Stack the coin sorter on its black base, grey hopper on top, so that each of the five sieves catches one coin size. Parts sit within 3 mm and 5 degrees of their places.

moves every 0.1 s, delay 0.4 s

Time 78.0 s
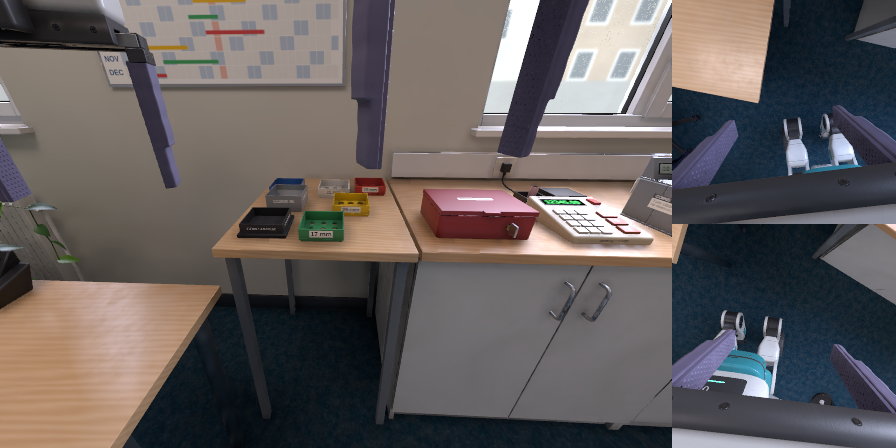C527 R521513302500600500595500530128e582481276 L435524314500600500595500530128e421483245 E483527

hold
B503500499
B509500496
B519500491
B529500487
B537499483
B545499480
B552499477
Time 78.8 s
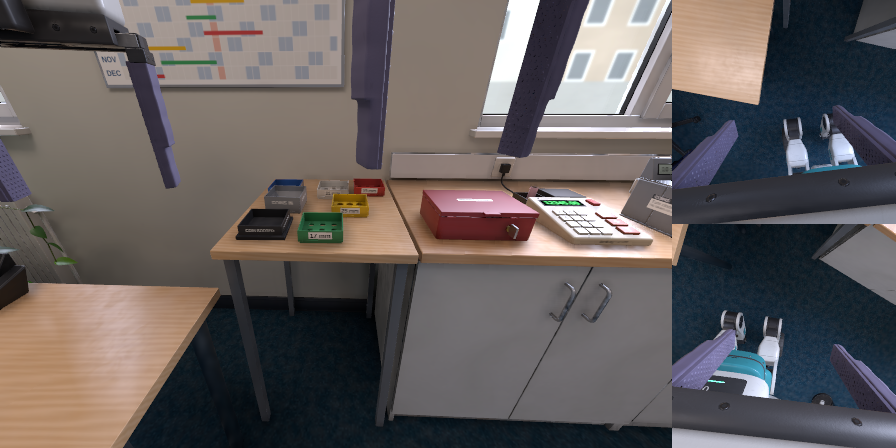C527 R521512302500600500595500530128e582481276 L435524314500600500595500530128e421483244 E483527

B558499474
B562498472
L501500501 B565498470
R501500500 B568498469
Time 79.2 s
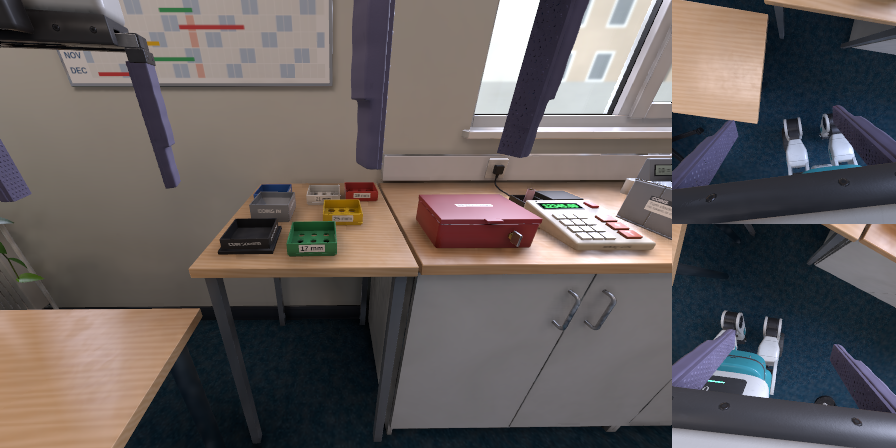C527 R521512302500600500595500530128e582481277 L435524314500600500595500530128e421483245 E483527

B569498469
B568498469
B566498470
B563498472
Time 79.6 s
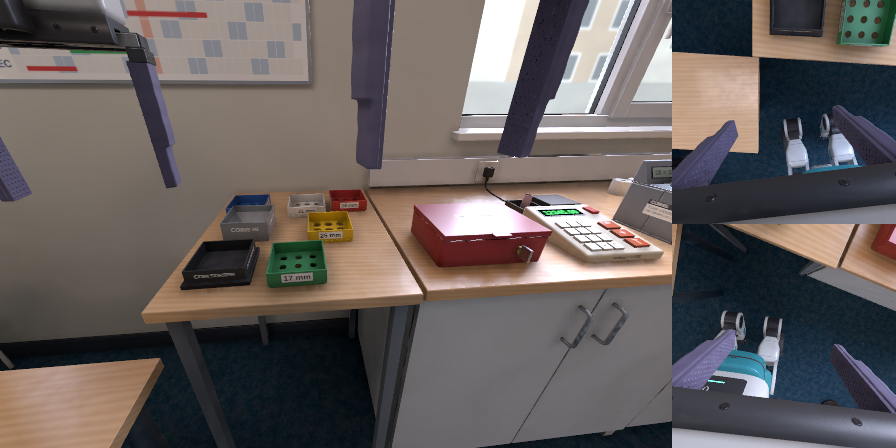C527 R521513302500600500595500530128e582481276 L435524314500600500595500530128e421483246 E483527

B558499474
R500500500 B553499476
B546499479
B539499482
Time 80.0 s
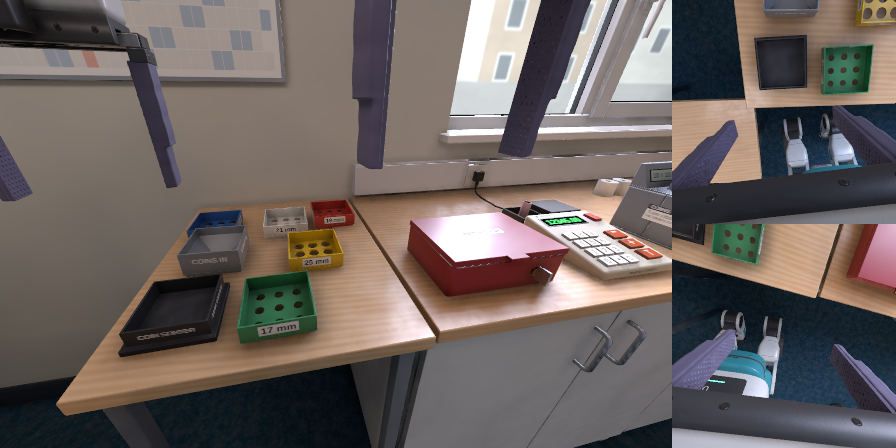C527 R521513302500600500595500530128e582481276 L435524314500600500595500530128e421483245 E483527

R500500499 B531500486
B522500490
L499500498 B512500494
L500499498
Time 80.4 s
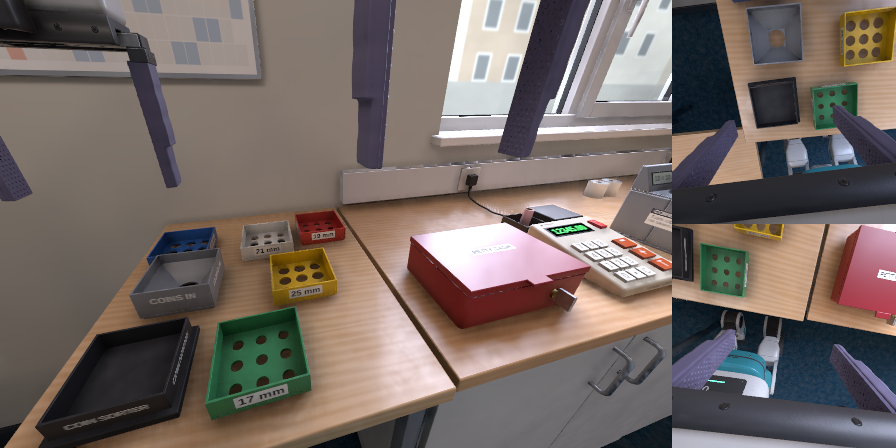C527 R521513302500600500595500530128e582481275 L435524314500600500595500530128e422483243 E483527

hold
hold
hold
hold
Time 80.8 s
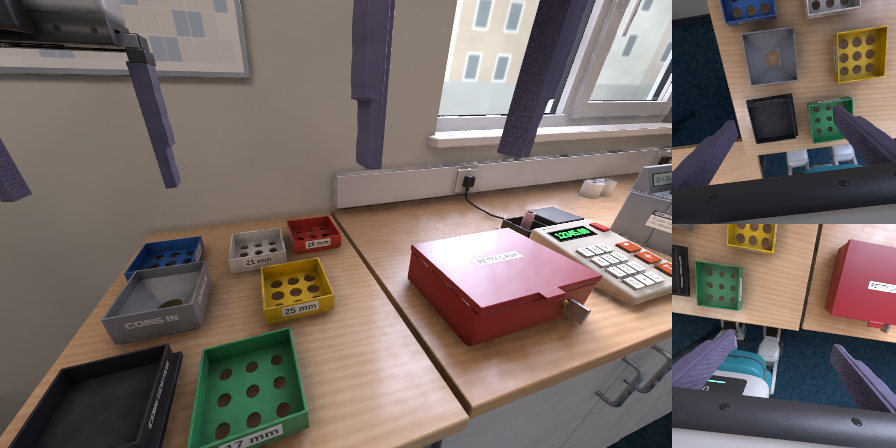C527 R521513302500600500595500530128e582481276 L435524314500600500595500530128e421483245 E483527

hold
E501500
E514504
E541511
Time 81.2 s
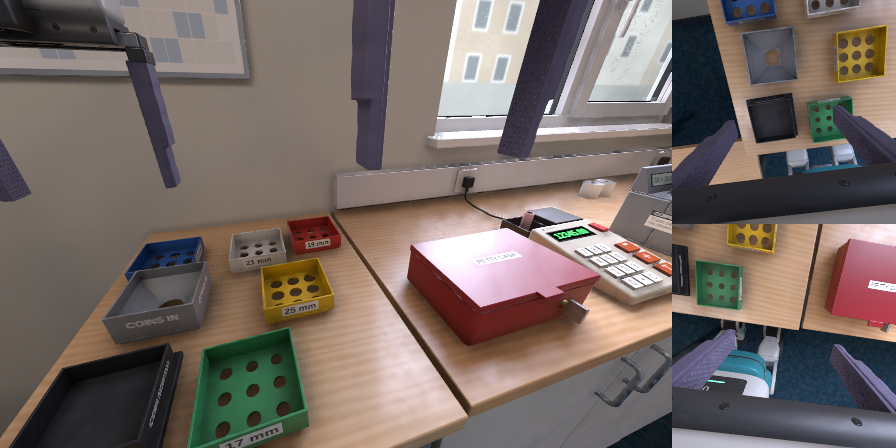C527 R521513302500600500595500530128e582481276 L435524314500600500595500530128e421483245 E483527

E570519
E586523
E579521
E553514
hold
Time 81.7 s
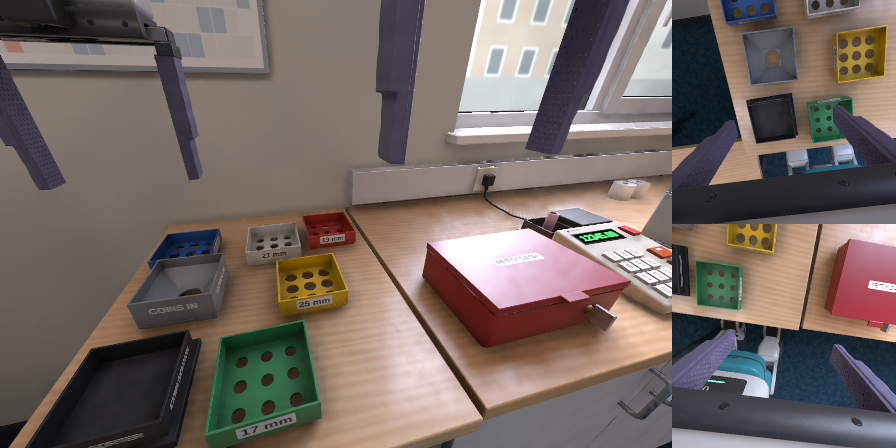C529 R528512299500600500598500521128e586480268 L443523320500600500598500521128e423482253 E488528

hold
hold
hold
hold
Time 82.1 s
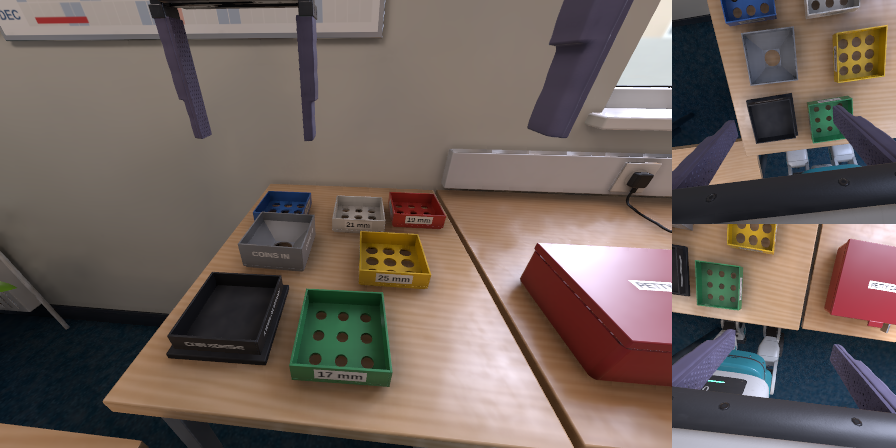C533 R549510287500600500599500489128e595478239 L475521333500600500599500489128e435480275 E506533

hold
B499500501
B498500508
B495500522
R499500500 L499500500 B492500539
B490499552
L498500499 B488499561
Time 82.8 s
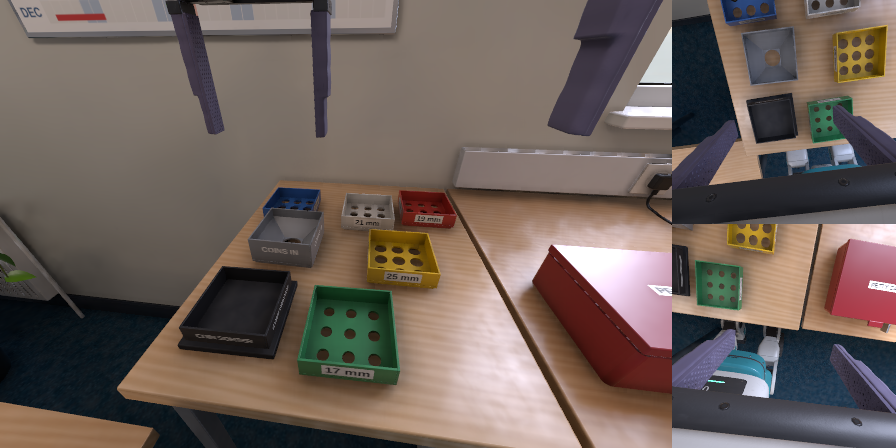C534 R550510287500600500599500488128e595478239 L476521333500600500599500488128e435480276 E507533

R500500501 B486499567
B486499569
B487499567
R500500500 B488500561
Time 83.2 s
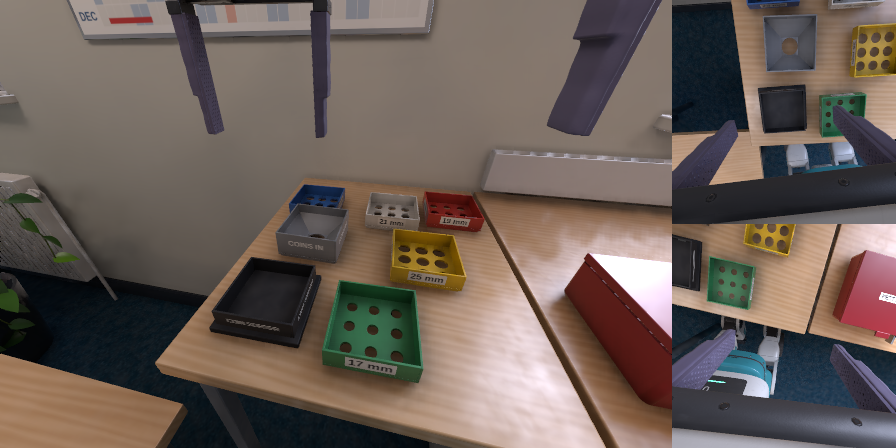C534 R550510287500600500599500488128e595478238 L476521333500600500599500488128e435480276 E507533

B490500550
R500500499 B493500537
B496500521
L502500501
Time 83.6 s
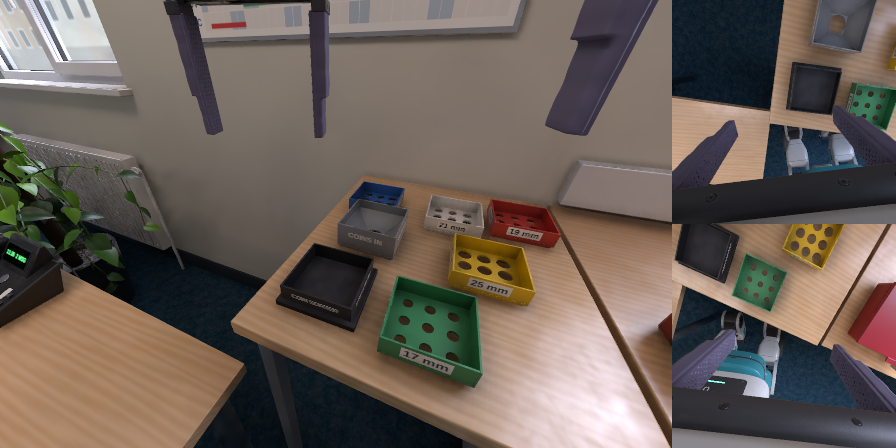C534 R549510287500600500599500488128e594478240 L476521333500600500599500488128e433480274 E507533

R501500500
hold
hold
L500500500
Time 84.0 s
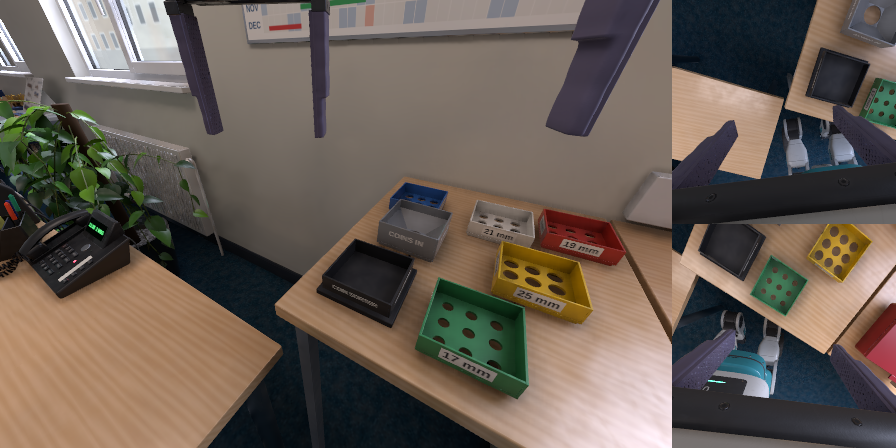C534 R549510287500600500599500488128e595478238 L476521333500600500599500488128e435480276 E507533

hold
hold
E499500
E486499
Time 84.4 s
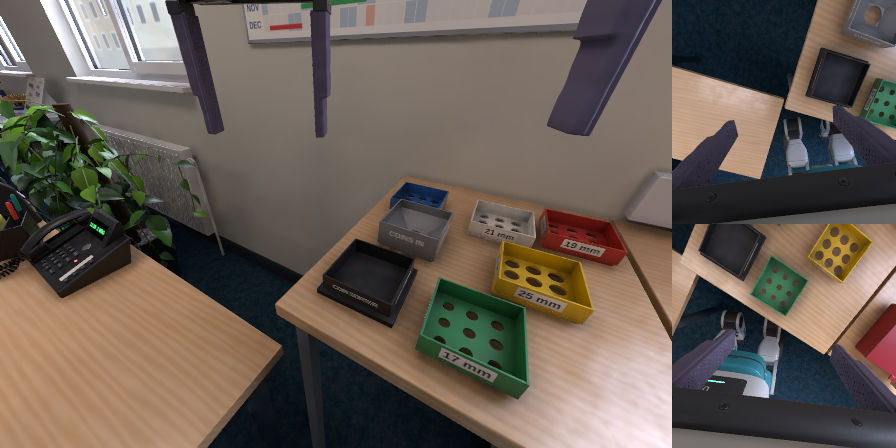C534 R550510287500600500599500488128e595478238 L476521333500600500599500488128e435480276 E507533

E460498
E435496
E425496
E438497
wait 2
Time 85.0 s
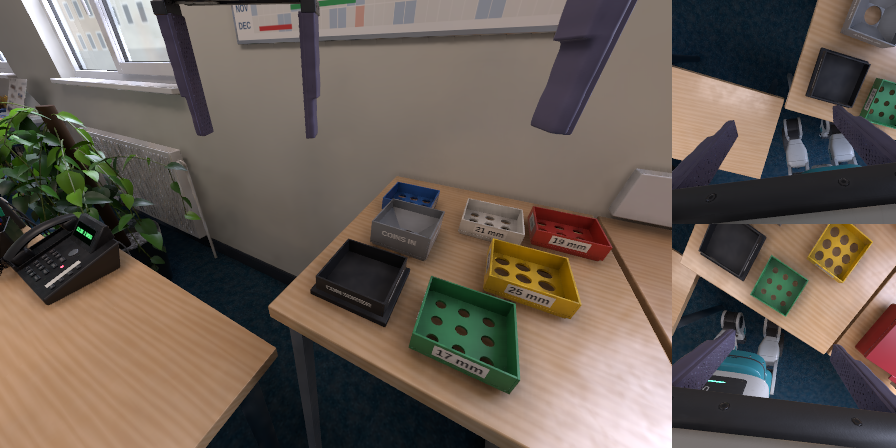C533 R544510291500600500600500498128e594478247 L467521331500600500600500498128e431481270 E502533

hold
hold
hold
hold
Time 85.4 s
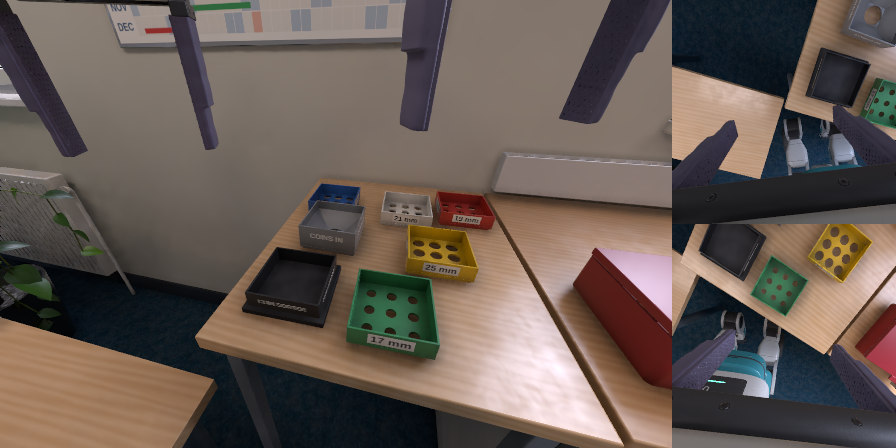C533 R527510300500600500598500522128e586479270 L442521320500600500598500522128e423481252 E488532

hold
R501513502502502500464 L490504491e483500492
R502529505505505500460 L479507481e467501483
R502542507508508500460 L468509473e455504475
R504550509510510500460e524514501 L462511467
R505553510510511501460e524520510 L459512464
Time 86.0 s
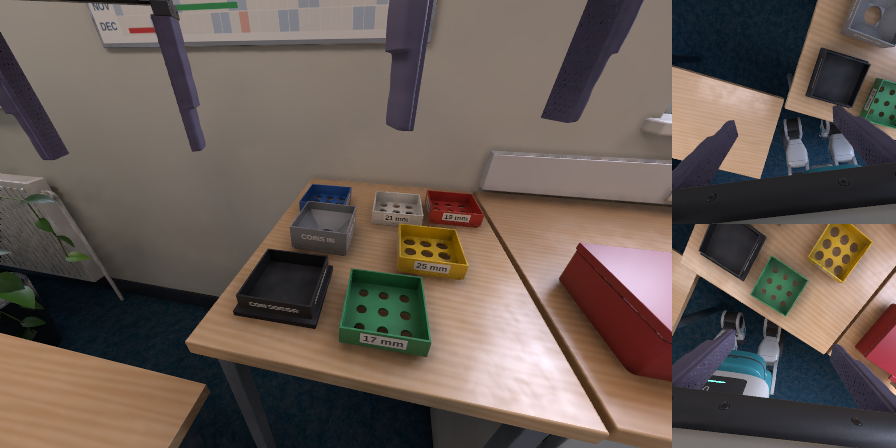C533 R526511300500600500597500523128e587479270 L441522319500600500597500523128e420481250 E487532

R504554510510512501460e521523515 L459512464e455516468
R504554510511512501460e516521514 L459512464
R504553510511511500460e511516511 L459512464
R505552509511510500462e506516514 L460511463e464528471
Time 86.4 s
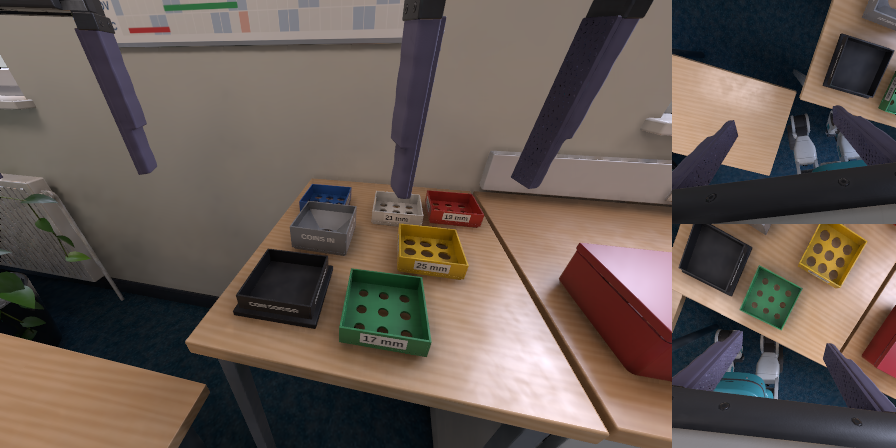C533 R528531304501599513599498510089e597485272 L427526306500600501597500523128e401483236 E487532

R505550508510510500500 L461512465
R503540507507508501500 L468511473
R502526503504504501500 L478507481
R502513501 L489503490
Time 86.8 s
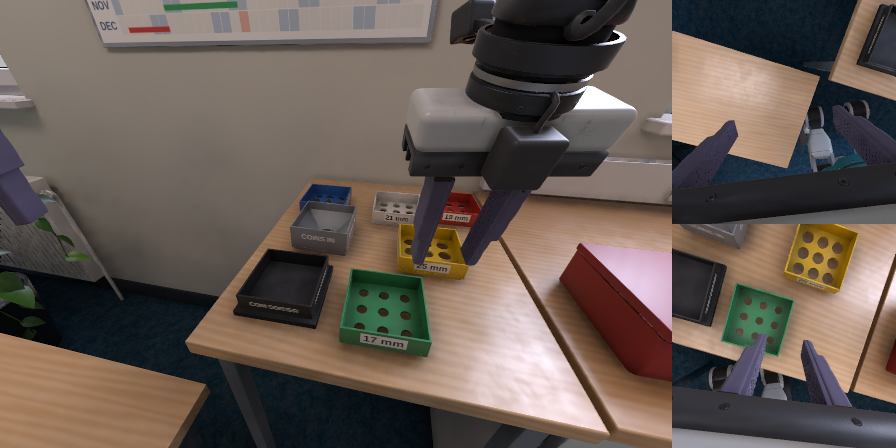C533 R530554308504596529600498492029e601493278 L409531290500600501597500523128e383493222 E487532

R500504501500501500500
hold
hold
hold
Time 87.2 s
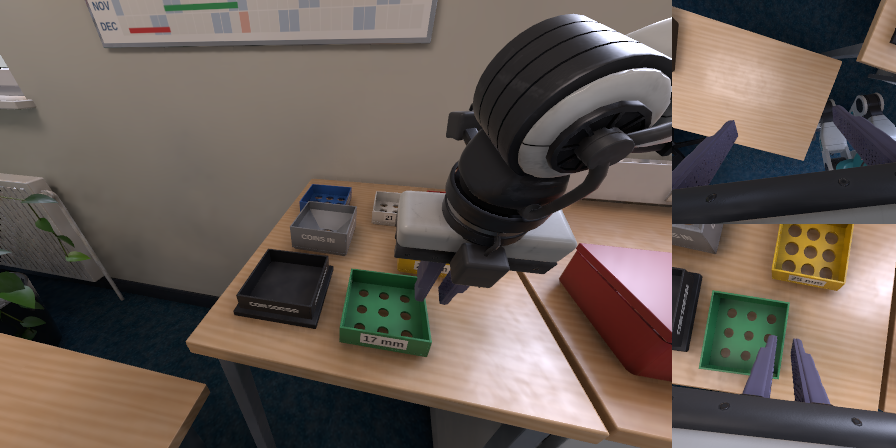C533 R531570311506593537598500483020e601496281 L397536279500600501597499523128e376502215 E487532

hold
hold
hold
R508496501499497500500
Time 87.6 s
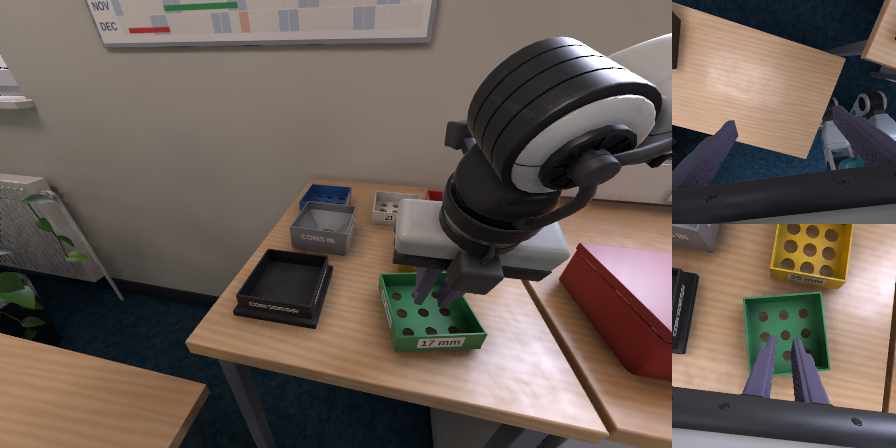C533 R531570311507593537598500482020e601496281 L397536279500600500597500523128e376501215 E487532

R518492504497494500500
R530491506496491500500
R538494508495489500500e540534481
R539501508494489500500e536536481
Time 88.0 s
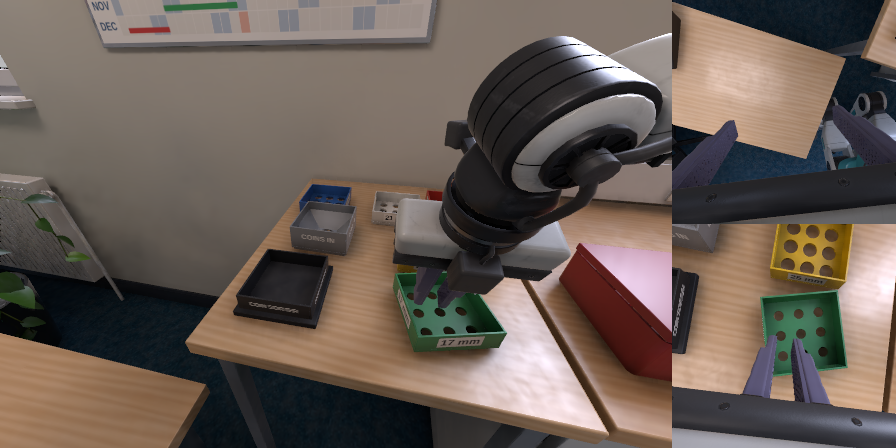C533 R531570311507593537598500482020e603497281 L397536279500600500597500523128e376501215 E487532

R535509507494490500500e528535485
R524515505496493500500e518526489
R513519503498497499500e509517496
R504522502500499499500e504511500
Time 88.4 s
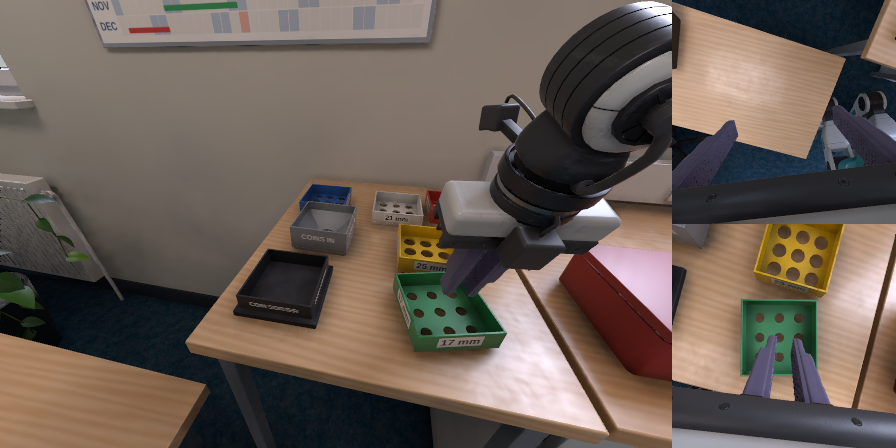C533 R545567314501595531600500497020e619511274 L397535279500600500597500523128e376501215 E487532

R501524500
R500518500
R500511500
hold
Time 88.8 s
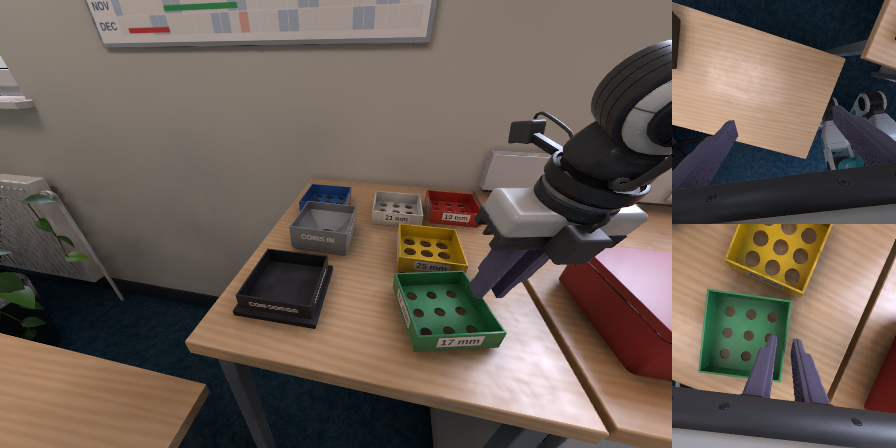C533 R554574316498597526600501506020e624520271 L397535279500600500597500523128e376501215 E487532

hold
R500500500
R500500500500500500480
hold
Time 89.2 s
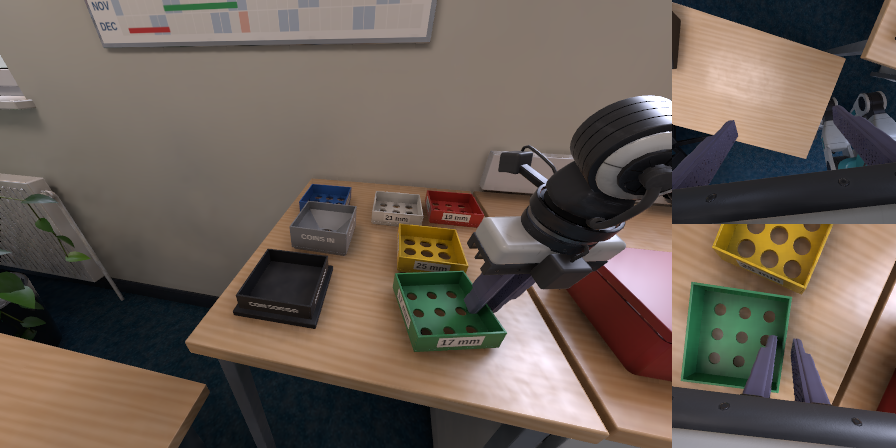C533 R554581316498597526600500506020e625522271 L397535279500600500597500523128e376501215 E487532

hold
hold
hold
hold
hold
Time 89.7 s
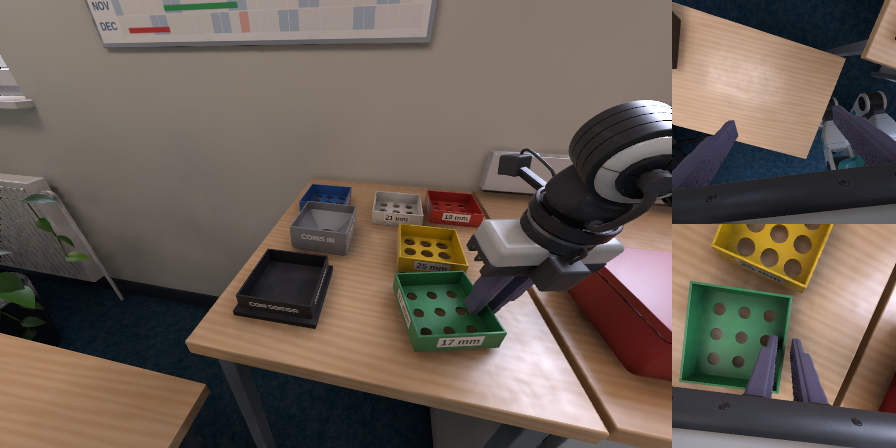C533 R554581316498597526600500506002e625522271 L397535279500600500597500523128e376501215 E487532

hold
R500487500
R498475500
R490469502500501500500
R480469504500502500500
R467472506500504500500e470460516
R456476507500505500500e460456520
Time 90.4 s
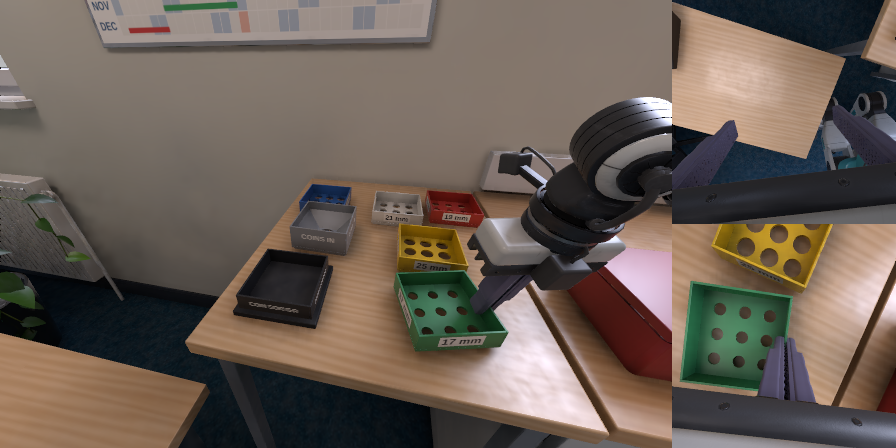C533 R554577316498597526600500506002e624520271 L397535279500600500597500523128e376501215 E487532

R449480509501506500500e453460522
R447485509501506501500e450467521
R446490509500506502500e449474518
R445493509500506502500e447479516
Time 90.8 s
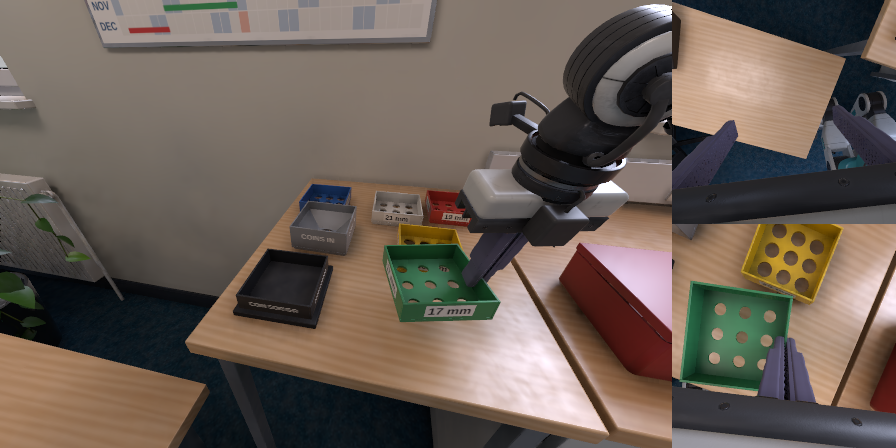C533 R543564318500597526600499501002e611504278 L397535279500600500597500523128e376501215 E487532

R445497510501506501500e445485515
R446500510501505501500e446490514
R450508510501505501500e449497513
R456515509500505501500e455502511
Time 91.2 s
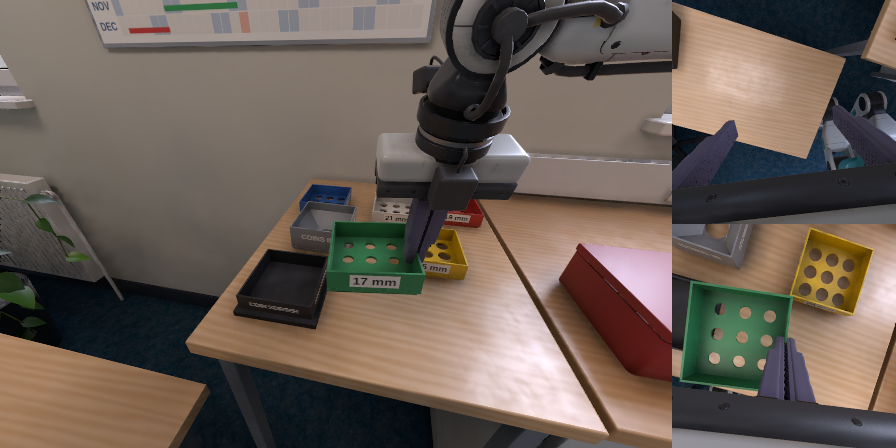C533 R520558321503597525600499492002e587491287 L397535279500600500597500523128e376501215 E487532

R472517506500503501500
R488515503
R498512502
R500510501
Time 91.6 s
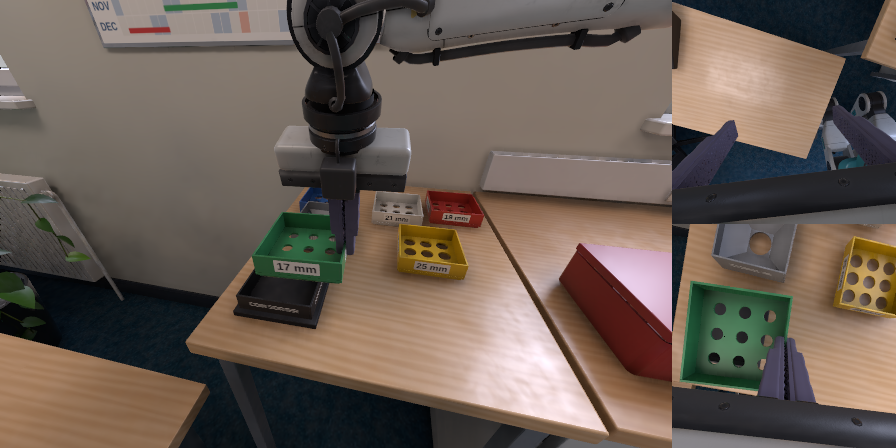C533 R497560325505597525599499483002e564489292 L397535279500600500597500523128e376501215 E487532

R500506500
hold
hold
R500504500501500501500
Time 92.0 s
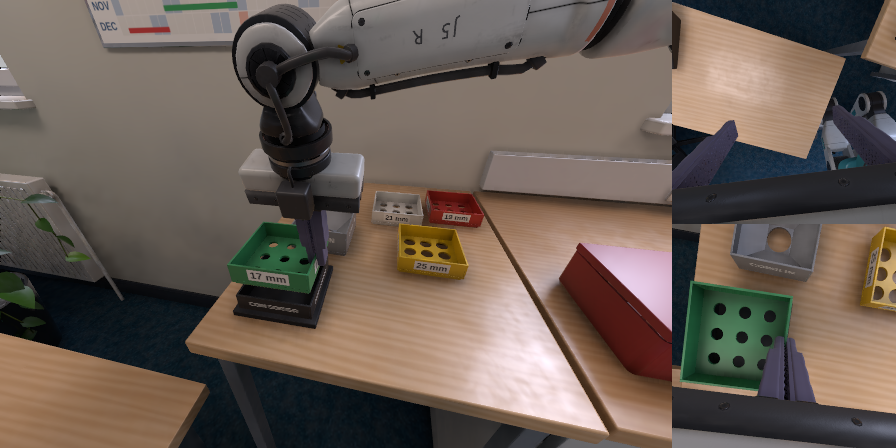C533 R491566326505597525598500482002e561491294 L397535279500600500597500523128e376501215 E487532

R500509499
R500510499
R500508500
R500506501
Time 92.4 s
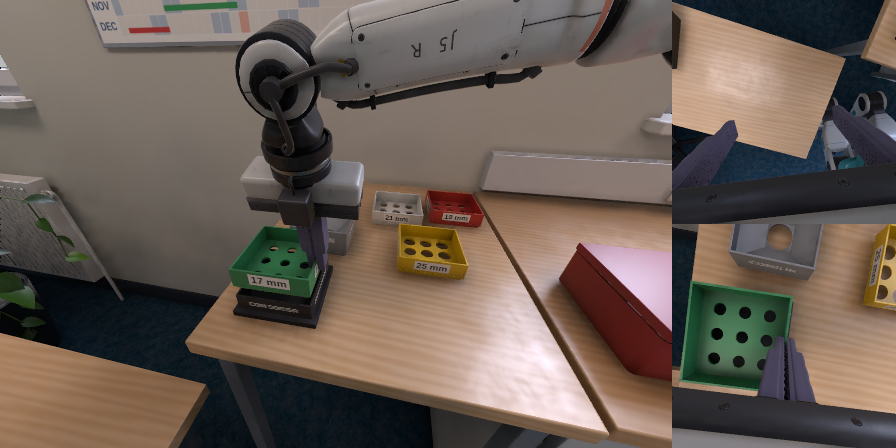C533 R491568326505597525598500482002e561491294 L397535279500600500597500523128e376501215 E487532

R500505500
hold
hold
R500500500
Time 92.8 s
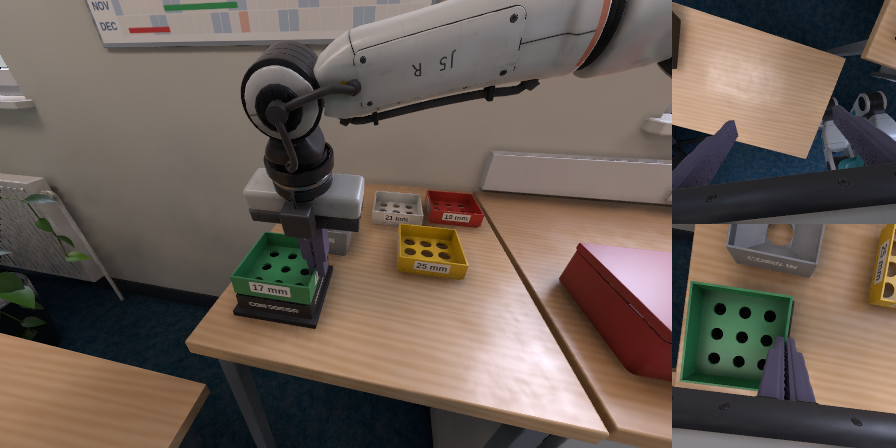C533 R491572326504596526598500482002e561492295 L397535279500600500597500523128e376501215 E487532

hold
hold
hold
R500500500500500500518
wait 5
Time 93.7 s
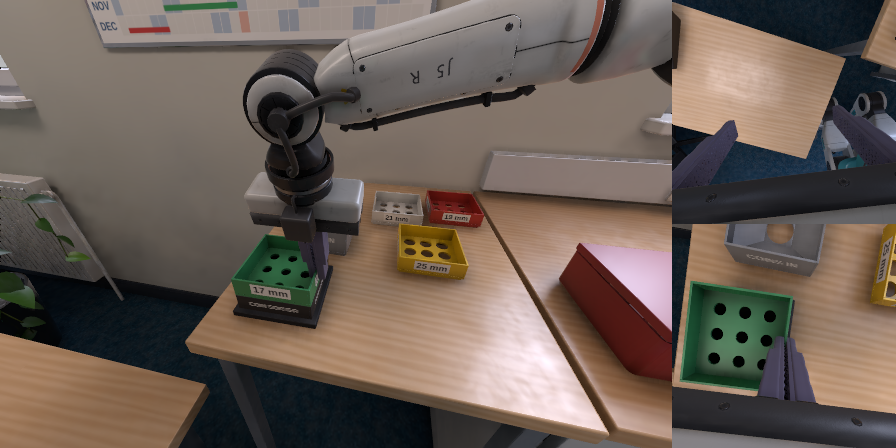C533 R491572326504597526598500482002e561493296 L397535279500600500597500523128e376501215 E487532

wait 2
R500489500
R501478501
R506476504
R513481509
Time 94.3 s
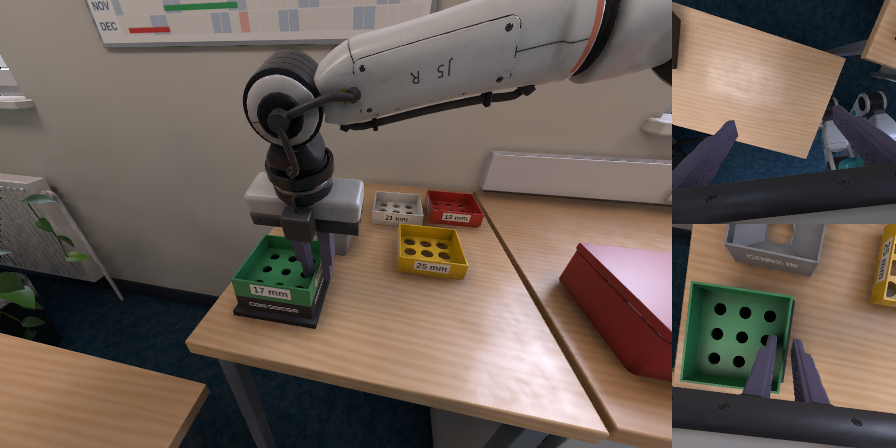C533 R491572326504597526598500482020e561493295 L397535279500600500597500523128e376501215 E487532

R526485518501500500500
R538488525e531502496
R544492529502501499500
R544494530
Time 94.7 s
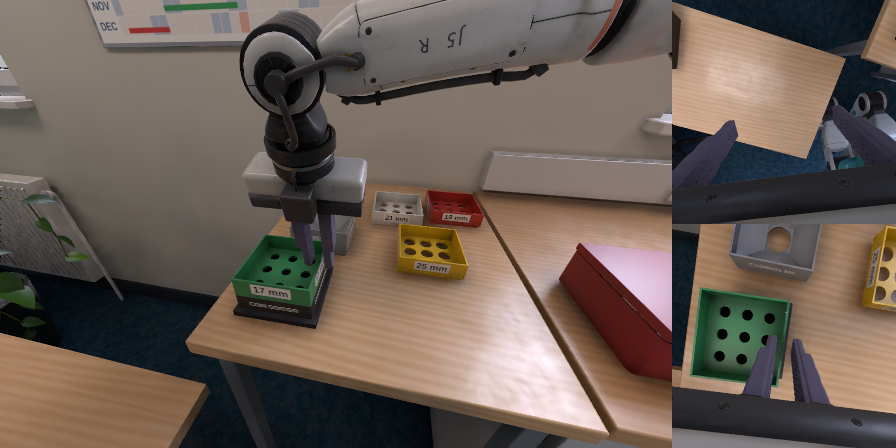C533 R492565327504597526598501482020e563491294 L397535279500600500597500523128e376501215 E487532

R544496530502500499500
R545498530e529509496
R545498530502500499500
R544498530
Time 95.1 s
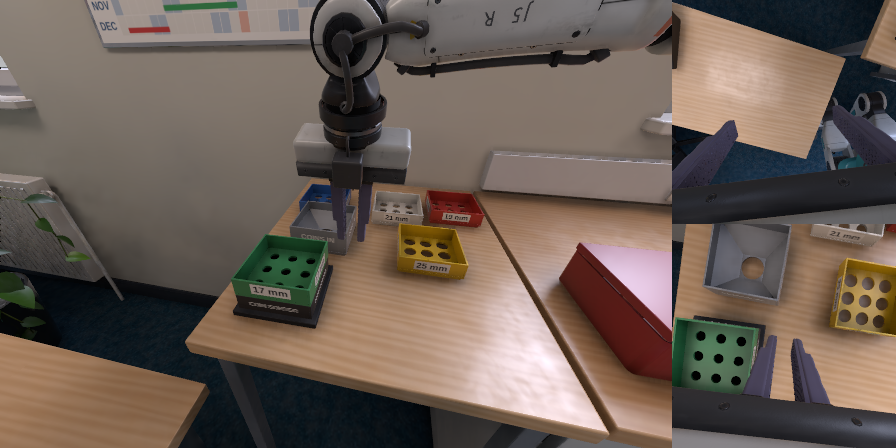C533 R509559338505596528598501481020e578493293 L397535279500600500597500523128e376501215 E487532

R545500530502501499500
R545501531502501499500
R544501530502500499500e516510497
R544502530502500499500e514509497
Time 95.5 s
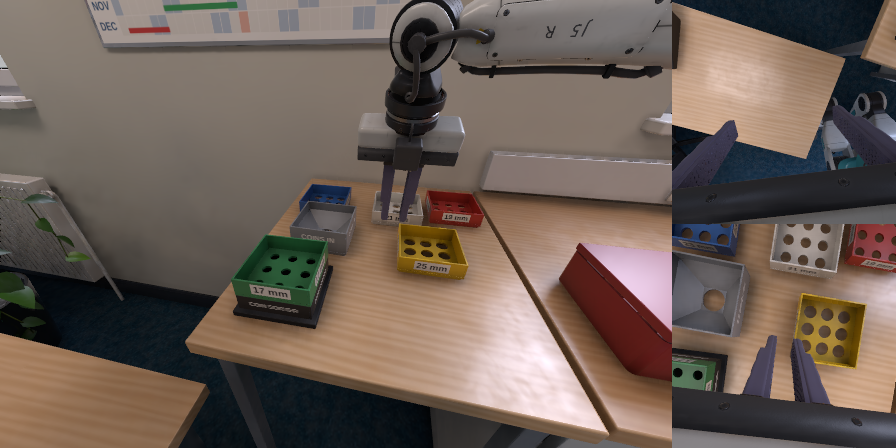C533 R529558351505595530598501482020e590498291 L397535279500600500597500523128e376501215 E487532

R544503530e512510498
R544504530502501499500
R544505530
R544506530502500499500
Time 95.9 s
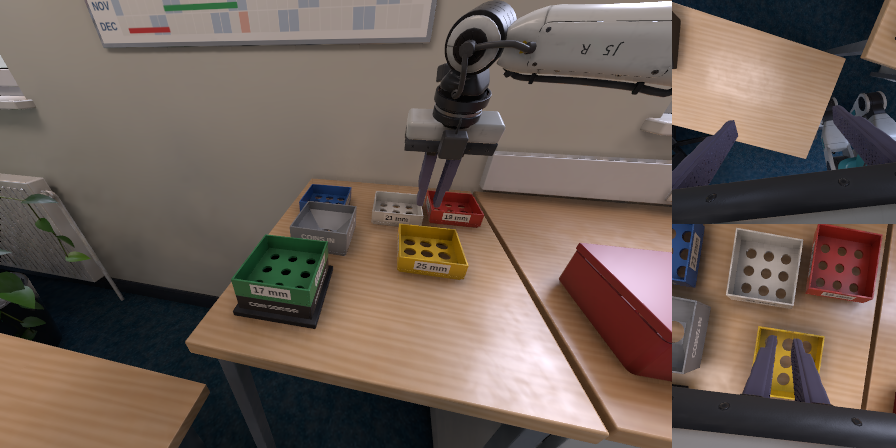C533 R548559365506595532598501481020e598504290 L397535279500600500597500523128e376501215 E487532

R544508530503500499500
R543511529
R538515525
R531518521502500499500
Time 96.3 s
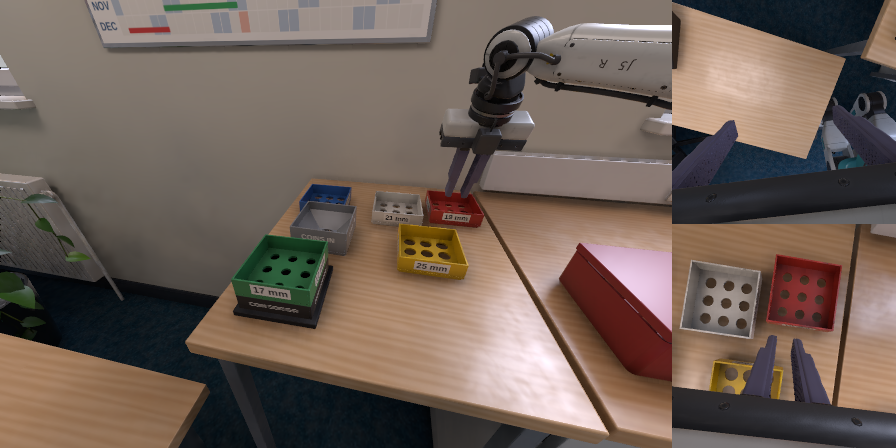C533 R568561378506594533598500481020e601509292 L397535279500600500597500523128e376501215 E487532

R518515513
R507509506
R501503502
hold
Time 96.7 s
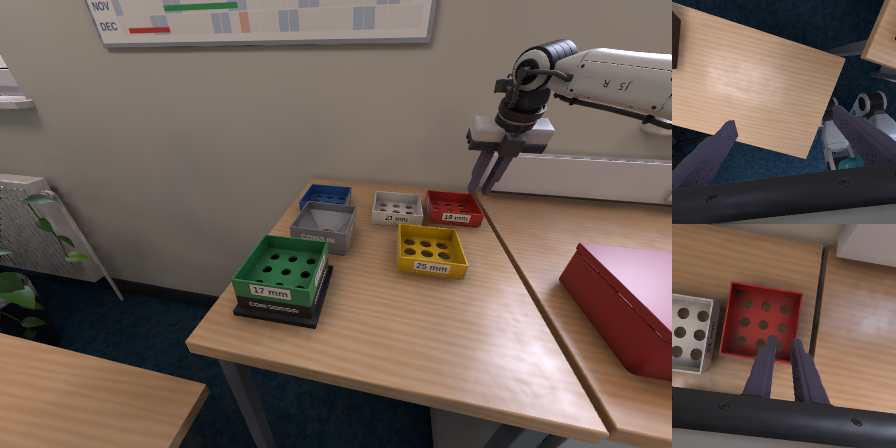C533 R585566390507593535598500481020e601515295 L397535279500600500597500523128e376501215 E487532

hold
hold
R498508499500501501500
R497517499
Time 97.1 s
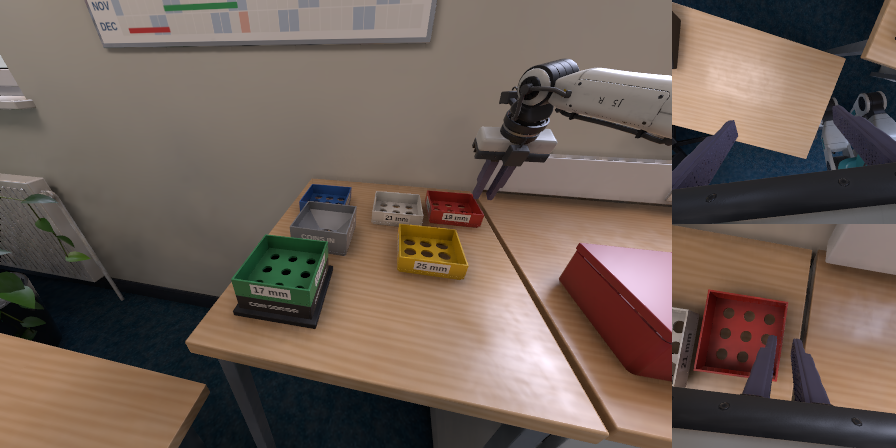C533 R589570392507593537598500481020e602516295 L397535279500600500597500523128e376501215 E487532

R498521499500501500500
R499520500
R500515500
R500510500
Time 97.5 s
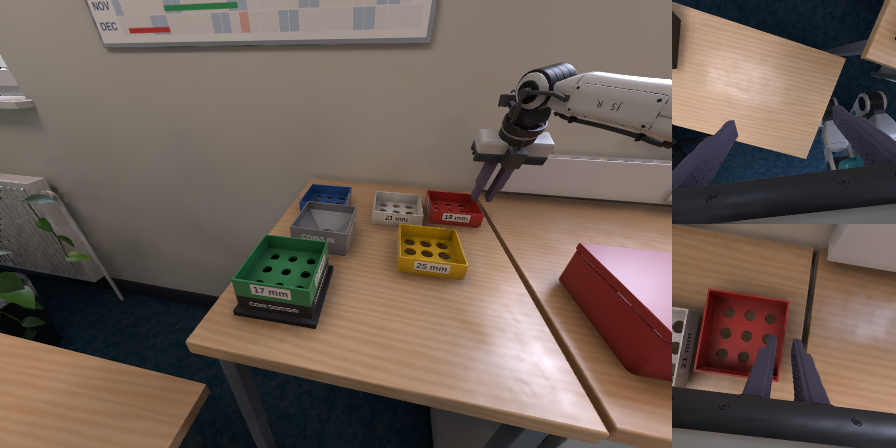C533 R588573392507593537598500480020e603517295 L397535279500600500597500523128e376501215 E487532

R500505500
hold
hold
R500500500500500500480
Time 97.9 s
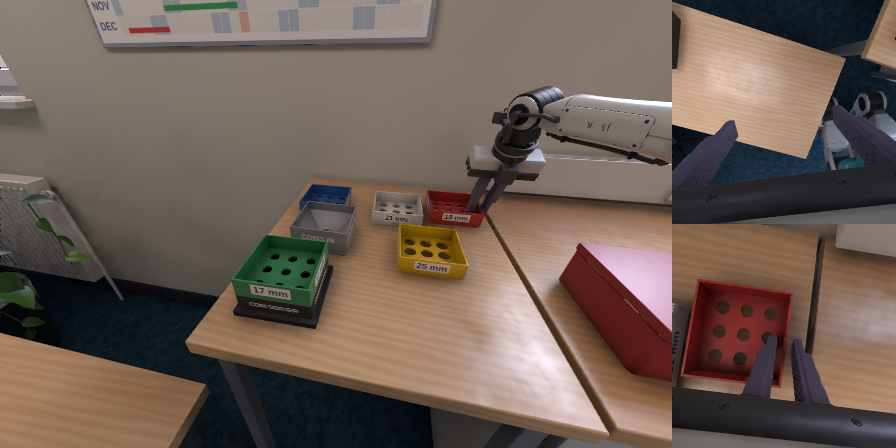C533 R588580392507593537598500480020e604520295 L397535279500600500597500523128e376501215 E487532

hold
hold
hold
hold
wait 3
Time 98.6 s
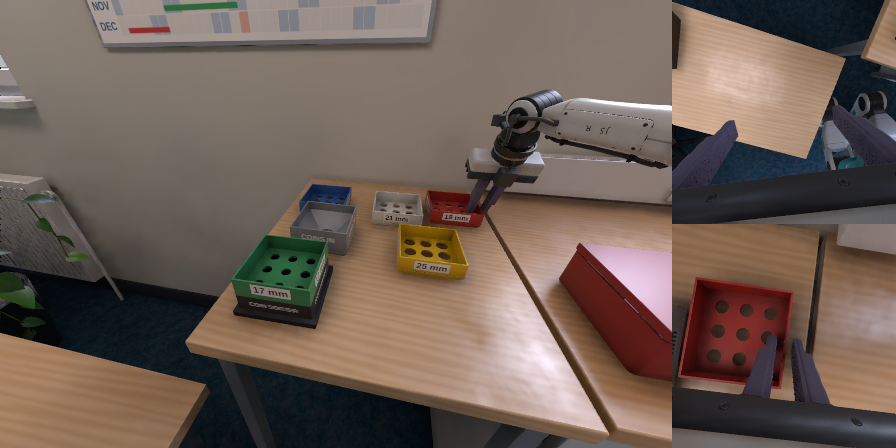C533 R588581392508593537598500479020e604520295 L397535279500600500597500523128e376501215 E487532

R500488500
R499477499
R494470496
R487470491
R475471484
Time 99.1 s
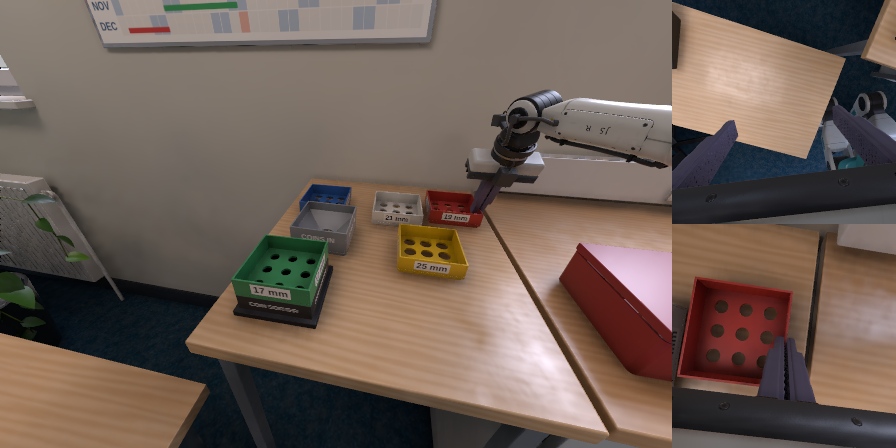C533 R588580392508593537598500479002e603519295 L397535279500600500597500523128e376501215 E487532

R466474477e500483491
R461479473e500483490
R459484472e498486493
R459487471e496488495
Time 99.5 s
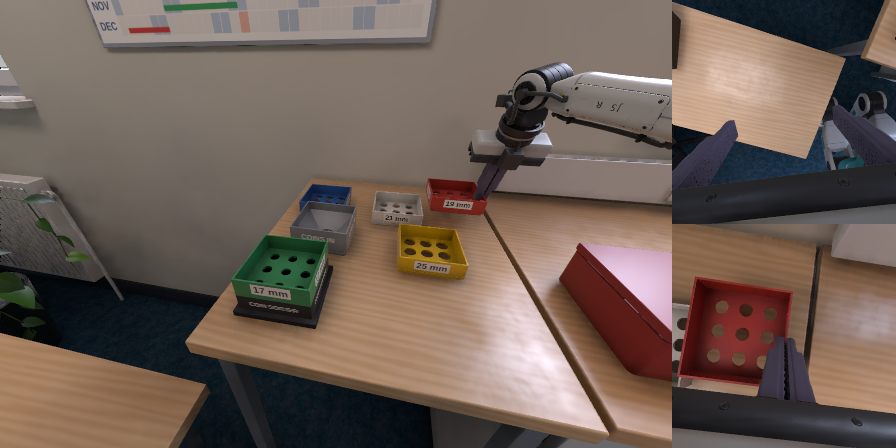C533 R585569390508593537598500480002e603516294 L397535279500600500597500523128e376501215 E487532

R458489471e494487496
R457490471
R457491471
R457493471500499501500
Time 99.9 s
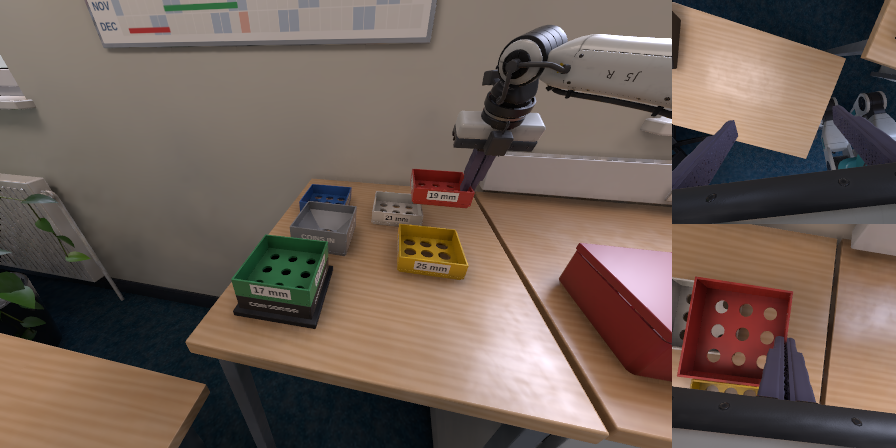C533 R567559377508592537598500479002e602508290 L397535279500600500597500523128e376501215 E487532

R457494470
R457494470499499500500e482484500
R457495471e478483501
R457497471e477486501
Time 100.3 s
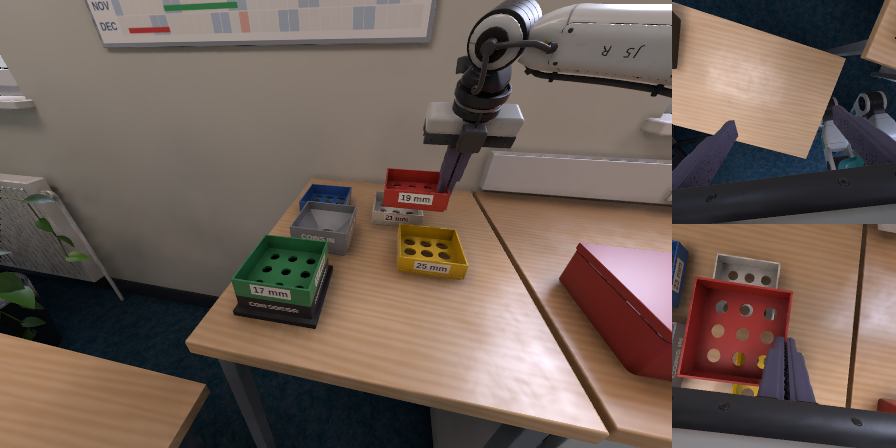C533 R548555365508592537598500479002e598502290 L397535279500600500597500523128e376501215 E487532

R457497471e476487501
R457497470e474487501
R457499470e472487501
R457501471500499501500e470488500
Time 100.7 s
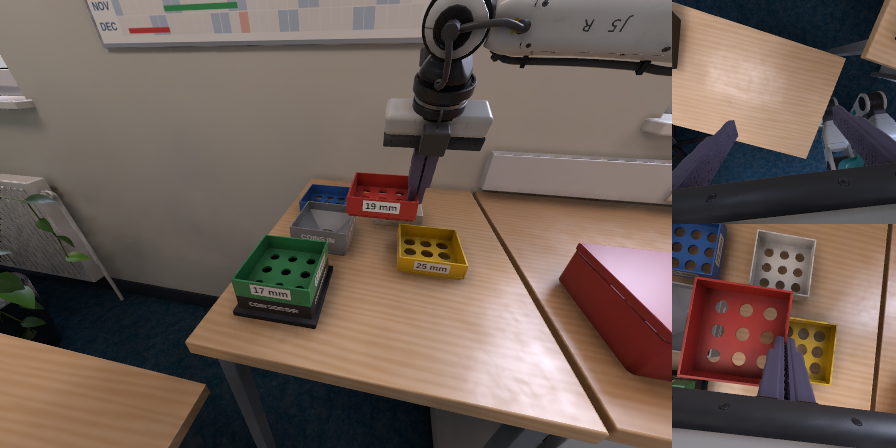C533 R532553353508593537598499481002e591497290 L397536279500600500597500523128e376501215 E487532

R457502471
R457504471
R460508472
R472510481
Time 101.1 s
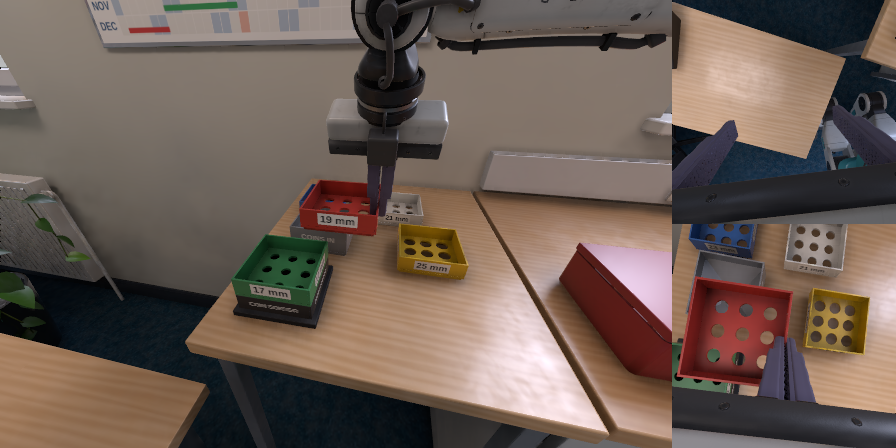C533 R511552338508593537598499481002e575490290 L397535279500600500597500523128e376501215 E487532

R485510490
R495510497
R499509499e499500500
R500505500
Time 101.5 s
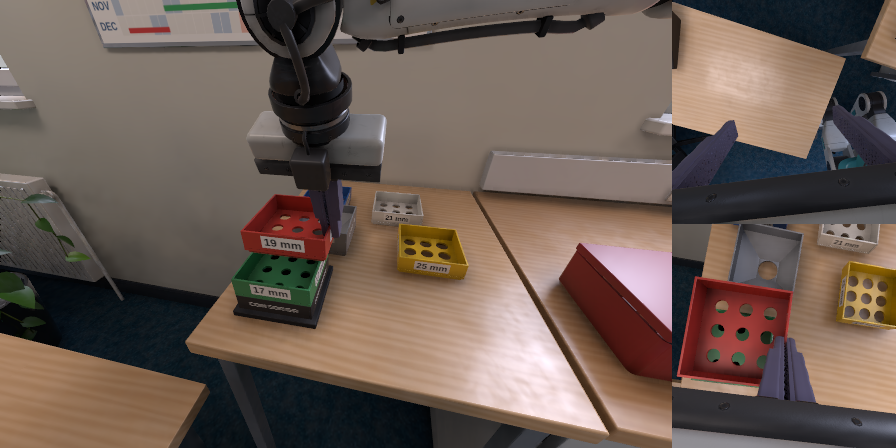C533 R493555326508592537598500481002e562487290 L397536279500600500597500523128e376501215 E487532

hold
hold
R500504500
R500508500
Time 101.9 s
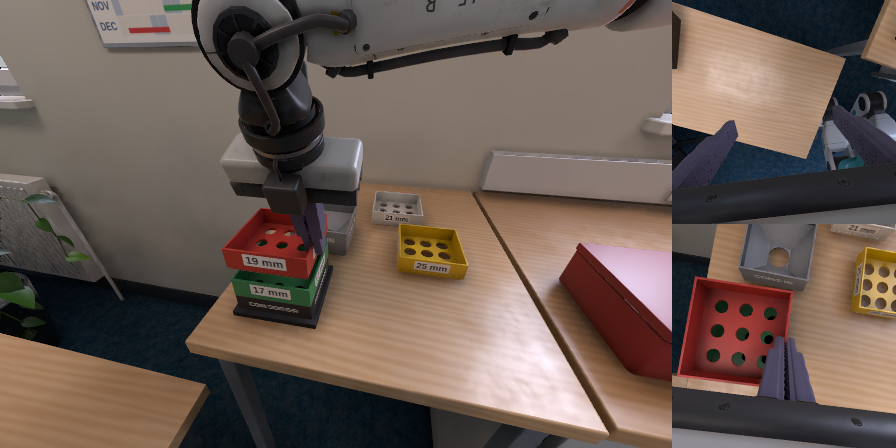C533 R491559325507593537598500481002e560488291 L397535279500600500597500523128e376501215 E487532

R500510500
R501508500
R501506500500499501500
R500504500
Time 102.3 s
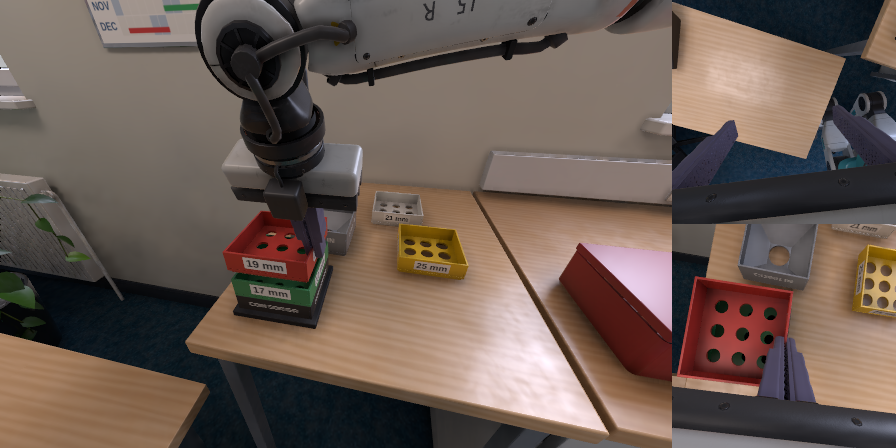C533 R491561324507593537598500481002e560488291 L397535279500600500597500523128e376501215 E487532

R500503500500500500500
hold
hold
R500500500500500500518
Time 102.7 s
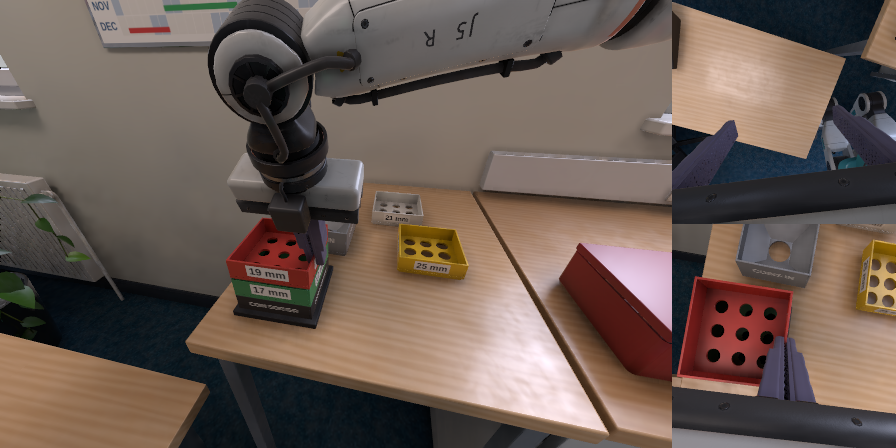C533 R491564324506593537598501482002e561489292 L397535279500600500597500523128e376501215 E487532

hold
hold
hold
hold
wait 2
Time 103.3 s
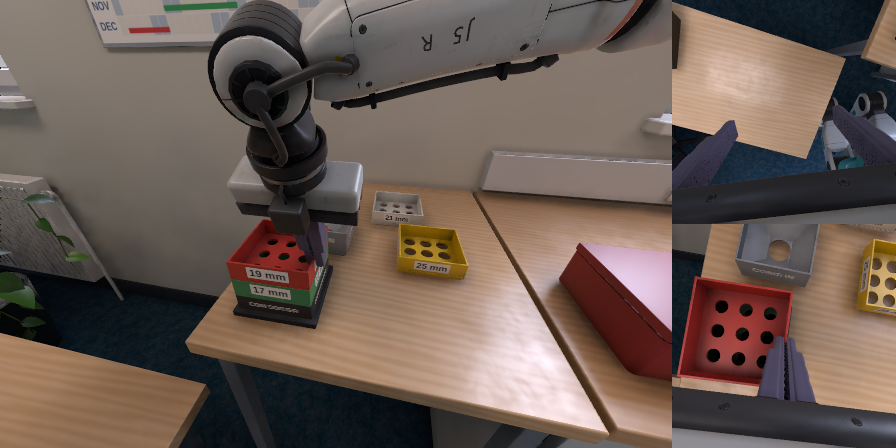C533 R491564325507593537598500482004e560489292 L397535279500600500597500523128e376501215 E487532

hold
R500488500
R500476500
R501475502
R503479508
R510484522e506500499
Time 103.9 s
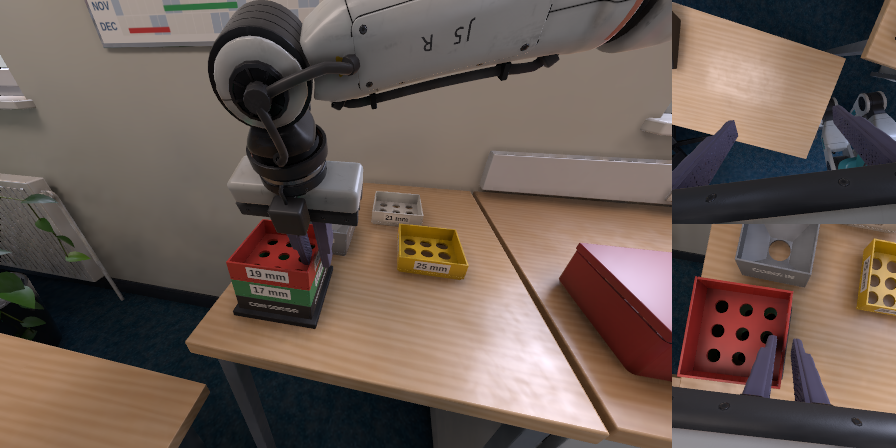C533 R491564324507593537598500482020e561489292 L397535279500600500597500523128e376501215 E487532

R516488535e510504503
R520494544e511509508
R522500548
R522505549
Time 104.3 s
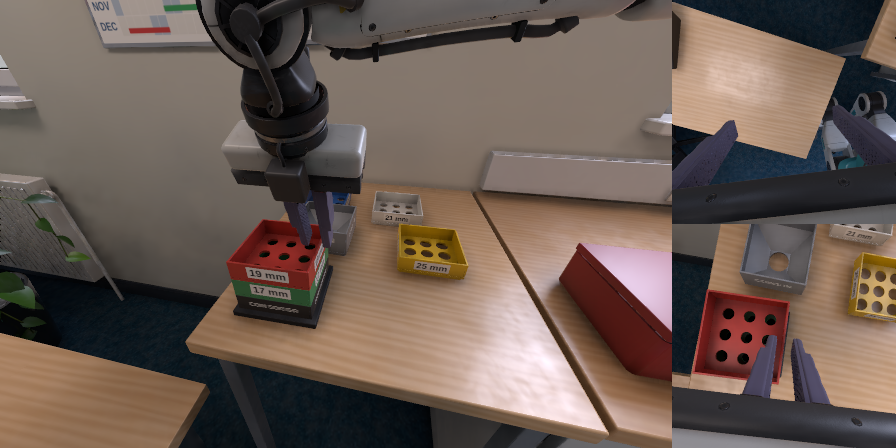C533 R492553327506593537598500482020e562487290 L397535279500600500597500523128e376501215 E487532

R522507549
R522509549501501500500
R521510548
R521512548
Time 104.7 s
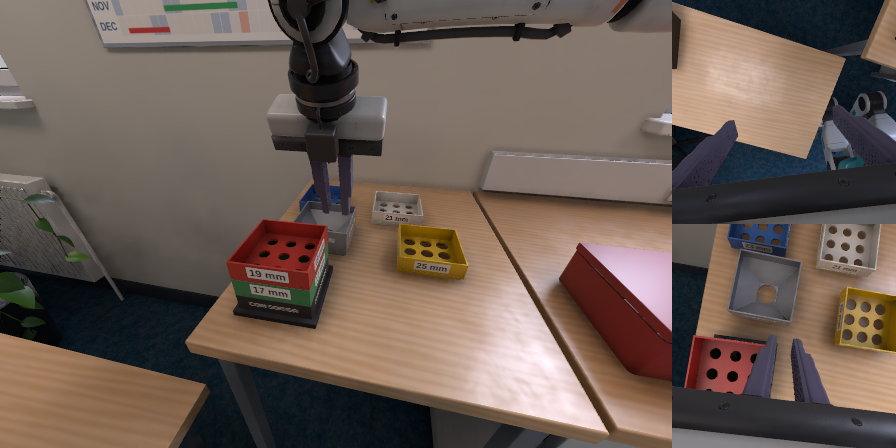C533 R501552346506593536598500482020e567493295 L397535279500600500597500523128e376501215 E487532

R521514548
R521516547e489517513
R520517546
R518520543
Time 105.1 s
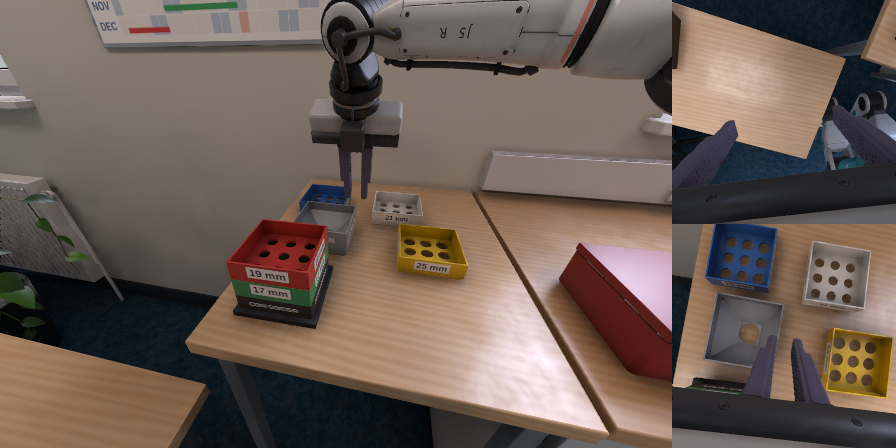C533 R510556368507593536598500481020e567501301 L397535279500600500597500523128e376501215 E487532

R515523537
R509518523
R503510510
R499504503
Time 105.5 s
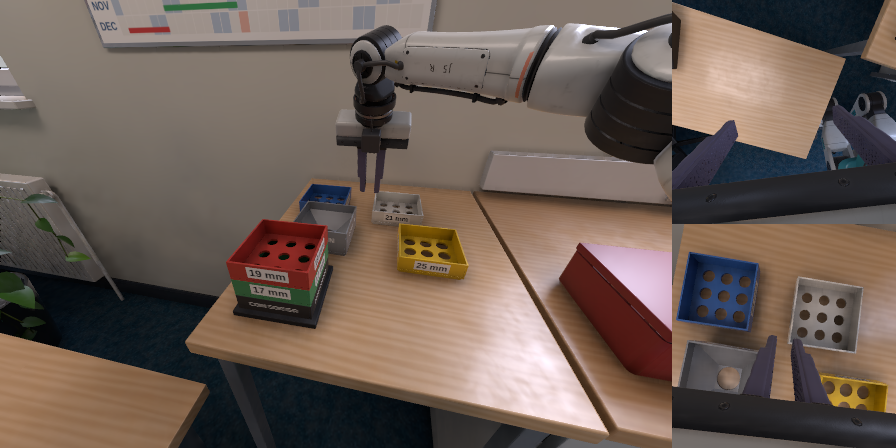C533 R518562386507593536598500481020e563507305 L397535279500600500597500523128e376501215 E487532

hold
R499500500500501499500
hold
R500500499500500500500
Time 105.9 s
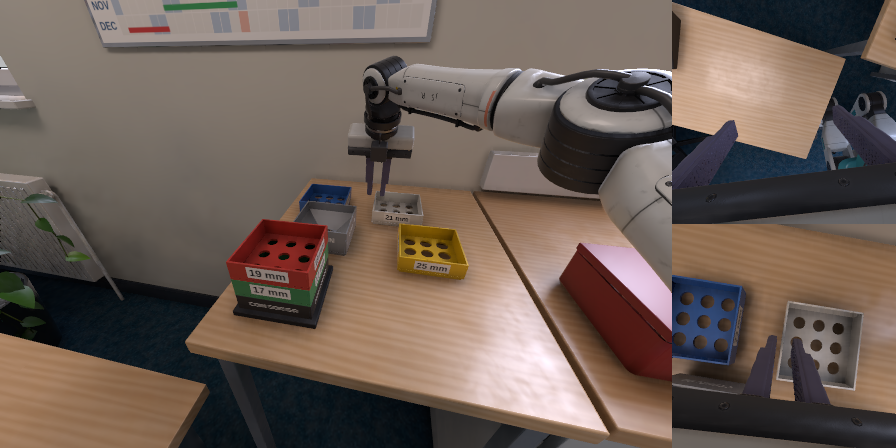C533 R523570397507593537598501481020e559515309 L397535279500600500597500523128e376501215 E487532

hold
hold
R499508501
R499516501
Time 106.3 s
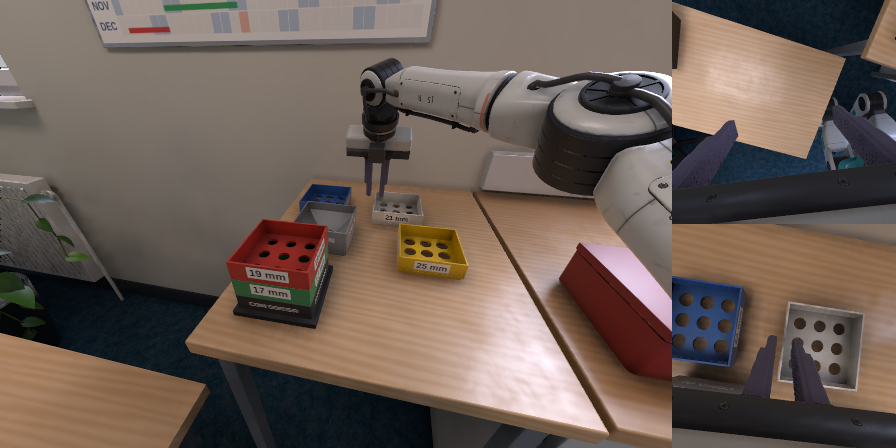C533 R523570397508593537598500480020e558515309 L397535279500600500597500523128e376501215 E487532

R500521500
R500519500
R500515500
R500510500
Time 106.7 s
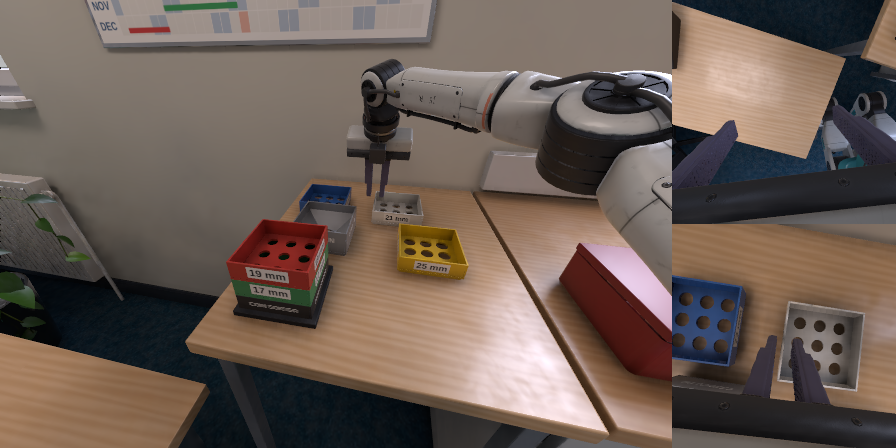C533 R523572397507593537598500480020e559516309 L397535279500600500597500523128e376501215 E487532

R500505500
hold
hold
R500500500500501500480
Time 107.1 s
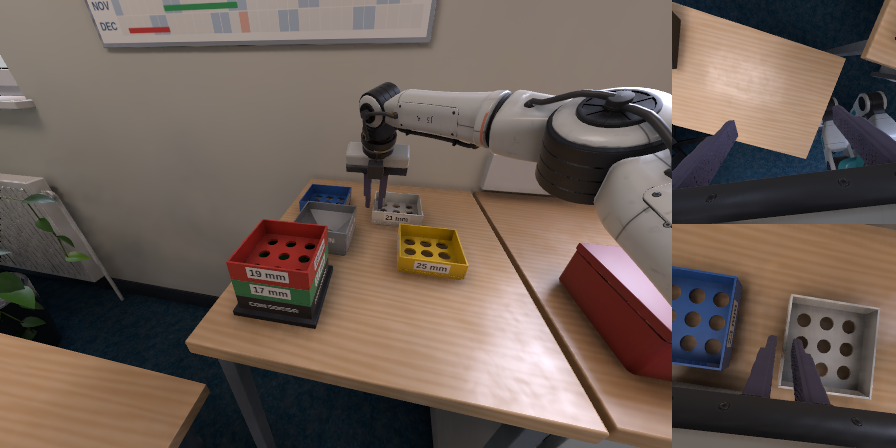C533 R523580397507593537598500481020e560518310 L397535279500600500597500523128e376501215 E487532

hold
hold
hold
hold
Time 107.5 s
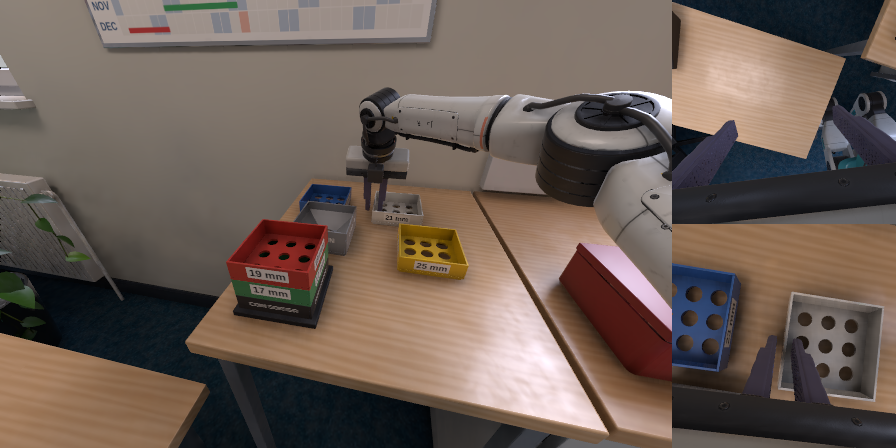C533 R523581397507593537598500480020e561518310 L397535279500600500597500523128e376501215 E487532

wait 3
R500486500
R499472499
R493459492
R485455484
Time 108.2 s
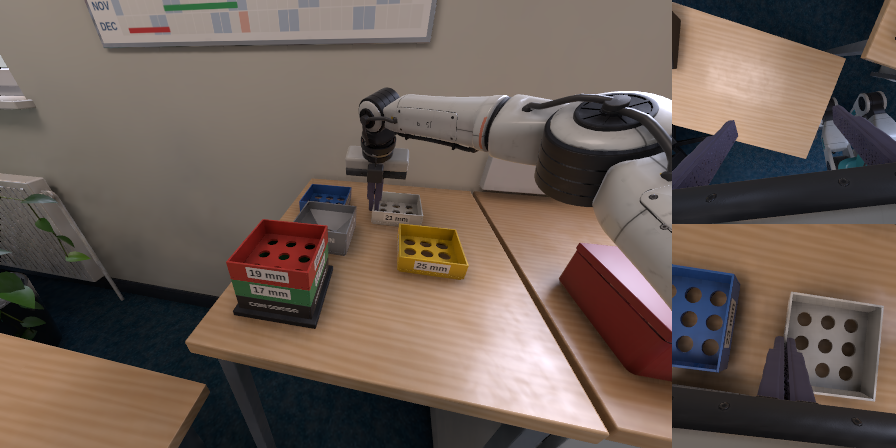C533 R523581397508593537598500480002e560518310 L397535279500600500597500523128e376501215 E487532

R477458475500499500500
R472466468
R468473464e493476487
R465477462
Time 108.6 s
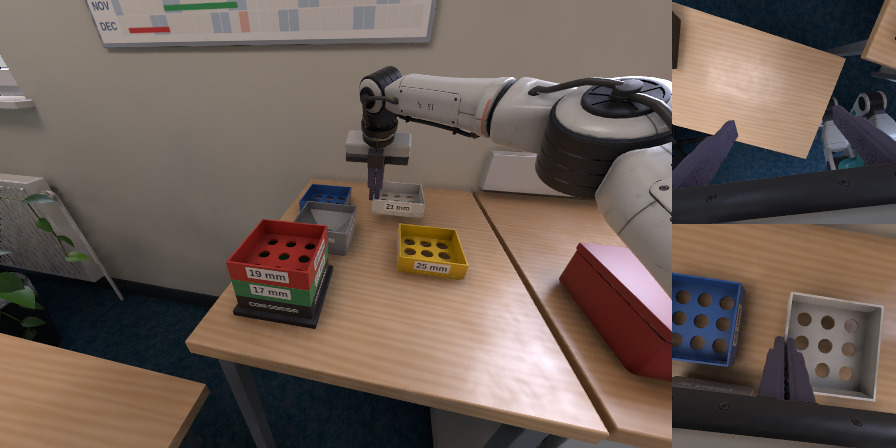C533 R521567394507593537598500480002e558512307 L397535279500600500597500523128e376501215 E487532

R464481461
R463485460
R463487460
R463489459
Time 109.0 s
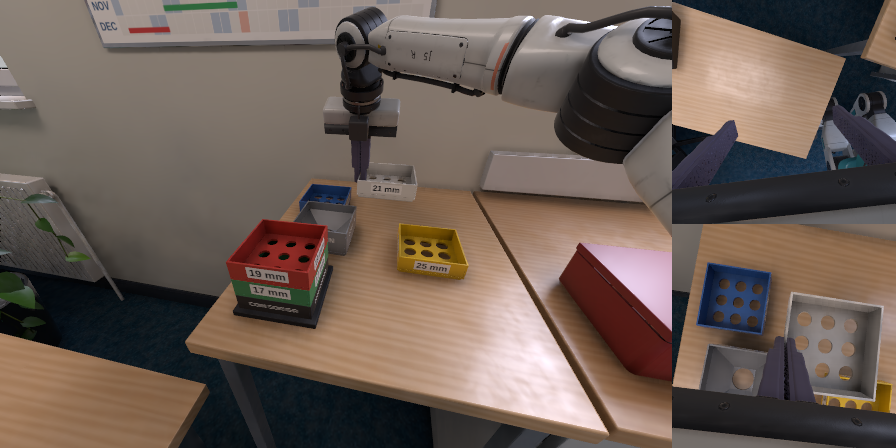C533 R508553380507593537598500480002e555502302 L397535279500600500597500523128e376501215 E487532

R462491459
R462494459
R462496459500499500500e476491486
R462499459e475492485
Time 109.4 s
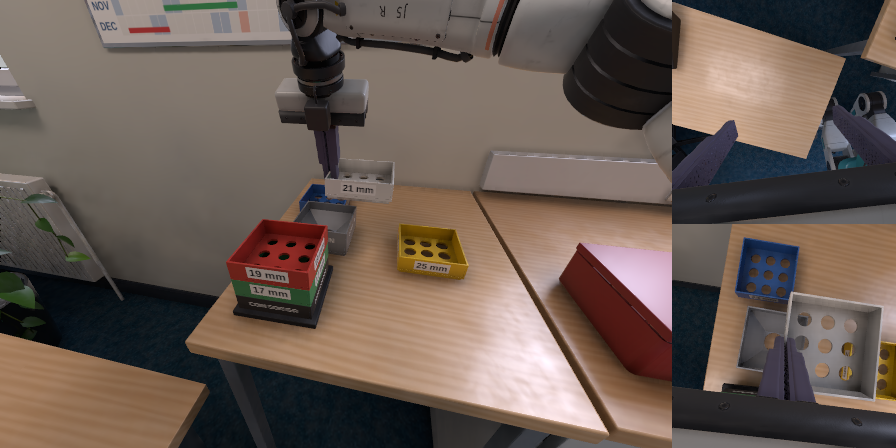C533 R492547363507593537598500480002e549496297 L397535279500600500597500523128e376501215 E487532

R462503459e473495486
R465507462e474498488
R476509474e482501492
R487510486e492502497
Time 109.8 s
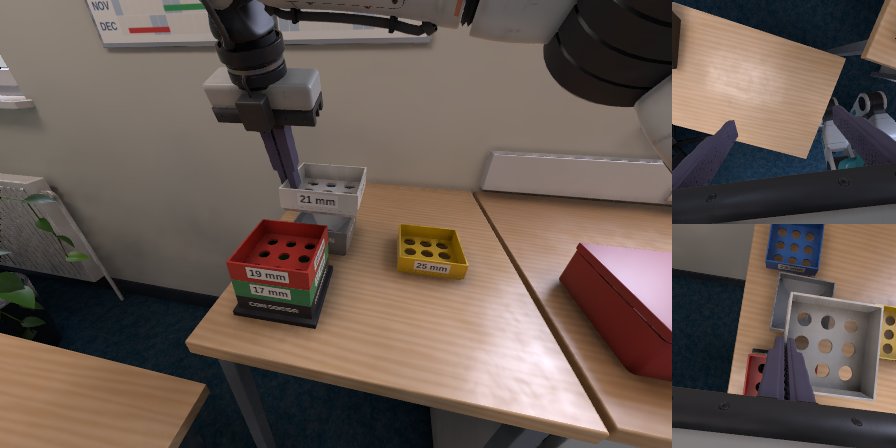C533 R475544344507593537598500481002e538492291 L397535279500600500597500523128e376501215 E487532

R496511495e498502501
R499510499
R500506501
hold
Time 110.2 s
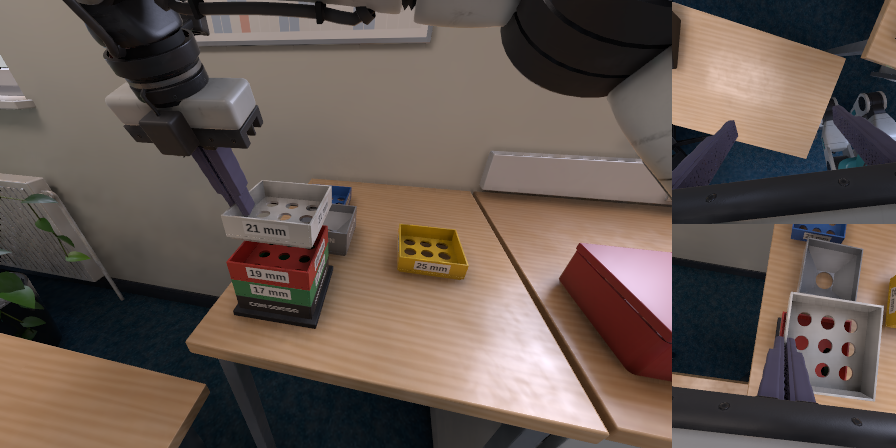C533 R463547331507593537598500481002e531492288 L397535279500600500597500523128e376501215 E487532

hold
hold
R501503500500499499500
R502508500
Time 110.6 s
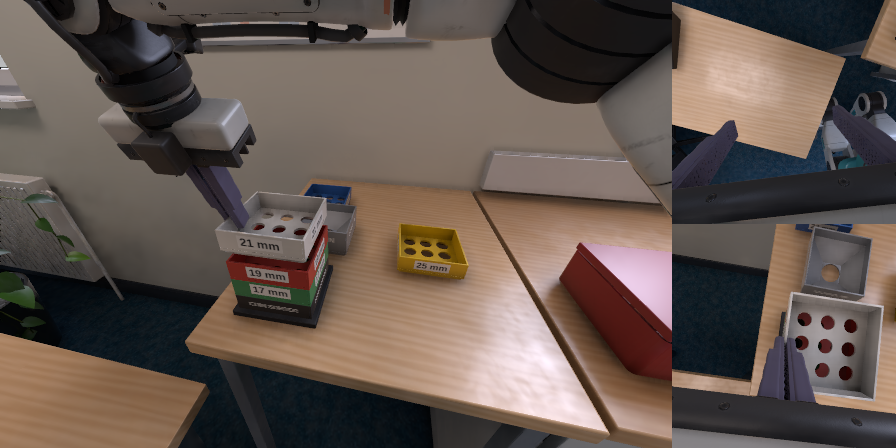C533 R462551330507593537598500481002e531492288 L397535279500600500597500523128e376501215 E487532

R501509500
R500508500
R500506500
R500505500
hold
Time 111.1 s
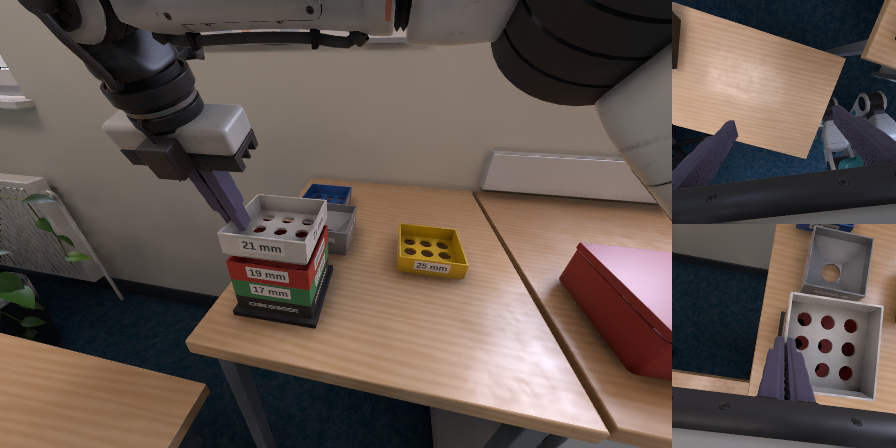C533 R462553330507593537598500482002e531493289 L397535279500600500597500523128e376501215 E487532

hold
hold
R500500500500500500518
hold
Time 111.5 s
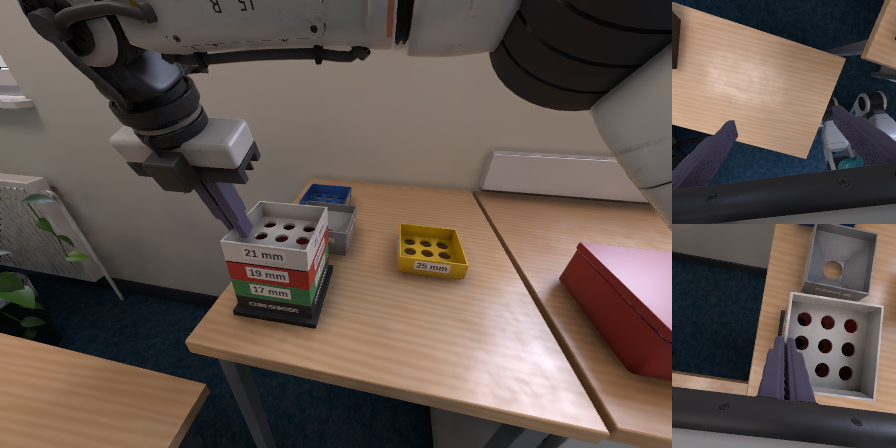C533 R462556330507593537598500482002e531493290 L397535279500600500597500523128e376501215 E487532

hold
hold
hold
hold
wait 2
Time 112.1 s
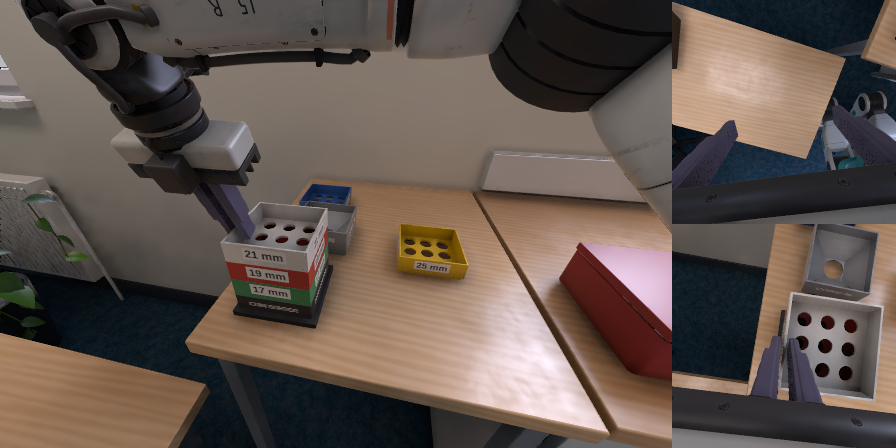C533 R462556330507593537598500482020e531493290 L397535279500600500597500523128e376501215 E487532

R500487499
R501475500
R503471504
R506474510501500500500
R514481523502500499500
R522488536504500499500
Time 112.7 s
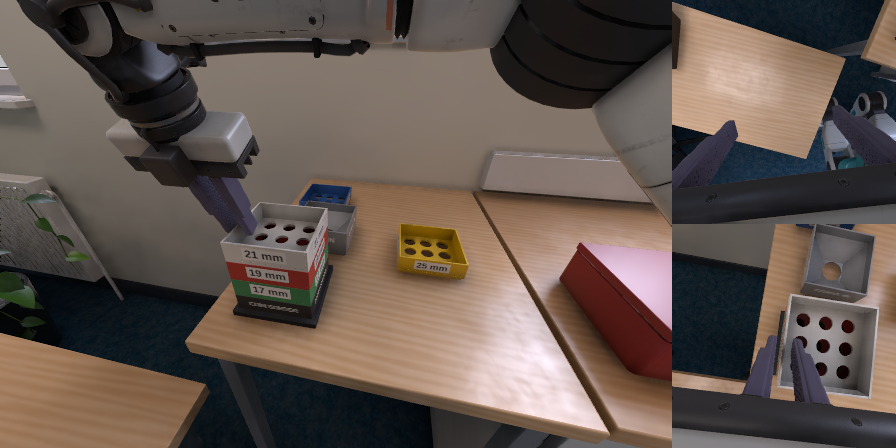C533 R462550330507593537598500482020e531492288 L397535279500600500597500523128e376501215 E487532

R527498544505500499500
R529505547505501499500
R528510547505501499500e516506512
R528513547505500499500e516507512
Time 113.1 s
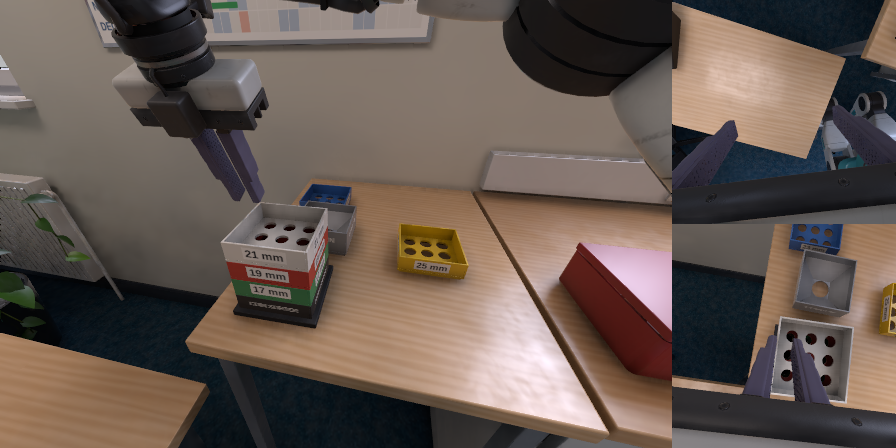C533 R468542340508591540598500482020e534492289 L397535279500600500597500523128e376501215 E487532

R528515546505500499500
R528518546505501499500
R528519545505501499500
R527520544505500500500
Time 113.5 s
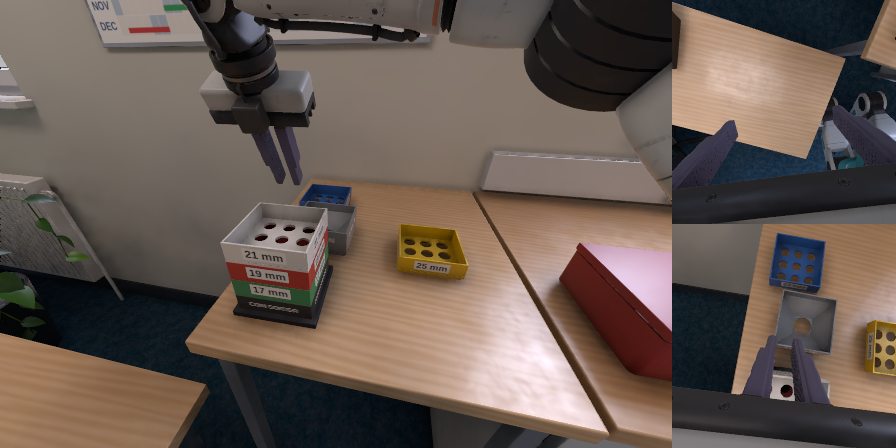C533 R480546360509588546598500481020e541495295 L397535279500600500597500523128e376501215 E487532

R526522543505500500500
R526525543505500499500
R524528541504500499500
R522529536504501499500
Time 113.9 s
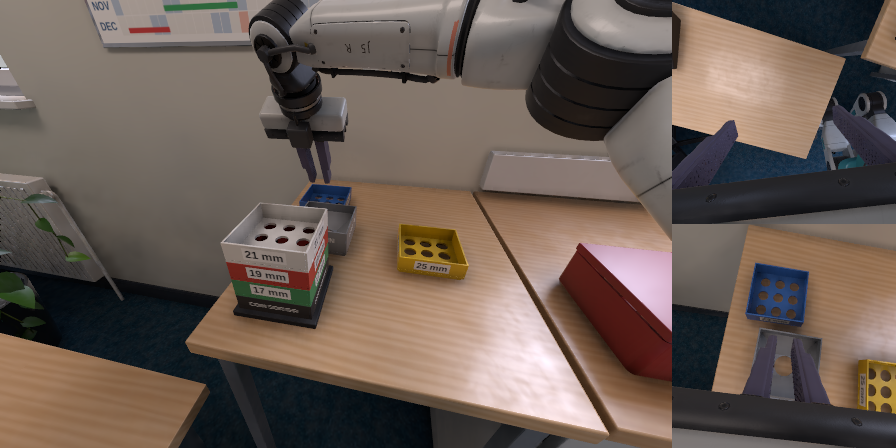C533 R491553378511585551598500480020e545500299 L397536279500600500597500523128e376501215 E487532

R514522522
R505513509
R501504502
hold
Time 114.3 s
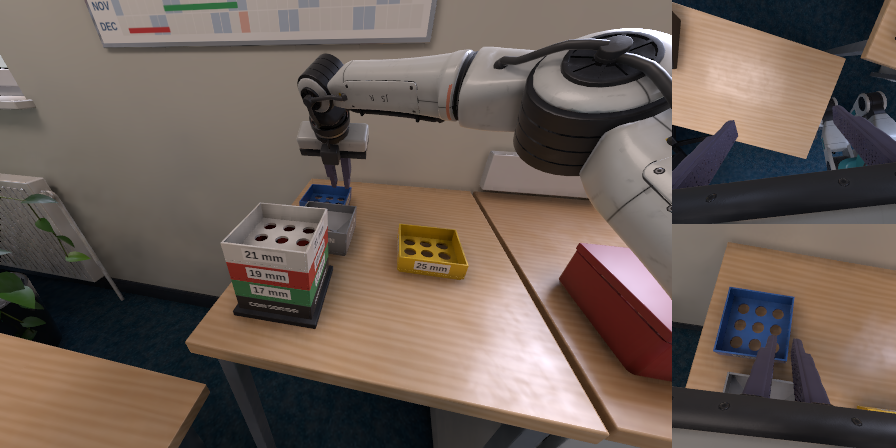C533 R502564396511582556598500480020e548508305 L397535279500600500597500523128e376501215 E487532

hold
hold
R499508500
R499517501501500500500
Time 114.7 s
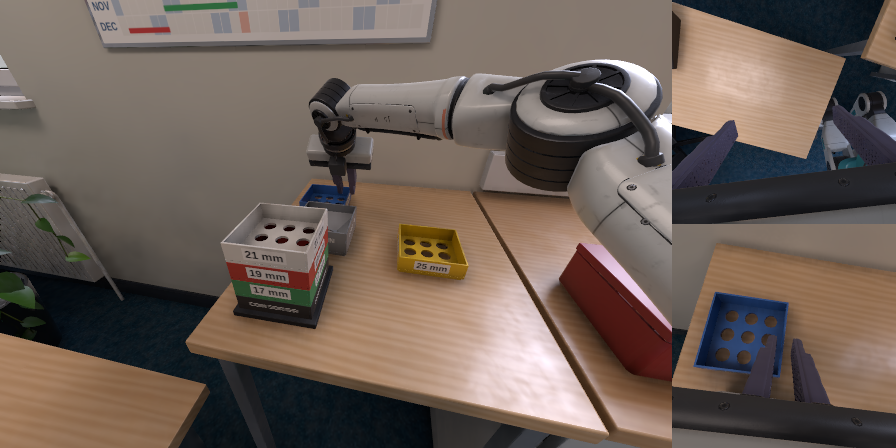C533 R505569400512581557598500480020e549513307 L397535279500600500597500523128e376501215 E487532

R499521501
R500519500
R500515499
R500510499
R500505500
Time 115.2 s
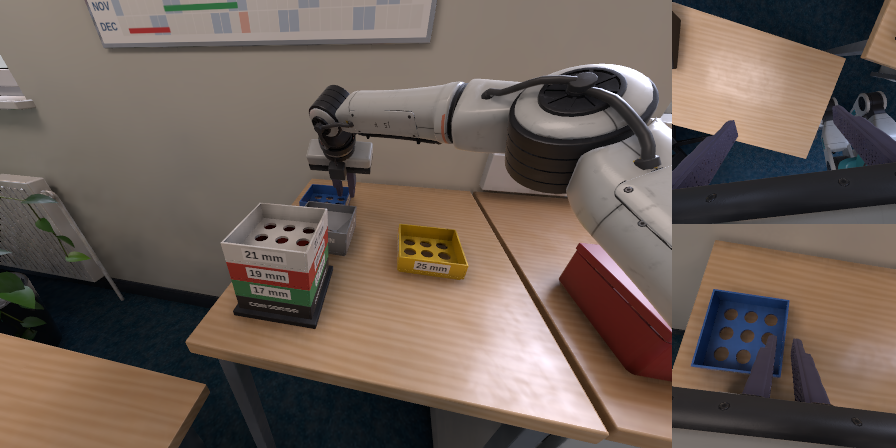C533 R504574400512581558598500480020e549515308 L397535279500600500597500523128e376501215 E487532

hold
hold
R499500500500499500480
hold
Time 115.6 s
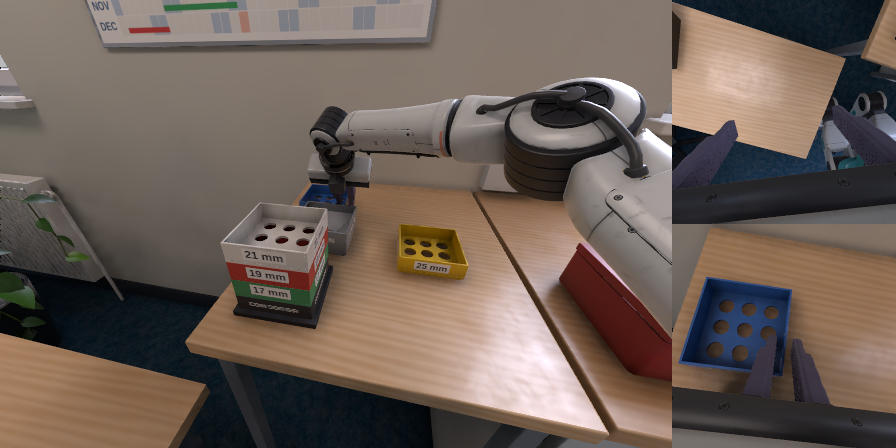C533 R504579400512581558598500480020e550516309 L397535279500600500597500523128e376501215 E487532

R500500500
hold
hold
hold
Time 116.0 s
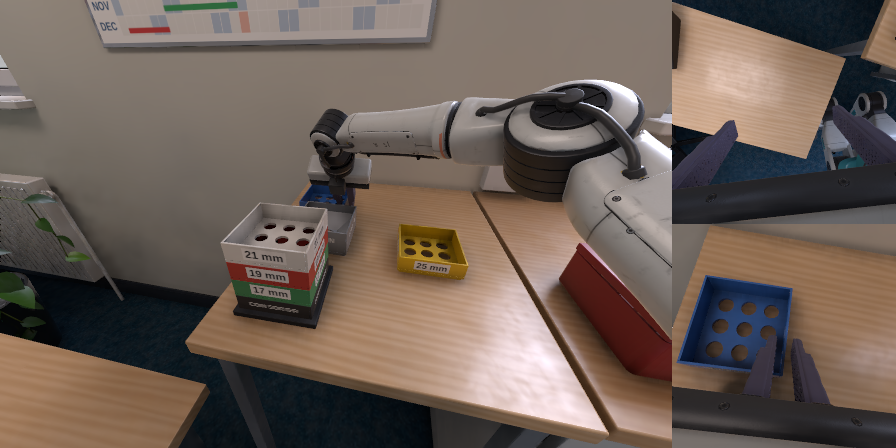C533 R504580400512581558598500480020e550516309 L397535279500600500597500523128e376501215 E487532

R500487500
R500473499
R498459492e500479491
R497453483e503472488
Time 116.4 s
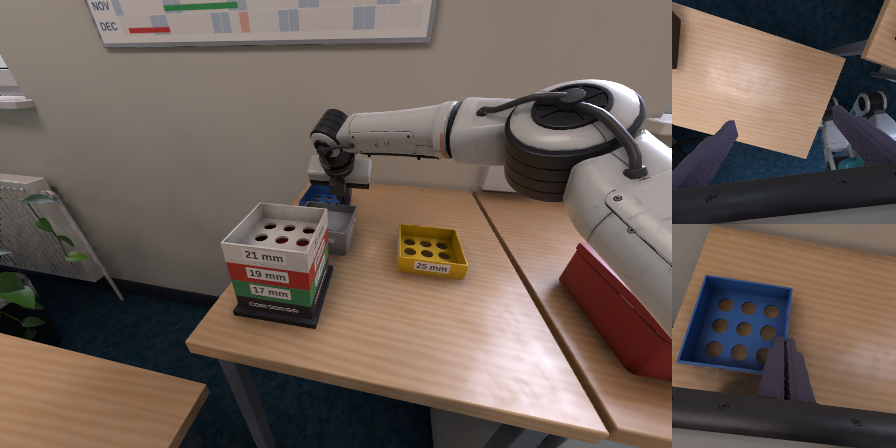C533 R504580400512581558598500481002e550516309 L397535279500600500597500523128e376501215 E487532

R495454472e508470485
R494460464
R493465459
R492469455
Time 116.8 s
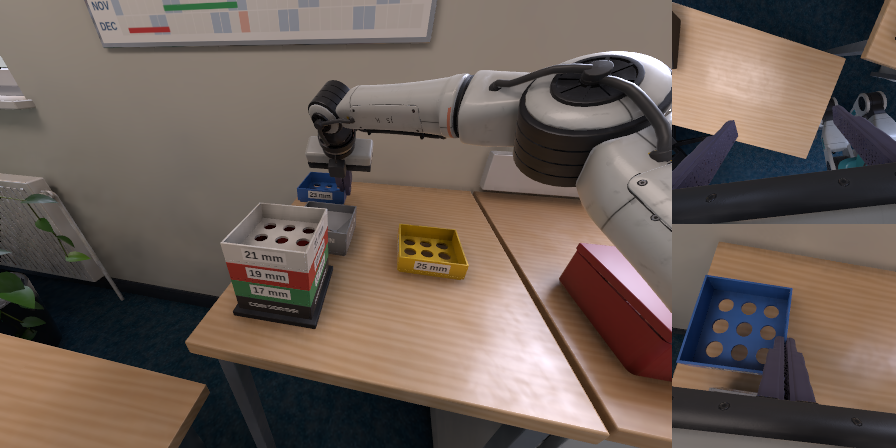C533 R504564397511580558598500481002e550508305 L397536279500600500597500523128e376501215 E487532

R491474452
R491477450
R491479449
R491482448e506479479
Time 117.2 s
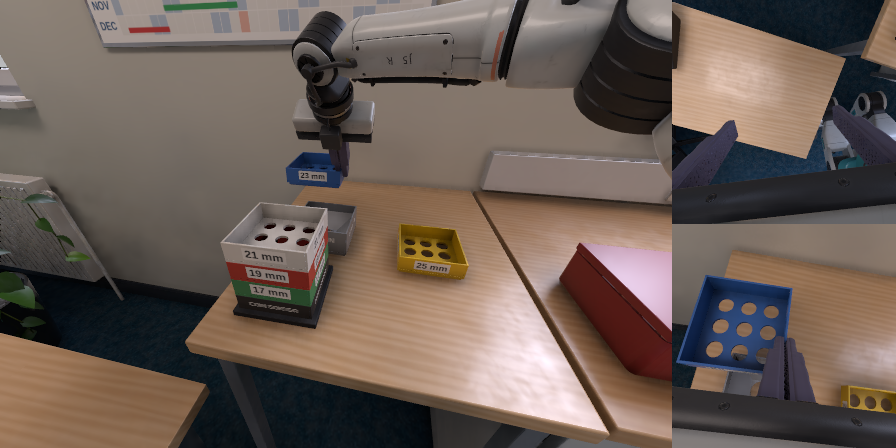C533 R501548379511580559598500481002e556496298 L397535279500600500597500523128e376501215 E487532

R490485448e504480479
R490488447499499500500e502482480
R490491446e501484480
R490495446e499486481
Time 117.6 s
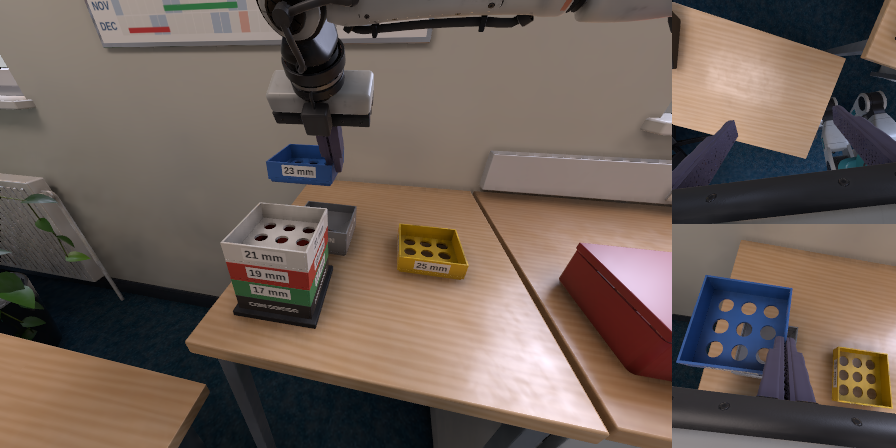C533 R497540360512580559598500481002e558489292 L397535279500600500597500523128e376501215 E487532

R490502451e497489484
R492509459
R495513474
R497512488
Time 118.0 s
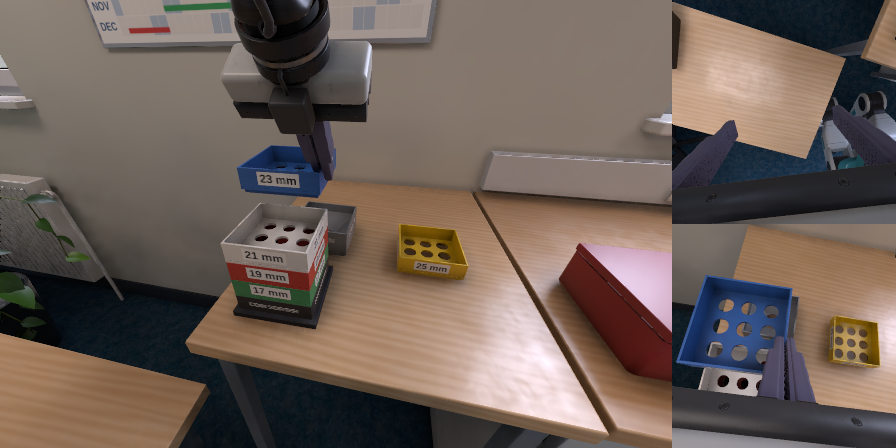C533 R493535334511580559598500482002e559479281 L397536279500600500597500523128e376501215 E487532

R499511497
R500510500500500501500
R500506500
hold
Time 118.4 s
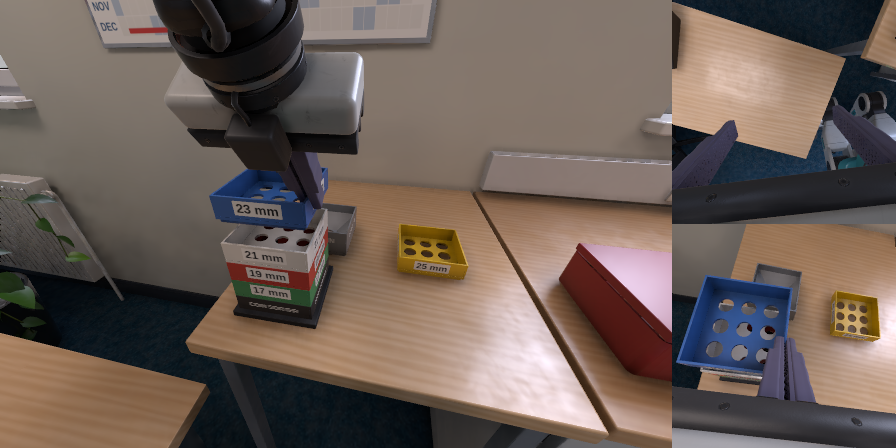C533 R491539322511580558598500482002e558477278 L397536279500600500597500523128e376501215 E487532

hold
R499504500
R499509500
R500510500
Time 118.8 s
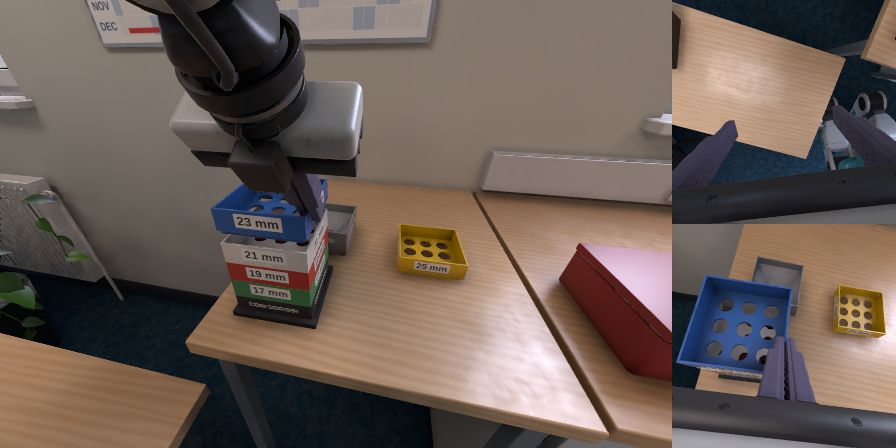C533 R491542322511581558598500482002e558478279 L397536279500600500597500523128e376501215 E487532

R501508500
R500506500
R500504500
R500502500
hold
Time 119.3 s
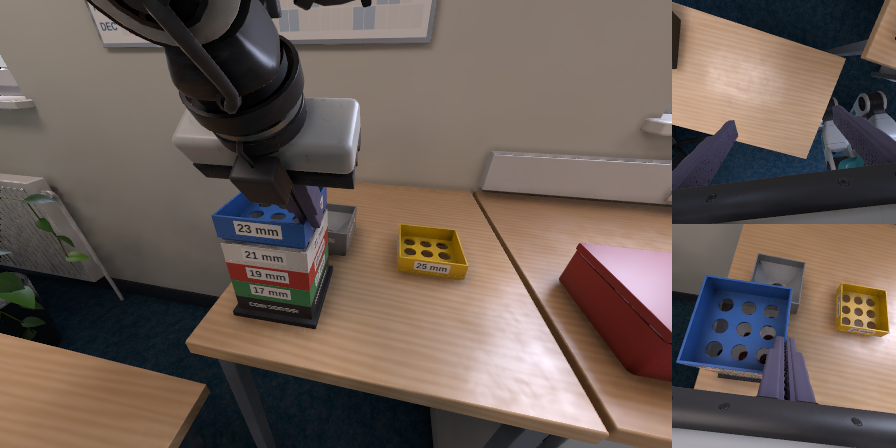C533 R490545322511581558598500482002e557478279 L397536279500600500597500523128e376501215 E487532

hold
R500500500500500500518
hold
hold
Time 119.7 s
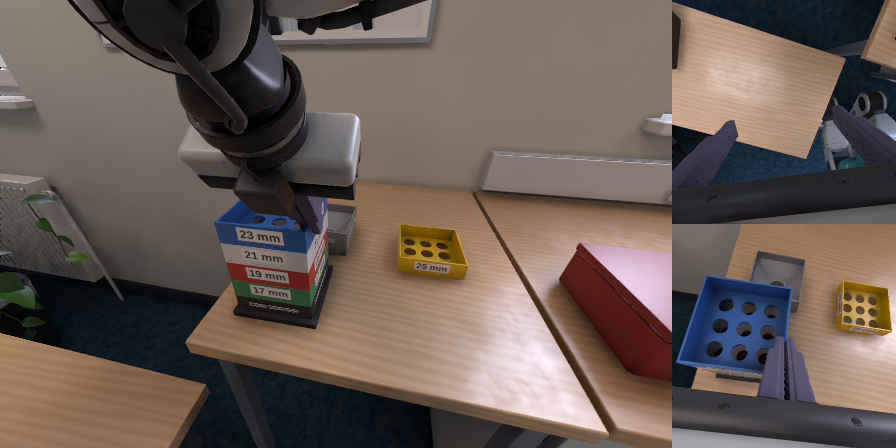C533 R490547322511580558598500482002e557479280 L397536279500600500597500523128e376501215 E487532

hold
hold
hold
hold
hold
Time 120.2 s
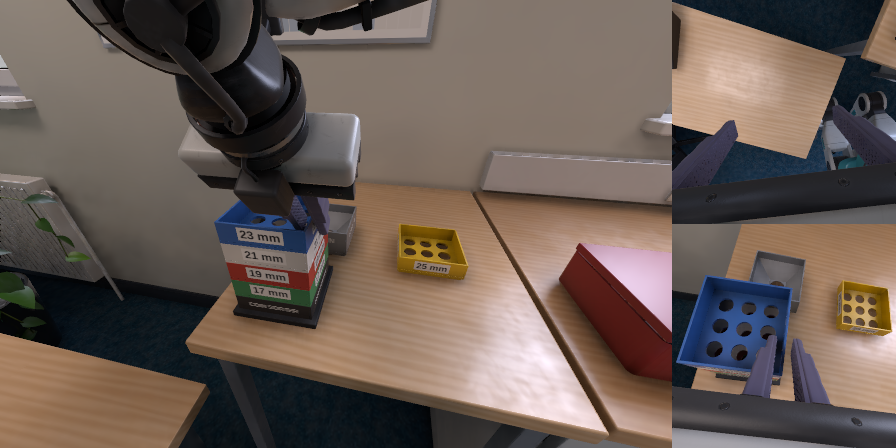C533 R490547322511580558598500482020e557479280 L397536279500600500597500523128e376501215 E487532

R500490500
R500479500
R502474501e505495492
R506476504499500500500e508496494
R514482511497500500500e515501500
R523490519496500501500
R532499525495501501500
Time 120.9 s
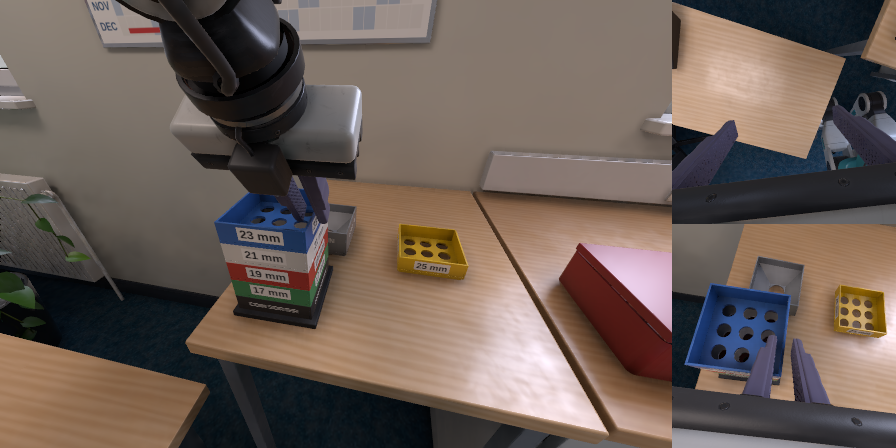C533 R491540322510581558598500482020e558477278 L397536279500600500597500523128e376501215 E487532

R537507528494501501500
R537514529493500501500
R536519529494500501500e529517511
R534524527495501501500e526517509
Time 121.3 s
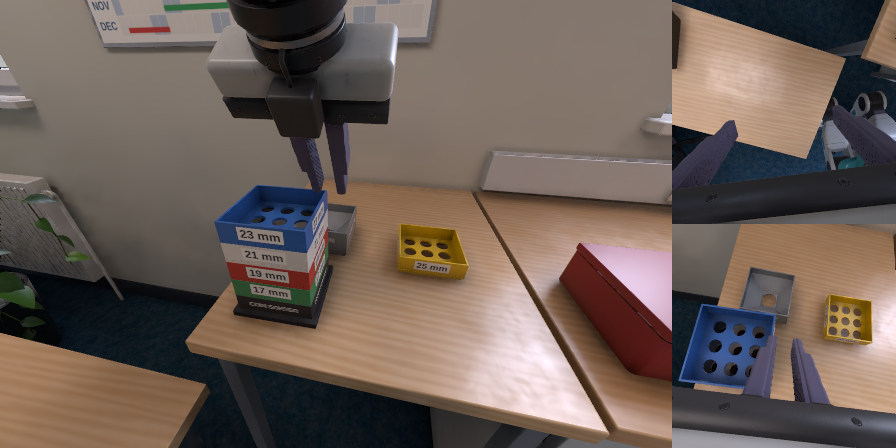C533 R498534328510583554598501482020e564478279 L397535279500600500597500523128e376501215 E487532

R532527525495501501500e524519510
R530532524495501501500e521520511
R527536521495500501500e518520510
R522541516496500500500
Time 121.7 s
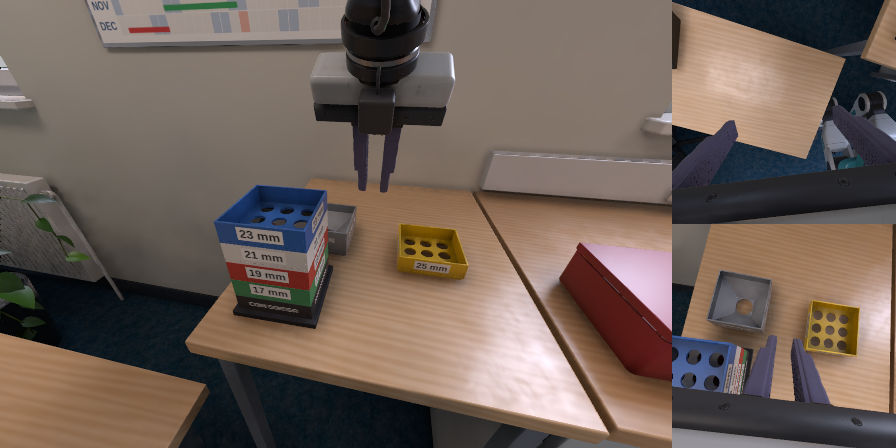C533 R516542342508589545598501481020e581487286 L397535279500600500597500523128e376501215 E487532

R516542512497501500500
R509535508
R504525504500500500500
R501513501
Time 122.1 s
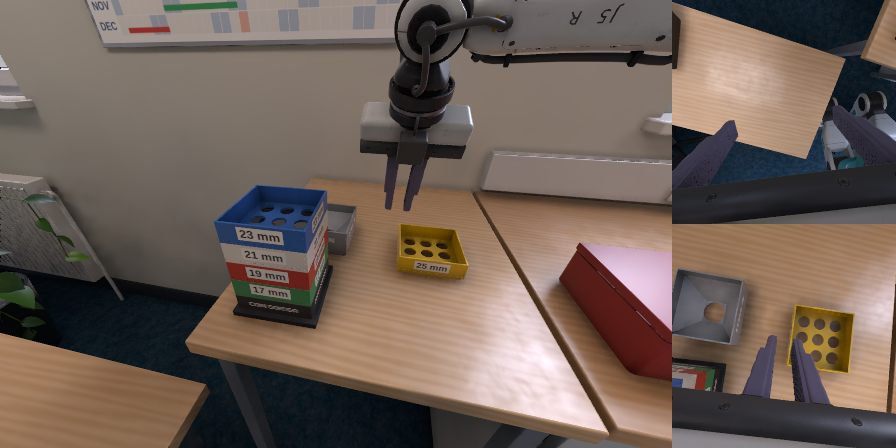C533 R527558351507592538598500480020e589496290 L397535279500600500597500523128e376501215 E487532

hold
hold
hold
R501507500
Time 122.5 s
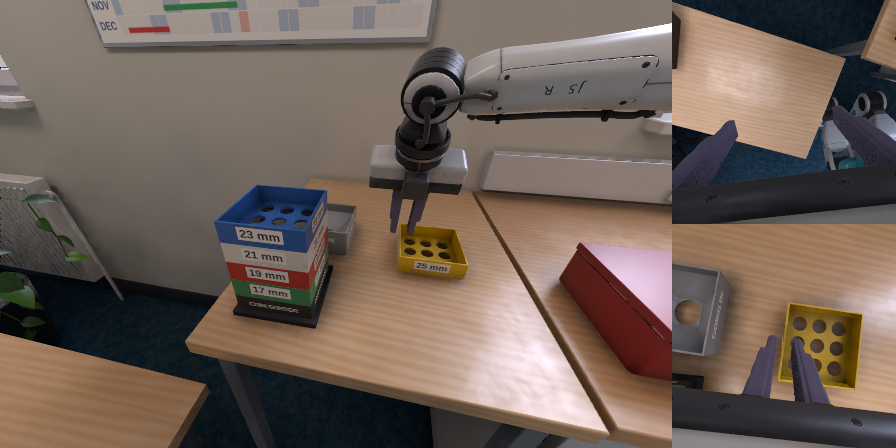C533 R530570353507593537598500480020e591501293 L397535279500600500597500523128e376501215 E487532

R501516499
R501520500e501504503
R500519500e500503503
R499515500
R500510500
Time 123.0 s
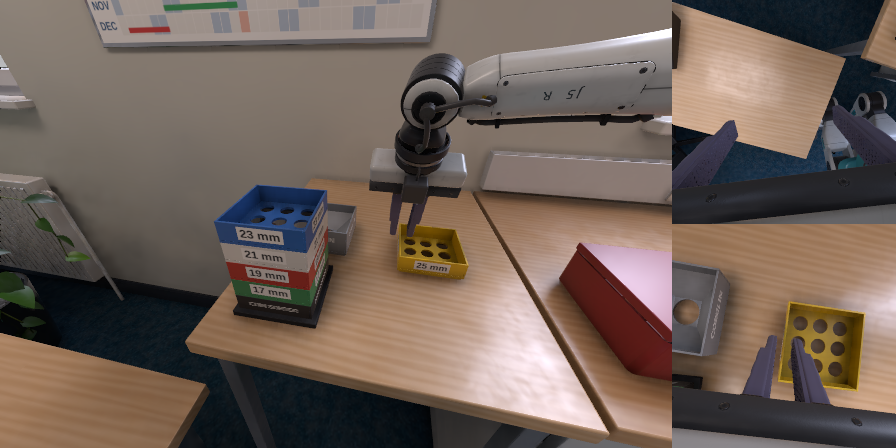C533 R530572353508593537598500480020e592502294 L397535279500600500597500523128e376501215 E487532

R500505500
hold
hold
R500499500500500500480
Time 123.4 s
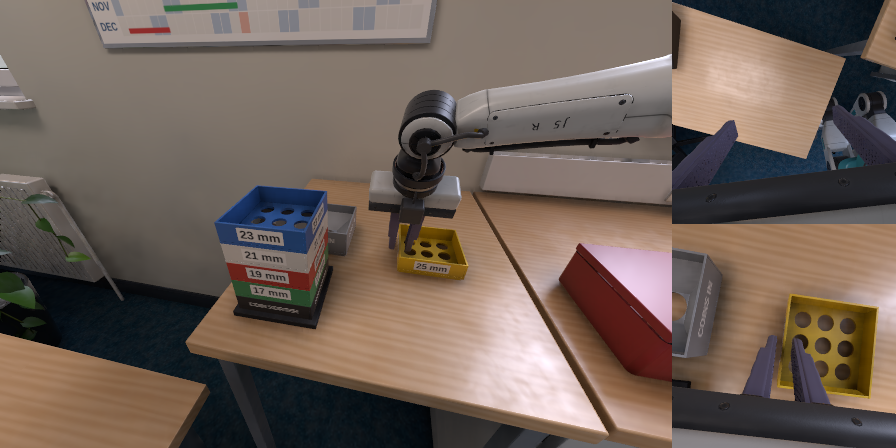C533 R530579353508593537598500480020e591504295 L397536279500600500597500523128e376501215 E487532

hold
hold
hold
R500500500
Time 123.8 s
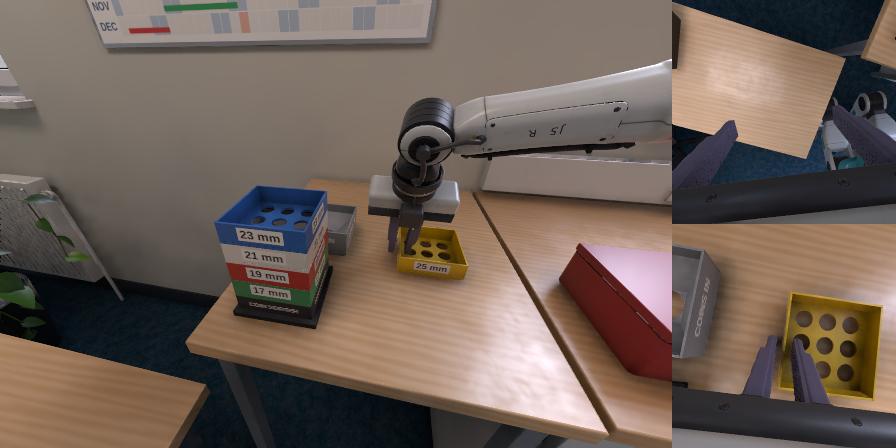C533 R530581353508593537598500480020e591504295 L397536279500600500597500523128e376501215 E487532

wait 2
R500487500
R499472500
R497457499
R493449497e492481490
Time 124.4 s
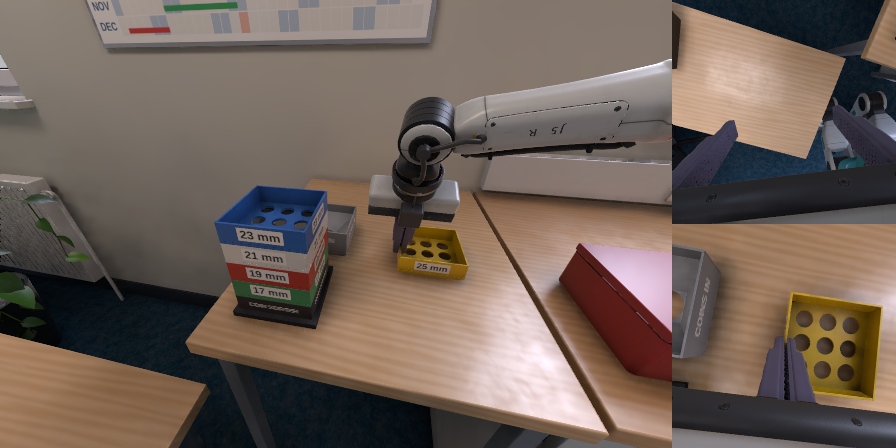C533 R530580353508593537598500480002e591504295 L397536279500600500597500523128e376501215 E487532

R486446495e485478491
R480448493e479479493
R473453492e473480495
R467456490e468481496
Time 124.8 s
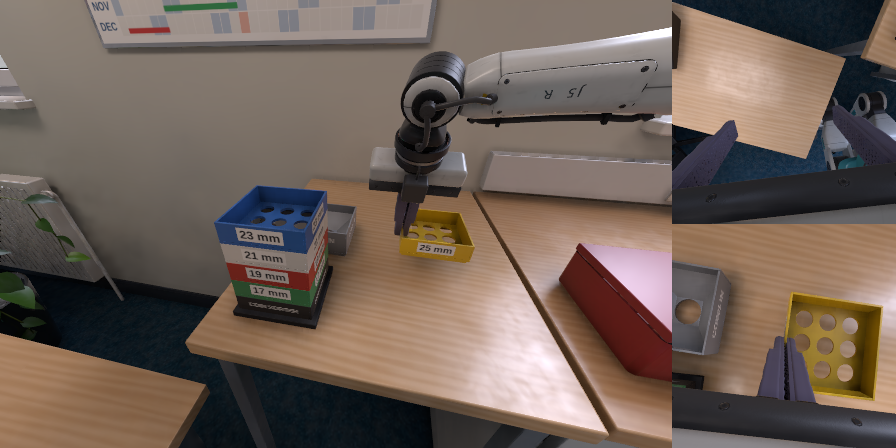C533 R529564352507593537598500480002e590499292 L397536279500600500597500523128e376501215 E487532

R462461487e464483496
R458466486500499500500e461485495
R454472485e457487495
R452476485e455490494
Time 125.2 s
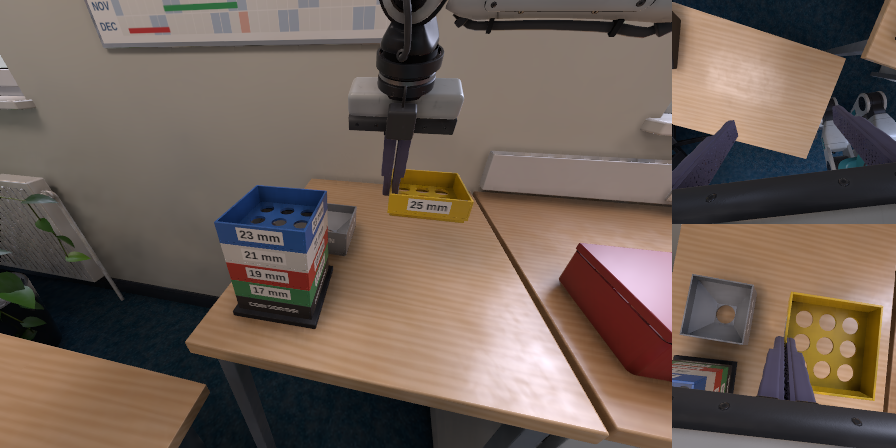C533 R518543349507593536598500480002e579490290 L397536279500600500597500523128e376501215 E487532

R450481484501499500500e453494493
R448486483e451498492
R448492483e450501491
R448497483e450505490
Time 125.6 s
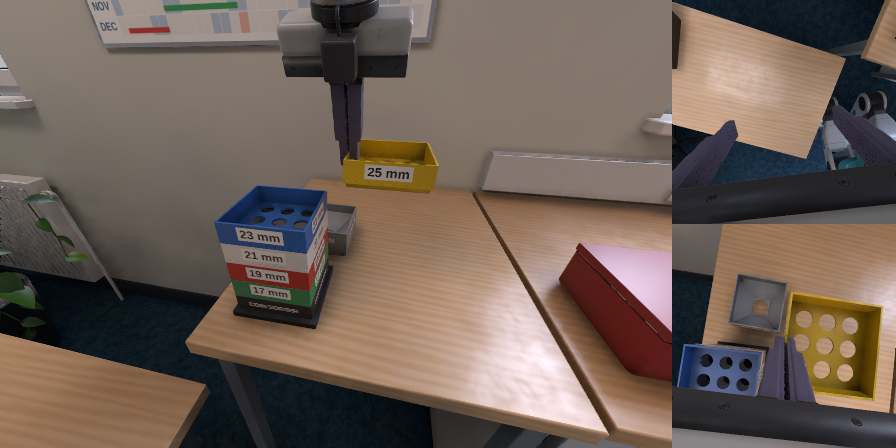C533 R498529342507593536598500480002e560484287 L397536279500600500597500523128e376501215 E487532

R450506484e454509490
R457513486
R473515492
R488514497
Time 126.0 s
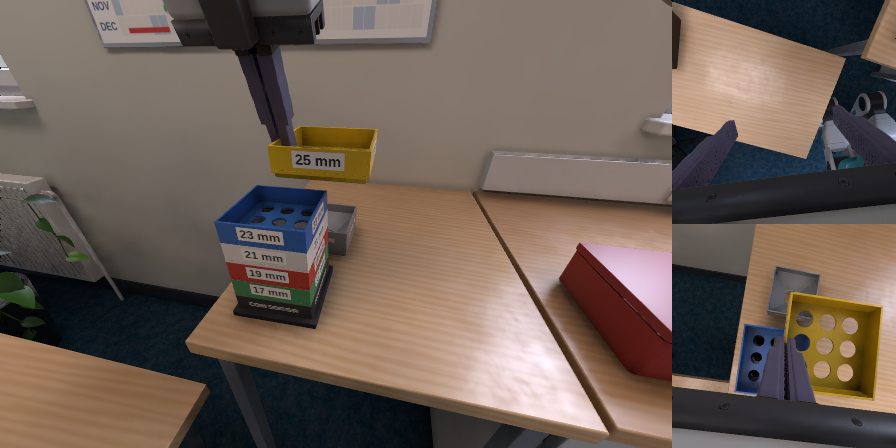C533 R475525334507593536598500481002e537485283 L397535279500600500597500523128e376501215 E487532

R497512499
R499510499500499500500
R500506500
hold
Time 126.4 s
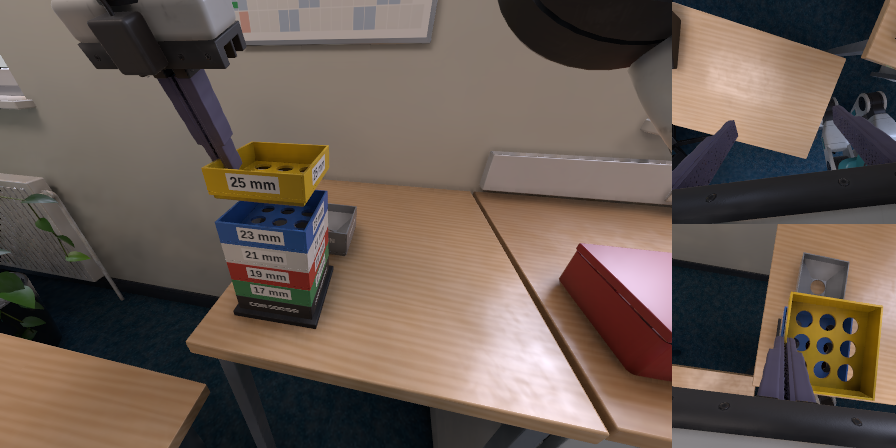C533 R462531330507593537598500481002e526489281 L397536279500600500597500523128e376501215 E487532

hold
hold
R501504500
R501508500
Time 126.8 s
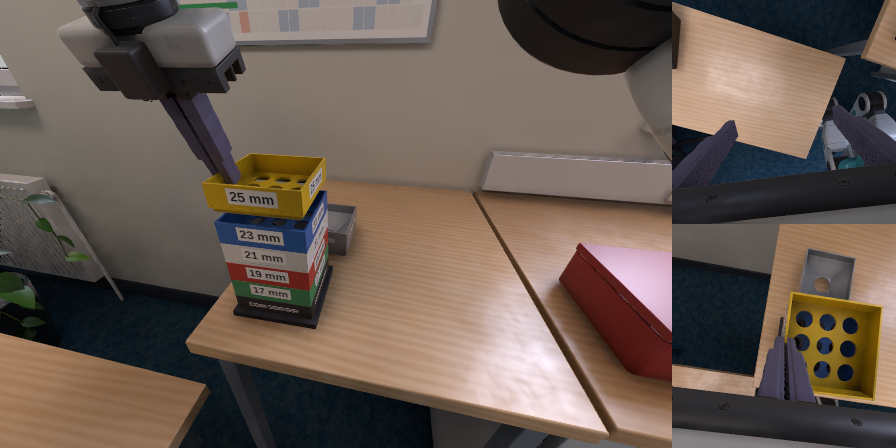C533 R462534330507593537598500482002e527489282 L397536279500600500597500523128e376501215 E487532

R501509500
R500508499
R500506500
R500504500
R500502500
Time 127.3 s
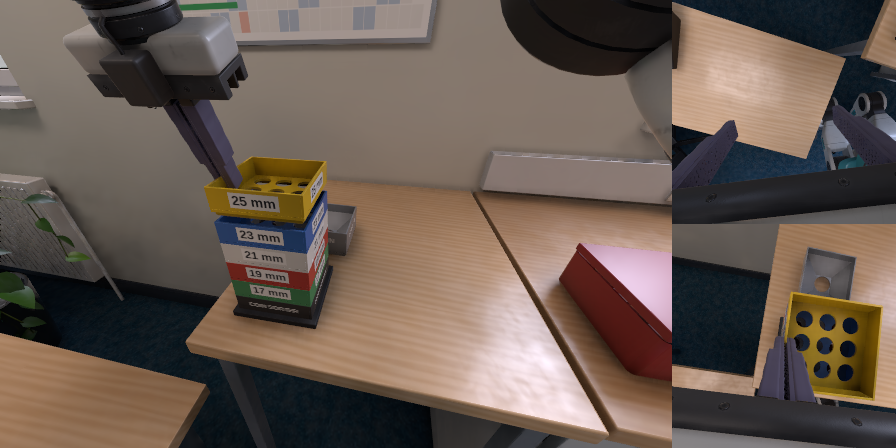C533 R462537330507593537598500482002e528489283 L397536279500600500597500523128e376501215 E487532

hold
hold
R500500499500500500518
hold
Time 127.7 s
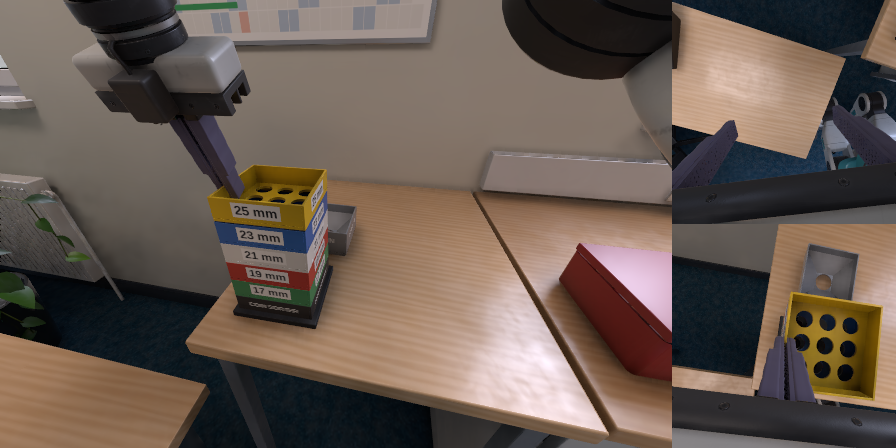C533 R462539330507593537598500482002e529489284 L397536279500600500597500523128e376501215 E487532

R500500500
hold
hold
hold
hold
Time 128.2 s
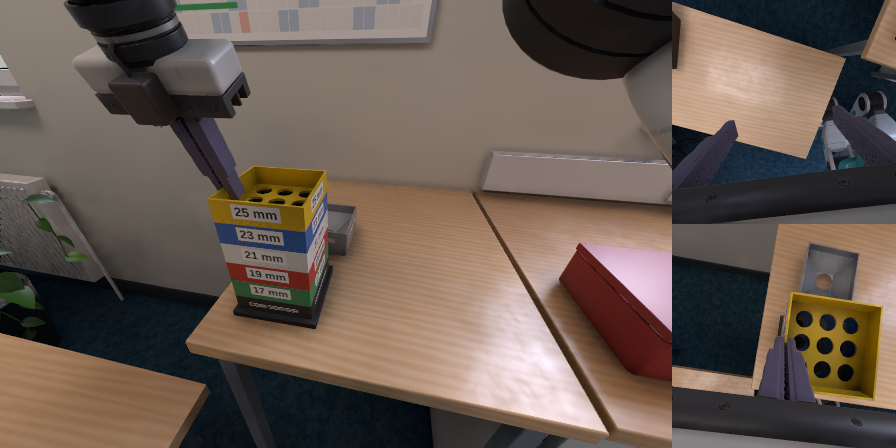C533 R462539330507593537598500482008e529489284 L397536279500600500597500523128e376501215 E487532

hold
R500488500
R501476500
R505470502499500500500
R511472507498500500500
R523476516494501501500
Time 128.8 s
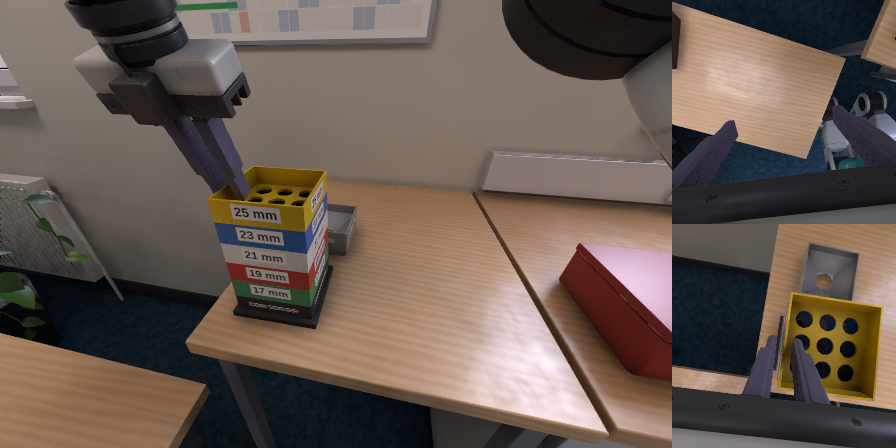C533 R462537330507593537598500482020e528489284 L397536279500600500597500523128e376501215 E487532

R534482524491501502500
R541493529490501502500
R543503529490502502500
R541512528490502502500
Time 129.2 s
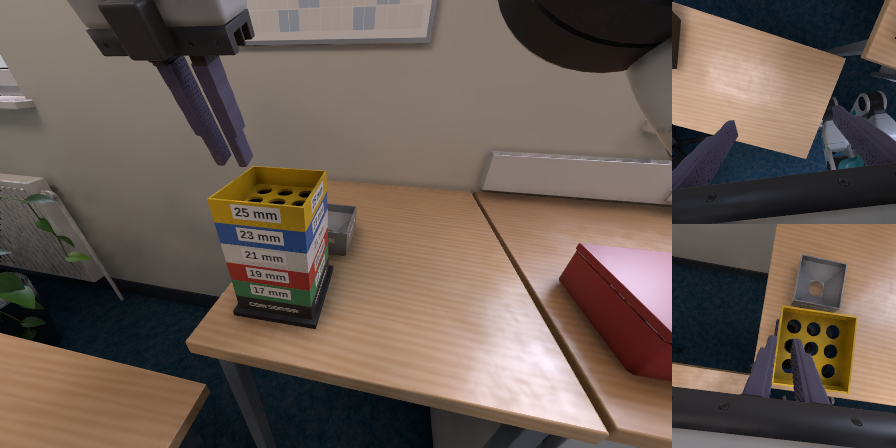C533 R468525333506594532598500481020e527489283 L397536279500600500597500523128e376501215 E487532

R539520527490501502500
R536528524491501501500
R532535521492501501500
R526541518494501501500e528514517
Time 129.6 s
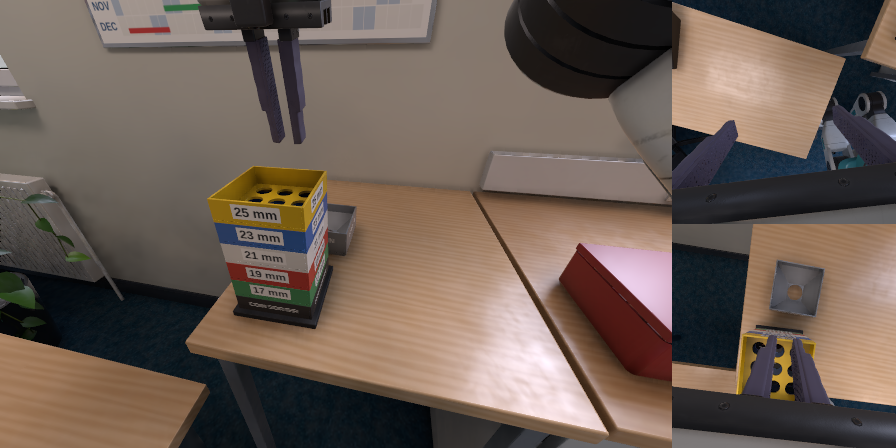C533 R483524344503598519598501479020e533492289 L397536279500600500597500523128e376501215 E487532

R521546515495501501500e528514515
R515549510496501501500
R510549506
R505541503499500500500
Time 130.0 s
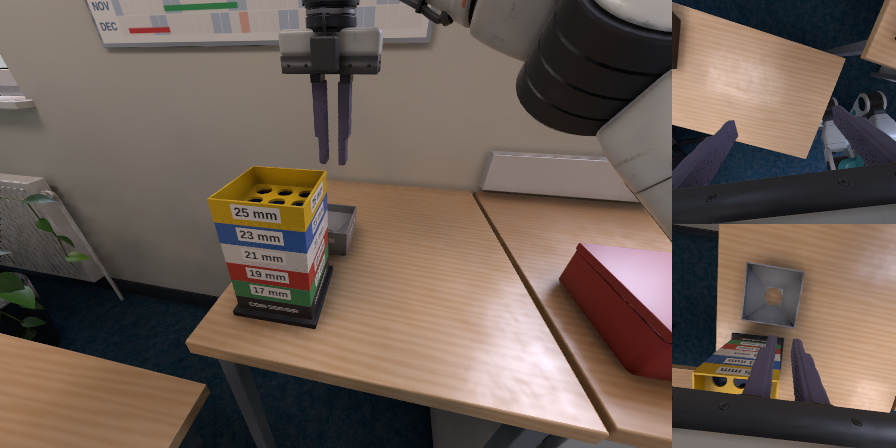C533 R499540355501600505598500478020e545500300 L397536279500600500597500523128e376501215 E487532

R502530501
R500515501
R500505501
R500500500
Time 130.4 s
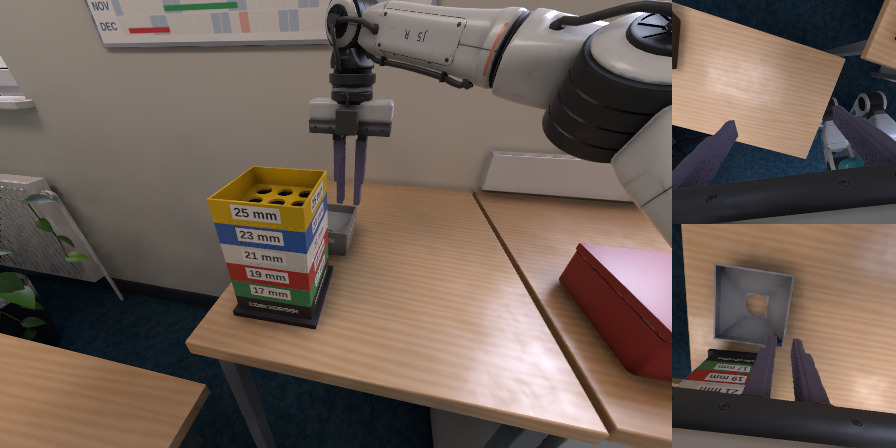C533 R504561358500600500597500477020e556507305 L397536279500600500597500523128e376501215 E487532

hold
R500500500
R500507500
R500515500
R500520500
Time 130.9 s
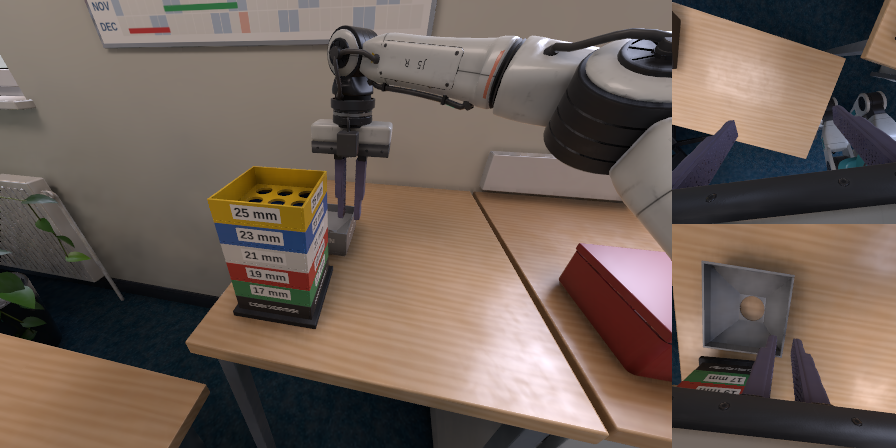C533 R505565359500600500597500477020e557509306 L397536279500600500597500523128e376501215 E487532

R500520500
R500515500500500501500
R500509500
R500505500
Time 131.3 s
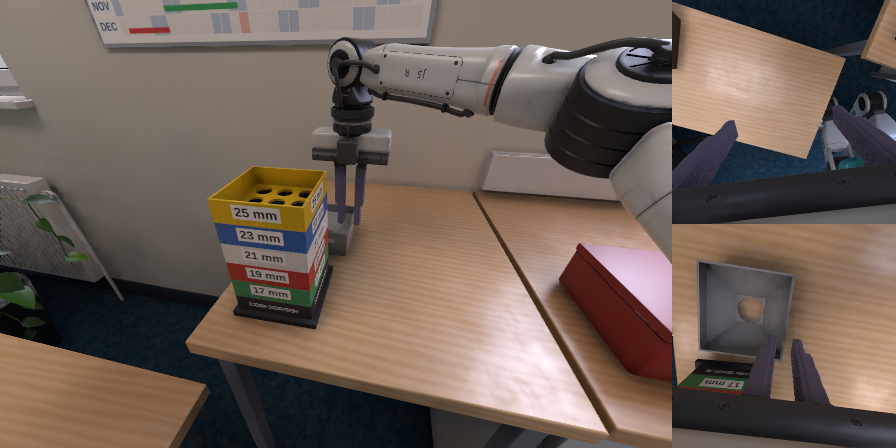C533 R505570359500600500597500477020e559510307 L397536279500600500597500523128e376501215 E487532

hold
hold
R500499500500500500480
hold
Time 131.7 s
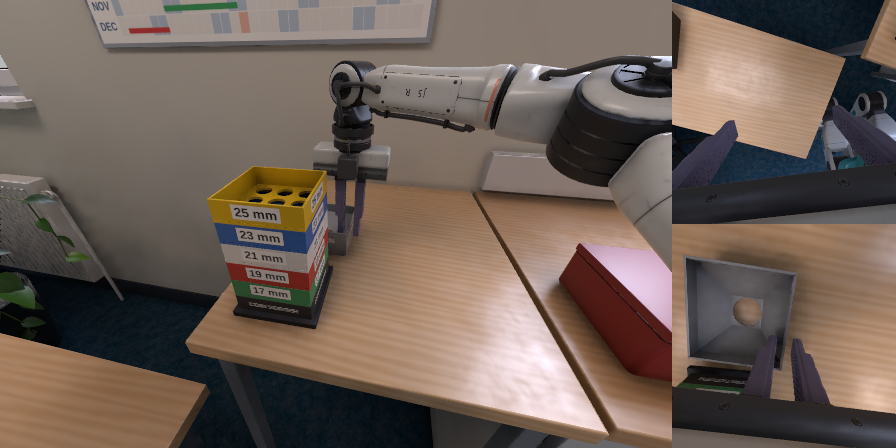C533 R504575359499600500597501478020e560512308 L397536279500600500597500523128e376501215 E487532

R500500500
hold
hold
hold
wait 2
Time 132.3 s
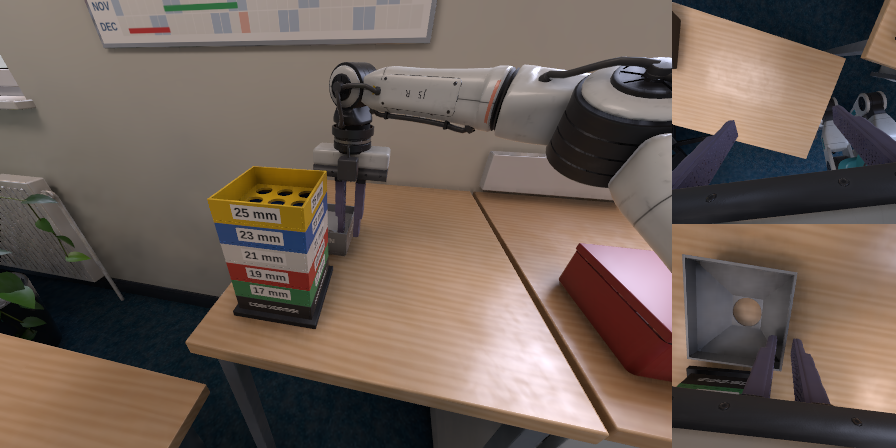C533 R504575359499600500597501478002e560512308 L397536279500600500597500523128e376501215 E487532

R500487500
R500472500
R499457501502500500500e490481490
R500450502505500499500
R500447503509500498500
R500448503511500498500
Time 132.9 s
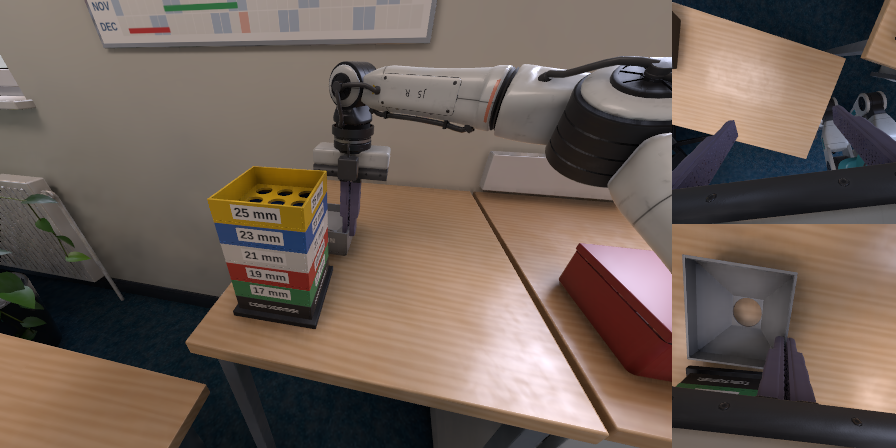C533 R505572359500600500597500477002e559511307 L397536279500600500597500523128e376501215 E487532

R501447503512500498500
R500447502511500498500
R498449497507500498500
R496452489503499499500
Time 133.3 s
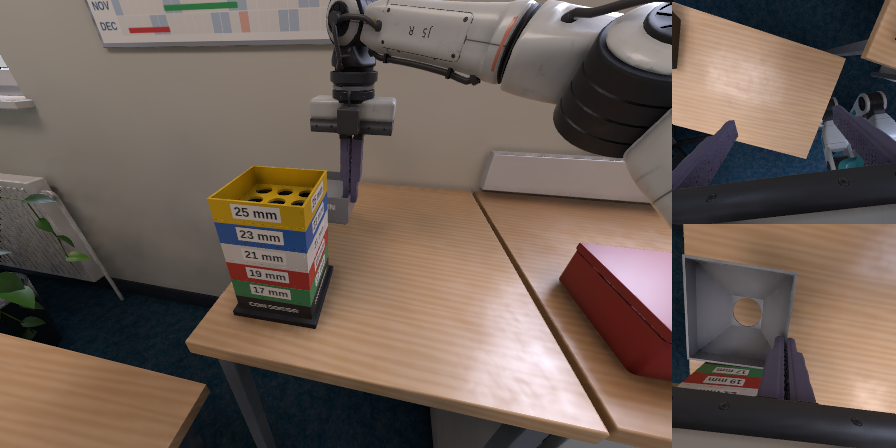C533 R505553359501600507597500477002e555503303 L397535279500600500597500523128e376501215 E487532

R492457479
R488463470499499500500
R486473464496499501500
R486483461493499502500e490486482
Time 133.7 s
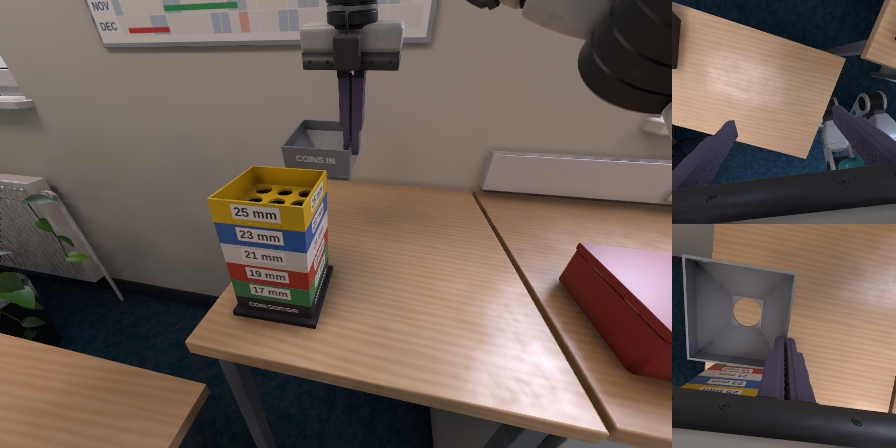C533 R504528359505598521597500478002e547493295 L397535279500600500597500523128e376501215 E487532

R485490457491499502500e493482477
R483495452489499502500e499482478
R483503453490499502500e509484483
R484512458492499502500e517487488
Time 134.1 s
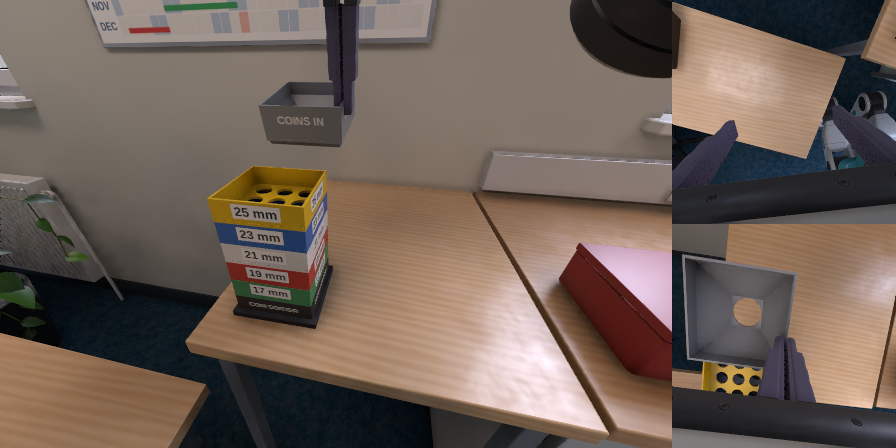C533 R500514347504598519598500479002e542489290 L397535279500600500597500523128e376501215 E487532

R489515470495499502500e517492493
R495513484
R498511494
R499510499
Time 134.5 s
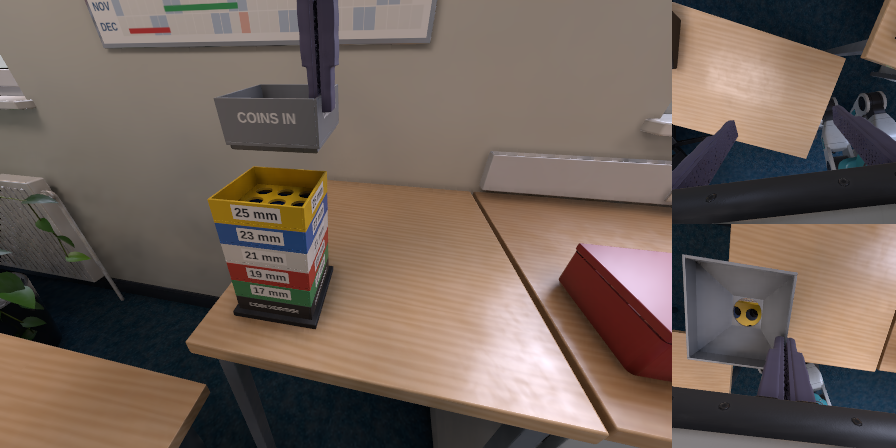C533 R492513325501600503598499481002e543480279 L397536279500600500597500523128e376501215 E487532

R500507500
R500503500
hold
hold
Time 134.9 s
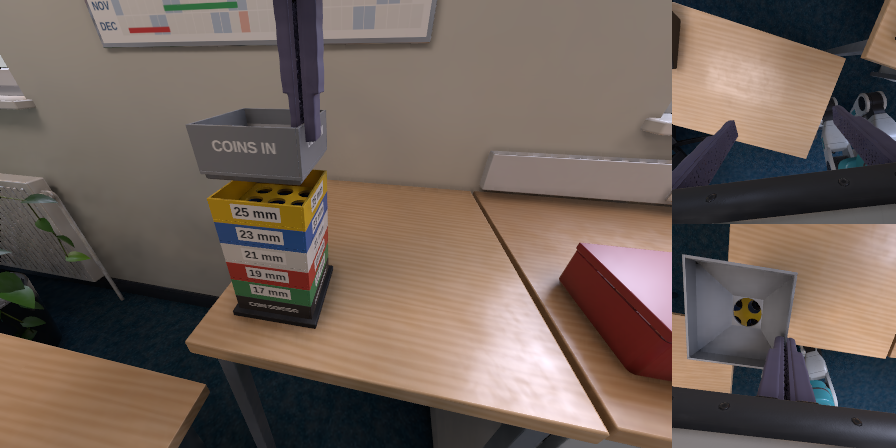C533 R490518319500600500598500482002e547479279 L397535279500600500597500523128e376501215 E487532

R500504501
R500508502
R500509501
R500507500
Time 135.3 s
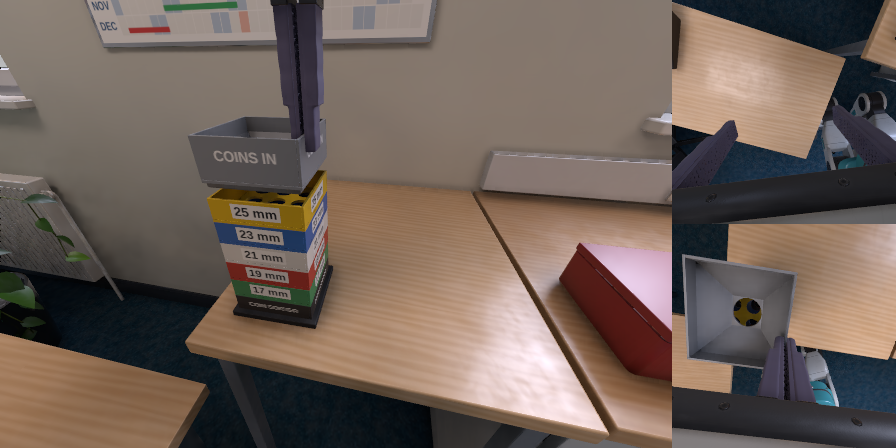C533 R490520319500600500598500482002e548479279 L397535279500600500597500523128e376501215 E487532

R500505500
R500504500
hold
hold
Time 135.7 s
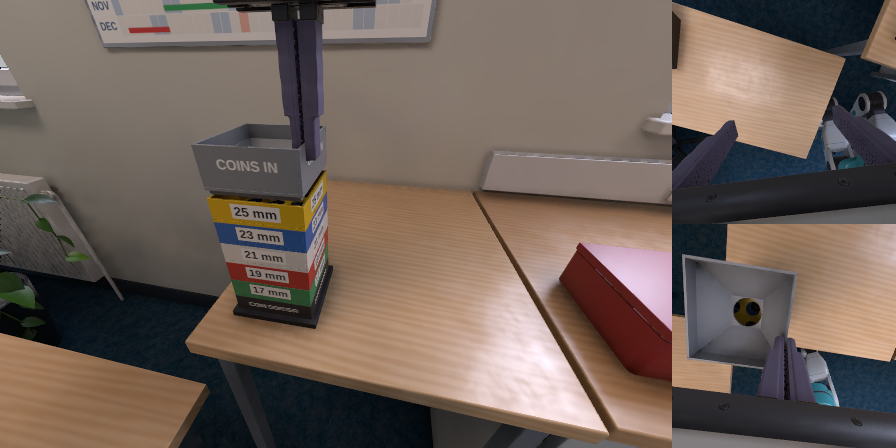C533 R490523319500600500598500482002e550479280 L397535279500600500597500523128e376501215 E487532

hold
R500500500500500500518
hold
hold
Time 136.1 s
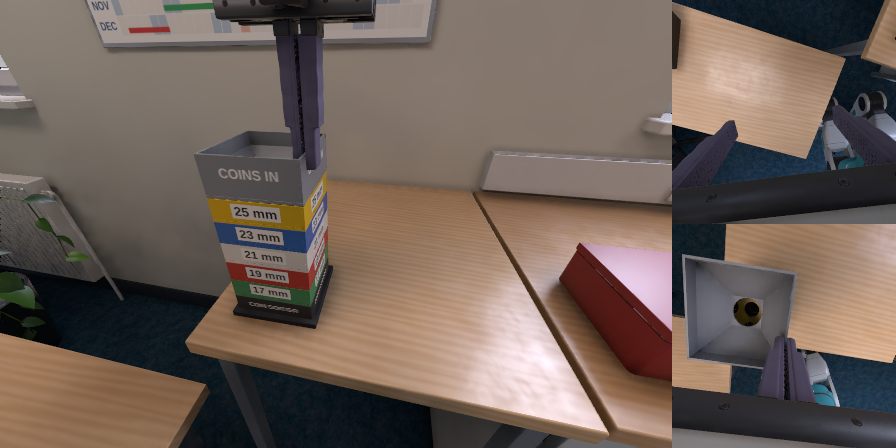C533 R490525319500600500598500482002e551479280 L397535279500600500597500523128e376501215 E487532

hold
hold
hold
hold
hold
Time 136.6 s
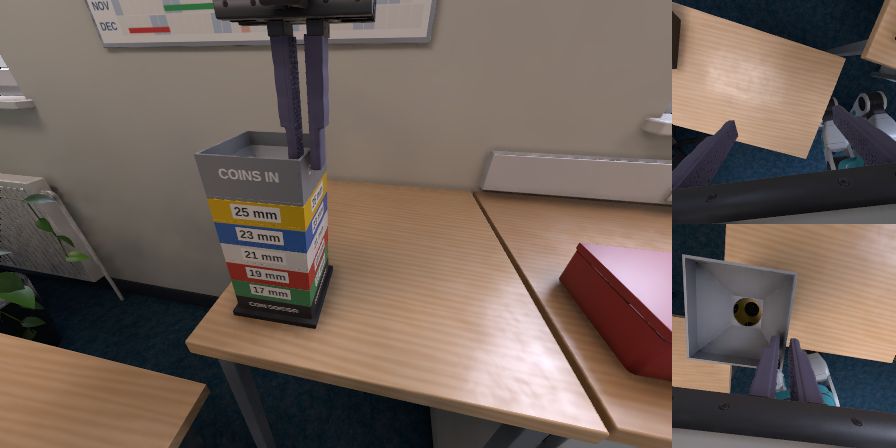C533 R490525319500600500598500482020e551479280 L397535279500600500597500523128e376501215 E487532

R500490500
R500480500
R502479498
R507482495e499495492
R518484489
R528487482
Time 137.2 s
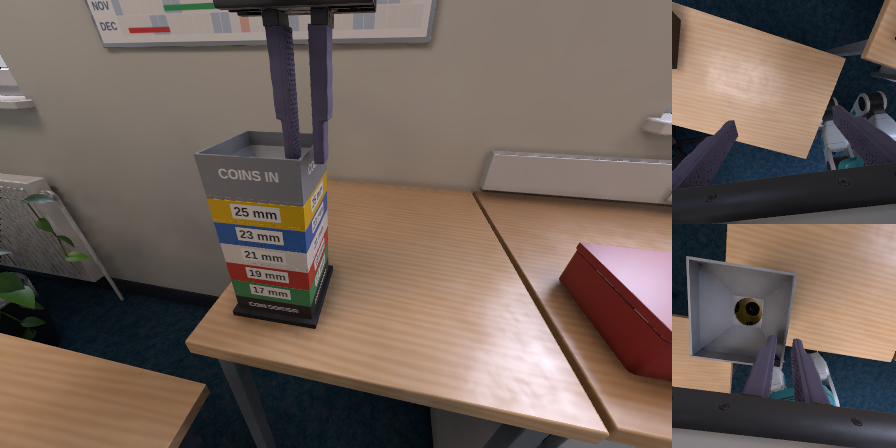C533 R490521319500600500598500482020e549479280 L397535279500600500597500523128e376501215 E487532

R537492478
R540495475
R540495475500500500500e544495480
R538495476e540500485
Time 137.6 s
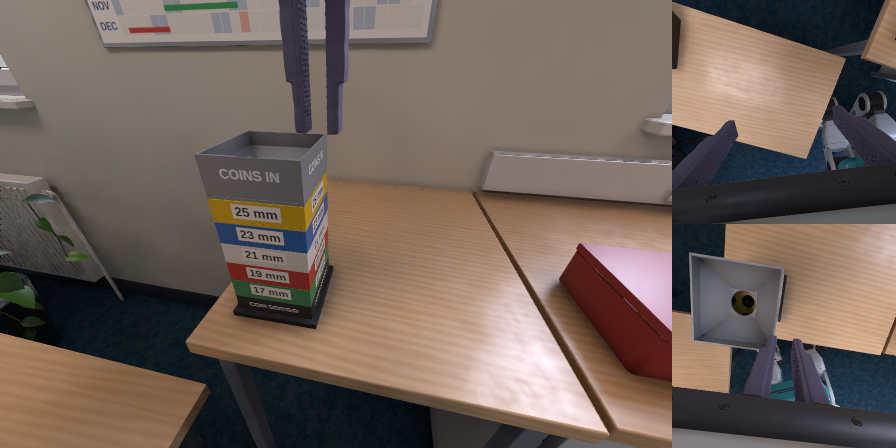C533 R497514315500600500598500482020e555476275 L397536279500600500597500523128e376501215 E487532

R529495481e530505495
R519495488e518504499
R509496495
hold
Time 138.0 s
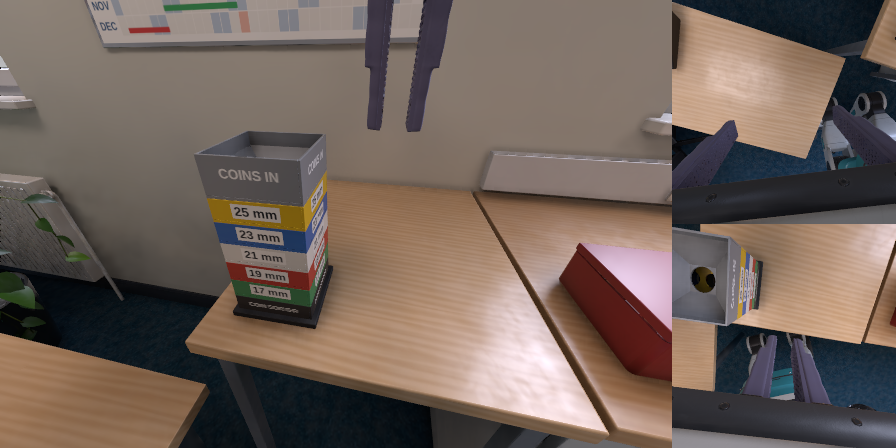C533 R515512304499600501598501482020e575474268 L397535279500600500597500523128e376501215 E487532

hold
hold
hold
hold
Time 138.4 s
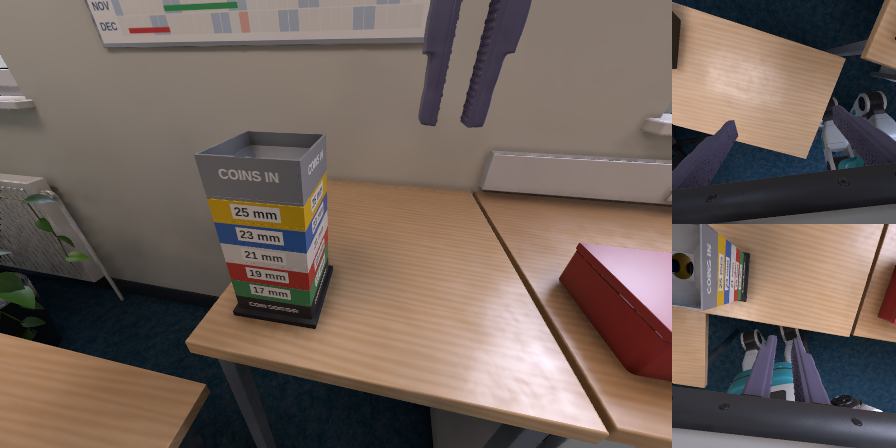C533 R520510301500600501598501482020e580475268 L397535279500600500597500523128e376501215 E487532

hold
hold
hold
hold
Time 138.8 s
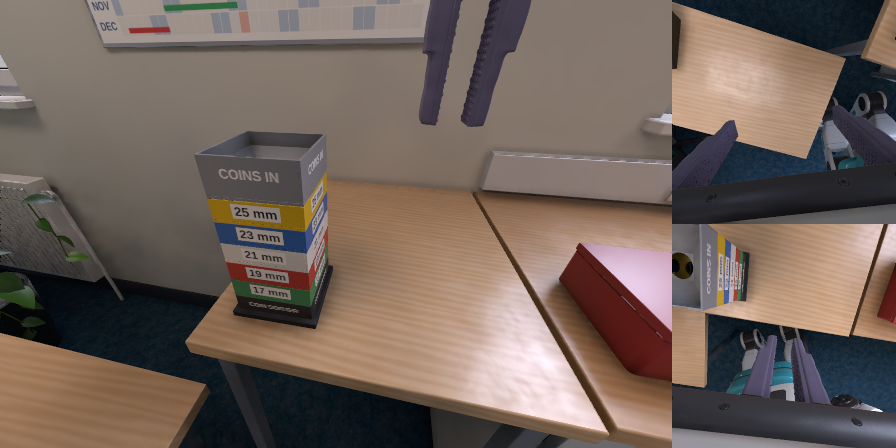C533 R520510301500600501598500482020e579475268 L397535279500600500597500523128e376501215 E487532

hold
hold
hold
hold
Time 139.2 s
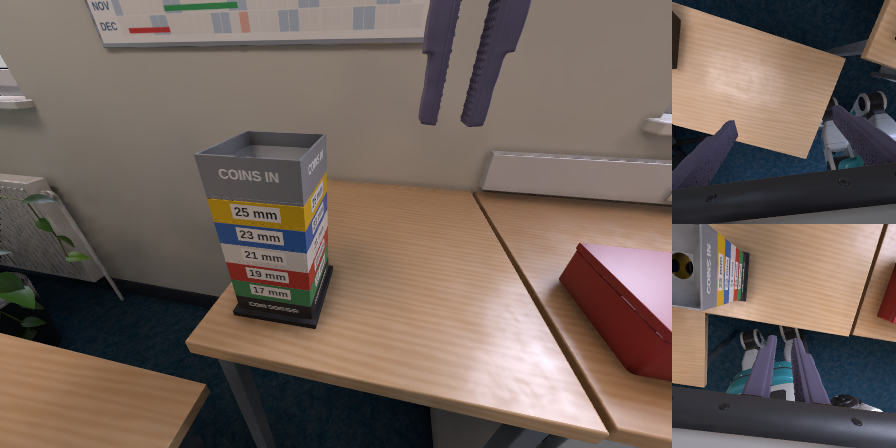C533 R520510301500600501598500482020e579475268 L397535279500600500597500523128e376501215 E487532

done
